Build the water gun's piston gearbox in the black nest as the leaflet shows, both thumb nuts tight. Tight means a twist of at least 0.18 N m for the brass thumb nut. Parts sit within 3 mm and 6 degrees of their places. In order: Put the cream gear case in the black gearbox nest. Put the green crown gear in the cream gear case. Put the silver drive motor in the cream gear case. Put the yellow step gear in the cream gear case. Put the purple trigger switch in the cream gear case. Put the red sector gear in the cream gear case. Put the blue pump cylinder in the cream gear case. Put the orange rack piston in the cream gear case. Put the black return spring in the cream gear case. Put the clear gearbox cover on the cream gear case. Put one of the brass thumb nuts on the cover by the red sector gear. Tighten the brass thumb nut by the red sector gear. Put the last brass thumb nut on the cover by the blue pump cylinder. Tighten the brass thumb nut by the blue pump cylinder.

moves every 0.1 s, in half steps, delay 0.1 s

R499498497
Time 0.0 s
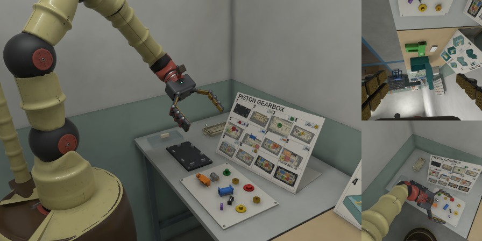C525 R516606478554554435581487557132e433497463

R500498500503500499500
R501506510512504500500
R503520530525510501500
R505534554539516500500
R508542584557522499500
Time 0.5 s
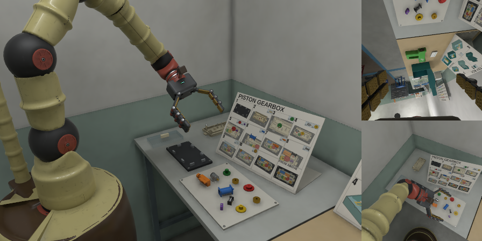C525 R517610485550564441585478548132e434497464

R511542616573528499500
R513534647585536497500
R512522677597544497500e515502514
R512502700603552498500e517502515
R513478710606558502500e514504515
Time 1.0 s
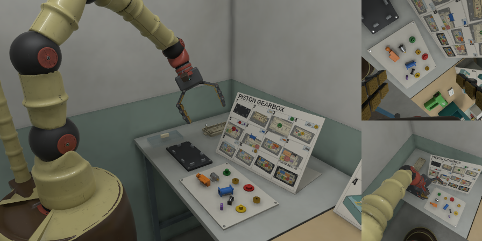C525 R520618521540590481591459495132e437498466

R504464702602562509500e511508516
R489460677591560514500
R476464646579554519500
R475466617567548521500
R479466594556540519500
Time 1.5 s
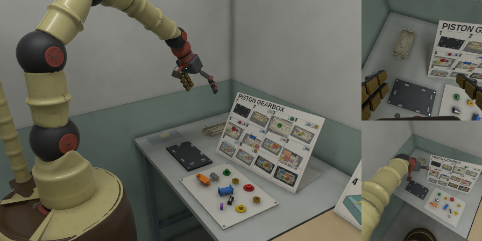C525 R518611569536587534569500427132e439500471

R485470572545530518500
R490478548531520514500
R495486525518512508500
hold
hold
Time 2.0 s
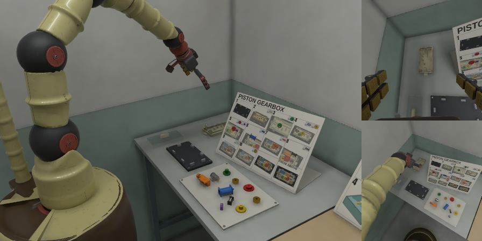C525 R516605584536579550549530418132e438501473

R498496496
hold
hold
B505501500
B513502500
B522504500
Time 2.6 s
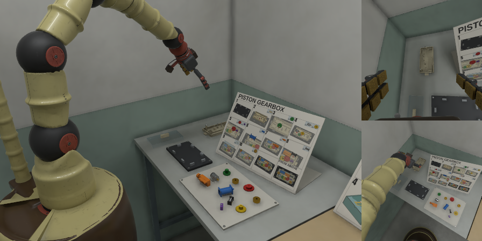C525 R516605584536578551550530419132e439501473

B528505500
B532505500
B533506499
B532506499
B527505500
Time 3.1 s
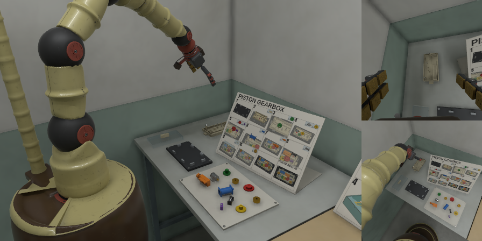C525 R525606597535579551550530419132e447501486

B521503500
B513502500
hold
hold
hold
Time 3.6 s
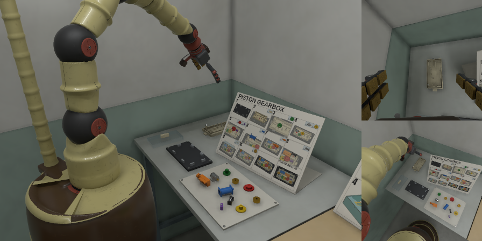C525 R530606605535579551549530418132e452501493

hold
hold
hold
hold
hold
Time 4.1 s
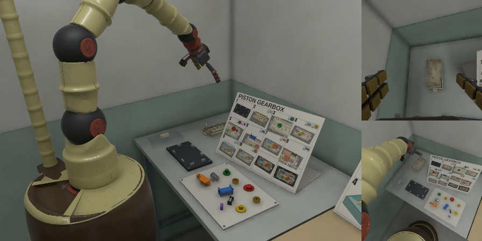C525 R530606605536579551550530419132e452501494

hold
R499500497
R501510498e507518509
R501520498e505530508
R500532496e505540508
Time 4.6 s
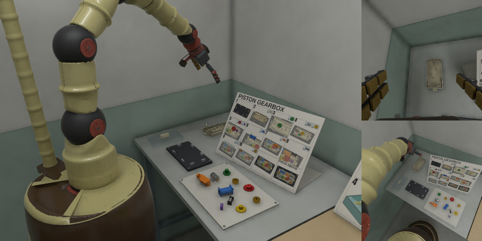C525 R530606605536578551550530419132e452502494

R500536496e505544508
R500546496e507548509
R499546497e507550511
R499544497e506548510
R499536497e505546508
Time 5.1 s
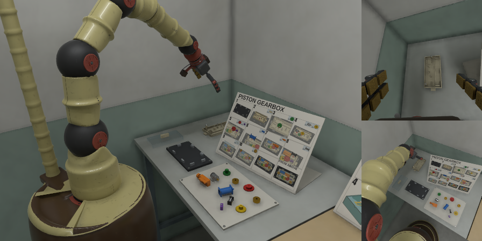C525 R530620605536579551549530419132e453515494

R500536496e505546508
R500536496e505546508
R499536497e505546508
R499538497e505546508
R499536497e505546508
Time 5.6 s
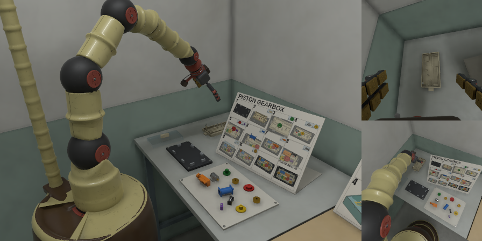C525 R530630605536578551550530419132e452526494

R499538497e505546508
R501536498e505546508
R500538496e507546509
R500536496e505544508
R499536497e505544508
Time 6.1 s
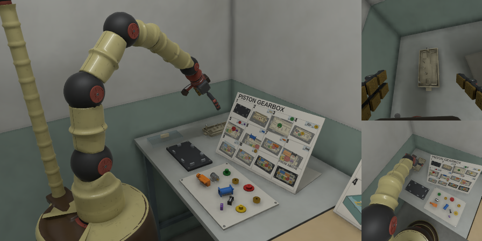C525 R530641605536579551550530419132e452535494

R499536497e505544508
R499536497e505544508
R499534497e505542508
R499532497e505540508
R501530498e505540508
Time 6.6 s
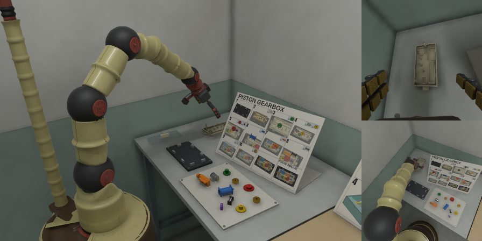C525 R529652605536579551550530419132e452547494

R502532497e505540508
R500532496e506540506
R499528497e504538505
R499520497e502536504
R499508497e502526504
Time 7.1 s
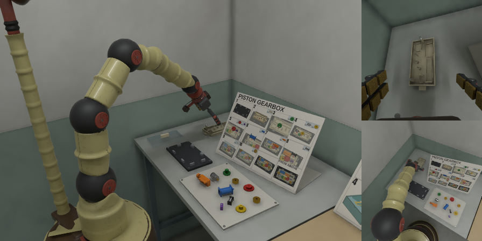C525 R530661605536579551550530419132e452556494

hold
hold
hold
hold
hold
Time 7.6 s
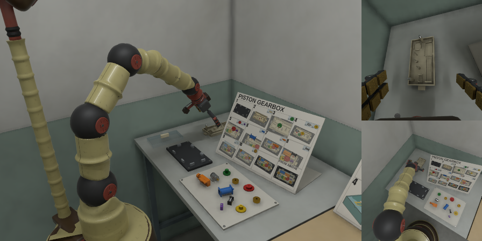C525 R529662605536579551550530419132e452557494

R508502507488500509474
R517506519476500516500
R526510531469498521500
R528512535465498524500
R529510533466498522500
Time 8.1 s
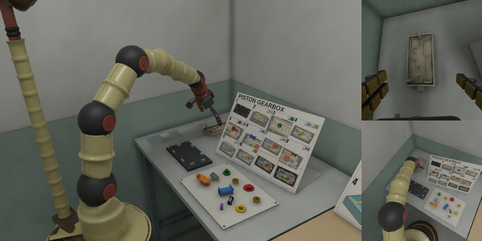C525 R533663609527588538547523415131e458562503

R527510530472498520500
R525510529475498518500
R523510528476498516500
R521514524477498515500
R517520519481500512500
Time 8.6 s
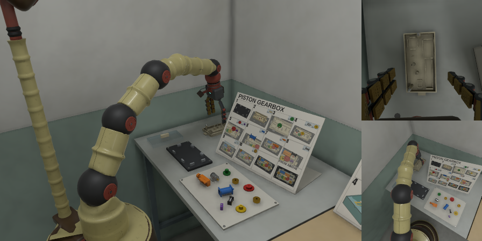C525 R540667618507599510546506412106e476587528

R516522516485500510500
R512528512490500508500
R505540503495500504500
R499546497
R498542496
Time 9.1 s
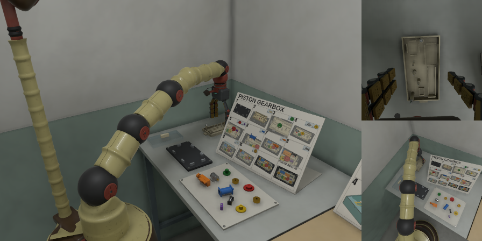C525 R544676622500600499546500411106e483604536

R498536496
R500528496
R499518495500500500469
hold
R499498497
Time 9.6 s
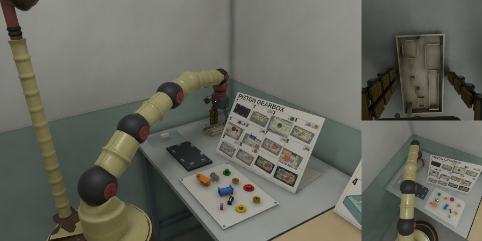C525 R543685622500600500546500411106e483605536

Re504558505
hold
Re501554505
Re501554505
Re501554505
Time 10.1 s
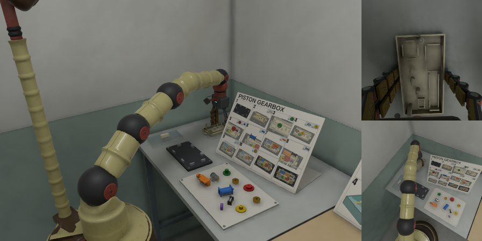C525 R543685622500600500546500411088e483605537

Re501554505
Re501554505
R498490496
R498476496
R499456497
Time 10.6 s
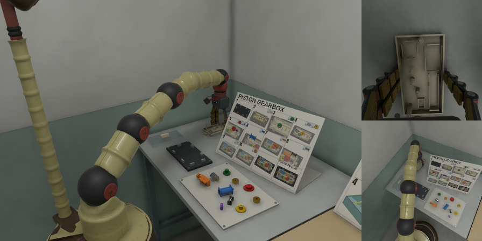C525 R543685622500600500546500411087e483605537

R500440496
R499444495
R499466495
hold
hold
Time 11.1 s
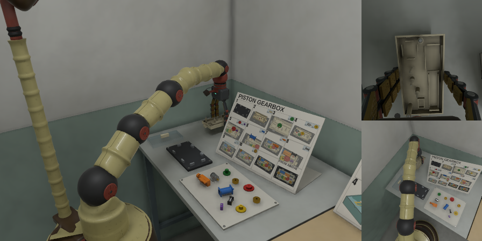C525 R543673622500600500546500411087e482603536

hold
R489484480502488501500
R474474461502474501500
R461472440503460499500
R453484426500450500500
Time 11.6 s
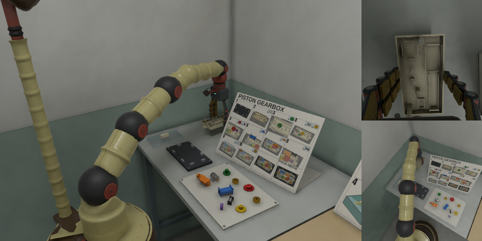C525 R540671617500600500557500418087e478590529

R444492414500440500500
R437498402499430502500
R432500395499426502500
R431500392499424502500
R430504394497424501500
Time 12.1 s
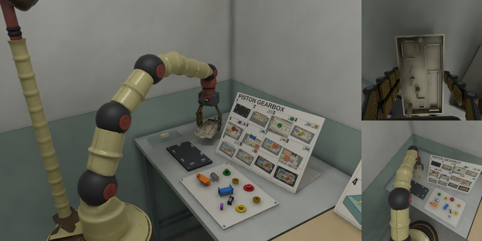C525 R526671596500600501592500460087e467570513

R432506395497424501500
R436508400499428502500
R439510406499434502500
R451512422497446501500
R465512445497460501500
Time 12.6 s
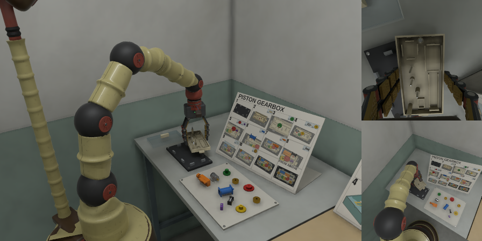C525 R506674567501600501595499532087e451554490

R481508470499478502500
R494504487499492502500
hold
hold
hold
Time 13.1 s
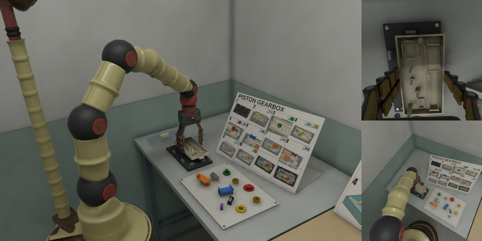C525 R503677561500600500589500546087e450553489

hold
hold
R499492497
hold
hold
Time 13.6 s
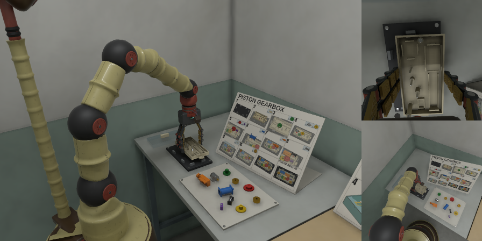C525 R503676561500600500589500545087e449553488

hold
R500498496
R496498495
R492500493
R490502494500498500500
R490502494
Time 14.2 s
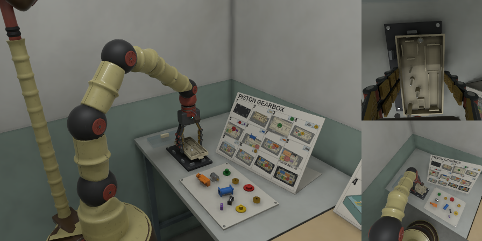C525 R502676561500600500589500545087e449553488

R491502495
R492502493
R492502493500498500500
R492500493
R494500494
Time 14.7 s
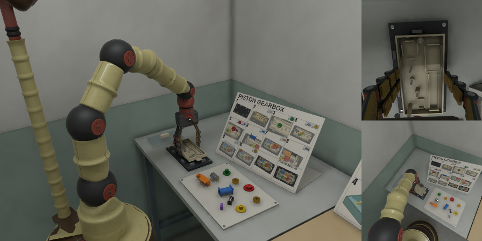C525 R499678560500600500588500547087e448553487

R496500495
R498502499
R500506500
R501508498
R499508497
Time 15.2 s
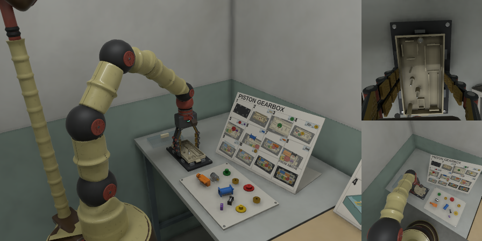C525 R498680560500600500588500547087e448553488

R499508497
R500510496
R502504497
hold
hold
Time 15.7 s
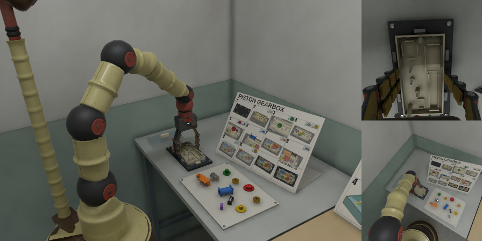C525 R498682560501600500588500547087e449554489

R499496497500500500500
hold
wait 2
R499496497500500500515
hold
hold
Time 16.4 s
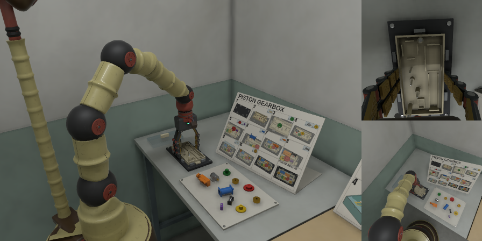C525 R498682560501600500589500546087e448554489

hold
R501498498
hold
R501492498
R499476497502500501500
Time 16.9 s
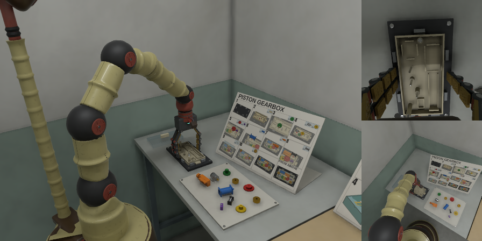C525 R498682560501600500589500546102e449554489

R500458496
R500442496
R507434488505498496460
R522434467518498485460
R539444437531498474460
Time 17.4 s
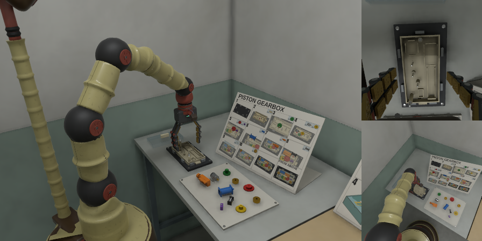C525 R500670558503600503588496547102e442549478

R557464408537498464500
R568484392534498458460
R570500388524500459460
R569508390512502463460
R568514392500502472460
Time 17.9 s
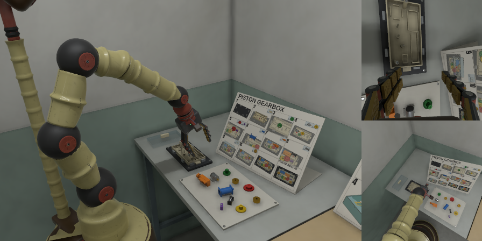C525 R514663535531590530580458542079e427546456

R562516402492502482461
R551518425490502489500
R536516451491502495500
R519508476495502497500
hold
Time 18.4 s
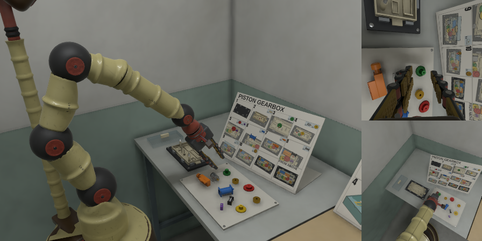C525 R528668514545585528573447543034e425547454

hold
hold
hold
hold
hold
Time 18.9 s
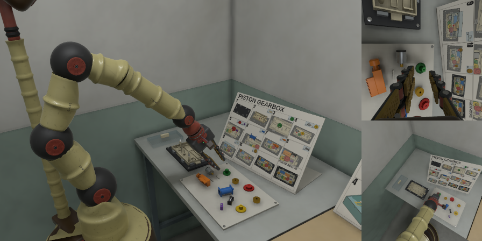C525 R529668513546585527573447543031e425547454

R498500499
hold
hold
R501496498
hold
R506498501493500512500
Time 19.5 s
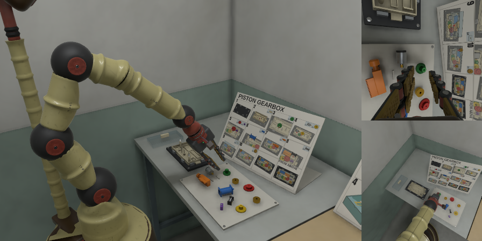C525 R529669514546585526573447543031e425547454

R516502505484500528500
R529504510476500541500
R536508514472500548500
R536514514473500547500
R531524511476500541500
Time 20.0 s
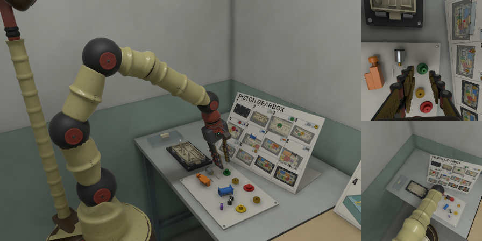C525 R535670516517598509584481550031e443547464

R519530507484500528500
R506530501
R497524498
R495518497501500498469
R498510499
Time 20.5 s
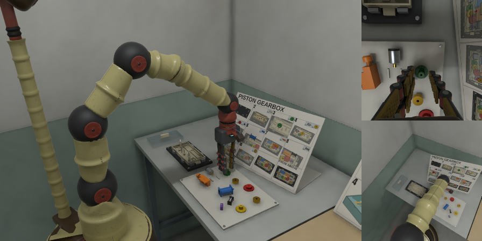C525 R538678518500600500586500551031e461553474

R500504500
hold
hold
hold
hold
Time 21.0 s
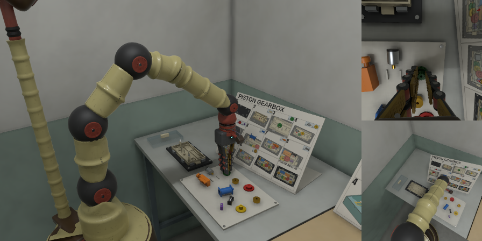C525 R539680518500600500586500551011e462554474

hold
hold
hold
hold
R500486500
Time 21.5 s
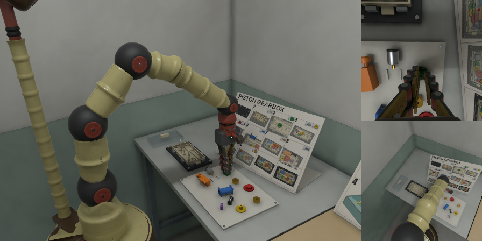C525 R539680518500600500586500551010e462554475

R500468500
R498450499
R498440499
R498452499
hold
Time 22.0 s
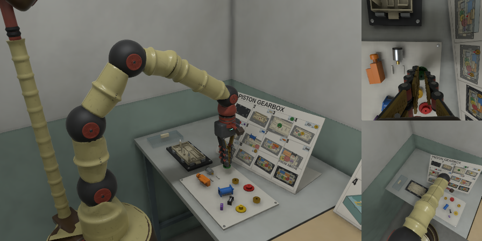C525 R539668518501600500586499551010e458551472

hold
hold
R483482513
R463468532
R438466554500502500500
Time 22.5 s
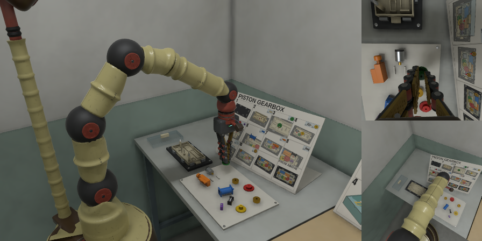C525 R537666520500600500586500551010e457550472

R418474572
R409480583502502501500
R406486584501502503500
R406492584501502503500
R408496585502502501500
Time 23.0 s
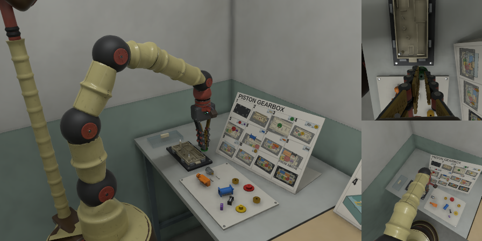C525 R512661543501600499587500549010e446548476

R409500583502504501500
R415506578
R433516558
R457522537
R481526517
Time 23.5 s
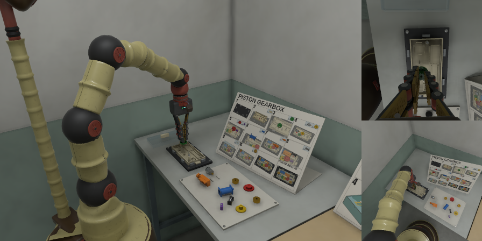C525 R493665561501600499588500548010e442549482

R496524502
R500514496
hold
hold
hold
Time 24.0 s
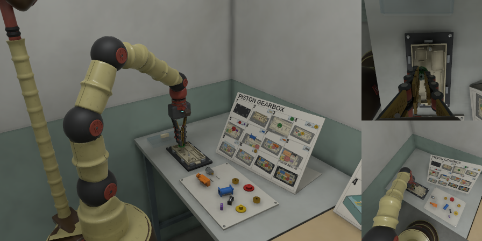C525 R492668562500600500588500548010e443550483

hold
R501498498
R500498500
R500500500
R499504497
R499506497
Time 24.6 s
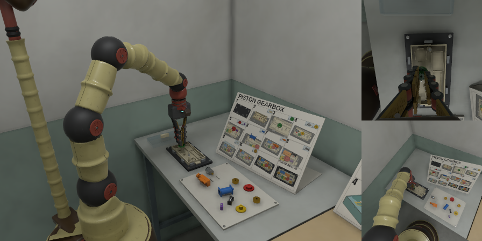C525 R492669562500600500588500548010e443550484

R499508497
R499508497
R499508497
R501506498
R501508498
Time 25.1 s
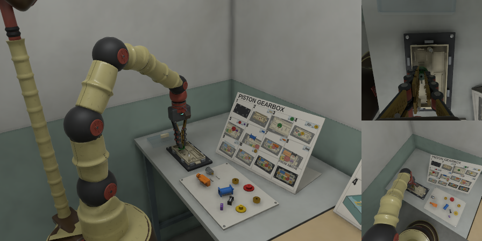C525 R492672562500600500588500548010e444550485

R499508497
R499508497
R500508496
R500508496
R499508497
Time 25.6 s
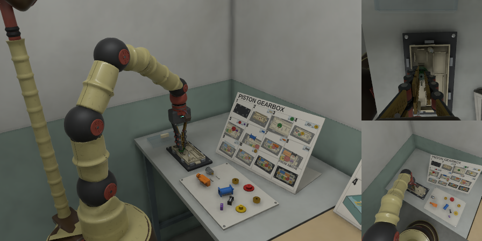C525 R492675562500600500588500548010e444551486

R501508498
R501508498
R499508497
R499504497
R499496497
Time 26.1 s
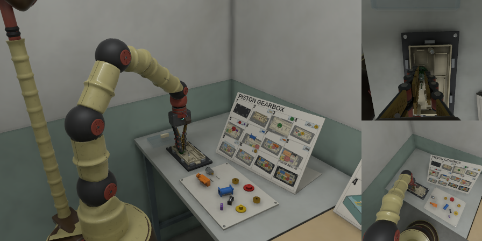C525 R492677562500600500588500548010e445552487

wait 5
R501498498500500500512
hold
hold
R499496497502502501500
hold
hold
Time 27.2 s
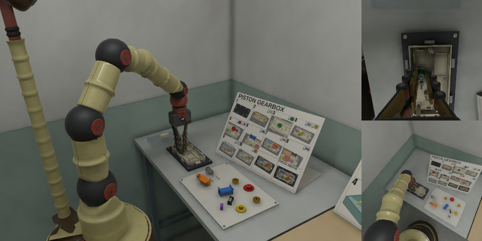C525 R492677562500600500588500547020e445552487

hold
R501488498
R501476498
R501462498
R500456496500500500518
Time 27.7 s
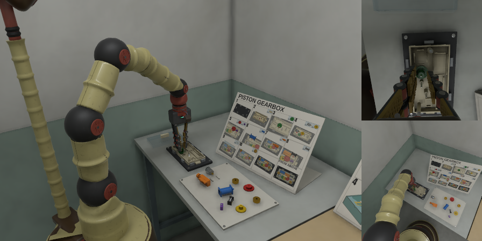C525 R492673562500600500588500547022e444551485

R510454476511500493500
R524458447527500481500
R534468415536502470500
R539482398539502465500
R545494392533502464500
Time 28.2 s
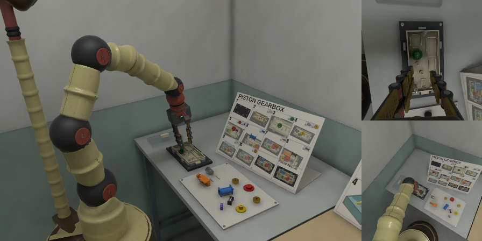C525 R497665549515597520587477544038e434546467

R547502388523504465500
R547506388510506471500
R545508392501506479500
R541512410494506487500
R534516434492506493500
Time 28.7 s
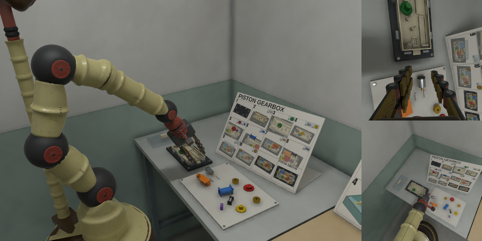C525 R509666521539586533579450536040e416547446

R522512462493504496500
R508504482
hold
hold
R502498497496500502500
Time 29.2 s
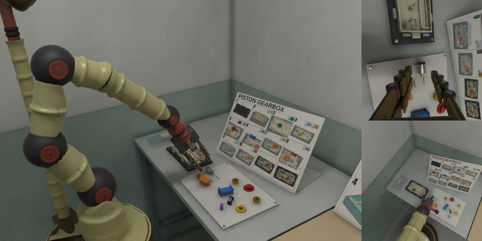C525 R513668514542586529578450536040e415547447

R508500502489498514500
R516504509481498528500
R525508517473498538500
R530510520469498545500
R528518519470496543500
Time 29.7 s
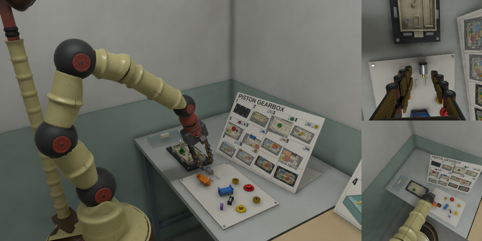C525 R517670517522597515586474544041e427545456

R524526514476496537500
R512532507485498521500
R502532501
R497524498
R498516496501500498471
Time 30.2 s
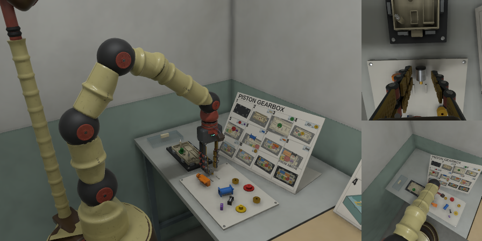C525 R521678520499600499588501547040e450549471

R501508498
hold
hold
R498496499
hold
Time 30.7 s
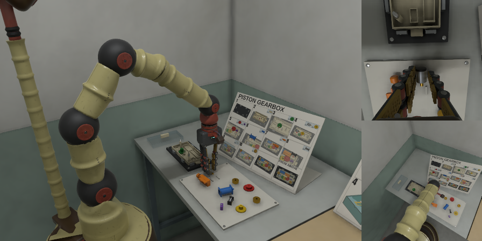C525 R521680520500600500588500547024e451550472

hold
hold
hold
R498482499
R498464499
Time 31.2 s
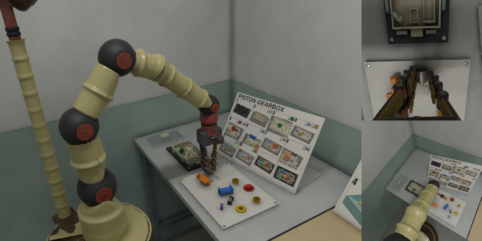C525 R521679520500600500588500547023e451550471

R499446497
R499442497
R501458498
R500482500
hold
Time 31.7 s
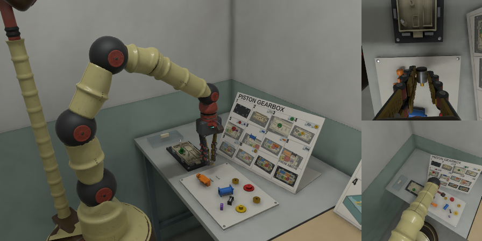C525 R521668520500600500588500547023e446547469

hold
R484482519
R468466542
R447464573
R432474597502502501500
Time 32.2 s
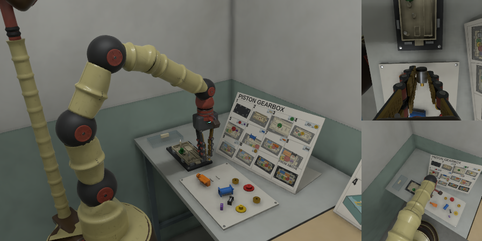C525 R517664526500600500588500547023e445547469

R423484610
R421488614
R421494614
R424502609
R434516593502502501500
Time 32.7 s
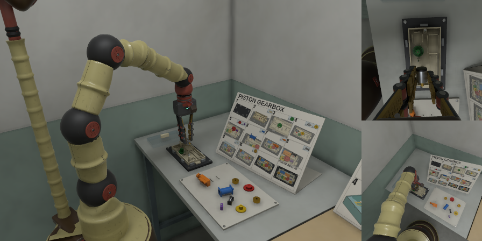C525 R496662556501600499589500546023e442547478

R449528570
R471540537
R491544511
R502538497
R503526495502500501500
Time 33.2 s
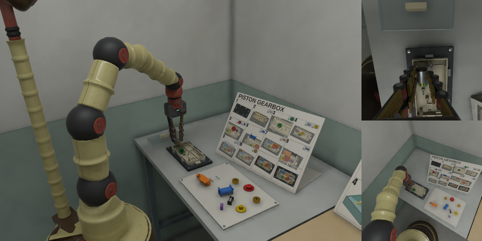C525 R487671570500600500589500546023e443551489

R499512497
hold
hold
hold
hold
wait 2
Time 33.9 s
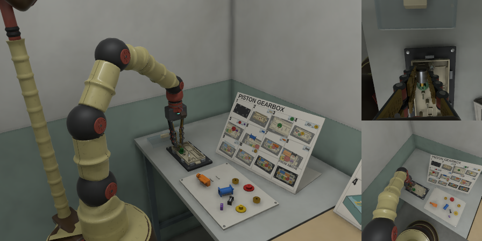C525 R488674569500600500589500546023e444552490

R500496496
hold
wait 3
R500498500
hold
hold
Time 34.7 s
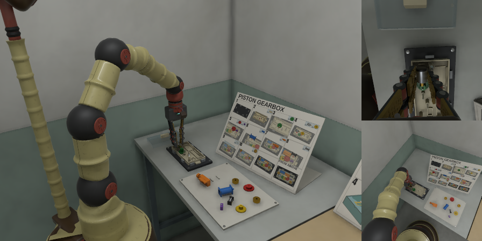C525 R488674569500600500589500546023e444552490

R501498498
R501502498
R501506498
R499506497
R499506497
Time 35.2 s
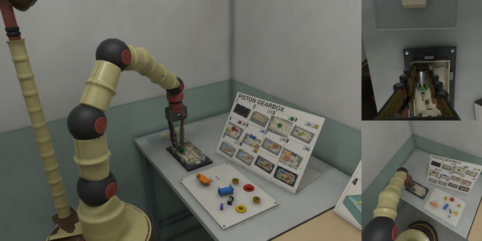C525 R488676570500600500589500546023e444553491

R499504497
R500506496
R501506498
R501504498
hold
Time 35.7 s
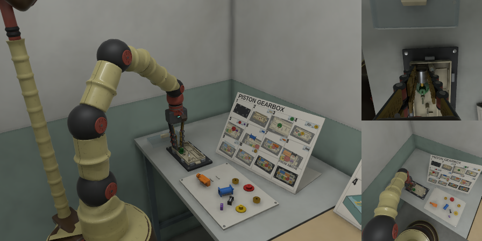C525 R488678570500600500589500546023e445553492

hold
R499498497500500500510
R499498497500500500508
hold
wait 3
R500492496
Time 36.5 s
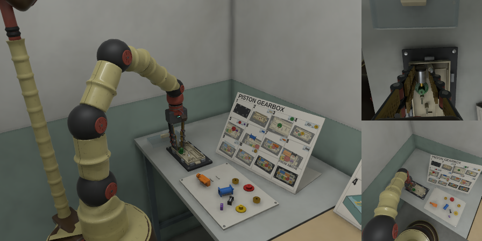C525 R488678570500600500589500546031e445553492

R500478496
R499462497
R498450499
R509450477506500497497
R526460441515498490500
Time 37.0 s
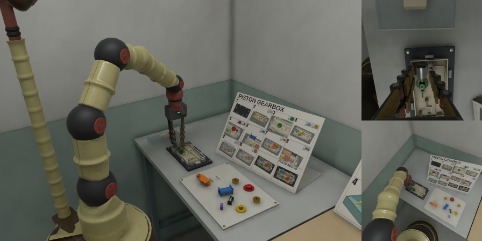C525 R488671570500600500589500546031e443551489

R540470405521496484500
R547480384524494479500
R550488379520494477500
R550494379517496475500
R552498380511496474500
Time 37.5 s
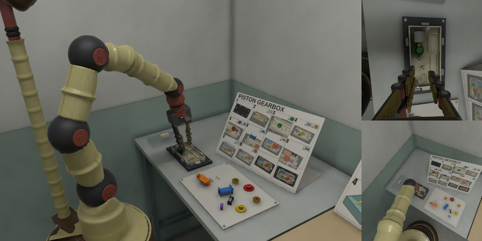C525 R499665542516597520585476547028e428545458

R551500377506496474500
R551498377502498473500
R551500374496500475500
R551502374492500474500
R552502375486500476500
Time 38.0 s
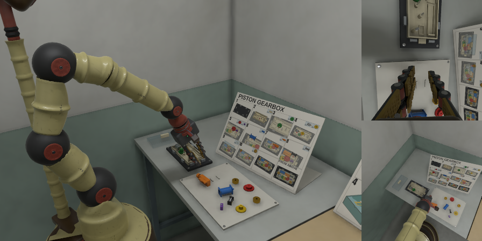C525 R511665513535590526577457548028e415546447

R553502374484500479500
R553504374481502484500
R553506374478502490500
R551508377476502493500
R547508393480502495500
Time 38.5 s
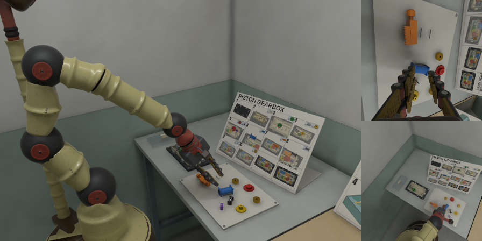C525 R526667478549586513568452555028e410547450

R537510417483502497500
R525508445
R511502474494502499500
hold
hold
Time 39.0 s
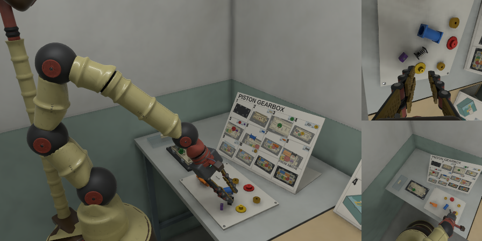C525 R533669463551586505568456559028e415547452

hold
hold
hold
R498500499
hold
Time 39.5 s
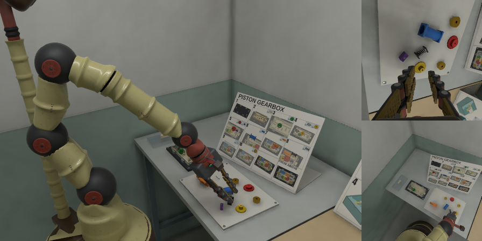C525 R533669463551586504568457559028e415547452

hold
hold
R508498498499500518500
R519502500498500536500
R535506500497500549500
R540510498495498555500e643508513
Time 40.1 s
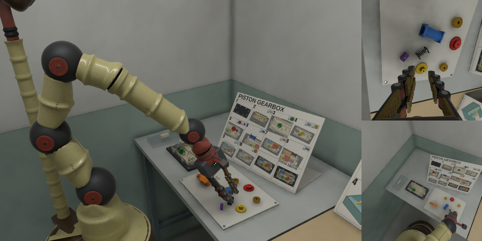C525 R535669463540592503573466559028e423546453

R539516497495498553500e645520514
R531526499495500544500e632528513
R516532500499500525500e590524509
R503536499499500509500e548516505
R494528499e521510503
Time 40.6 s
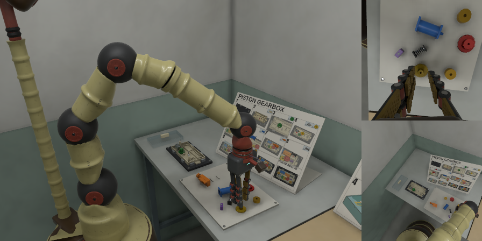C525 R544676463500600500580500560028e456550456

R496520500501500498472e514508504
R497510501501500498500e511506502
R500502500e506502501
Re503502502
hold
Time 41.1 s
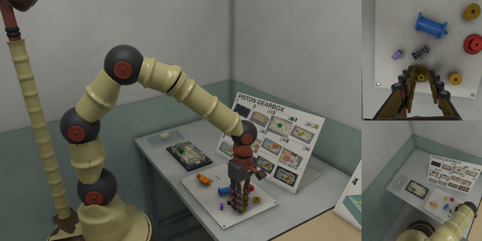C525 R543681463500600500580500560026e459551456

hold
hold
hold
hold
R498482499
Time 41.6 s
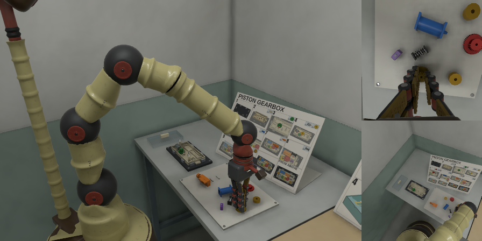C525 R544681463500600500580500560011e459551456

R498464499
R497446501
R497440501
R498456499
hold
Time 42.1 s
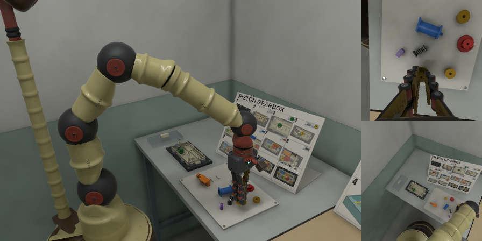C525 R543672463500600500580500560010e454549455

hold
hold
hold
R497496501
R496496502
R496496502
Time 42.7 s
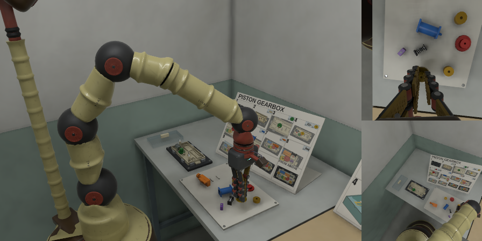C525 R544670463500600500580500560010e454549455

R495496501
hold
R497496501
hold
R493492508
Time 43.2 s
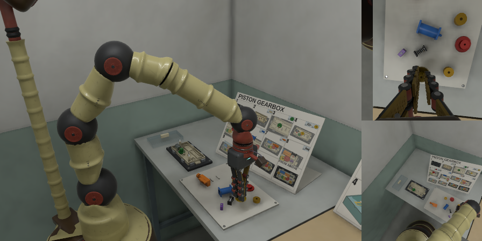C525 R543670463500600500580500560010e453549455

R484480528
R469472553500498500500
R455474580500496500500
R445480598500496500500
R443484605502496501500
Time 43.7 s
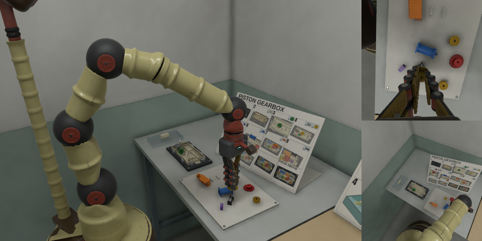C525 R535665479501600499579500562010e445546458

R442486607502494501500
R442490607
R441492609503496502500
R441492609503494502500
R442492607
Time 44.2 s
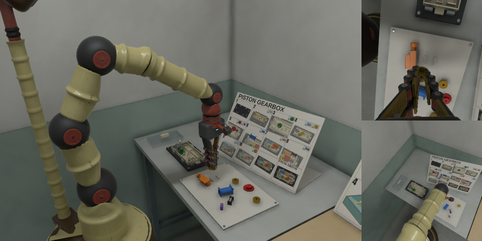C525 R521663506500600499576500565010e440546461

R443494608503496502500
R443498608503496502500
R443500608502494501500
R442500607
R442502607503496502500
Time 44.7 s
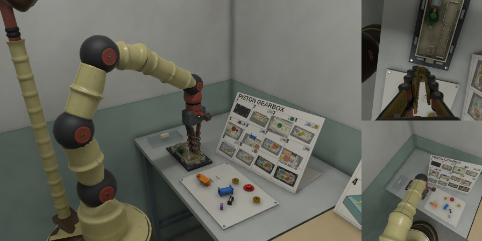C525 R504663538501600499573500568010e440546471

R447510599503496502500
R457520581503496502500
R471526557
R486526524
R498520503
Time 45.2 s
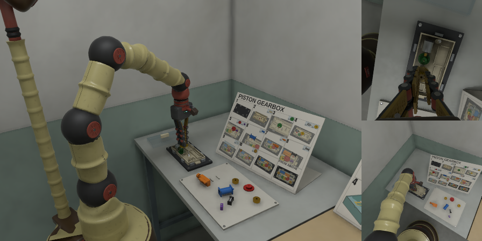C525 R494668557500600499571501570010e442549480

hold
hold
hold
hold
R499498497
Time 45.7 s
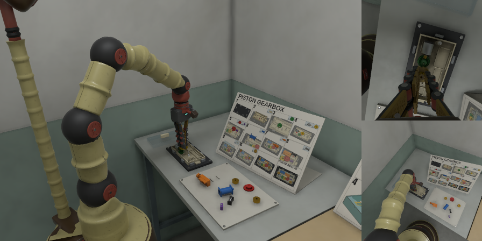C525 R494670557500600500571500570010e443550481

hold
R501498494
R503498495
hold
hold
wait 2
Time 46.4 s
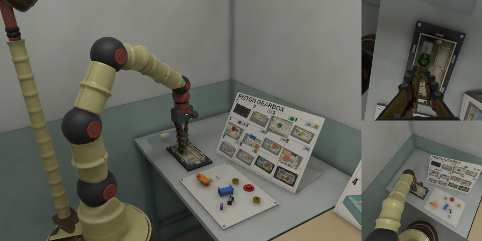C525 R495670557500600500571500570010e443550481

R499498497
R500500496
R500502496
R499506497
R499508497
R499508497
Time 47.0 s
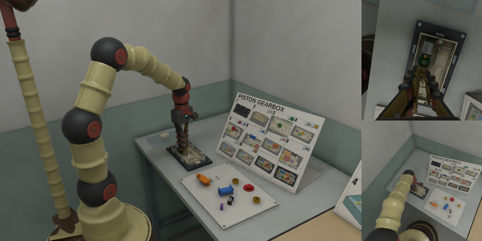C525 R495672556500600500571500570010e444550482

R499508497
R499508497
R499508497
R499506497
R499506497
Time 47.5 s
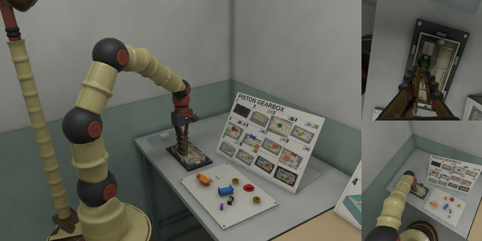C525 R494675556500600500571500570010e444551483

R499508497
R500508496
R502506497
hold
R499500497
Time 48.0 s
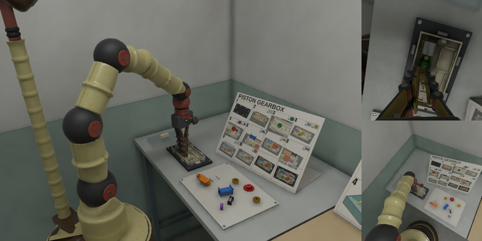C525 R495677556500600500571500570010e445551484

hold
hold
R499500497500500500511
hold
hold
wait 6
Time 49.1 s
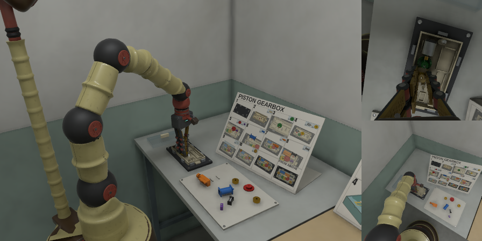C525 R494677556500600500571500570021e445551484

hold
R501492498
R501480498
R499466497
R499456497
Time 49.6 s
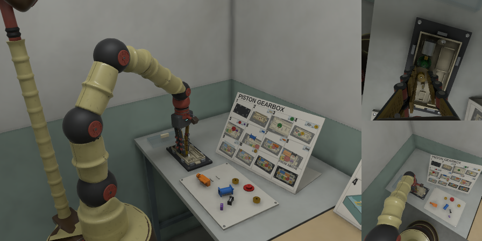C525 R495675556500600500571500570021e444550482

R503456483504504498505
R512460449512514491500
R518466413521522484500
R524476389527530479500
R527488379527534479500
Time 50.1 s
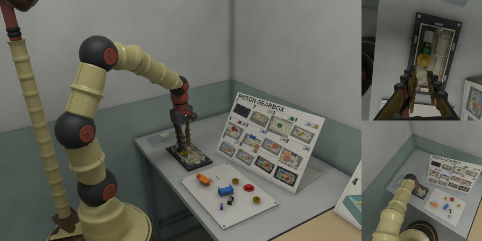C525 R497666547506599509577489563021e436546468

R529494376524536479500
R531496377518536481500
R529498376514536480500
R527500375511536481500
R528502373507536483500
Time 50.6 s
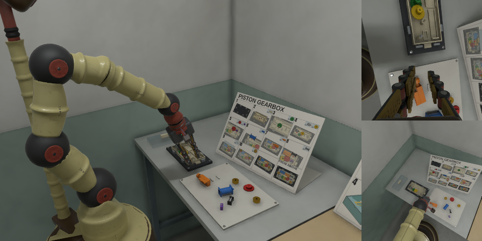C525 R504665514530592524588463531026e412547444

R529502371504536486500
R531504372500536488500
R531504372498538492500
R529506376495536497500
R528508389494532499500
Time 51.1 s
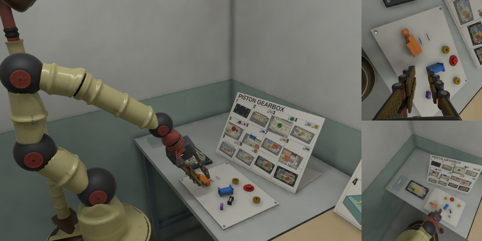C525 R511666481547587517588452500026e395550444

R523512414496526500500
R518510441496518500500
R509504468
hold
hold
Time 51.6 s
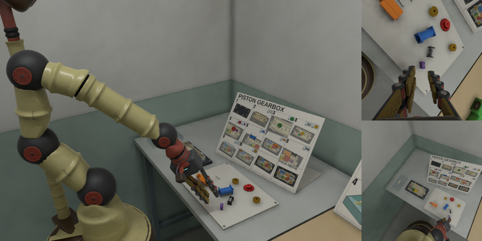C525 R516669462550587505586452485026e397550451

hold
R510500499497502517500e542492504
R521502501498502536500e587484510
R532508500498502547500e626482514
R538512499496502551500e650486517
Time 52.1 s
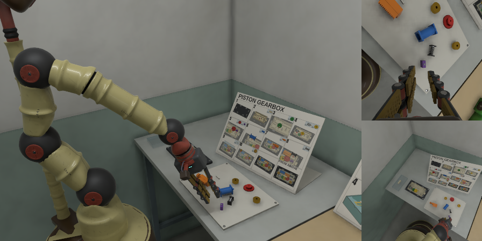C525 R518669462539592503591462484026e405548451

R535520500497504549500e655494517
R530528501496504542500e642506514
R516534500498502527500e601512510
R504534500e553512505
R497528498500500500500e524508503
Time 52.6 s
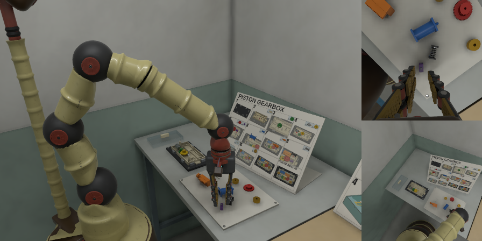C525 R527677462499600500598501482026e442548455

R496520500499500497474e514506504
R497512501e508504502
Re503502502
hold
hold
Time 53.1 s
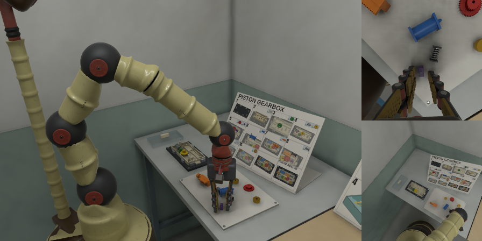C525 R527681462500600500598500482022e444549455

R498496499
hold
hold
hold
R498484499
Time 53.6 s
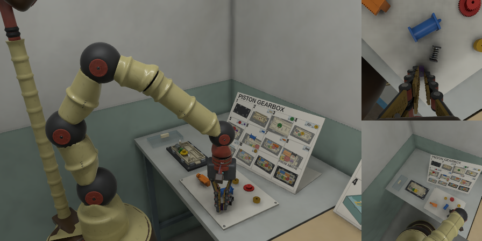C525 R527681462500600500598500482009e444549455

R498468499
R498450499
R497440501
R500452500
hold
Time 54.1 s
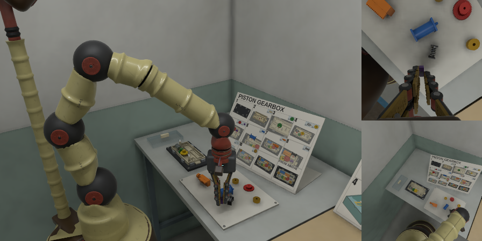C525 R527670462501600500598499482009e438546454

hold
hold
hold
R496496500
R494492506500506500500
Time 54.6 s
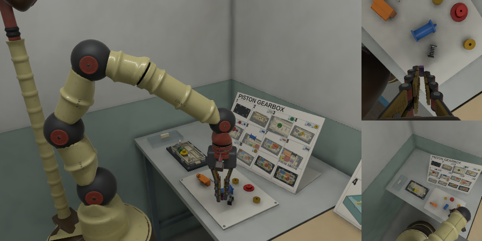C525 R527670462500600500598500482009e438546454

R492482521500518500500
R487476541500534500500
R481476568500556500500
R474480587500572500500
R471484597502580501500
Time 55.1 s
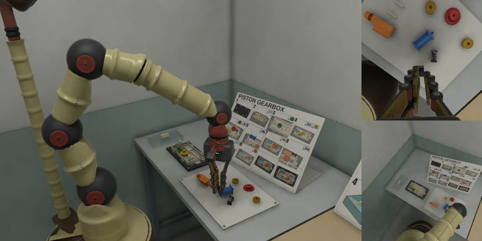C525 R524666471500600499591499458009e435546455

R470486598502584501500
R472488599502584501500
R472490599503584499500
R472494599503586499500
R472496599503586499500
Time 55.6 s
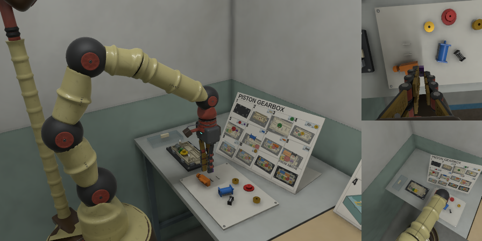C525 R517663498500600499536499407009e434545458

R472496599502586501500
R473498598502586501500
R473500598503584499500
R472502599503584499500
R473504598503584499500
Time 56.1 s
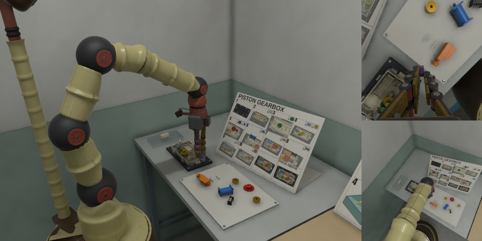C525 R510663525500600498459499409009e439546466

R475510590503578499500
R480518574503564499500
R485528549502544501500
R494540522503522502500
R498546503
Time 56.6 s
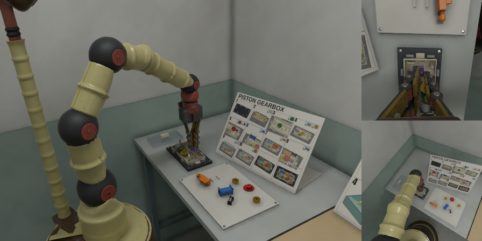C525 R504667547500600499413499450009e444549477

R500538496
R500524496501500498500
hold
R499500497
hold
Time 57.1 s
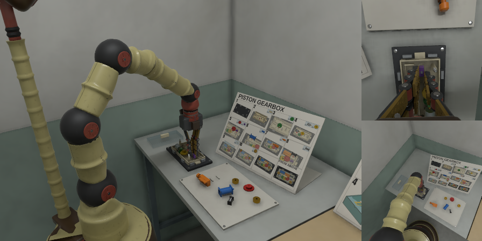C525 R504676547500600500412500453009e447551480

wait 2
R499498497
R499500497
R499504497
R499506497
R499508497
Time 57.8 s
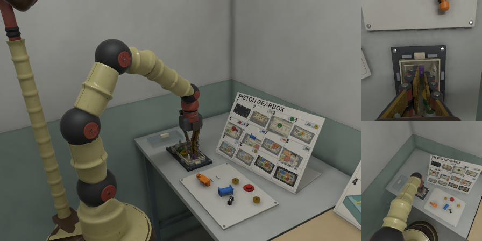C525 R504677547500600500412500453009e447552480

R499508497
R501508498
R501506498
R499498497
hold
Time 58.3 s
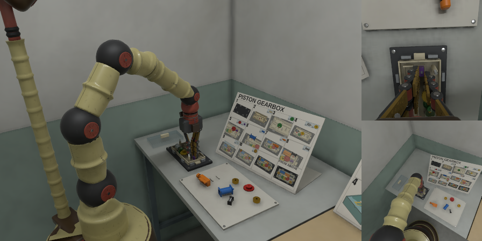C525 R504679547500600500412500453009e447552481

hold
hold
hold
hold
R501498498500500500510
R501498498500500500506
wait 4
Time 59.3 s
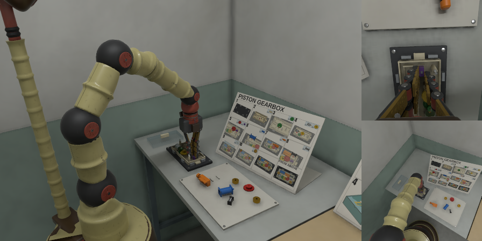C525 R504679547500600500412500453014e447552481

R499496497
R499484497
R501470498
R501454498
R502448492503502499522
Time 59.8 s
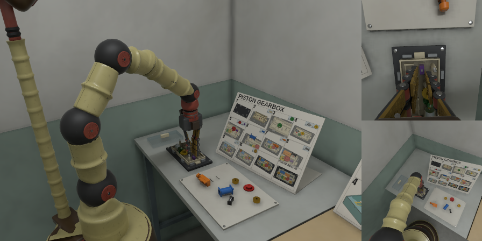C525 R504675547500600500412500453015e446551480

R520452470512520491500
R542462441526542480500
R561476413534562474500
R573486396538574471500
R577498390539578474500
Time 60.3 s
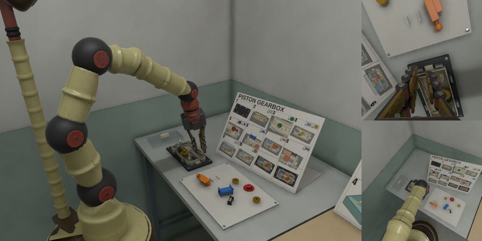C525 R514666534518597517403520488021e436547464

R579502389537580477500
R580506387533580483500
R580508384530578488500
R578510388526574495500
R571512395521568503500
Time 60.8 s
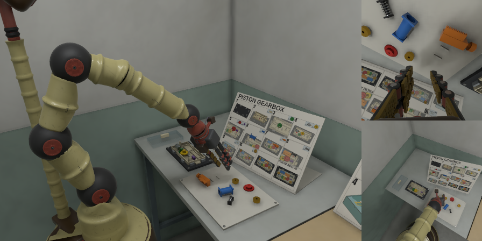C525 R534667504547585523425525561037e425548453

R559514419514552504500
R543516442510536503500
R524508468504520500500
hold
R499498495498502499500
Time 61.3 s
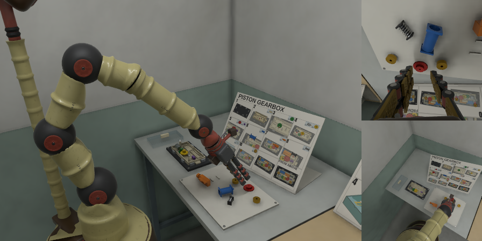C525 R546671489551584516450514585037e431549455

hold
R501498498499500502500
R506498501495500516500
R516498505490500533500
R528500507486500547500
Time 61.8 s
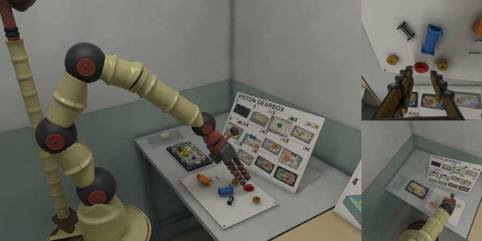C525 R547671489541590512449512585037e438548457

R536502510485500554500
R535510507486500552500e632532540
R531518507487500546500e627544537
R516530505492500530500e592538529
R505538503e551526516
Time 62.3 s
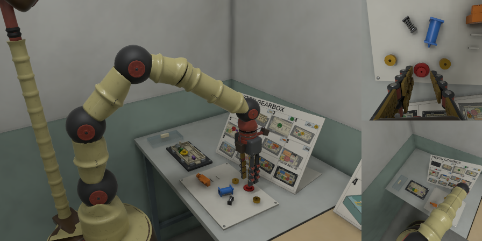C525 R556675491500600500446500584037e468555466

R496534500e524516510
R496524500499500497472e515512506
R498512499e510508506
R497504501500500500500e509506505
R498498499e505504503
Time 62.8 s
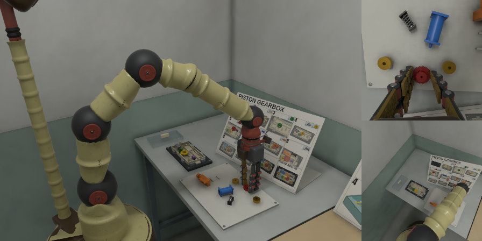C525 R556682491500600500446500584036e471558467

Re505504503
hold
hold
hold
R497496501
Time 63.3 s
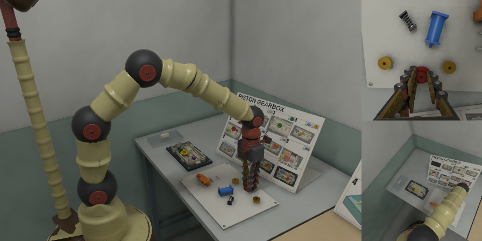C525 R556682491500600500446500584021e471558466

R497484501
R497468501
R498448499
R498438499
R500454500
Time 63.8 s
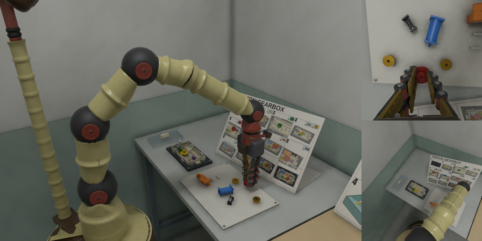C525 R556674491500600500446500584021e468556466

R499480502
hold
hold
hold
hold
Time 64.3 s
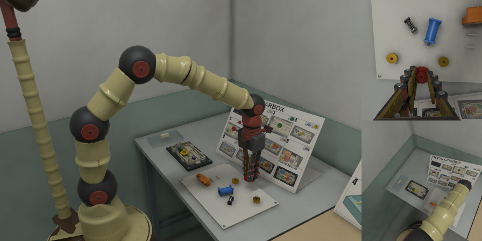C525 R556671491500600500446500584021e466554465

R496496500
R495496501
hold
hold
hold
R484482516500488500500
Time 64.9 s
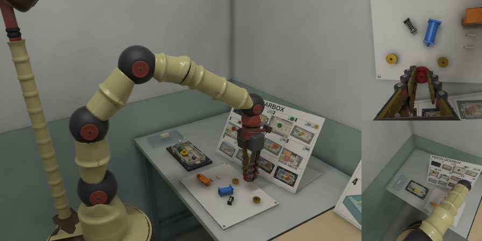C525 R556671492500600500446500584021e466554465

R465470535500476500500
R441468561501460498500
R421476579500446500500
R412482590500438500500
R410486593501434503500
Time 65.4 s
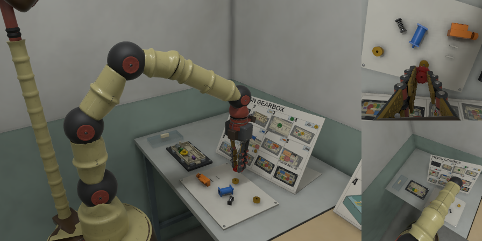C525 R542665506501600499421501562021e454550468

R407490594502432504500
R407492594502432504500
R407494594502434504500
R409498595502434501500
R409502595502432501500
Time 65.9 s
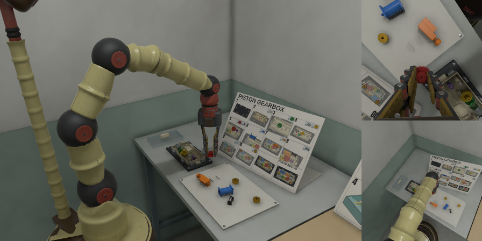C525 R520663529500600499401501511021e447549471

R412506590502434504500
R426516575502446504500
R446524556503460502500
R471528529503478502500
R491524507
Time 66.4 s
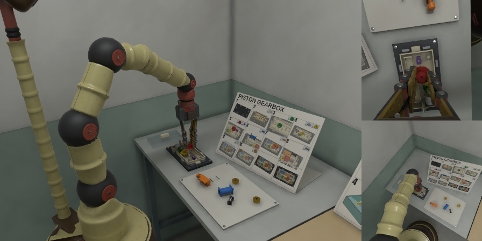C525 R499668552501600499410500457021e443550479

R500514496
R500504496
R499498497500500500500
hold
hold
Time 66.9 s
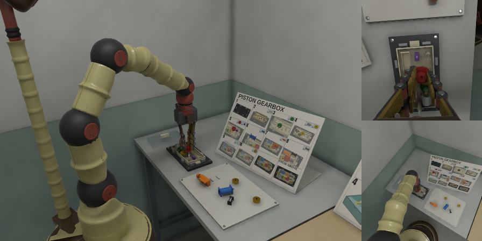C525 R499671552500600500410500456021e444550479

R504498498
R505498496
hold
R501498498
R499502497
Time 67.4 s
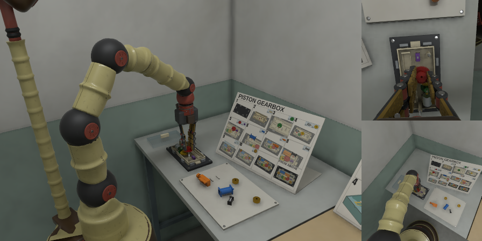C525 R499671552500600500410500456021e444551480

R499506497
R499506497
R501506498
R501506498
R499498497
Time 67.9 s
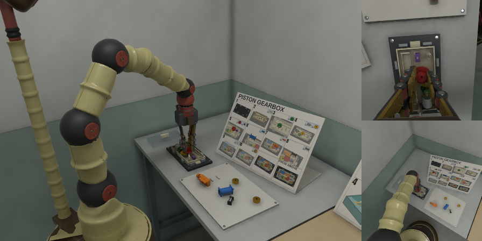C525 R499672552500600500410500456021e445551480

hold
hold
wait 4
R502498497
hold
R503498495
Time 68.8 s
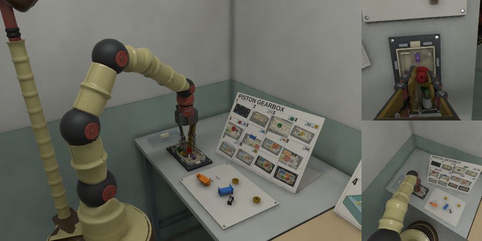C525 R499672552500600500410500456021e444551480

hold
hold
R500496496
hold
R502498497
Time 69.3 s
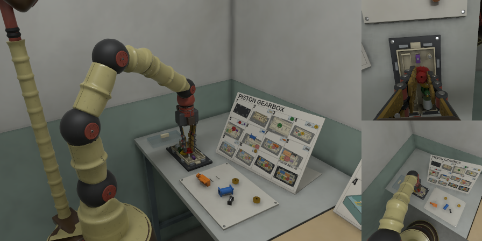C525 R500673552500600500410500456021e445551480

hold
R499500497
R499504497
R499506497
R502508497
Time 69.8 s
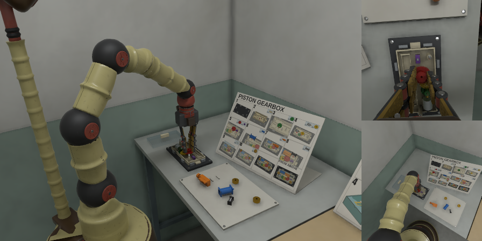C525 R500674552500600500410500456021e445551480

R501506498
R501506498
R499506497
R500506496
hold
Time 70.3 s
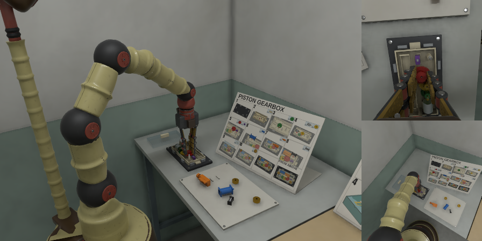C525 R500676552500600500410500456021e445552481

hold
R501500498
R501498498500500500510
R501496498500500500508
hold
hold
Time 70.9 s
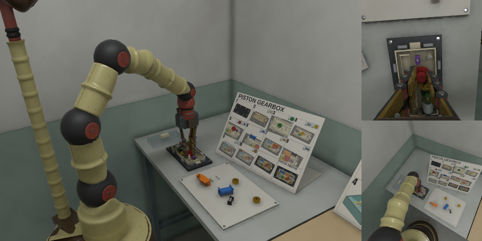C525 R500676552500600500410500456021e446552481

hold
hold
hold
R499488497
R499476497
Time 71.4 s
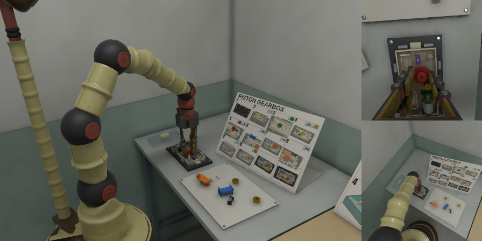C525 R500676552500600500410500456029e445552481

R499464497
R502460489501500498535
R514460460513502489500
R525462422525506477500
R534470388530508469500
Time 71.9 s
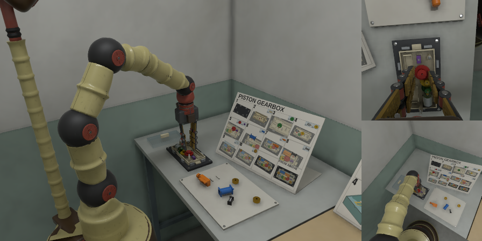C525 R502667546505600506410507457029e437547468

R539482374527510465500
R543492372522510467500
R545496373514512469500
R546500371506512471500
R545502369499514474500
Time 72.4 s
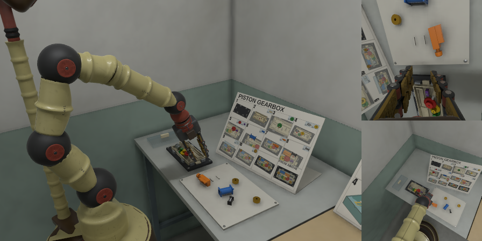C525 R511664517532591525413539469042e416547448

R542504369492514482500
R541506375488514488500
R537510401487512495500
R529512431490508497500
R518506462492504498500
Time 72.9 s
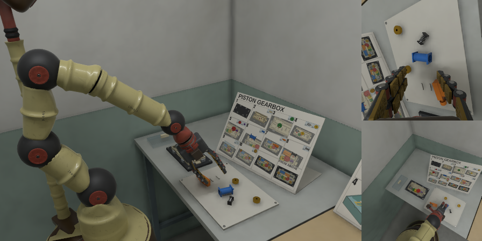C525 R523666484548586516417550477064e407549448

hold
R499498495
hold
hold
hold
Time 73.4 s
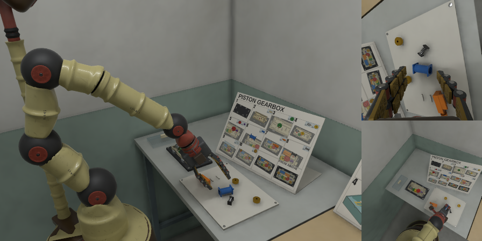C525 R524667481549586513417550477064e407549448

R503498499
R504498498
hold
R499498497
hold
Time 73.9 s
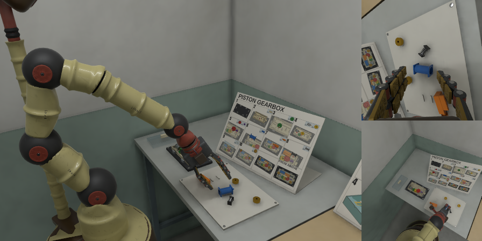C525 R525667481549586513417550477064e408549449

hold
R506502501497500517500
R517506503491500534500
R531510507486500547500
R534516509486502552500
R530524508488502548500
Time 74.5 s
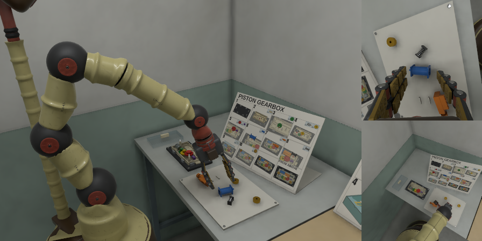C525 R529669482525597506407525474064e423547453

R524532507489500542500
R512532503493500524500
R503532499498500508473
R495520497
hold
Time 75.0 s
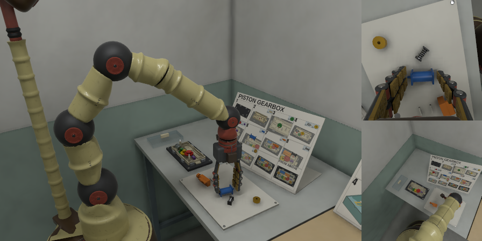C525 R533678483499600500404499474064e450550460

hold
hold
hold
hold
hold
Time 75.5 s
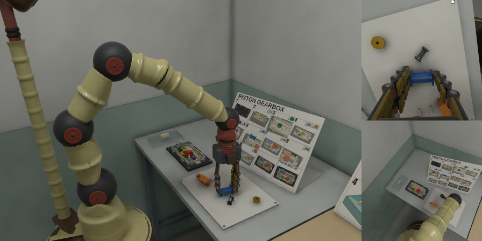C525 R533678483500600500404500474049e451550460

R498494499
R498482499
R498466499
R497448501
R499440502
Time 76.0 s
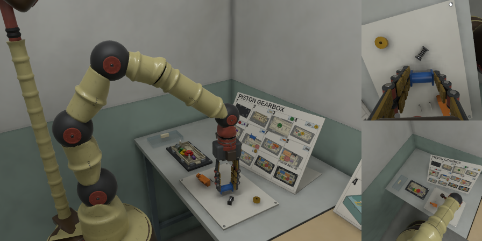C525 R533674483500600500404500474049e449549460

R500456500
hold
hold
hold
hold
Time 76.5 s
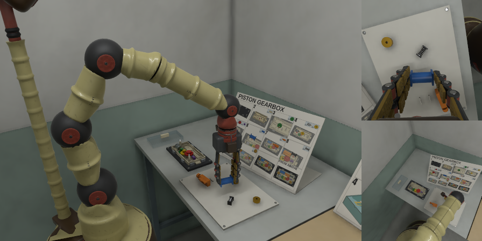C525 R534667483500600500404500474049e446547459

hold
R496496500
R496496500
hold
hold
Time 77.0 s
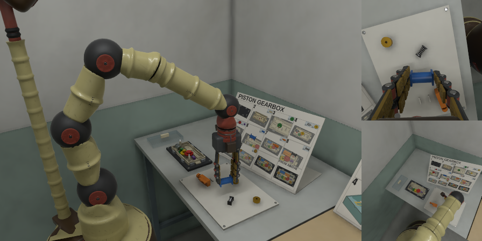C525 R533667483500600500404500474049e445547459

R491486520500488500500
R484474544498474499500
R472470574497458498500
R464478597498444499500
R459484613499434502500
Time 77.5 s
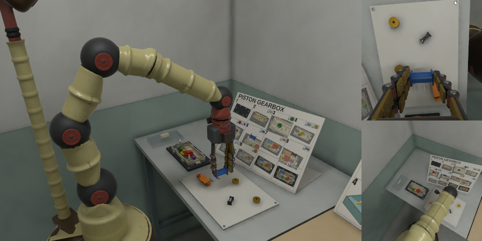C525 R528662498502600497415500447049e442546461

R456488618500430504500
R455492620501430505500
R455492620502430508500
R456494618503430511500
R457496621505430512500
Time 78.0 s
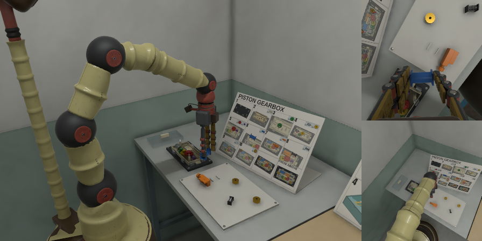C525 R518660527499600496459496409049e444547469

R457500621504430514500
R456502618504430514500
R454504617504432516500
R456508611503434518500
R462516592504444516500
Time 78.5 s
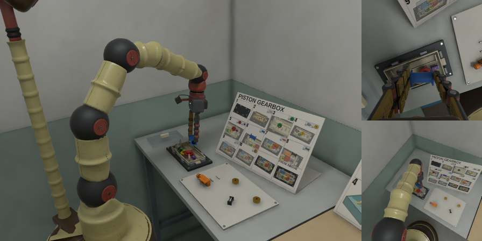C525 R506661560490599493523496403049e451552486

R472526567505458512500
R484538535503478506500
R495546509
R500542496
R501530494502500501500
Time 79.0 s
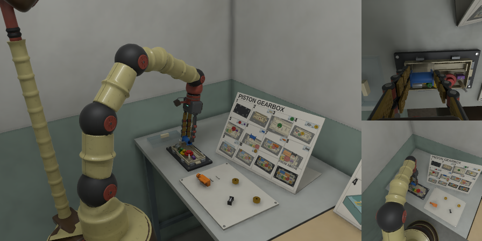C525 R501672572485598491547499412049e457560500

hold
R499502497
hold
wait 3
R502496497
R504496498
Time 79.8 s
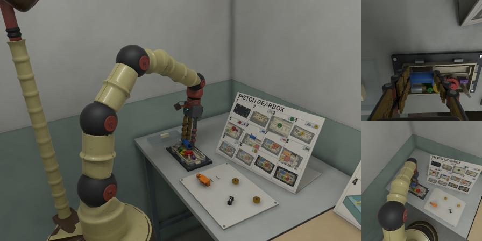C525 R501674572484598491547500412049e457560501

hold
hold
hold
R500498496
R502502497
R504506498
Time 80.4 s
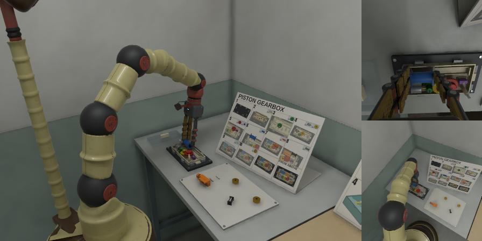C525 R502674572485598491547500412049e457560501

R506504501
R503502502502500497500
R500500500506500490500
R495500497509500484500
R496498495510500483500
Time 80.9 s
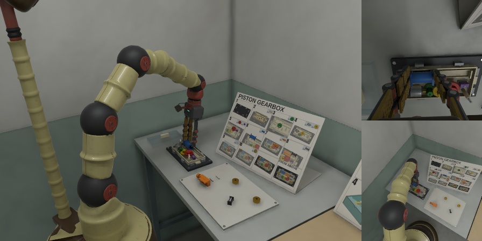C525 R502676572487599493547499412049e457560500

R496500495509500484500
R496500495507500488500
R496502495504500493500
R498504496
hold
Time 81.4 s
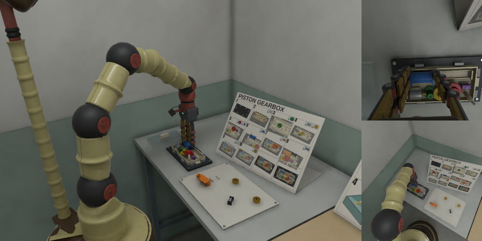C525 R501676572501600500547500411049e451557495

R499504497
hold
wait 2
R498502499
hold
hold
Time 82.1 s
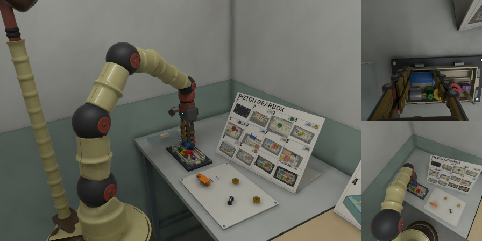C525 R501676572500600499546499411049e451557495

hold
R497504498
hold
hold
R499496497500500500500
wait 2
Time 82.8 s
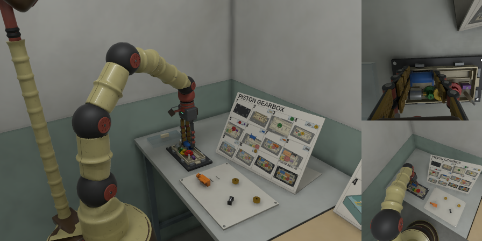C525 R501676572501600499546499411049e451557495

hold
R499498497500500500510
R499498497500500500508
hold
hold
R501496498
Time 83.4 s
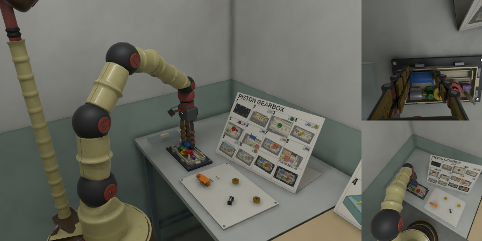C525 R501676572501600499546499411057e451557495

hold
hold
R499490497502500501500
R498480496
R498468496
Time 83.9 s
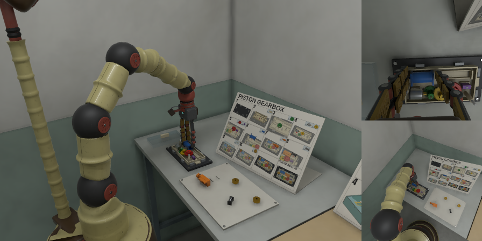C525 R501675572500600500546500411057e451557495

R499458497502500501486
R502458473509514496500
R504462438520532489500
R506468406531546483500
R508476388533556483500
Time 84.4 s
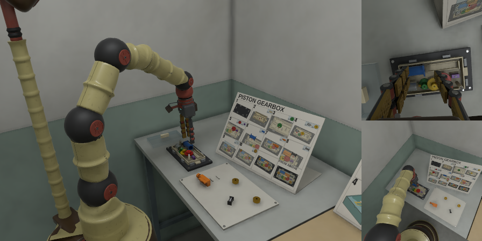C525 R501666564507599510532507406050e445551484

R507488381531560486500
R510492381532562489500
R511494379531564490500e416496402
R510496376527564493500e414502417
R509498375524562498500e417510432
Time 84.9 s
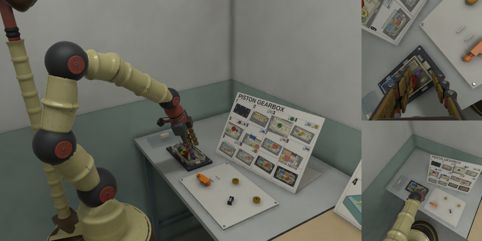C525 R503663532530591530480537409043e422546451

R510502373521562501500e418514450
R511502379515560502500e429514467
R510504388510556506500
R512508409508544507500
R511510434504532505500
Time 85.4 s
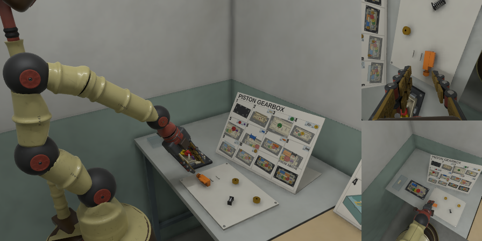C525 R505665501543586527438550440043e401549439

R509506461501520503500
hold
R503498495
hold
hold
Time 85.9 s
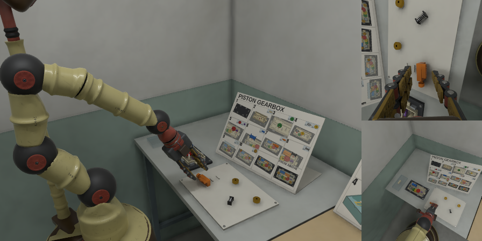C525 R507666495545586523431550448043e398550440

R504500500494500510500
R513504505487500527500
R526512511479500539500
R533518515476500549500
R533526515477500547500
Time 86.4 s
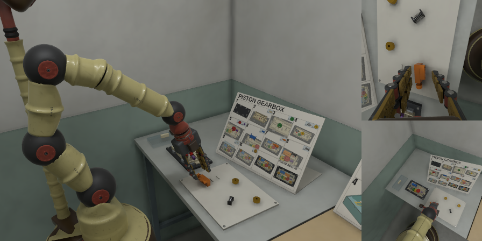C525 R511669497521597510421523443043e419545451

R530532513478500541500
R517534507487500527500
R504532500496500511473
R498520496
R495506497
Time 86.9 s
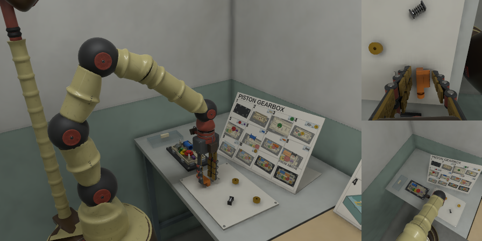C525 R516677499499600500419499442043e441547461

hold
hold
R500498500
hold
hold
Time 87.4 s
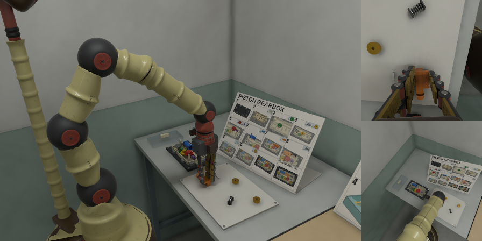C525 R516677499500600500419500442028e441547461

hold
R498488499
R498472499
R500452500
R501440498
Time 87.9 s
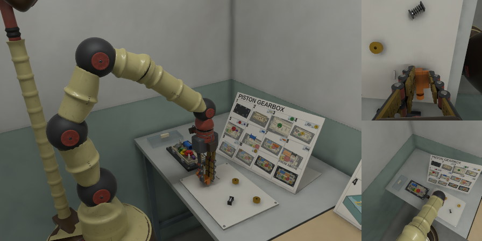C525 R516674499500600500419500442027e439546461

R499450497
R498476499
hold
hold
hold
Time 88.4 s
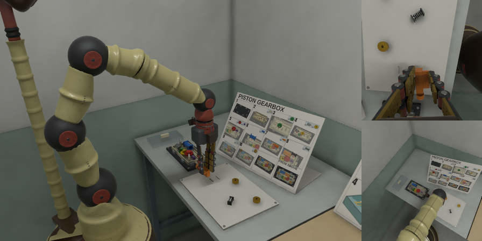C525 R516666499500600500419500442027e435545459

R499496497
R499494502
R496480519500502500500
R493470543500504500500
R490468576500506500500
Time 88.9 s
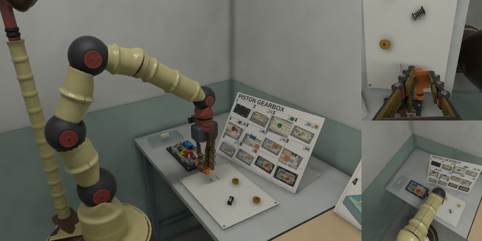C525 R515664502500600500418500443027e435545459

R486476599500508500500
R484484614500510500500
R484490618502510501500
R484496618503510499500
R483504611504510500500
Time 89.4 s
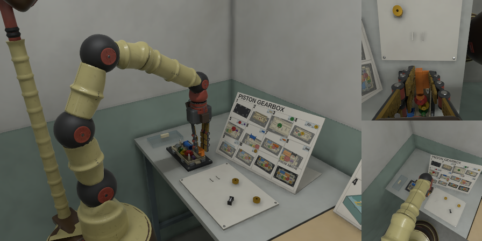C525 R511660534500600498413499450027e442546470

R485518593504508500500
R491530567502506501500
R495542532
R499548506
R500540496
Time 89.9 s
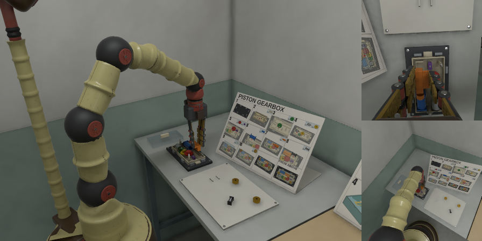C525 R509669549500600499411499454027e448550481

R500526496503500499500
hold
R499502497
hold
hold
hold
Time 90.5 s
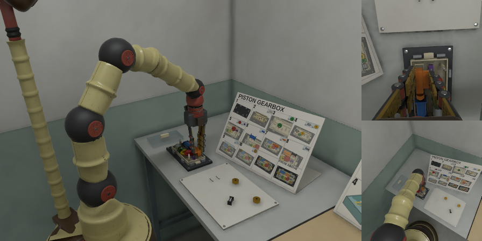C525 R509673549500600500411500454027e449551482

hold
R500498496
R499502495
R499506497
R499508497
R499508497
R499508497
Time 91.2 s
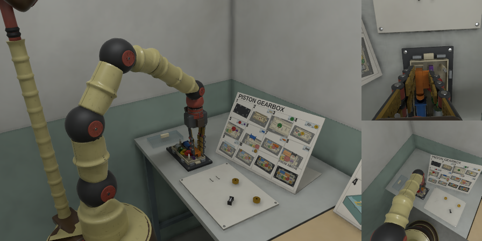C525 R509674549500600499411500454027e450551482

R501506498
R499496497
hold
hold
hold
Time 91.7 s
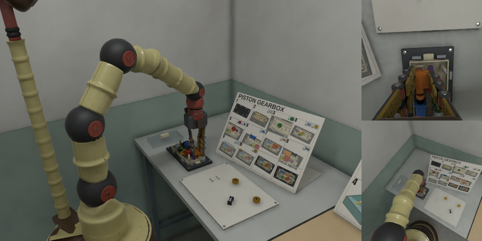C525 R509675549500600500411500454027e450551482

hold
hold
R501498498500500500510
R501498498500500500508
hold
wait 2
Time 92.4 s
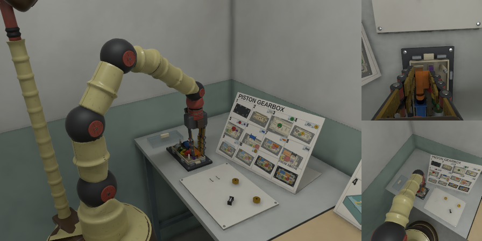C525 R509675549500600499411500454035e450552483

hold
R501496494
R505496487
R509496480
R512496475
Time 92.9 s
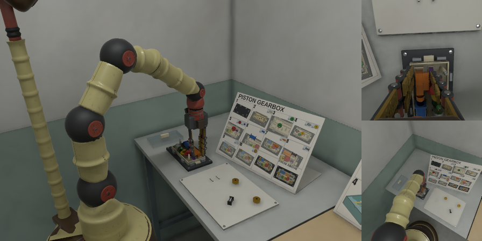C525 R510675547500600499411500454035e450551481

R517498475
R522498487
R525500501
R526502511
R522504513
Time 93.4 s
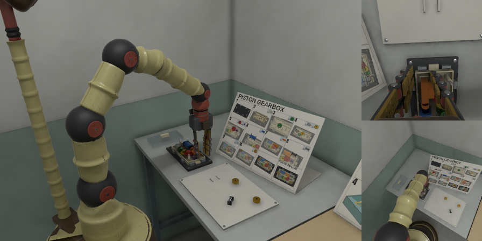C525 R516676545500600499411499454035e453552482

R514500508
hold
hold
hold
R498496499
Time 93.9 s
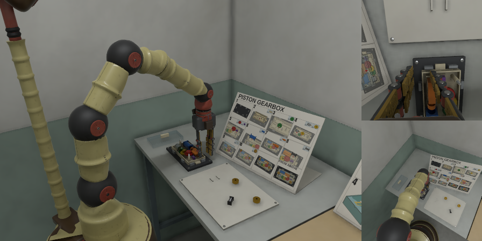C525 R518676546500600499411500454035e454553484

R496498502
R494496506
R494496506
R496496507
R496498507
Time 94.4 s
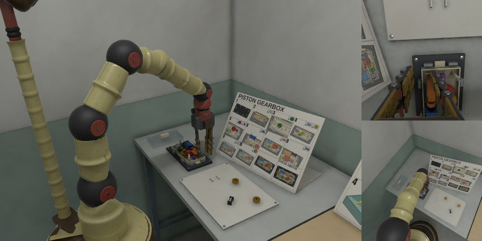C525 R516676548500600499411500454035e454553484

R495498509
R493498508
R494496506
R494496506
R496496507
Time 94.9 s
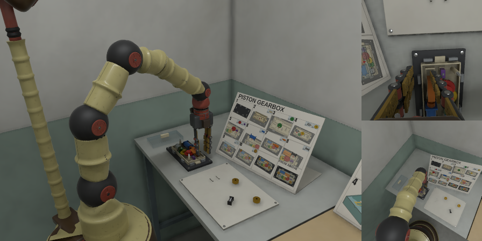C525 R515676551500600499411500454035e454553485

R496498507
R494498506
R494498506
R494498506
hold
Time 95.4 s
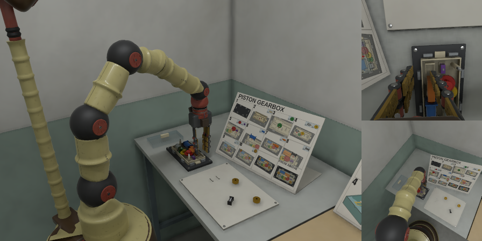C525 R514676553500600499411500454035e454554487

hold
hold
R501494494
R502490492
R503482495
R502476497
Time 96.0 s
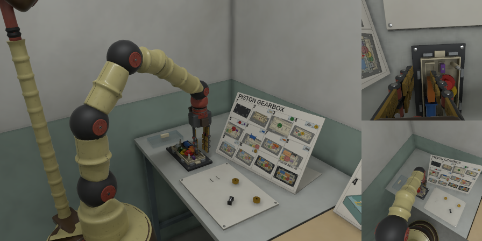C525 R514676553500600499411500454035e454553486

R501468498
R501462491503502499495
R504460461511512490500
R511464423521524480500
R514472390527532474500
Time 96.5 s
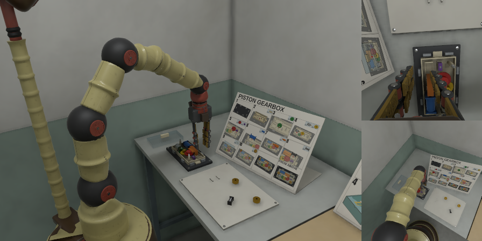C525 R515668550503600502410504457035e449550480

R514484374528538472500
R518492371524540475500
R518498371520540477500
R518500371518538478500
R516500370512538479500
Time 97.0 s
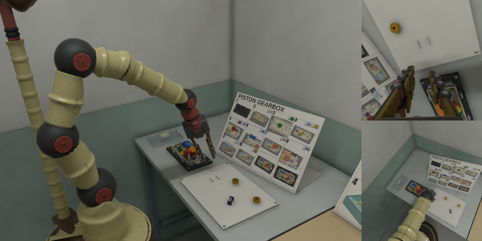C525 R519665515532592522406533498030e420546451

R517502368507540483500
R519504370504540489500
R520506372501540494500
R518508378499536497500
R516510402497528501500
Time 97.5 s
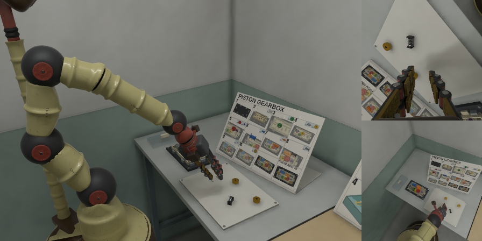C525 R523666484548586516414542530030e408547448

R513510431497520501500
R508508463497512501500
hold
hold
hold
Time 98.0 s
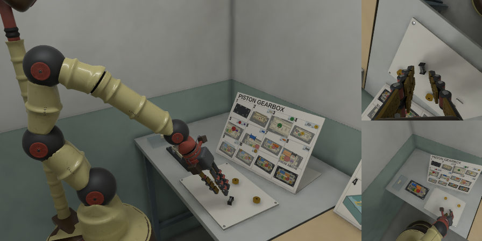C525 R526668469550586508420542543030e408548451

R510498499497500517500
R519502499493500535500
R533508503492500549500
R539514504491500555500
R535522504493500552500
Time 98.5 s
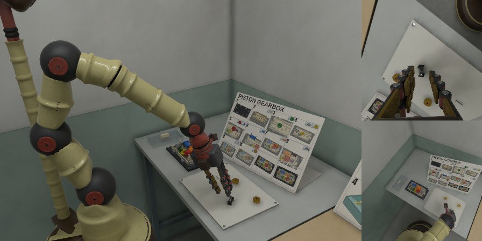C525 R530669470525597504411521541030e432545454

R528528503495500541500
R513532501496500523500
R502530501
R494524499
R494516499501500498476
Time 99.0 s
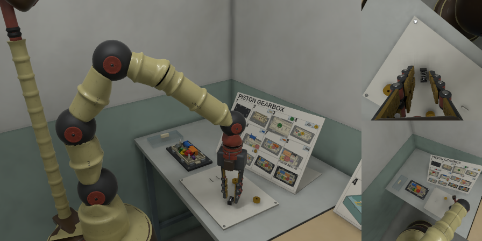C525 R536677470500600499409500541030e451548457

R498508499
hold
hold
R497496501
hold
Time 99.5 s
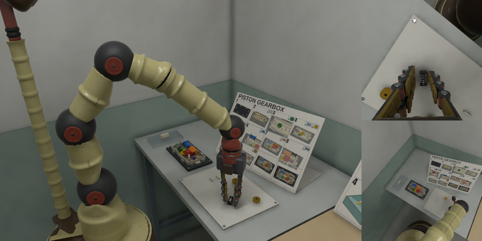C525 R535680470500600500409500541021e452549457

hold
hold
hold
hold
R498494499
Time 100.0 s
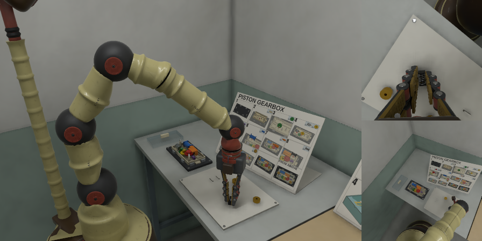C525 R535680470500600500409500541015e452549457

R498480499
R497464501
R497446501
R497440501
R498458499
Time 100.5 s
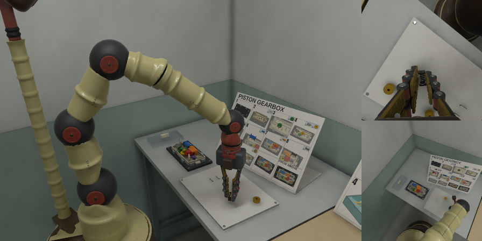C525 R535672470501600500409501541015e447547457

hold
R500498500
hold
hold
hold
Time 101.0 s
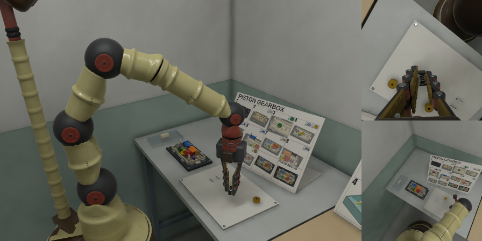C525 R536668470500600500409500541015e447546457

R496498500
R495498501
hold
hold
hold
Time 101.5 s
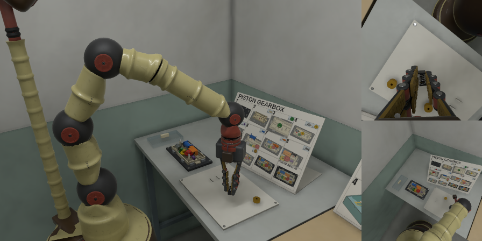C525 R535668471500600500409500541015e446546457

R491484520500492500500
R483472545500484500500
R473470577500476500500
R466476601502470501500
R463482615502464501500
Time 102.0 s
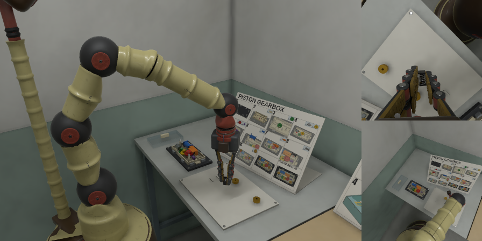C525 R530664486500600499403501525015e442545459

R460488618502462501500
R459492620502462501500
R461492621503462502500
R462494619503462502500
R462498619503462502500
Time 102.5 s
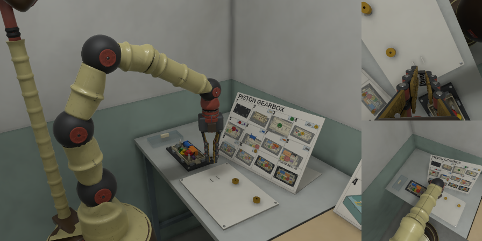C525 R521662515500600498400500494015e442545464

R462502619504462500500
R462508617503464502500
R467518596502470501500
R475526574502476501500
R488532540504486500500
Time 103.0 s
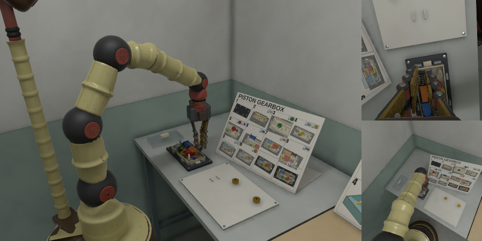C525 R512665544500600498407500463015e447548477

R497532510
R500520496
hold
hold
hold
hold
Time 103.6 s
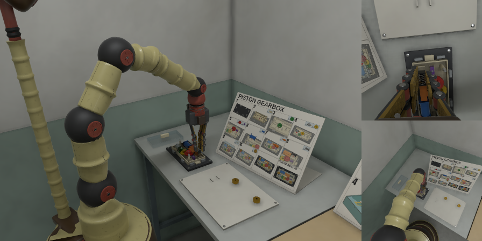C525 R511670548500600500409500459015e449550480

R502498497
R505500496
hold
hold
R499496497
hold
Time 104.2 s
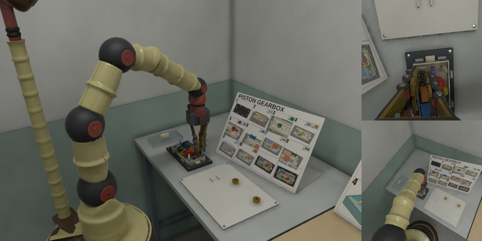C525 R512671548500600500409500459015e449550481

hold
R498498499
R498500499
R499504497
R499506497
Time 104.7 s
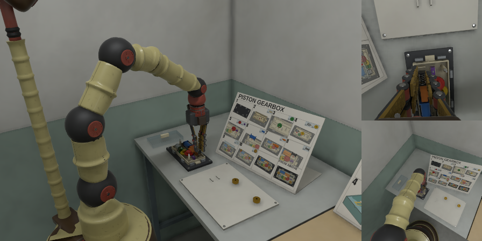C525 R511671548500600500409500459015e449550481

R499508497
R499508497
R499508497
R499506497
R499506497
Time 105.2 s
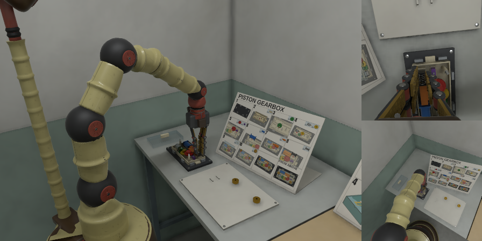C525 R511674548500600500409500459015e450551482

R501506498
R501506498
R501506498
R499508497
R499508497
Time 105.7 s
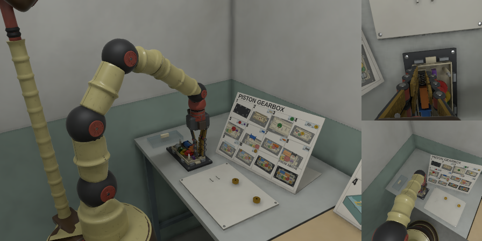C525 R511677548500600500409500459015e451552483

R499506497
R499496497
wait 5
R501498498500500500510
R501498498500500500505
hold
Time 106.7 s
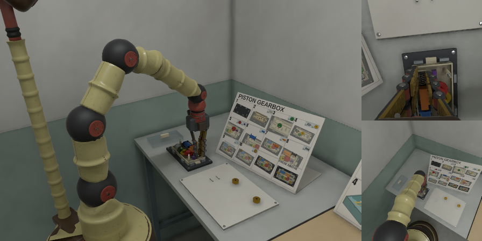C525 R511678548500600500409500459015e451552483

hold
hold
hold
hold
R499490497
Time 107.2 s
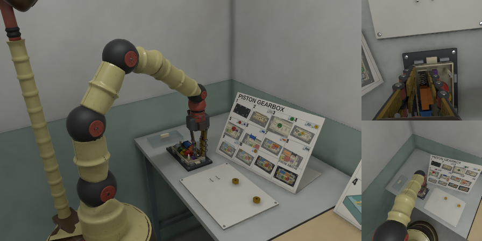C525 R511678548500600500409500459025e451552483

R499478497
R499462497
R499454497500500500508
R487454511510484492500
R464460534521460480500
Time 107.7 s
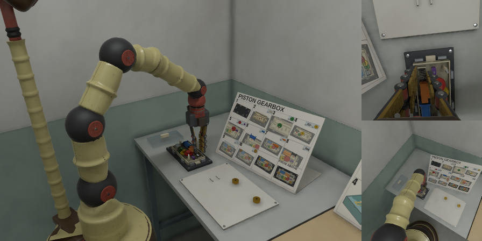C525 R511670548501600500409501458020e447549479

R439468552528440468500
R427482564531428463500
R422492570528420461500
R420498573523418460500
R418500577518418462500
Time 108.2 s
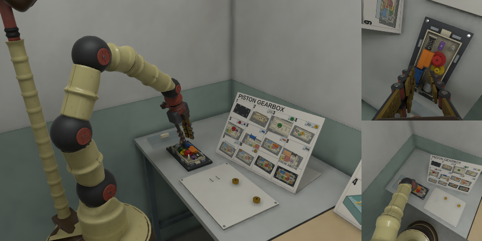C525 R496665562521594528448535422028e433546468

R415502578513418461500
R413504577507420465500
R414508575499422467500
R429510565495434474500
R448512548494452483500
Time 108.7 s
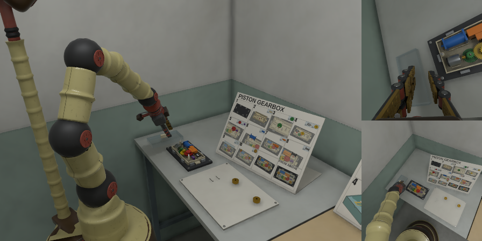C525 R474666583521583551526546415028e429548468

R471508529497472489500
R487502511
hold
hold
R497498501498500503500
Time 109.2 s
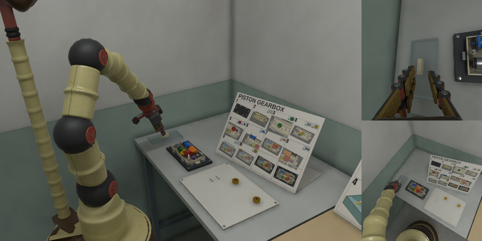C525 R466668591517583553549539422028e430549474

R489500514482498508500
R480502530462498513500
R470506547449498516500
R463508555443496518500
R462508552447496515500
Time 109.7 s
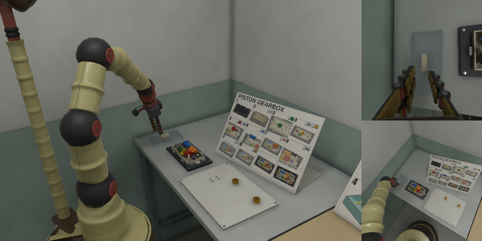C525 R462669597509594532547524415028e433551488

R468510542458498512500
R479508525473498507500
Re503550534
R499496497497500501500
R500494496
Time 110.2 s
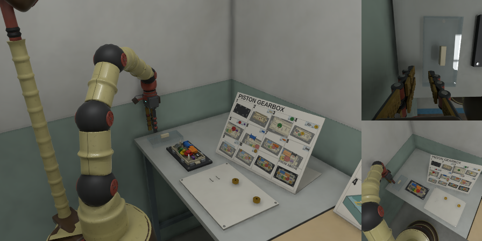C525 R456672607500600500548500413028e436561512

Re498530499
hold
hold
R525488489502502501500
R552482479502506501500
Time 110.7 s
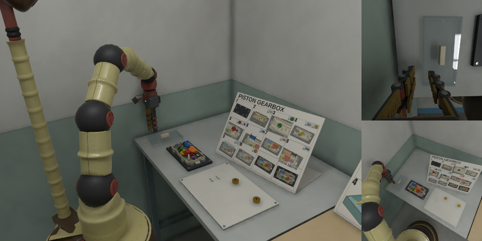C525 R456672607500600499548499412028e436561513

R570496472500508500500
R569520473500506500500
R543532481
R516530493501502498500
R499522497
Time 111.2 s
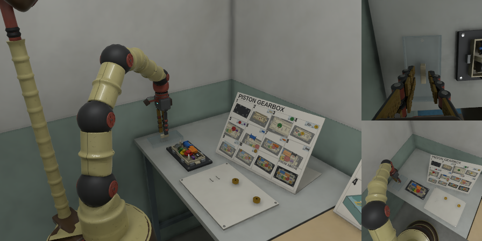C525 R471676601499600500544500410028e442561511

R498516496
hold
hold
R501496498
R501496498500500500472
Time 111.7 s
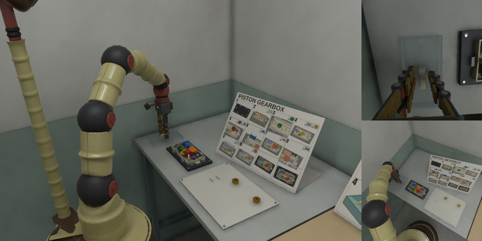C525 R470679601500600500544500410028e442562512

hold
R499498497
hold
R499496497
hold
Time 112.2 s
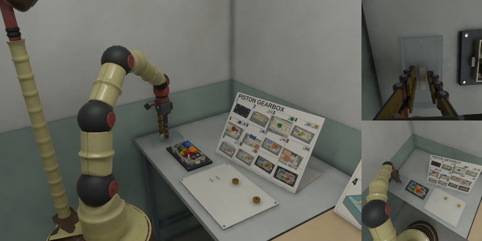C525 R470679601500600500544500410016e442562512

hold
hold
hold
hold
R499488497
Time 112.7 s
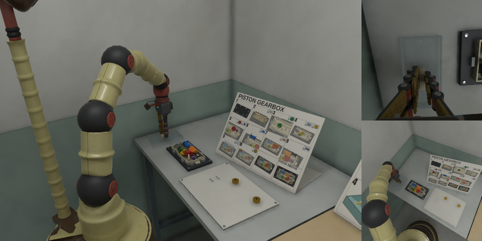C525 R470679601500600500544500410011e442562512

R499472497
R499452497
R501438498
R501446498
R501472498
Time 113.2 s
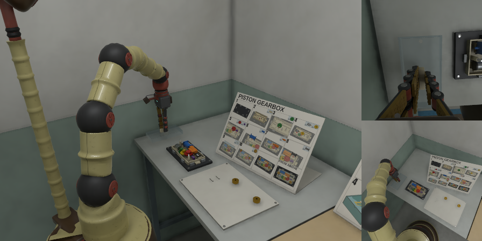C525 R470668601500600500544500410011e441559508

hold
hold
hold
hold
R498494496
R498494496
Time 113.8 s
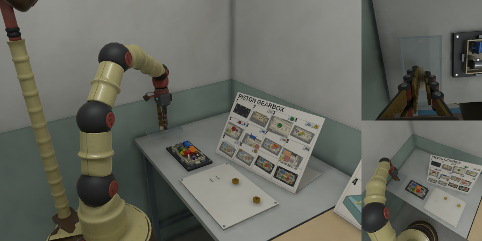C525 R470668601500600500544500410011e441559508

hold
hold
R510482483500484500500
R522466467500466500500
R538462443502444501500
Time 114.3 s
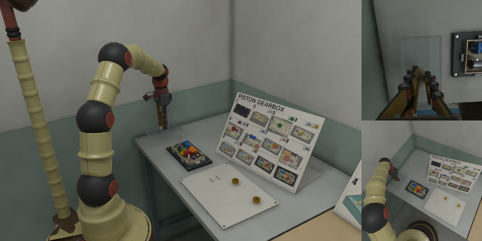C525 R472666599500600500551500414011e441557505

R548468426500424500500
R554476416500412500500
R556482417498410499500
R556488417498410499500
R556492417498408499500
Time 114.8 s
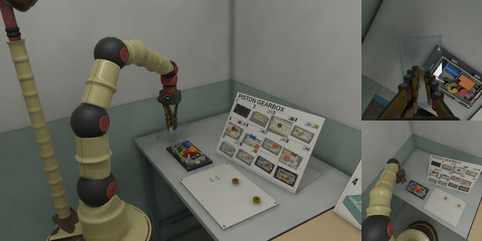C525 R483660582500600501593501462011e442551493

R556496417498410499500
R553502422498418499500
R541512438498436499500
R526518460498456499500
R512514479498478499500
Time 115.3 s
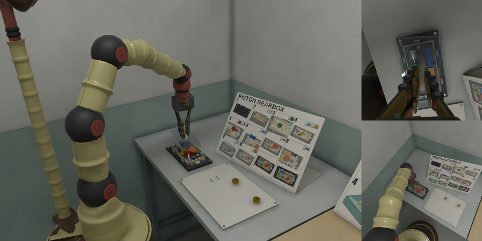C525 R498661561500600500592500540011e444549482

hold
hold
hold
hold
hold
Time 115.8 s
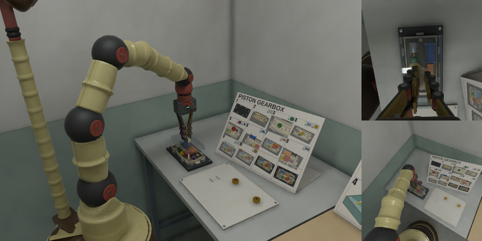C525 R498663559500600500589500545011e444549482

hold
R499498497
R499502497
R499506497
R499508497
R499508497
R500508496
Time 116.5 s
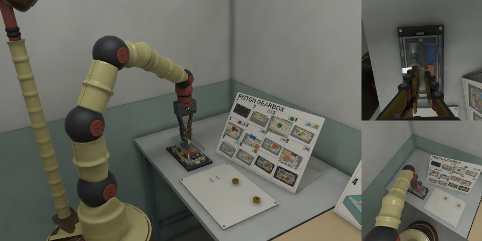C525 R498665559500600499589500545011e445549483

R500508496
R501506498
R501506498
R499508497
R499508497
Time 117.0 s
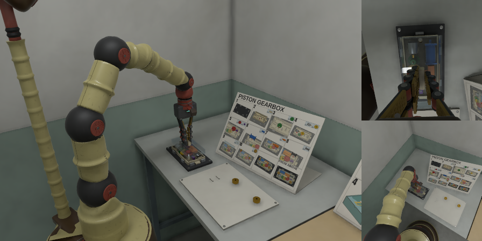C525 R498668559500600500589500545011e445550484

R499496497
hold
hold
hold
hold
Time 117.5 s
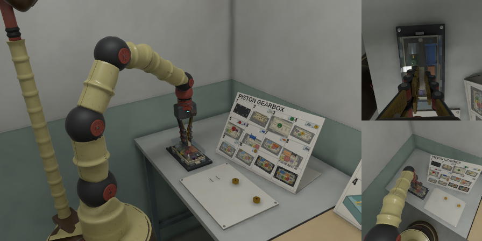C525 R498668559500600500589500545011e445550484

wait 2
R500496496
R503498495
R503498495
hold
R500498496
hold
R500500496
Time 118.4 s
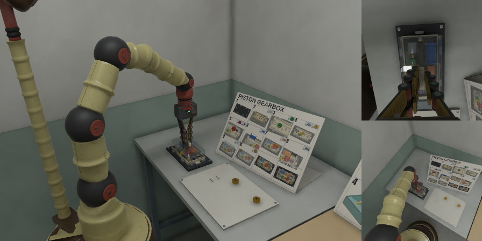C525 R499668559500600500589500545011e445550483

R499502497
R499506497
R499508497
R499512497
R499512497
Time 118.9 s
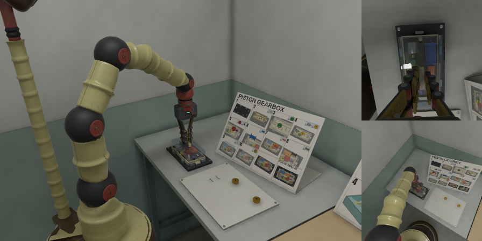C525 R499669559500600501589500545011e445550483

R499496497498500499500
hold
hold
hold
hold
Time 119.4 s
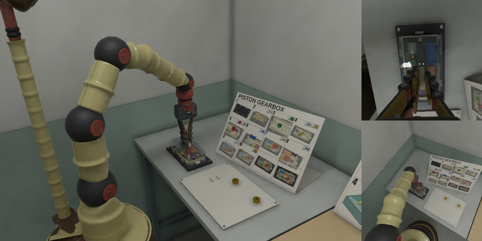C525 R499669559500600500589500545011e445550484

hold
R499498497
hold
R498498499
R497498498
R497500498
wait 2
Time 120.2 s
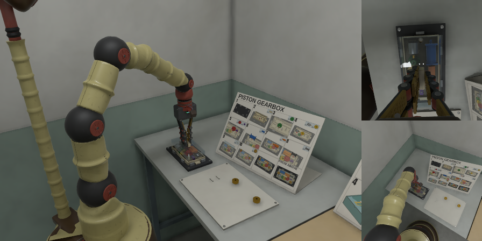C525 R498669559500600500589500545011e445550484

R501500498
R501504498
R501508498
R501512498
R500514496
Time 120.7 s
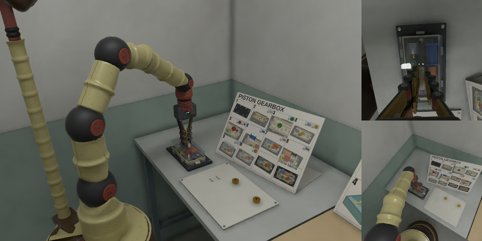C525 R498669559500600499589501545011e446550485

R500496496502500501500
hold
hold
R499496497501500498500
hold
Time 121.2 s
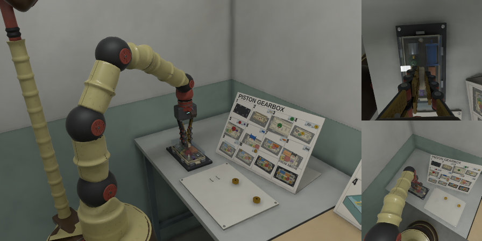C525 R498669559499600499589501545011e446550484

hold
R502496497
hold
R503498495
R503498495503500499500
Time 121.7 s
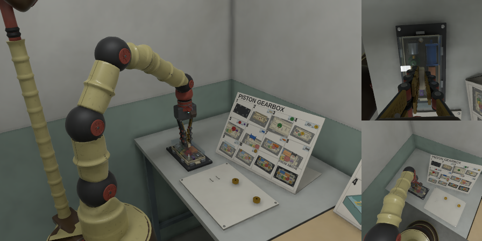C525 R498669559500600499589501545011e446550484

hold
R504498493
hold
R505498491500500500500
hold
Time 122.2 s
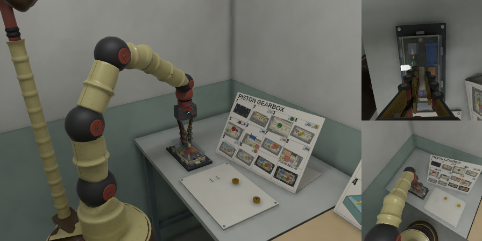C525 R498669559500600500589500545011e446550484

R505500491
R504502493
R499496497500500500500
hold
hold
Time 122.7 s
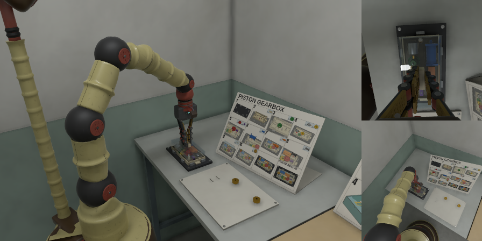C525 R498669559499600500589501545011e446550484

hold
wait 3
R503498495
hold
hold
R504498493
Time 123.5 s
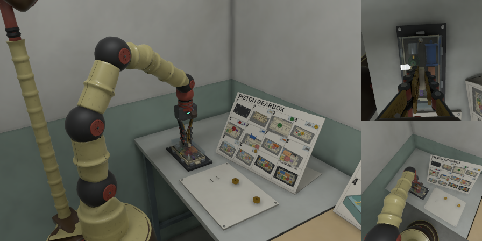C525 R498669559499600500589501545011e446550484

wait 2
R502500492
hold
R502502492
R502504492
R500496496500500500500
R501496494
hold
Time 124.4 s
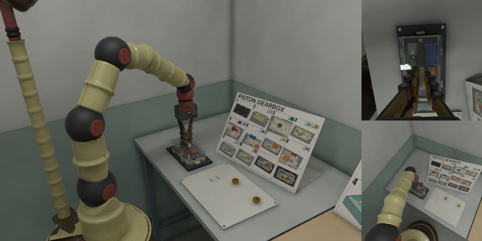C525 R499669559498600501589501546011e446550483

hold
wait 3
R502498492
R503500490
hold
R502500489
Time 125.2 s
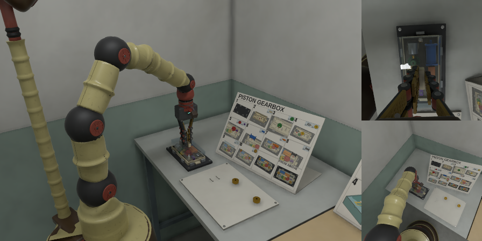C525 R499669559498600501589501546011e446550483

hold
R503500488
R503500488497500498500
R503502488
R502504489
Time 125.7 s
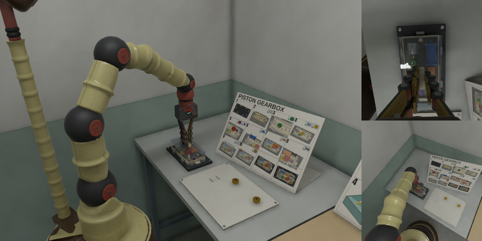C525 R499669559498600502589501546011e446550483

R500496496500500500500
hold
R500496496
hold
hold
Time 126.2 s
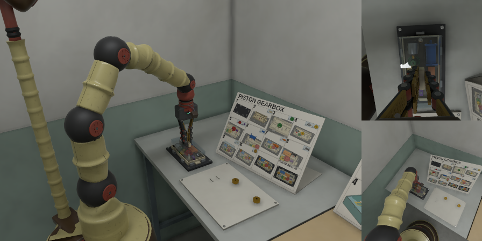C525 R499669559498600503589501546011e445550482

hold
hold
R500498496
hold
R500500493
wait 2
R500500493
R500502493
R500504493
R500508493
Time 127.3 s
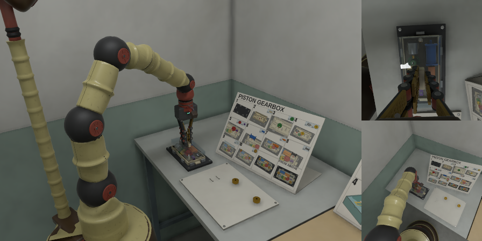C525 R498669559498600502589500546011e445550483

R500512493
R500496496
hold
hold
hold
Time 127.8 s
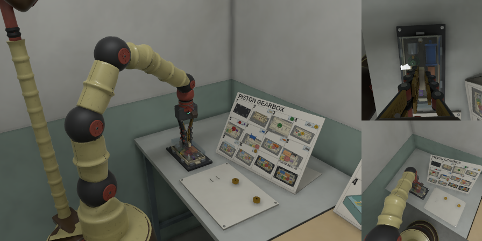C525 R499669559498600502589501546011e446550483

hold
hold
hold
R498496496497500498500
R496496500495500497500
hold
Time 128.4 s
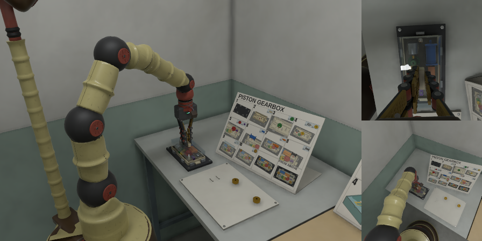C525 R498669559499600501589500545011e445550483

R498498499
R500500500
R498504499
R499506497
R499506497
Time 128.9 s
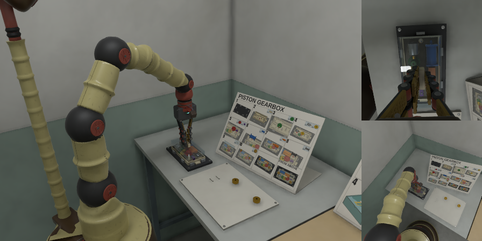C525 R498670559500600500589500546011e446550484

R499508497
R499506497500500500500
R499506497
R499504497
hold
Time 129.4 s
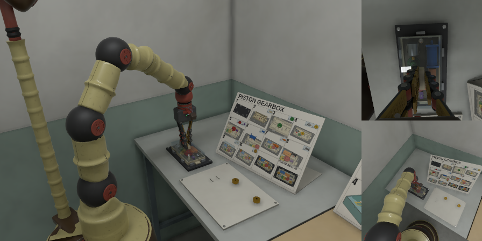C525 R498672559500600499589500546011e446551485

hold
R499500497502500501513
hold
hold
hold
hold
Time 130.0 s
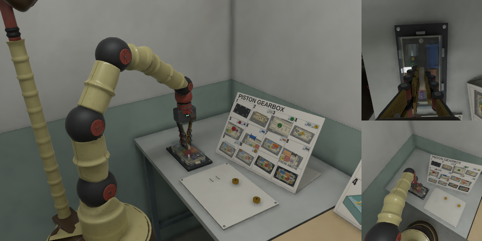C525 R498673559500600500589500546015e446551485

hold
R500496496
R500478496
R501458494501498498517
R518452469513488489500
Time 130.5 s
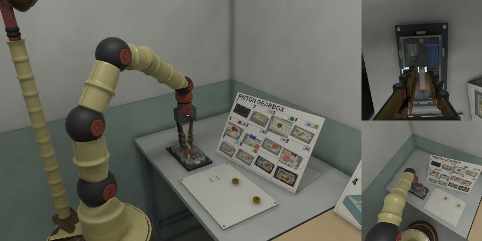C525 R498671559500600500589500546024e446550484

R537462433525478477500
R553476401528468468500
R561488388524462459500
R566500384515462455500
R566504384504462454500
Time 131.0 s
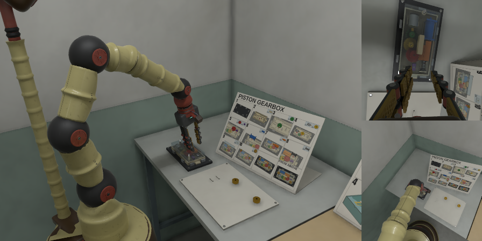C525 R508664541520596521573471562041e432545462

R567506382494464455500
R567508382485468459500
R565512383475470467500
R563514389470472476500
R553514410474478485500
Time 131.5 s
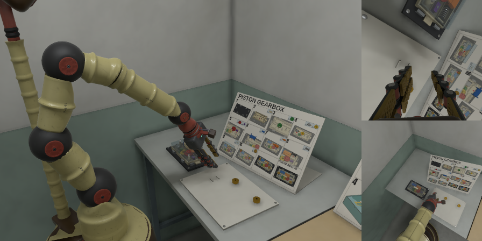C525 R527666508546585526532457585041e421546452

R539514435480486491500
R522508462487494495500
R507502483
hold
R499498497498500499500
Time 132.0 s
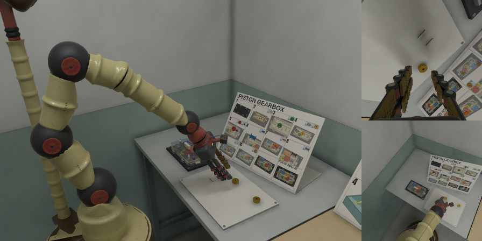C525 R534669497549585520521467592041e424547453

hold
R501498498499500502500
R509498501494500515500
R519500507488500532500
R532504512483500545500
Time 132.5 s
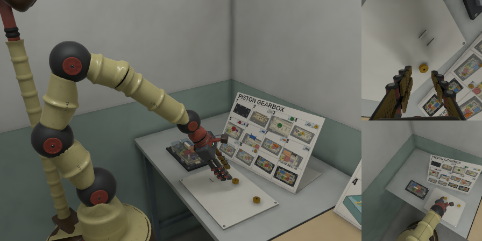C525 R535669497543589517523471593041e431546456

R539508516478500552500e629520553
R538516515480500551500e634534553
R532526512484500544500
R519534507489500526500
R504542500
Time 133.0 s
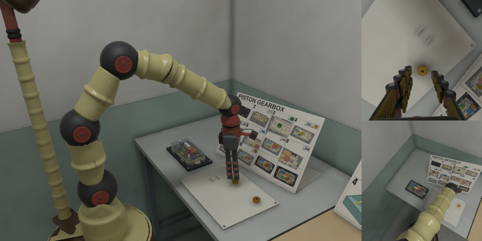C525 R544673501504600501530497595041e457551466

R496536500
R496526500501500498471
R497516501
hold
hold
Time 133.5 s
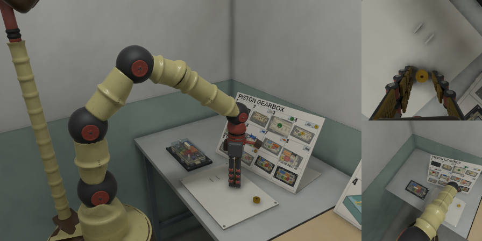C525 R545682501500600499530501595041e464555469

hold
hold
hold
hold
R498496499
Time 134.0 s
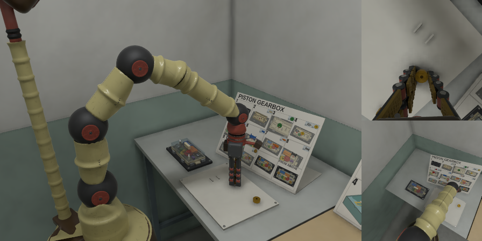C525 R545682501500600499530500595024e464555469

R498484499
R498466499
R500448500
R498438499
R498454499
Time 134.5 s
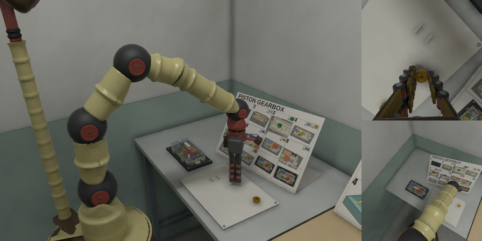C525 R545677501500600500530500595024e462553468

R497480501
hold
hold
hold
hold
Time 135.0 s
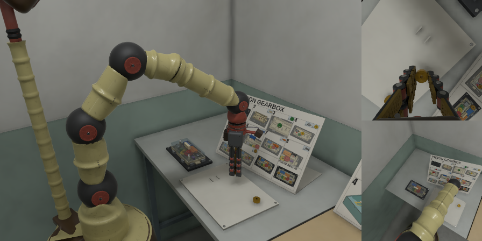C525 R545671501500600499530501595024e460552467

hold
R496498500
hold
R497496501
hold
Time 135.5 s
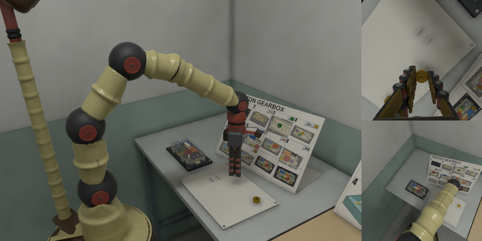C525 R545671501500600499530500595024e459552467

hold
R484482511500492500500
R466468526500484500500
R442464547500472500500
R424470566502462501500
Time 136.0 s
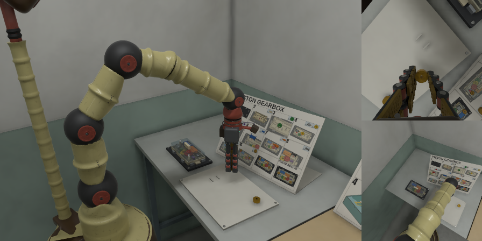C525 R538667507500600499519501598024e454550467

R413478577502456501500
R408482581501452503500
R406486581501450503500
R407490580501452503500
R410498575503454502500
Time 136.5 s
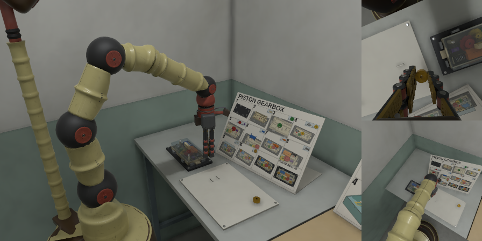C525 R514663528501600498476502597024e442547469

R417504570503458502500
R439512552502468504500
R460520532501480503500
R482524515501490503500
R494518503502496501500
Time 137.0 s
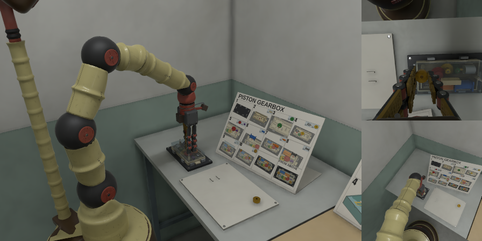C525 R500667541500600499452501588024e440548472

R499508497
hold
hold
hold
R501498498
hold
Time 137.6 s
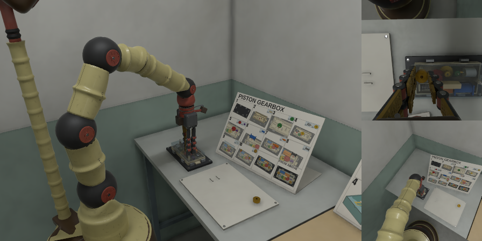C525 R500669541500600499452500588024e441548473

R502498497
R504498498
hold
hold
hold
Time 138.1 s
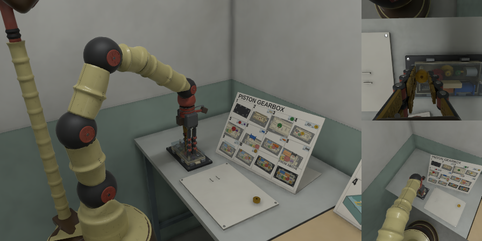C525 R500669541500600499452500588024e441548473

hold
R499498495
hold
R499498495
R499498497
R499502497
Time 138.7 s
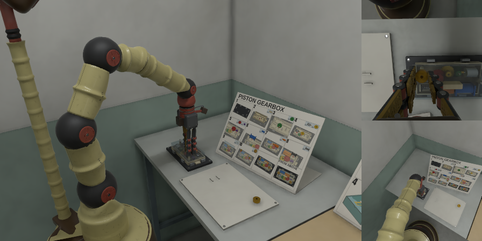C525 R500669541500600500452500588024e441548472

R499506497
R499508497
R501506498
R499502497
R499500497
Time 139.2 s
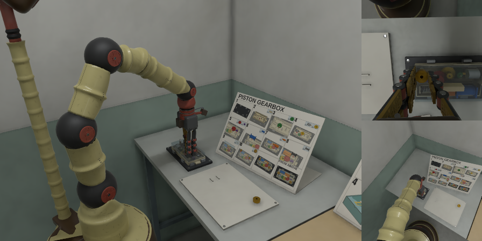C525 R500671541500600500452500588024e441549473

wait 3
R498498496502508501500
R498498496500550500500
R498498496500592500500
R499498497500612500500
R499498497500618500500
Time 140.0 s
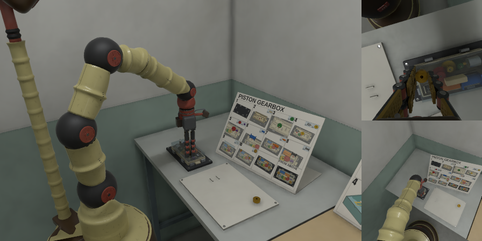C525 R500671541500600500485500599024e441548473

R499498497498618499500
R499498497498618499500
R499498497498618499500
R499498497498618499500
R500498500498616499500
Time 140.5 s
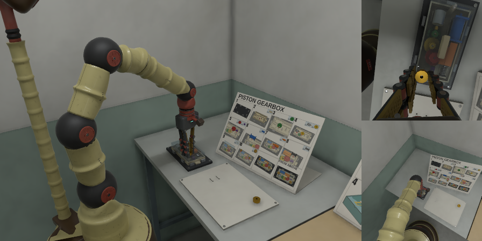C525 R500671540500600500587500550024e441548473

R500498500500616500500
R501498498500618500500
R501498498498618499500
R501498498498618499500
R499498497498618499500
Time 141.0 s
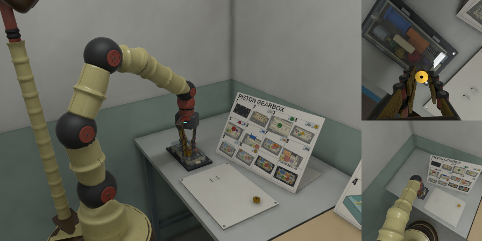C525 R500671541500600500590500456024e441548473

R502498497500618500500
R502498497498618499500
R502498497498616499500
R499498497498616499500
R499498497498618499500
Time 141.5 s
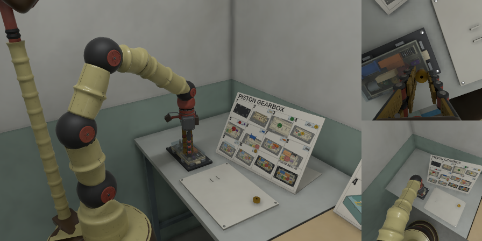C525 R500671541500600500502500400024e441548473

R500498496498618499500
R500498496498618499500
R500498496498618499500
R500498496497618501500
R500498496497618501500
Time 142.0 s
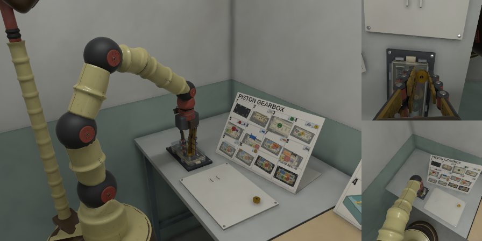C525 R500671541500600501408500462024e441548473

R500498496497616501500
R499498495498610499510
R499498495498574499500
R499498495499532502500
R500498496499504502500
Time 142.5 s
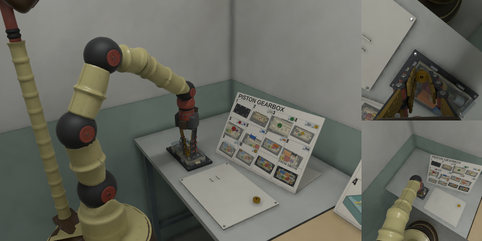C525 R500672541500600500410500544024e441548473

R500498496500486500500
R499498497500444500500
R498496499500404500500
R500496500500384500500
R501496498502380501500
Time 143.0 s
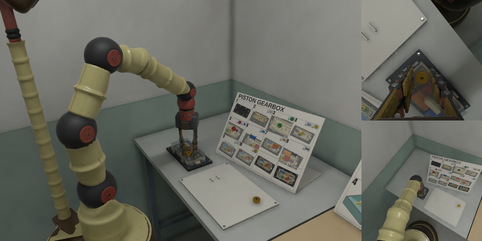C525 R500672541500600500400500500034e441548473

R499498497502380501500
R500496496502382501500
R499496497500382500500
R501496498500380500500
R501498498502380501500
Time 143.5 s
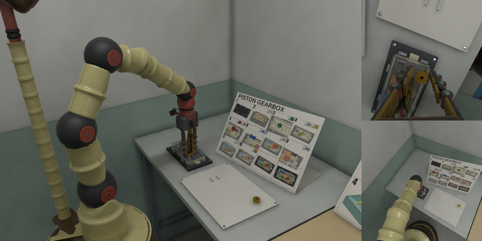C525 R500672540500600500446500416034e441548473

R499498497502382501500
R499496497502382501500
R499496497500380500500
R502496497500380500500
R499498497502380501500
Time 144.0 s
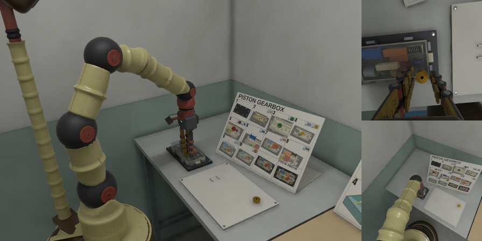C525 R500671541500600500551500414034e441548473

R499496497502380501500
R499496497500382500500
R501496498500382500500
R501498498502380501500
R501498498502380501500
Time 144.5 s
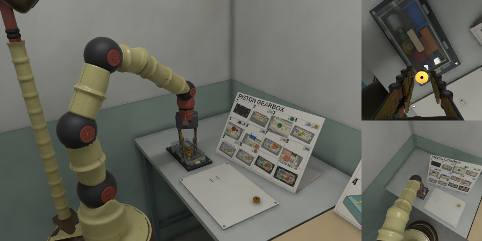C525 R500671541500600500600500508034e441548473

R499496497502380501500
R499496497500382500500
R499496497500382500500
R499496497502380501500
R499496497502380501500
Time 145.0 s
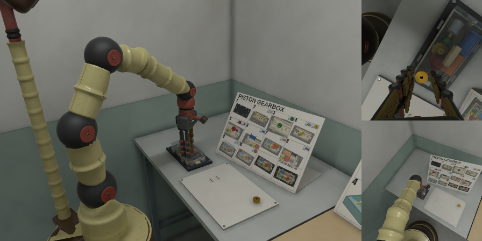C525 R500671541500600499527501596034e441548473

R500496496502380501500
R499498497502388501480
R501498498502426501500
R501498498500468500500
hold
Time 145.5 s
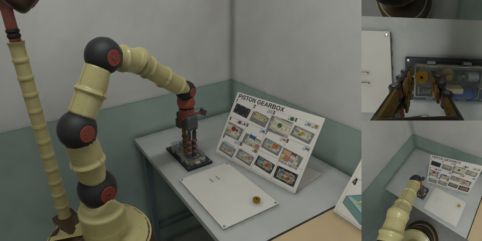C525 R500671541500600500442500582031e441548473

R499496497
hold
hold
hold
hold
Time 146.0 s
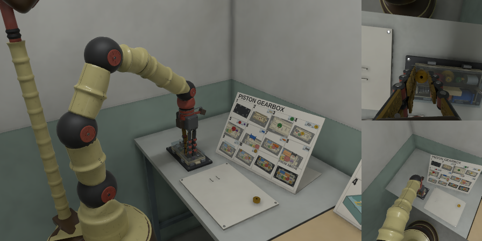C525 R500671541500600500441500581024e441548473

R500496496500548500500
R500496496500598500500
R500496496498620499500
R500496496498622499500
R499496497498622499500
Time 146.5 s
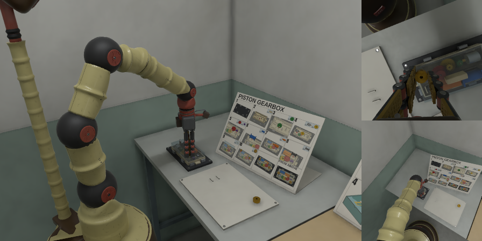C525 R500671541500600500494500600024e441548473

R499496497498622499500
R499496497498620499500
R499496497500620500500
R499496497500620500500
R499496497500620500500
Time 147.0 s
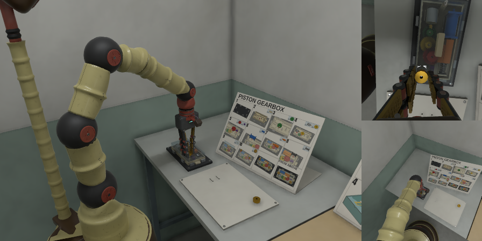C525 R500671540500600500592500539024e441548473

R499496497500620500500
R499496497500622500500
R499496497500620500500
R499496497500620500500
R501496498499620502500
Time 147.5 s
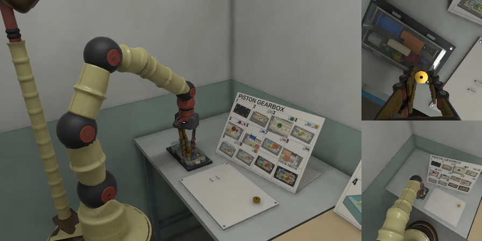C525 R500671540500600500575500434024e441548473

R501496498499620502500
R501498498498620499500
R499498497498620499500
R499496497498620499500
R499496497498620499500
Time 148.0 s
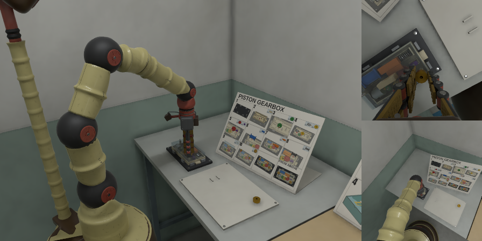C525 R500672541500600500485500401024e441548473

R499496497498620499500
R499498497500622500500
R499496497500622500500
R499496497498620499500
R500496496498620499500
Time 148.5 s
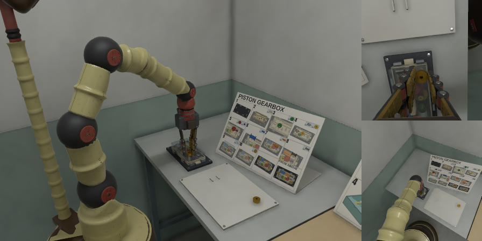C525 R500672541500600500404500471024e441548473

R502496497500612500510
R500496496500574500500
R500496496500532500500
R500496496500506500500
R500496496500486500500
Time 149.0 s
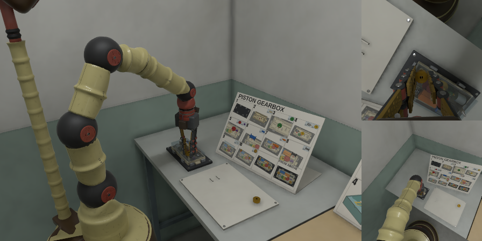C525 R500672541500600500412500547024e441548473

R501496498500444500500
R500498500500404500500
R499498497500384500500
R499496497502380501500
R499496497502380501500
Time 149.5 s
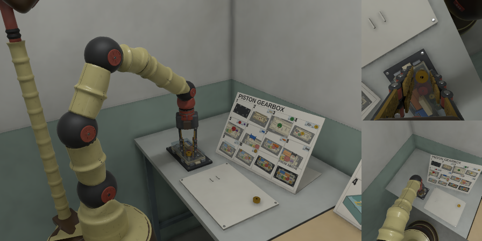C525 R500672541500600500401500489034e441548473

R501496498502382501500
R499498497502382501500
R499498497500380500500
R500498496500380500500
R501496498502380501500
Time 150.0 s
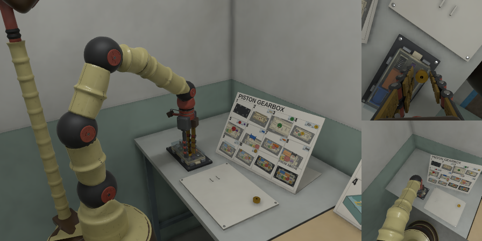C525 R500672540500600500466500406034e441548473

R501496498502382501500
R499496497500382500500
R499498497500380500500
R499498497502380501500
R501498498502380501500
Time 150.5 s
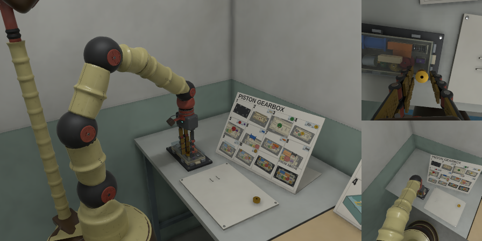C525 R500672541500600500577500436034e441548473

R502496497500382500500
R501496498500382500500
R499496497502380501500
R499498497502380501500
R499498497502380501500
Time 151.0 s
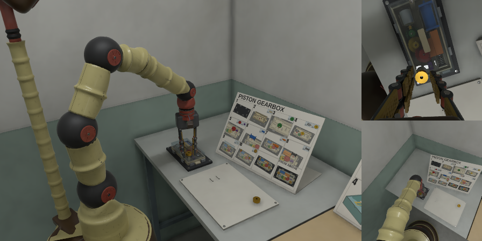C525 R500671541500600500596500530034e441548473

R499498497500380500500
R501496498500382500500
R499496497502382501500
R499496497502380501500
R500498496502380501500
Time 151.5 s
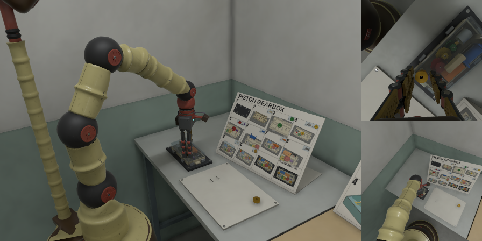C525 R500671541500600500516500599034e441548473

R501498498502388501480
R501498498502426501500
R499496497500468500500
hold
hold
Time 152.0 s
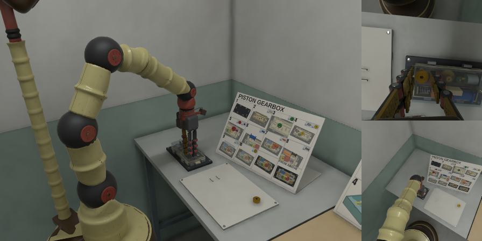C525 R500671540500600500441500581027e441548473

hold
hold
hold
hold
R501498498500548500500
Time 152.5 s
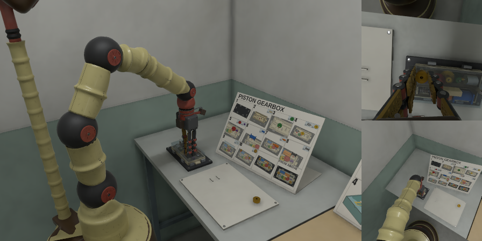C525 R500671540500600500441500581024e441548473

R501498498501598498500
R501498498501618498500
R499498497498620499500
R499498497498620499500
R500498496498620499500
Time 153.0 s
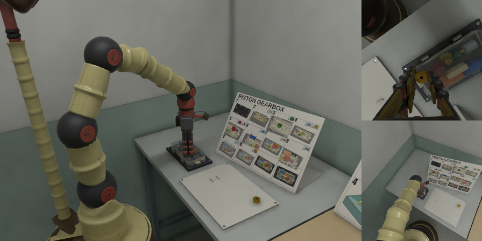C525 R500672541500600500517500599024e441548473

R500498496500620500500
R500498496500620500500
R500498496500620500500
R500498496497622501500
R499498497497622501500
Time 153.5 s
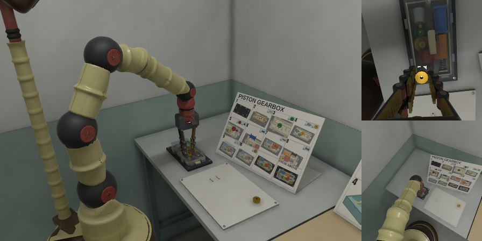C525 R500672541500600500596500528024e441548473

R499498497498620499500
R499498497500620500500
R499498497500620500500
R499498497498620499500
R499498497498620499500
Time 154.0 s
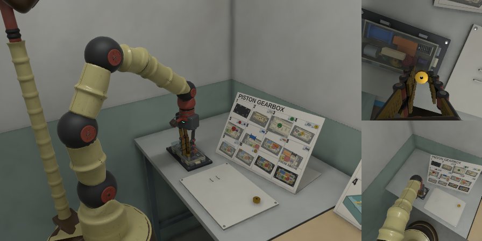C525 R500672541499600500567500426024e442548473

R499498497498620499500
R499498497498620499500
R499498497498620499500
R499498497498620499500
R498498499498620499500
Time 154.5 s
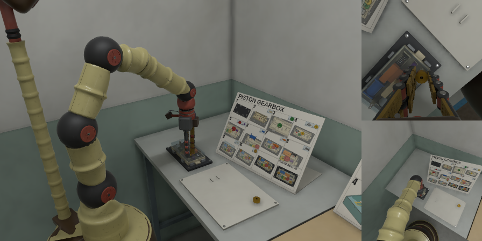C525 R500672540500600500463500407024e441548473

R498498499498620499500
R501498498500620500500
R501498498500620500500
R501498498500620500500
R499498497500614500510
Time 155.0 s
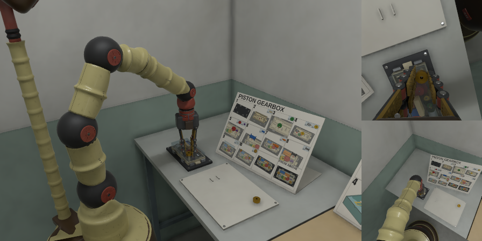C525 R500672540500600500400500503024e441548473

R499498497500576500500
R499498497500532500500
R499498497500504500500
R501496498500486500500
R501496498500446500500
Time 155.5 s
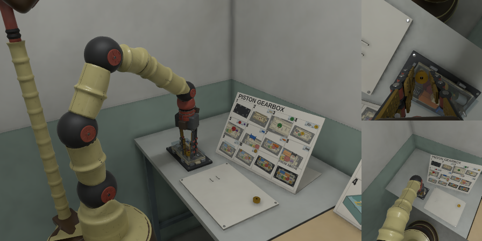C525 R500672540500600500411500545034e441548473

R501496498500404500500
R499496497500384500500
R499496497502382501500
R500498496502380501500
R500498496502380501500
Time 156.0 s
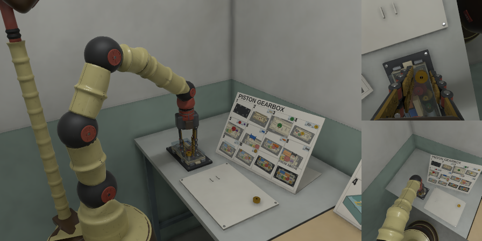C525 R500672541500600500410500457034e441548473

R499496497502380501500
R501496498500382500500
R501496498500382500500
R499498497502380501500
R499498497502380501500
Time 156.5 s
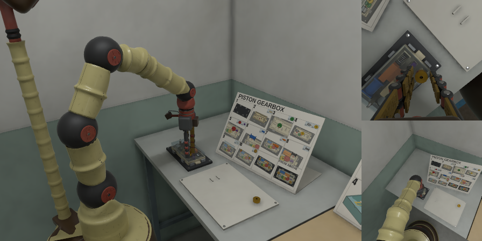C525 R500672541500600500487500401034e441548473

R499498497500380500500
R501496498500380500500
R501496498502382501500
R501496498502382501500
R500498496500380500500
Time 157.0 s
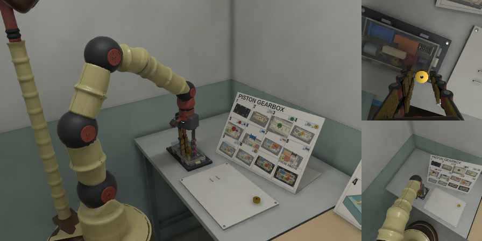C525 R500672541500600500583500445034e441548473

R499498497500380500500
R499498497502382501500
R501496498502382501500
R499496497500380500500
R499496497500380500500
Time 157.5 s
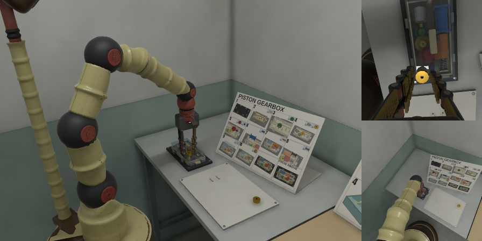C525 R500672540500600500581500559034e441548473

R499498497502380501500
R501498498502380501500
R501498498502382501500
R499496497502382501500
R499496497502388501480
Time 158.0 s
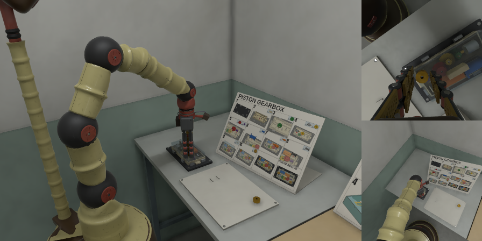C525 R500672541500600500483500599034e442548473

R499496497500426500500
R501498498500468500500
hold
R500498496502498501500
hold
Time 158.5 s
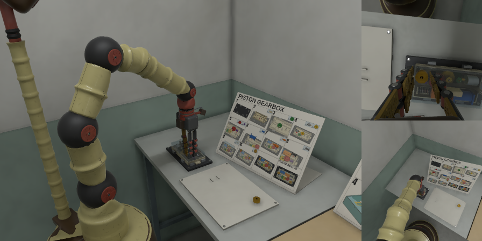C525 R500672541500600500441500581029e442548473

R499496497
hold
hold
hold
hold
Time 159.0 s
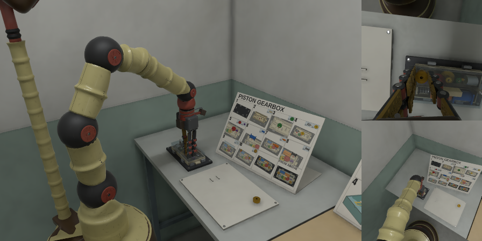C525 R500672541499600500441500581024e442548473

hold
R499494497
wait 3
R500494496500550500500
R500494496498600499500
R500494496498618499500
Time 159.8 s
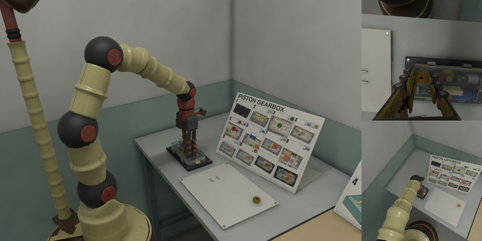C525 R500672541500600500463500593024e441548473

R500496496498620499500
R500496496498622499500
R500496496498622499500
R500496496498620499500
R500496496498620499500
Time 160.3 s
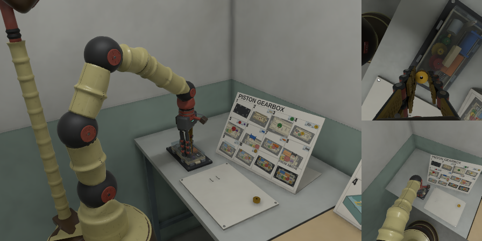C525 R500672541500600500566500575024e441548473

R499496495500620500500
R498496496500622500500
R498496496499622502500
R499496497499620502500
R499496497499620502500
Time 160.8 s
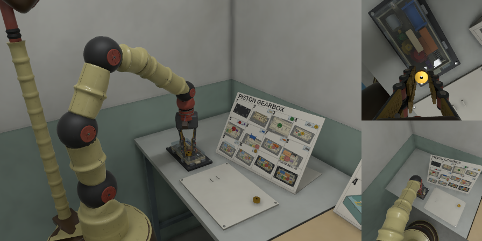C525 R500672541500600500599500484024e441548473

R499496497500620500500
R499496497500620500500
R499496497500620500500
R499496497499622502500
R499496497499622502500
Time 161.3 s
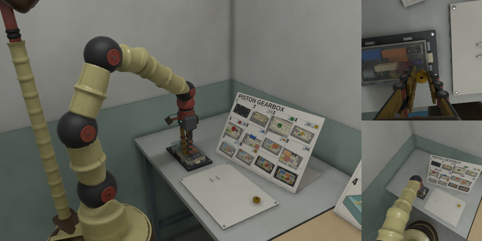C525 R500672540500600500518500402024e441548473

R499496497498620499500
R499496497498620499500
R499496497500620500500
R499496497500620500500
R499496497500620500500
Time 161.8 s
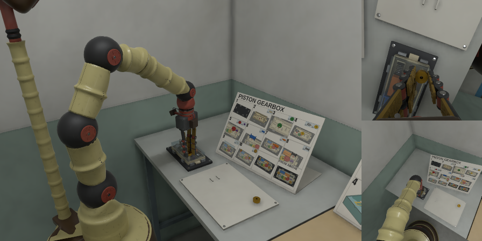C525 R500672541500600500427500432024e441548473

R499496497500620500500
R500496496500620500500
R500496496500612500510
R499496497499574502500
R499496497499532502500
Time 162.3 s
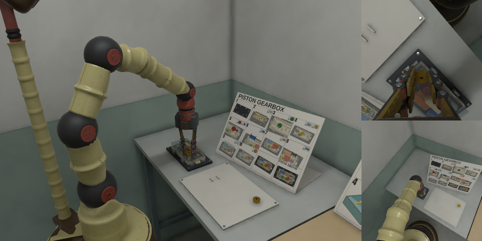C525 R500672541500600500406500534024e441548473

R500496496500506500500
R499496497500488500500
R499498497500448500500
R501498498502408501500
R501496498502390501500
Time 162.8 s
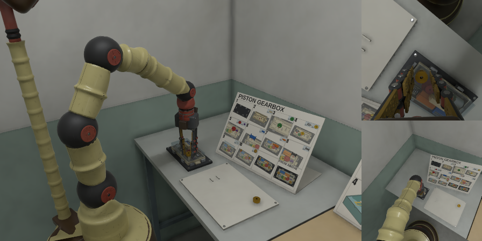C525 R500672540500600500405500532034e441548473

R499496497502388501500
R499496497500388500500
R499498497500386500500
R501498498502386501500
R501498498502388501500
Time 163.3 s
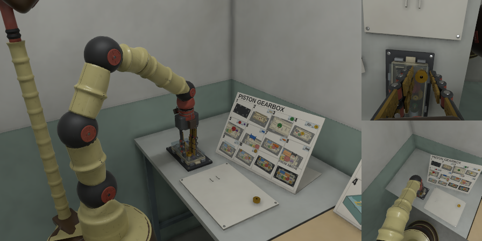C525 R500672540500600500432500427034e441548473

R500496496502388501500
R499496497500386500500
R499496497500386500500
R501498498502388501500
R501498498502388501500
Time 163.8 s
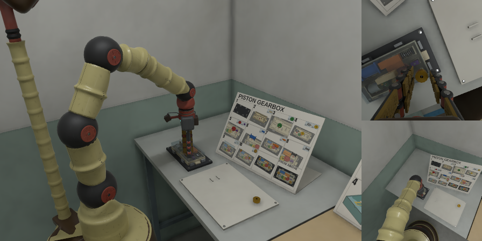C525 R500672540500600500530500404034e441548473

R499496497500388500500
R499496497500388500500
R499496497502386501500
R501498498502386501500
R502498497500388500500
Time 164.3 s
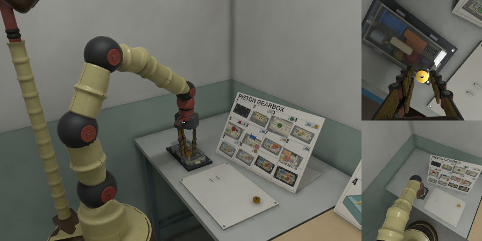C525 R500672540500600500595500468034e441548473

R499498497500388500500
R499496497502386501500
R499496497502386501500
R501496498502388501500
R501498498500388500500
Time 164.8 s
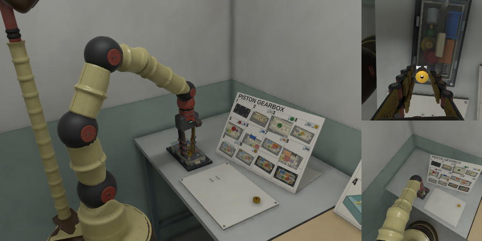C525 R500672540500600500567500574034e441548473

R499498497500388500500
R499498497502388501500
R499496497502394501480
R499496497502430501500
R499496497500468500500
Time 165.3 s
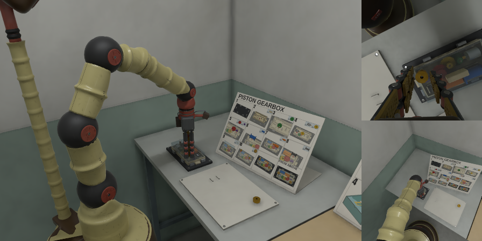C525 R500672540500600500482500598034e441548473

hold
hold
hold
hold
hold
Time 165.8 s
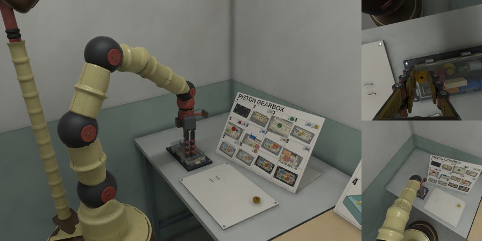C525 R500672541500600499468500595025e441548473

hold
hold
R500498496500550500500
R500498496500598500500
R500498496500618500500
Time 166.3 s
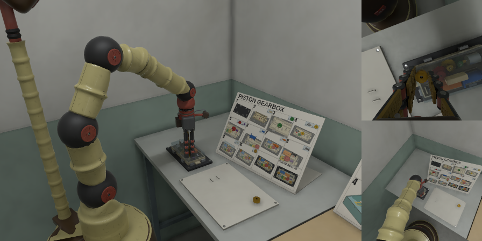C525 R500672541500600500503500600025e441548473

R500498496498620499500
R499498497498622499500
R499498497498622499500
R499498497500622500500
R498498496500616500500
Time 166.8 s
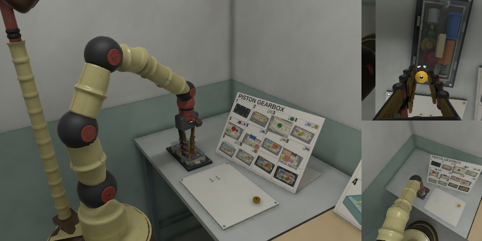C525 R500672541500600500591500541024e441548473

R498498496500588500500
R499498497499560502500
R499498497499548502500
R499498497500546500500
R499498497500544500500
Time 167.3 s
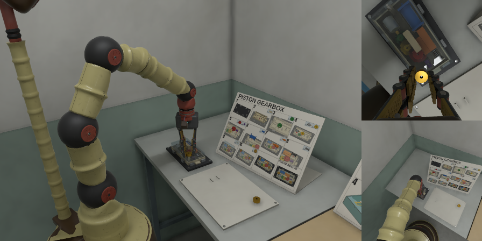C525 R500672540500600500599500485024e441548473

R499498497500544500500
R499498497500546500500
R499498497500546500500
R501498498500546500500
R501498498500546500500
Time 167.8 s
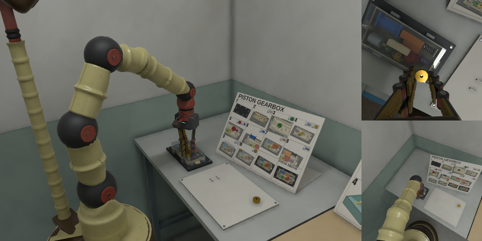C525 R499672540500600500582500443024e441548473

R501498498500546500500
R501498498500546500500
R501498498500546500500
R501498498501544498500
R501498498501536498500
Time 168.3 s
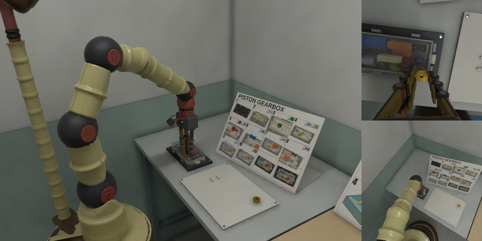C525 R499672540500600500553500415024e441548473

R504498498500524500500
R504498498500518500500
R502498497500518500500
R502498497501518498500
R502496497501520498500
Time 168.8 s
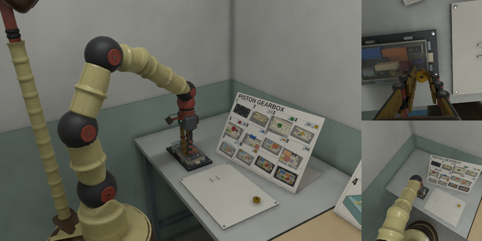C525 R500672541499600500539500408025e442548473

R499496497500528500500
R499496497500538500500
R499496497500544500500
R499496497500546500500
R499496497500546500500
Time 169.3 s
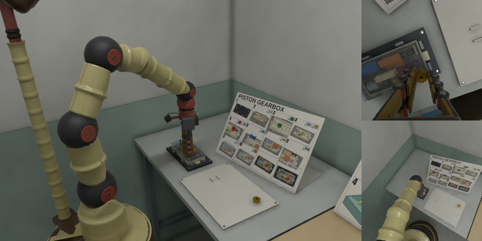C525 R500672540500600500509500400025e441548473

R501496498500546500500
R501498498500546500500
R502498497498546499500
R502498497498546499500
R502498497500546500500
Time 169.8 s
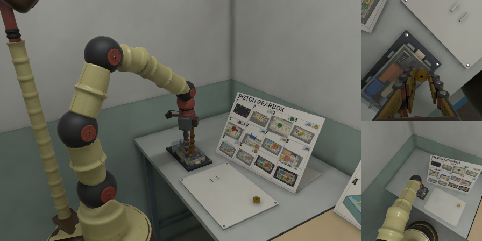C525 R500672541500600500468500405025e442548473

R500498496500536500500
R499496497500522500500
R499496497500516500500
R499496497500516500500
R502496497500516500500
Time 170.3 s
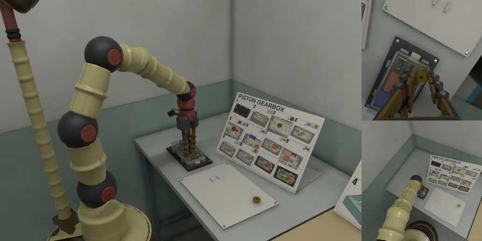C525 R500672541499600500446500416024e441548473

R502496497498518499500
R501496498498528499500
R499498497501540498500
R502498497501546498500
R502496497500546500500
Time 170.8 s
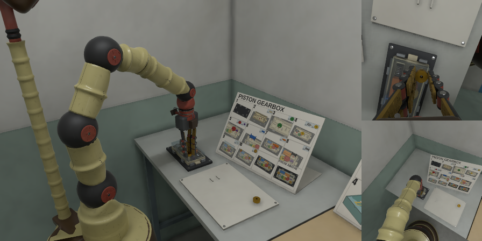C525 R500672541500600500423500436025e441548473

R502496497500546500500
R500496496500546500500
R501498494498548499500
R501498494498546499500
R499498497500534500500
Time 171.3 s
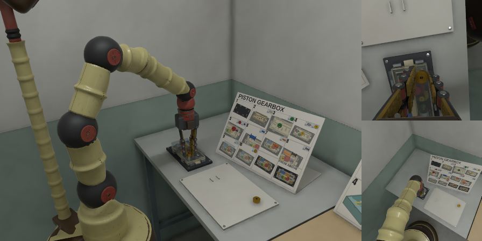C525 R500672540500600500404500472025e441548473

R501496498500522500500
R501496498500518500500
R499496497500516500500
R500498496500516500500
R500496496500518500500
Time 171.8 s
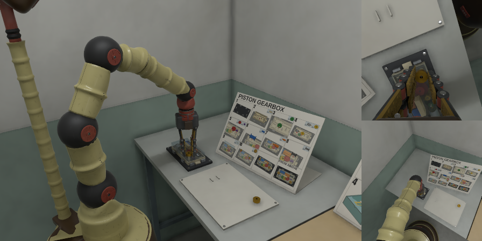C525 R500672541500600500401500487024e441548473

R500496496500528500500
R500496496500540500500
R500496496498544499500
R500498496498546499500
R500498496499546502500
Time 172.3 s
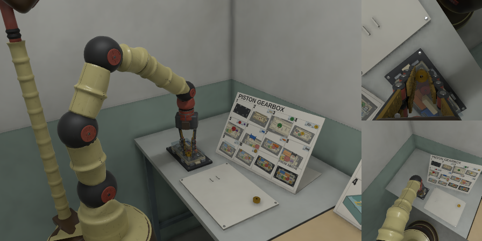C525 R500672541500600500402500517025e441548473

R499498495499544502500
R500498493498530499500
hold
R499498497500502500500
hold
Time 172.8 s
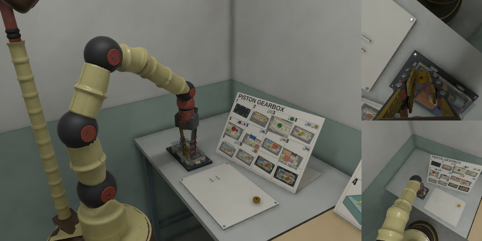C525 R500672540500600500409500541024e441548473

hold
R499498497500502500512
hold
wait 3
R501496498
hold
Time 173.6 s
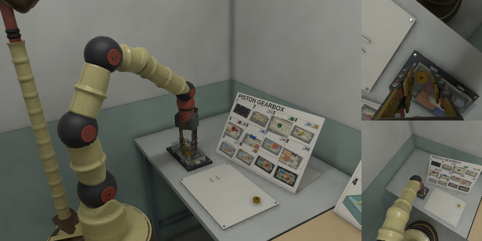C525 R500672540500600500409500542036e441548473

hold
R499494497
R499476497
R503458495503494499505
R517456475508472491500
R531468451513448482500
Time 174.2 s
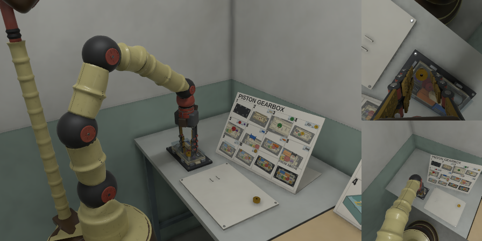C525 R500667540501600501408500540036e440547471

R539480437514430476500
R545488431510424471500
R546494430503422467500
R546498430495420465500
R547500428488422461500
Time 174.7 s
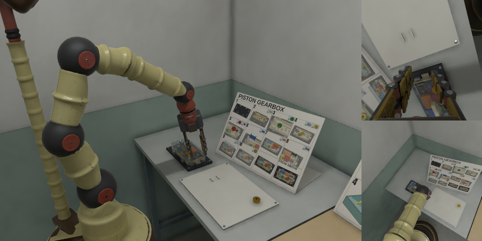C525 R510663525518597516404521481041e428545456

R547500428484422460500
R547500428477424461500
R548502426471426462500
R548502426467426462500
R549502424461428463500
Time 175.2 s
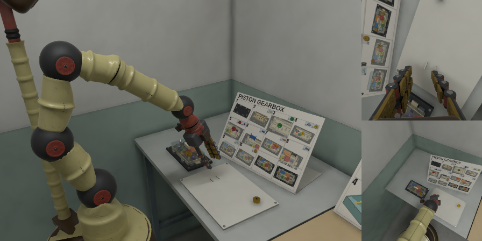C525 R523664506538590521452538421041e419546450

R547504423457430467500
R549506424453430470500
R549506424450430475500
R550508423447430480500
R549508424446432485500
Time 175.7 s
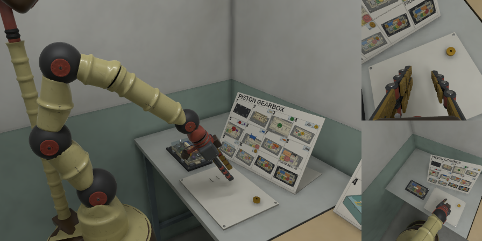C525 R537665485551585515528500404041e421547452

R547510428447438487500
R538510443457450491500
R528510461471466494500
R516506477486482496500
hold
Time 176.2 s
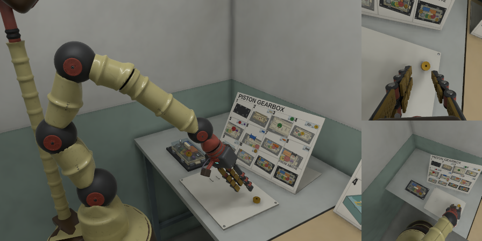C525 R547668470552585508566466433041e429547454

R498498496498500499500
hold
hold
hold
hold
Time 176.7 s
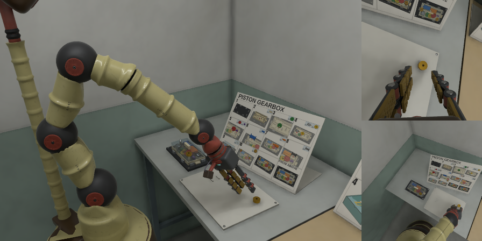C525 R548669470553585507566465434041e429547454

hold
R497498501
hold
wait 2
R509498501497500517500
R522502502494500538500
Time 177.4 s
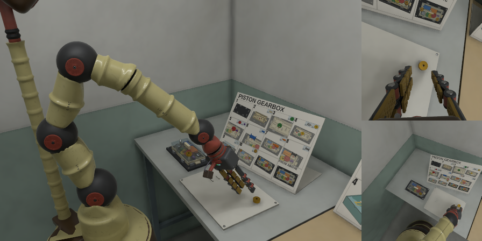C525 R548669470549587507568467434041e431547454

R539506504492500553500
R545512506493500559500
R541518505494500554500
R533526503494502545500
R518536501496502526500
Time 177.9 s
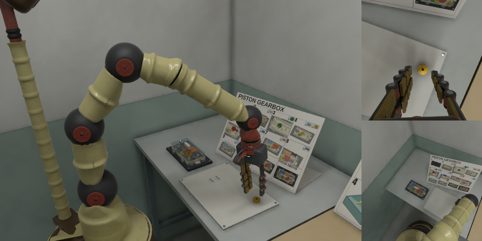C525 R558673471507600501576495435041e459550458

R503542499
R493536500500500500500
R495524501500500500471
R500512500
hold
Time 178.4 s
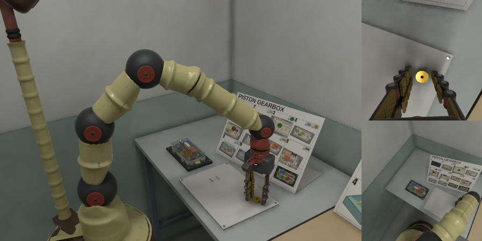C525 R559682472499600500576501435041e472556460

hold
Re482532499
R497496501
hold
Re482532499
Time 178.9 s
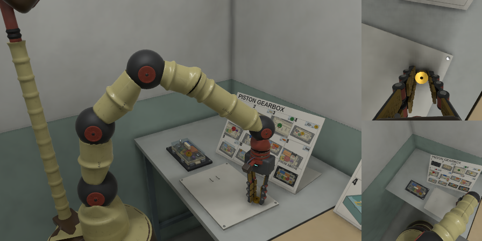C525 R559682471499600500576501435025e473556460

Re482532499
Re482532499
R497494501
R497480501
R498462499
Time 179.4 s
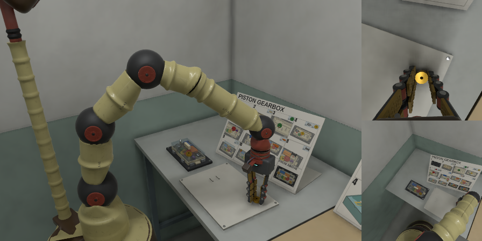C525 R559682472499600500576501435024e473556460

R498444499
R498440499
R497460501
R497484501
hold
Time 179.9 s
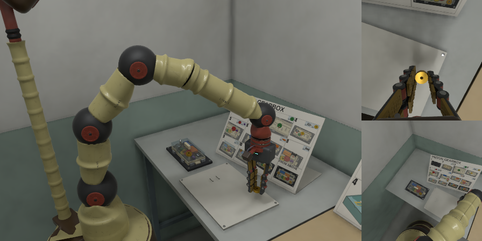C525 R559671471499600500576500435024e468553459

hold
hold
hold
Re487530499
R496496500
hold
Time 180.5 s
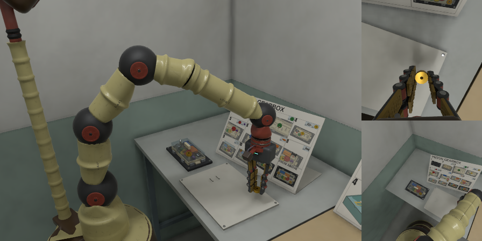C525 R559671472499600500576501435024e468553459

hold
hold
R486484520501484498500
R470474543501464498500
R449470570498442499500
R435476591500424500500
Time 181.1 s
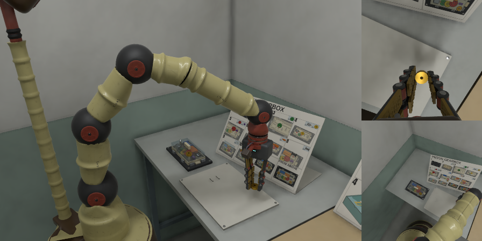C525 R556669476500600500583500445024e464552460

R426480605502414501500
R424484609502410501500
R422486609502406501500
R421488611502406504500
R421490611502406504500
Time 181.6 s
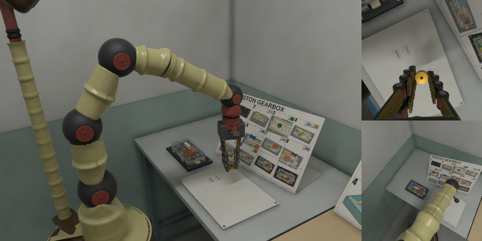C525 R536664506501600499596499529024e450548467

R424490613503406502500
R422492612503406502500
R422492612503406502500
R422494612503406502500
R425496611502406501500
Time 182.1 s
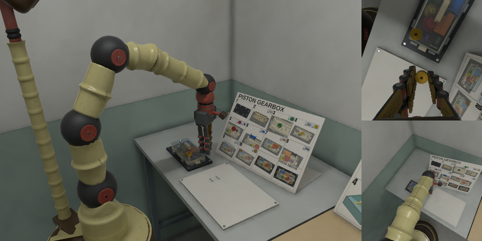C525 R517663534501600499548501588024e446548473

R425498611501406503500
R423500610502406504500
R426504605502410504500
R434506596503418502500
R452512574503438502500
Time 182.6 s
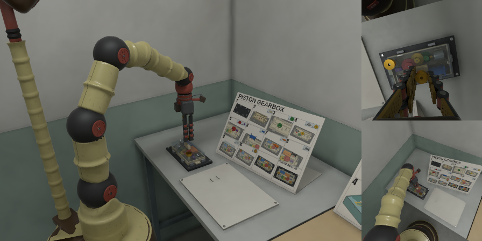C525 R497663564501600498464502593024e445550485

R467516548503458502500
R484518523503478502500
R497516505
R501510498
hold
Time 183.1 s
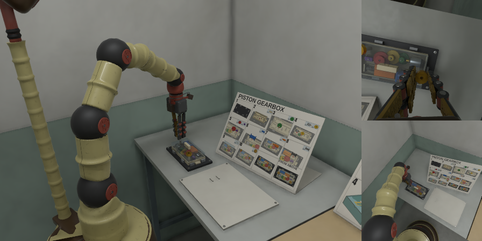C525 R489668576500600500434501575024e445553492

hold
hold
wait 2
R503498495
hold
hold
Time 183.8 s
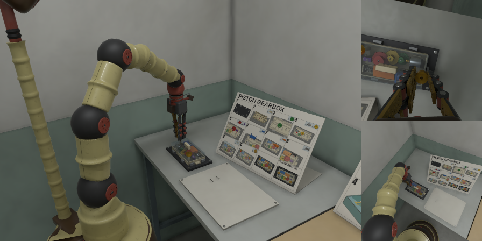C525 R490669576500600500435500576024e445553493

hold
R501496498
R503496499
R505496499
R504498498
R501500498
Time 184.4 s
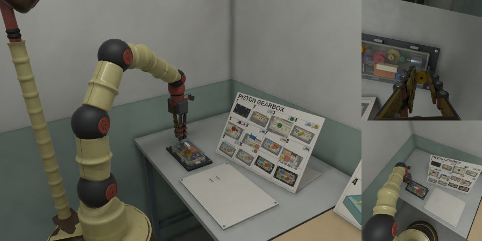C525 R490669576500600500435500576024e445553493

R499502497
R499502497
R499504497
R499504497
R499504497
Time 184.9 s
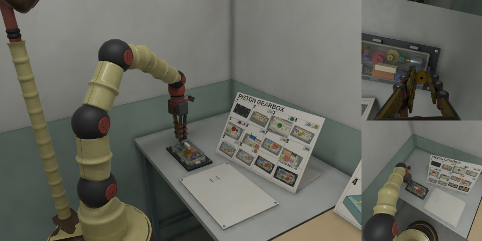C525 R490671576500600500435500576024e446554494

R501502498
hold
hold
hold
R501500498500506500500
R501500498500548500500
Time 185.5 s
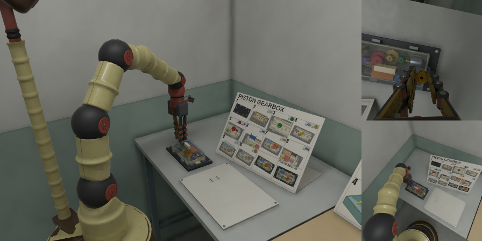C525 R490671576500600500435500576024e446554494

R501500498500592500500
R502500497500614500500
R502498497500618500500
R502498497500618500500
R502500497500618500500
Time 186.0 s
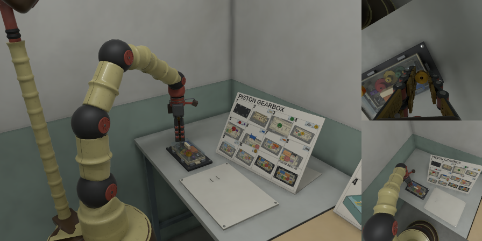C525 R490671576500600500506500600024e446554494

R502500497498618499500
R502500497498618499500
R502498497498618499500
R500498496500618500500
R500498496500620500500
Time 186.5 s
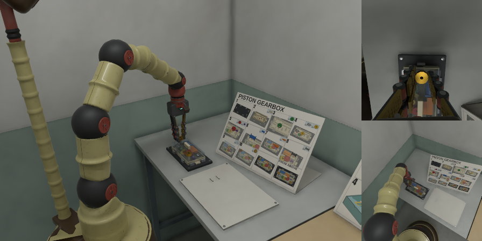C525 R490671576500600500591500541024e446554494

R500498496498618499500
R500498496498618499500
R500498496498618499500
R500498496498618499500
R500498496498616499500
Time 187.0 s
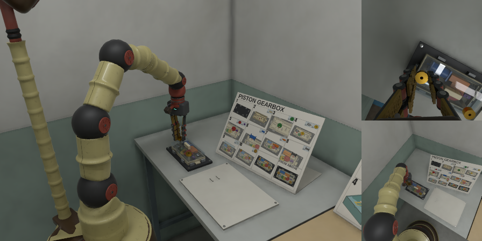C525 R490671576500600500578500438024e446554494

R500498496498616499500
R499498497498618499500
R499498497498618499500
R499498497499616497500
R499498497499616497500
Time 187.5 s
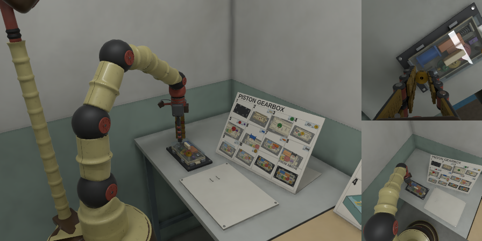C525 R490671576500600500471500404024e446554494

R499498497498618499500
R501498498500618500500
R501498498500618500500
R499498497498616499500
R501498498498610499510
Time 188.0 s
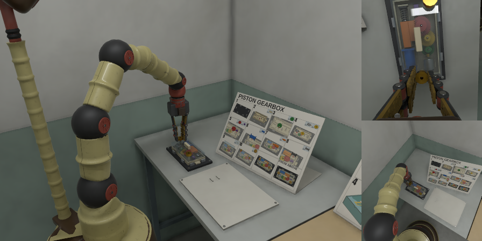C525 R490671576500600500402500482024e446554494

R501498498498574499500
R501498498500532500500
R501498498501504498500
R501498498501486498500
R499496497500444500500
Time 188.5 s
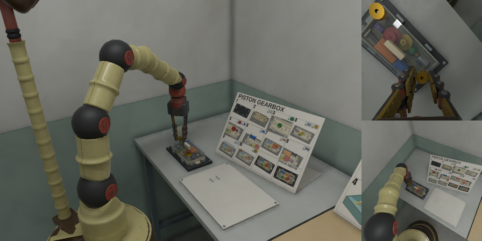C525 R490672576500600500403500524034e446554494

R499496497500404500500
R499496497500384500500
R499496497500382500500
R499496497501380503500
R501496498501380503500
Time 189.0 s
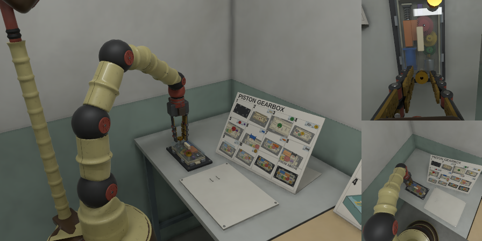C525 R490672576501600500415500447034e446554494

R501496498502380501500
R499496497500382500500
R499496497500382500500
R501496498500380500500
R502496497501380503500
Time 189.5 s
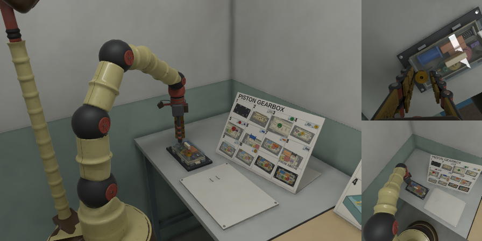C525 R490672576500600500521500402034e446554494

R499496497501380503500
R499496497502382501500
R499496497500382500500
R500496496500380500500
R501496498502380501500
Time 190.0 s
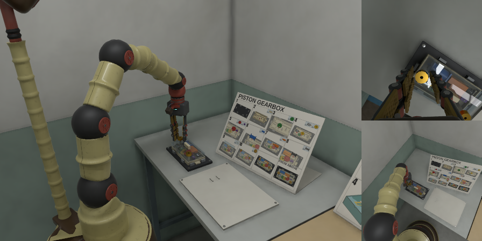C525 R490671576500600500594500465034e446554494

R501496498502380501500
R499496497500380500500
R499498497500382500500
R499498497502382501500
R501496498502380501500
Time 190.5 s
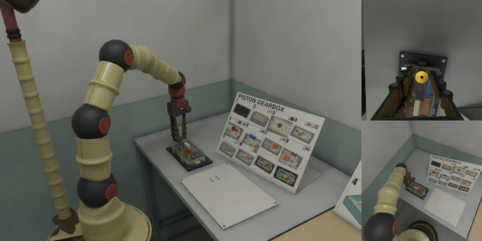C525 R490671576500600500565500576034e446554494

R501494498500380500500
R499496497500382500500
R499498497502382501500
R499496497502380501500
R499494497500388500480
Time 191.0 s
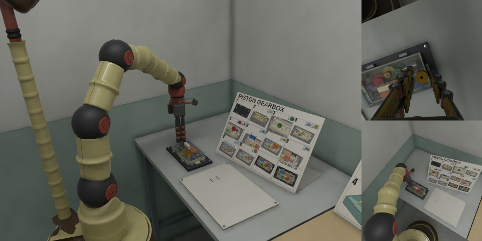C525 R490671576500600500472500596034e446554494

R499496497500426500500
R501498498500468500500
hold
R500496496500498500500
hold
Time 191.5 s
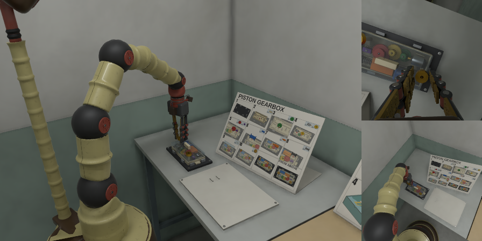C525 R490671576501600500424501565030e446554494

R500496496
hold
hold
R502496497500550500500
R502496497500600500500
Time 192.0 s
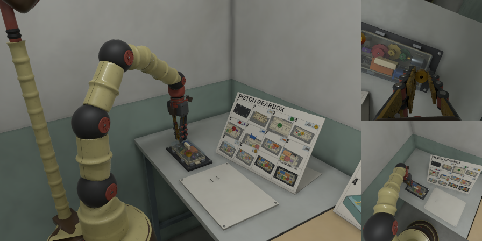C525 R490671576500600500424501565024e446554494

R502496497500620500500
R500496496500622500500
R500496496498620499500
R499496497498620499500
R501496498498620499500
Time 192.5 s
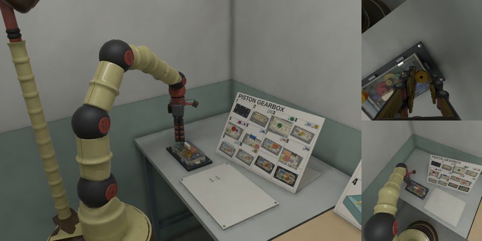C525 R490671576500600500516500599024e446554494

R501496498498620499500
R499496497499620497500
R499496497499620497500
R499496497500620500500
R501496498500620500500
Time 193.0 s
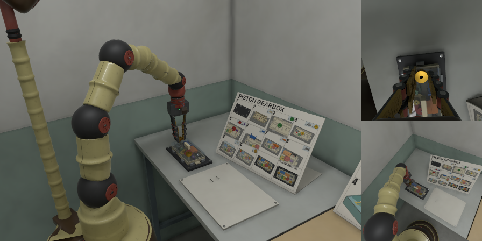C525 R490671576500600499598500518024e446554494

R501496498501620498500
R499496497501620498500
R501496498499622497500
R501496498498622499500
R501496498499620497500
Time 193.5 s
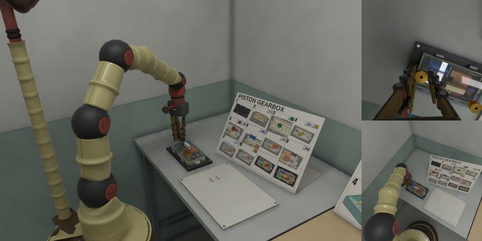C525 R490672576500600500568500427024e446554494

R501494498499620497500
R501494498499620497500
R502496497501620498500
R502496497501620498500
R502496497499620497500
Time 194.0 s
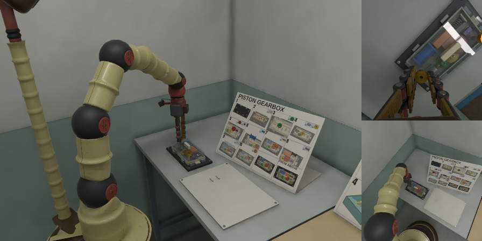C525 R490672576500600500464500407024e446554494

R501496498498620499500
R502496497498620499500
R502496497499620497500
R502496497499612497510
R502494497499574497500
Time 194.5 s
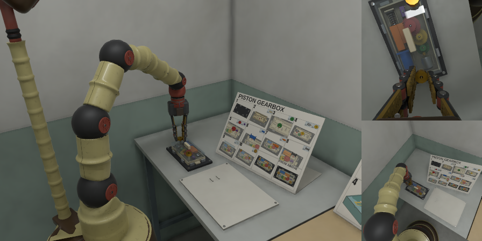C525 R490672576500600500400500491024e446554494

R502494497500532500500
R502494497500506500500
R502496497500488500500
R500496496501444498500
R499496497500402500500
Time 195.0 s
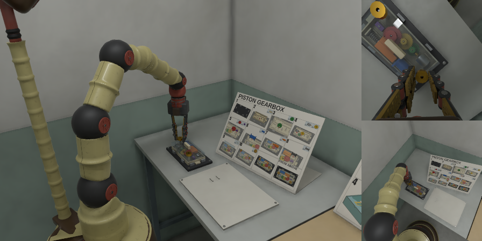C525 R490671576499600500403499522031e446554494

R499496497500384500500
R499498497500382500500
R499498497502380501500
R499496497502380501500
R499496497500382500500
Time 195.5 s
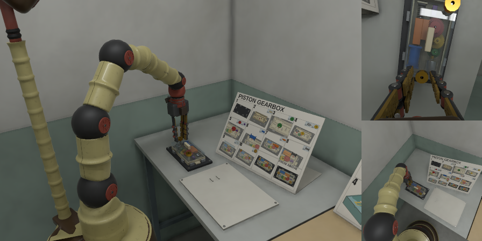C525 R490671576500600500430500429034e446554494

R499496497500382500500
R501498498499380502500
R502496497501380503500
R501496498502380501500
R499496497502380501500
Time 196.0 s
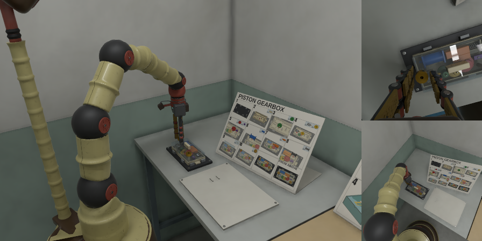C525 R490671576500600500542500409034e446554494

R499498497500382500500
R499498497500382500500
R499496497500380500500
R499496497502380501500
R501496498502380501500
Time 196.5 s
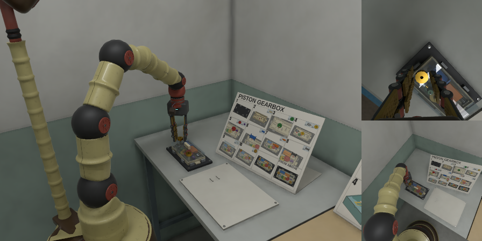C525 R490671576500600500599500487034e446554494

R502496497500382500500
R501496498500382500500
R499496497500380500500
R499498497502380501500
R499498497501380503500
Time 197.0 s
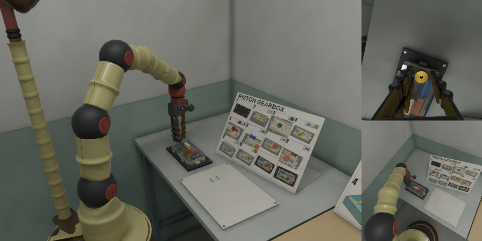C525 R490671576500600500546500589034e446554494

R499496497500382500500
R501496498500382500500
R499496497502380501500
R499496497502388501480
R500496496500426500500
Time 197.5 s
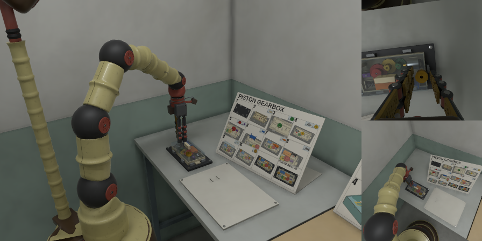C525 R490671576500600500451500587034e446554494

R499496497500468500500
hold
R501498498500498500500
hold
hold
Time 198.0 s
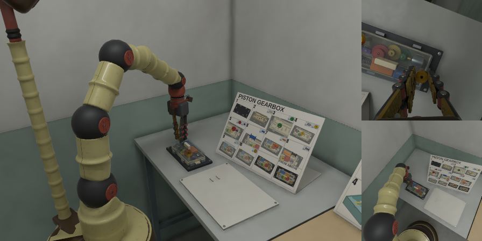C525 R490671576500600500424501565025e446554494

hold
hold
R500496496500550500500
R500498496500600500500
R500498496500618500500
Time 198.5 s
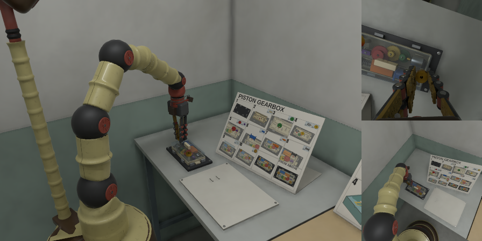C525 R490671576500600500434500575024e446554494

R500496496498620499500
R500496496498620499500
R500498496498620499500
R502498497498620499500
R501498498498620499500
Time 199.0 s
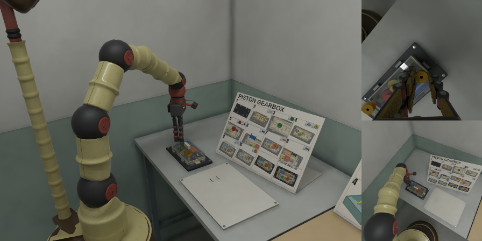C525 R490671576500600500537500593024e446554494

R499498497498620499500
R499498497498620499500
R499498497500620500500
R499496497501620498500
R499496497501620498500
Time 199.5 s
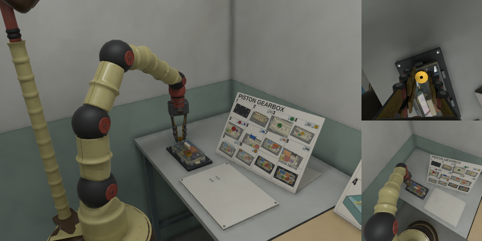C525 R490671576500600500600500507024e446554494

R499498497498620499500
R501498498498620499500
R501496498499622497500
R501496498499622497500
R499496497501620498500
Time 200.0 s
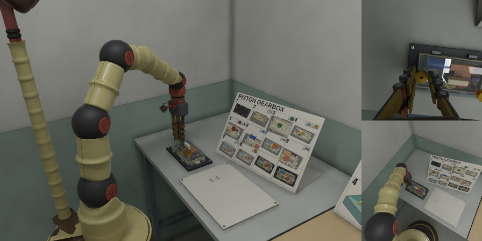C525 R490672576500600500550500413024e446554494

R501496498500620500500
R501496498500620500500
R501496498499620497500
R501498498499620497500
R501496498499620497500
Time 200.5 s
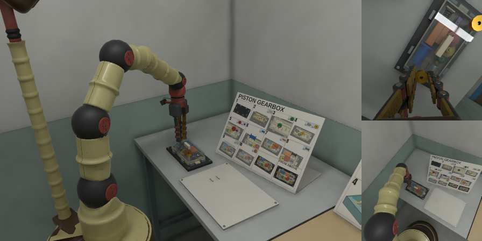C525 R490672576500600500444500417024e446554494

R502496497501620498500
R502496497501620498500
R502496497499614497510
R501496498499574497500
R501496498501532498500
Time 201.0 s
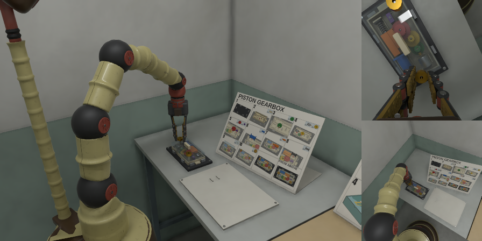C525 R490672576500600500401500512024e446554494

R502496497501506498500
R502496497500486500500
R499496497500444500500
R499498497500404500500
R499498497500384500500
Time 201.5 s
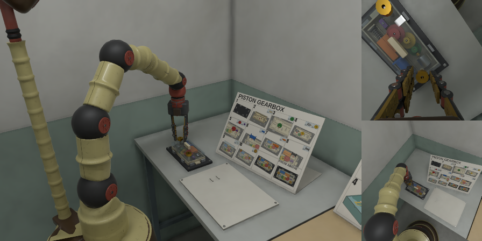C525 R490672576500600500400500508034e446554494

R499496497502382501500
R499496497502380501500
R499496497500380500500
R501496498500380500500
R501496498501382503500
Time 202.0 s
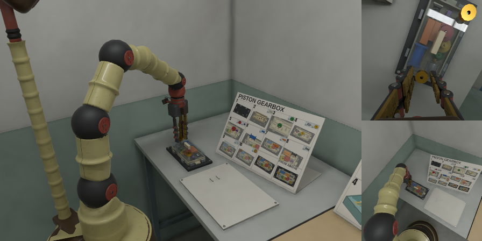C525 R490672576500600500447500415034e446554494

R501498498501382503500
R499498497500380500500
R499496497500380500500
R499496497502382501500
R502496497502382501500
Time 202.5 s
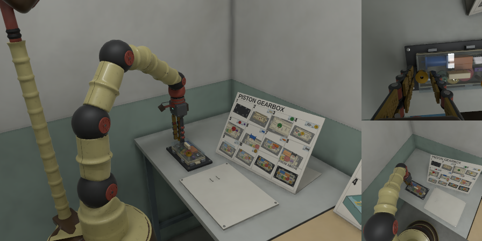C525 R490672576500600500561500421034e446554494

R500496496500380500500
R499496497500380500500
R499498497500380500500
R501498498502380501500
R501496498501380503500
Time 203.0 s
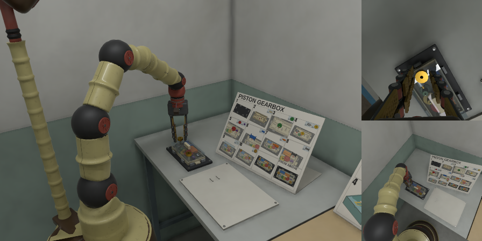C525 R490672576500600500598500520034e446554494

R501496498500382500500
R499496497500382500500
R498496496502380501500
R499496497502380501500
R501496498500382500500
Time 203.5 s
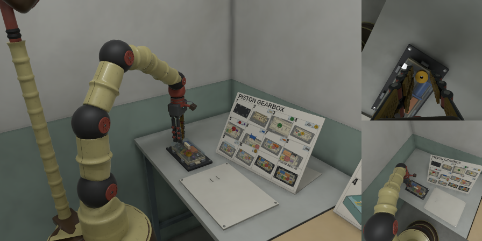C525 R490672576500600500536500593034e446554494

R501496498500382500500
R499498497502380501500
R500498496501388503480
R499496497500426500500
R501496498500468500500
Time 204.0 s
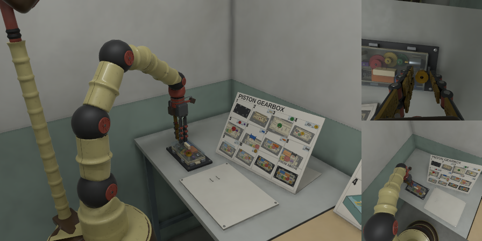C525 R490672576500600500429500571034e446554494

hold
R499496497500498500500
R499496497
hold
hold
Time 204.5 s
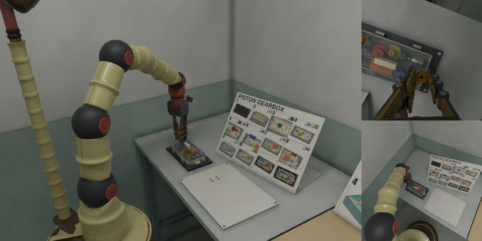C525 R490672576500600499424501565025e446554494

hold
R502496497500550500500
R502496497500600500500
R500496496501620498500
R500496496499620497500
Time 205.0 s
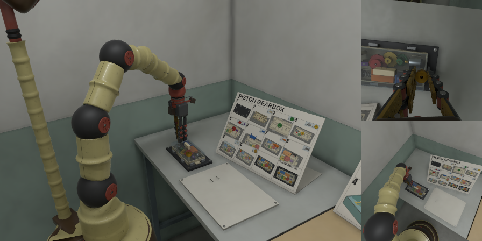C525 R490672576500600500451500587024e446554494

R500496496498620499500
R501496498498622499500
R501496498498622499500
R499496497498620499500
R499496497499620497500
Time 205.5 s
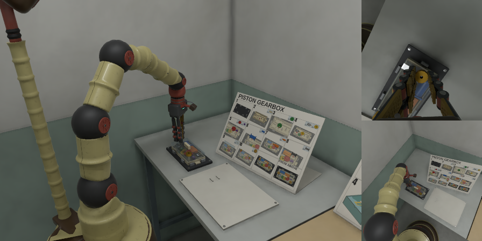C525 R490672576500600500566500575024e446554494

R499496497499620497500
R499496497500620500500
R501496498500620500500
R501496498501620498500
R501496498499620497500
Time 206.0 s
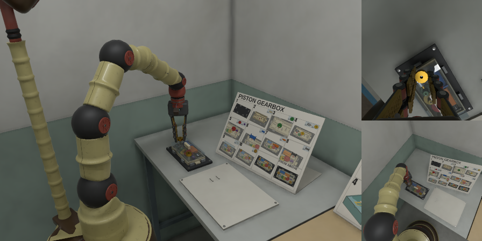C525 R490672576500600500597500474024e446554494

R501496498499620497500
R501496498499620497500
R501496498499620497500
R501496498499620497500
R502496497499620497500
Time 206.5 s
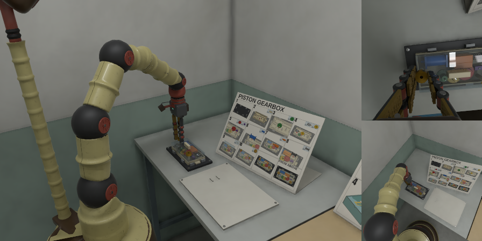C525 R490672576500600500530500405024e446554494

R502496497499620497500
R502496497498620499500
R501496498498620499500
R502496497498622499500
R502496497499620497500
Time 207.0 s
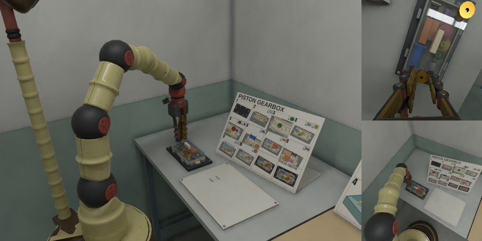C525 R490672576500600500420500440024e446554494

R502496497499620497500
R502496497499612497510
R502496497498576499500
R500496496500532500500
hold
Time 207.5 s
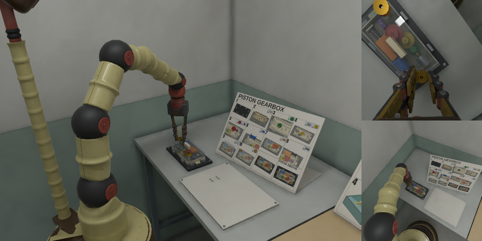C525 R490672576500600500403500525024e446554494

R500496496500486500500
R499496497500446500500
R500496500500408500500
R501496498500390500500
R499498497500388500500
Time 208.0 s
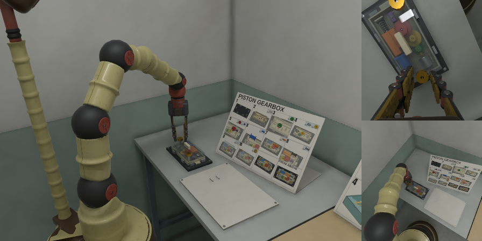C525 R490672576500600500402500479034e446554494

R499498497502388501500
R499496497502388501500
R500496496502386501500
R499496497500386500500
R501496498500388500500
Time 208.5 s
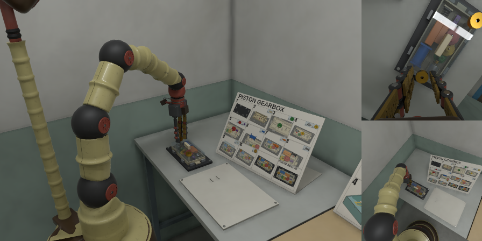C525 R490672576500600500470500405034e446554494

R501496498499388502500
R500498496499386502500
R499498497502386501500
R499496497502388501500
R501496498500388500500
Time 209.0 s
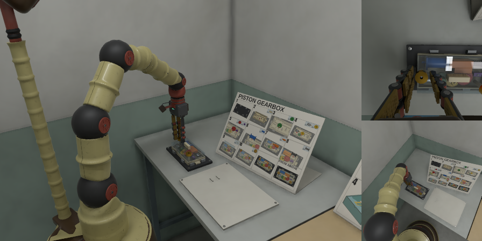C525 R490672576500600500568500426034e446554494

R501496498500388500500
R499496497501386503500
R499496497502386501500
R499498497500388500500
R499496497500388500500
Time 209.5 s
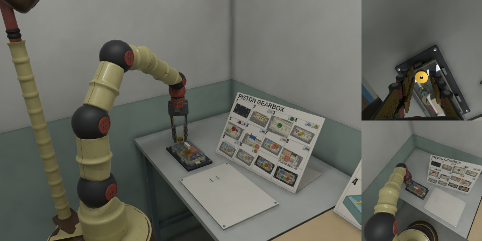C525 R490672576500600500599500512034e446554494

R501496498502386501500
R502496497502386501500
R500498496500388500500
R499496497500388500500
R498496499502386501500
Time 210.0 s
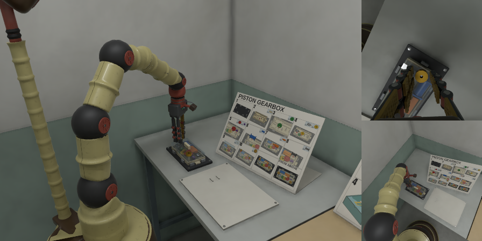C525 R490672576500600500530500596034e446554494

R501496498502386501500
R500498496500394500480
R499498497500430500500
R499496497500470500500
R501496498500492500500
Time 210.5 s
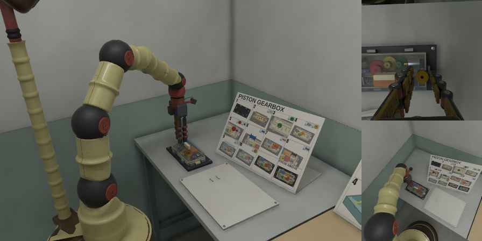C525 R490672576500600500448501586034e446554494

hold
hold
hold
R500496496
hold
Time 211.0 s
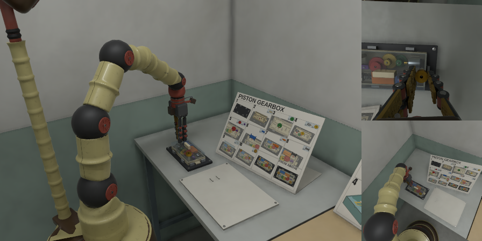C525 R490672576500600500447501585025e446554494

hold
R500496496500550500500
R500496496500600500500
R500496496500618500500
R499496497500618500500
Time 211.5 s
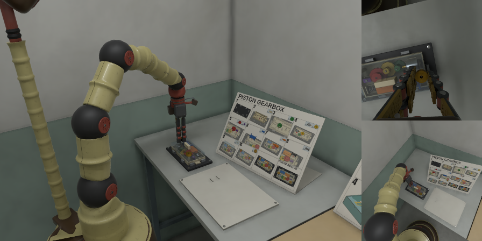C525 R490672576500600500480500598024e446554494

R501496498498620499500
R501496498499622497500
R501496498499620497500
R499496497500614500500
R499496497500590500500
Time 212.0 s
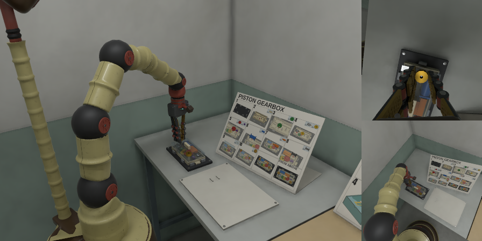C525 R490672576500600500585500553024e446554494

R499496497500562500500
R499496497500548500500
R501496498500544500500
R501496498500544500500
R501496498501546498500
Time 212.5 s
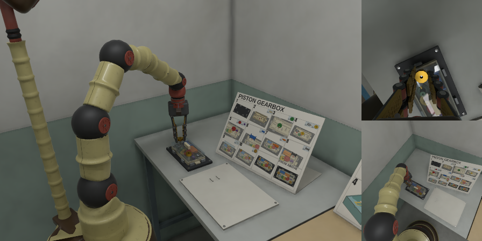C525 R490672576500600500600500504024e446554494

R501496498501546498500
R501496498498544499500
R501496498498546499500
R501496498501546498500
R501494498501546498500
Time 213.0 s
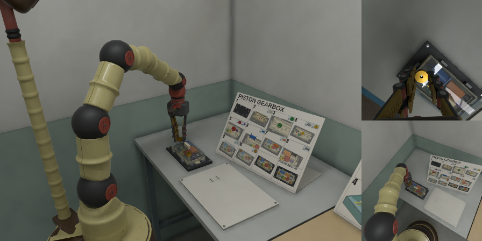C525 R490672576500600499592500460024e446555494

R503494499501546498500
R503494499501546498500
R503494499501546498500
R503494499501536498500
R503494499501524498500
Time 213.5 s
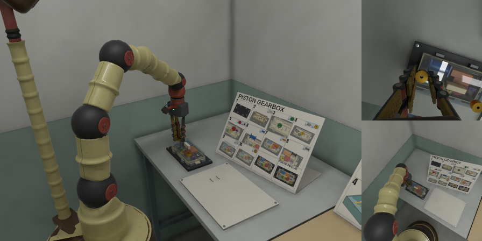C525 R490672576500600500572500430024e446555494

R503494499500520500500
R503494499500520500500
R504494498501518498500
R502494497501516498500
R502494497501516498500
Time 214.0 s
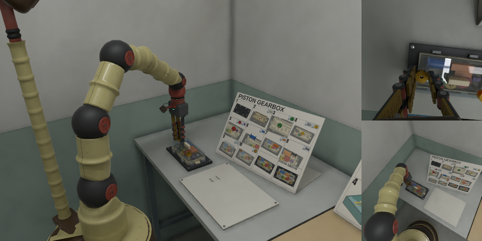C525 R490672576500600499557499418025e446555494

R501496498500516500500
R499496497500516500500
R499496497500516500500
R499494497501516498500
R499494497500518500500
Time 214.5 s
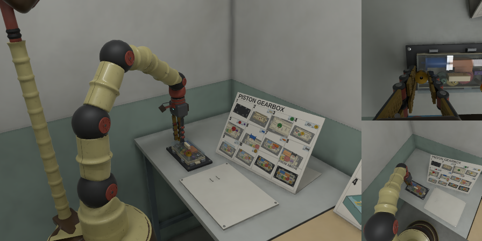C525 R490672576500600500545500411024e446554494

R499494497500530500500
R501496498500540500500
R501496498500544500500
R501496498500546500500
R501496498501546498500
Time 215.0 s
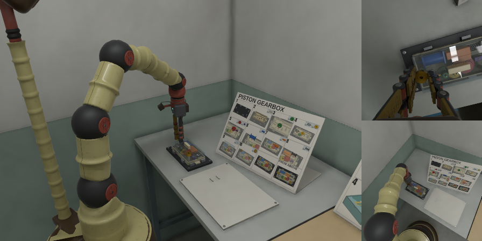C525 R490672576499600500516500401024e446555494

R502496497499546497500
R502496497498546499500
R504496498500546500500
R504496498501548498500
R502496497501546498500
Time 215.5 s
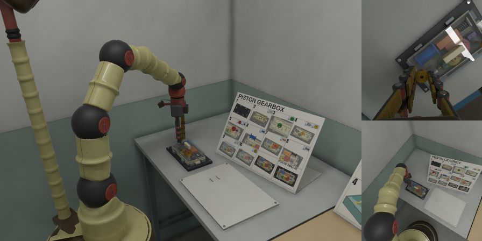C525 R490672576500600500475500403025e446555494

R499494497500534500500
R499494497500524500500
R501494498500518500500
R501494498500516500500
R502494497500516500500
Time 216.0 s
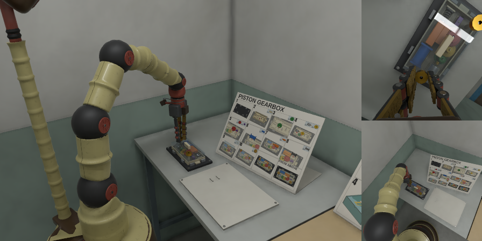C525 R490672576500600500452500412024e446555494

R502496497501518498500
R502496497501528498500
R502496497500540500500
R501496498500546500500
R502496497498546499500
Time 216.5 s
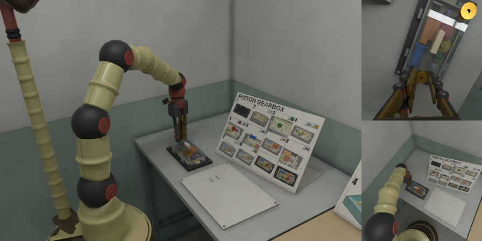C525 R490672576500600500434500425024e446554494

R502496497499546497500
R502496497501546498500
R501496494500548500500
R501496494500546500500
R501496494498536499500
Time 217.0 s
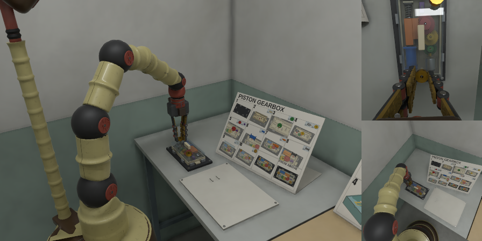C525 R490672576500600500408500462025e446554494

R500496496498522499500
R500496496498518499500
R500496496500516500500
R500496496500516500500
R500496496498518499500
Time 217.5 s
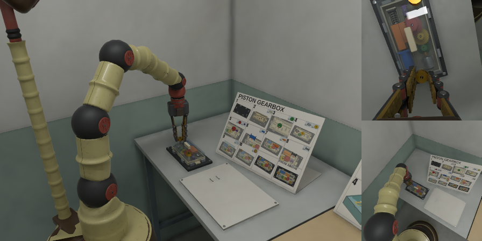C525 R490672576500600500402500480025e446554494

R500496496498528499500
R500496496498540499500
R500496496500546500500
R500496496500544500500
R500496496498528499500
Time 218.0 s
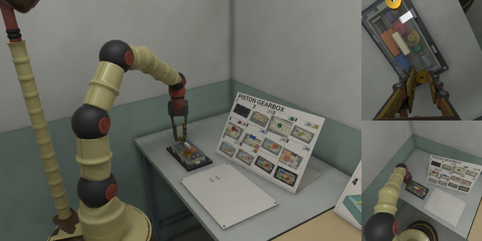C525 R490672576500600501401500511024e446554494

hold
hold
R501496498500498500510
R501496498500494500500
hold
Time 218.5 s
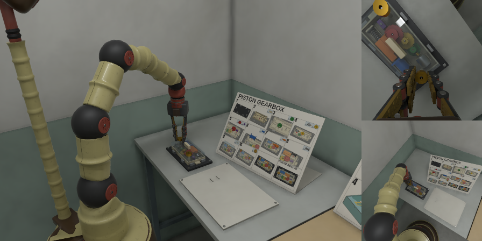C525 R490672576500600500402500518024e446554494

R501494498500490500500
R501496498500450500500
R499498497502406501500
R499498497502386501500
R500496496502384501500
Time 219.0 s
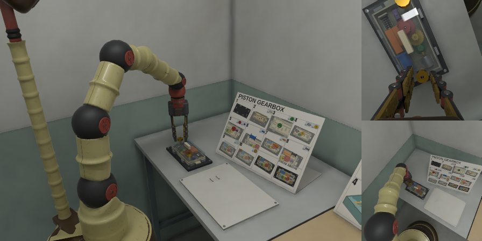C525 R490672576500600500402500481034e446555494

R499496497500384500500
R499496497500390500480
R499496497500426500500
R501496498502468501500
hold
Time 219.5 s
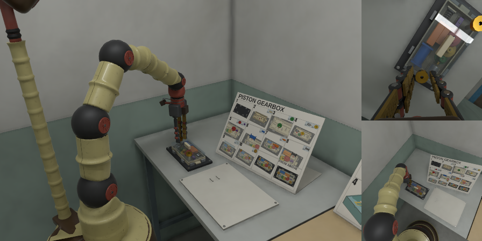C525 R490672576501600500459500409034e446554494

R501498498500498500500
R501496498
R501496498500500500500
hold
hold
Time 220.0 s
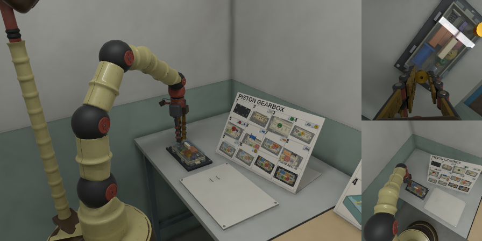C525 R490672576500600500462500407025e446554494

R501496498500516500500
R501496498500530500500
R501496498501538498500
R502496497501538498500
R499496497500496500500
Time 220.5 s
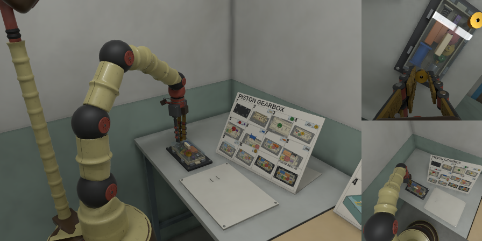C525 R490672576500600500448500415024e446554494

R500496496
hold
hold
hold
R501496498500500500516
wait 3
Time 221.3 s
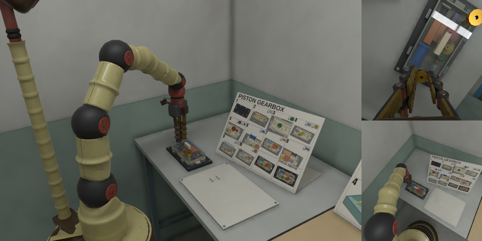C525 R490672576500600500448500414024e446554494

hold
hold
hold
hold
R499496497
R499480497
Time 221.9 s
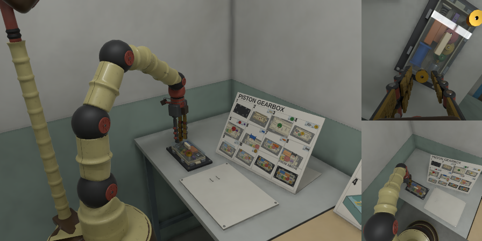C525 R490672576500600500449500414040e446554494

R500460496
R506448474500490500500
R516452445500480500500
R524466416500470500500
R528480401500462500500
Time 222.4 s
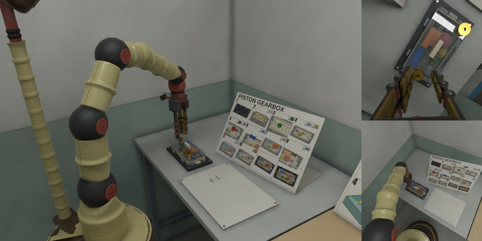C525 R492662569500600500457500410040e443550484

R530494394499460502500
R530504394499460502500
R524518412498466499500
R517530436498476499500
R510534464497486501500
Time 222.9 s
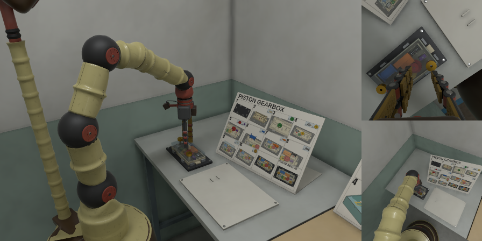C525 R499663545500600501488501401040e440547472

R504534486
R500526496
R499518497499500497474
R500508496
hold
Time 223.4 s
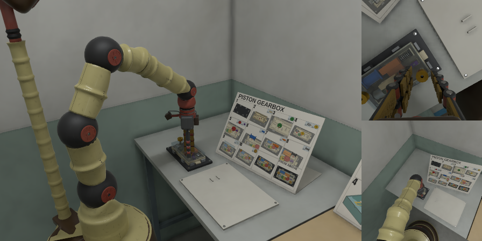C525 R500671541500600500494500400040e441548473

hold
hold
hold
hold
R499496497
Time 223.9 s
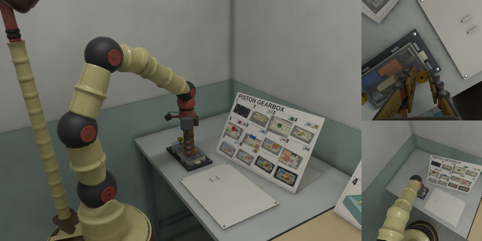C525 R500672541500600500494500400026e441548473

hold
hold
hold
hold
R501496498500514500500
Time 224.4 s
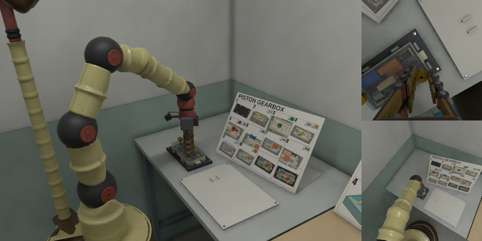C525 R500672541500600500494500400024e441548473

R501496498500526500500
R501496498500532500500
R502496497500532500500
R504496498500524500500
R499498497500496500500
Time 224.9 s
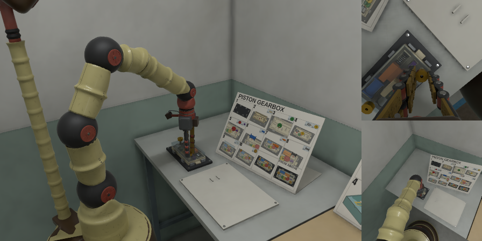C525 R500672541499600500472499404025e442548474

hold
hold
hold
hold
R502496497500500500512
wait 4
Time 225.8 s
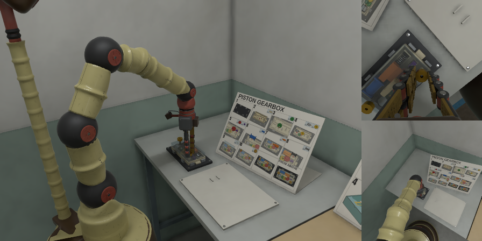C525 R500672541500600500477499403026e442548474

hold
hold
hold
R499494497
R499476497
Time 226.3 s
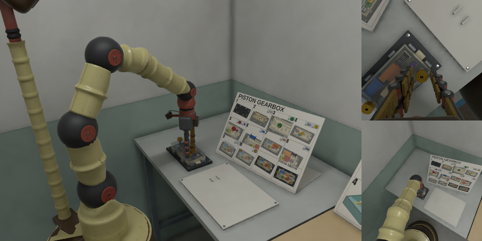C525 R500672541500600499477499403036e442548474

R497456498505500496540
R485434498527500479540
R469420498547500463540
R451406492556500456540
R446406494553498461540
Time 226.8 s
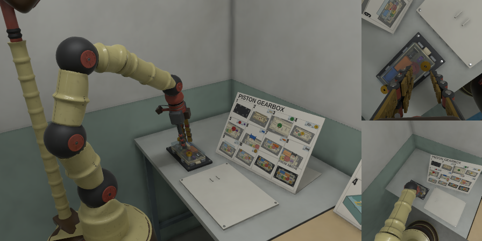C525 R495657541518596522479526406040e427545457

R453420498537498477540
R465440500516498496540
R480466502503500502540
R493486500501500503540
R498496499499500502540
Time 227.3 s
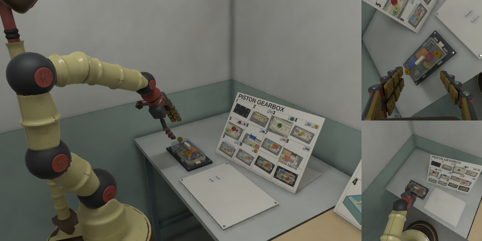C525 R485641540531585543485549414082e408548430

R501498498499500502540
R501496498500500500537
hold
hold
hold
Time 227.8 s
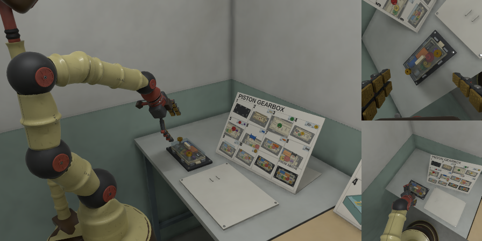C525 R485641540531585542484548414126e408548431

hold
hold
hold
hold
hold
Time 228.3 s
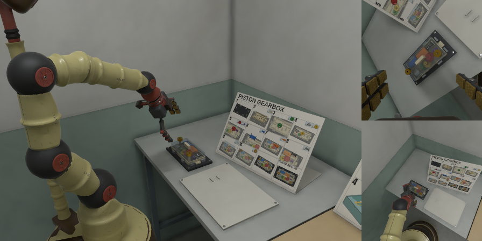C525 R485641540531585542484548414132e408548431

hold
hold
hold
hold
hold
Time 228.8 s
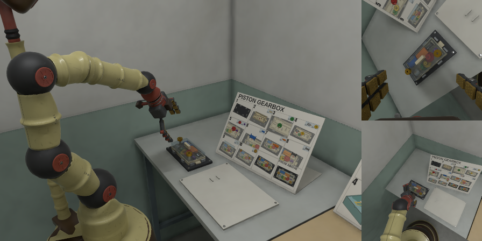C525 R485641540531585542484548414132e408548431

done
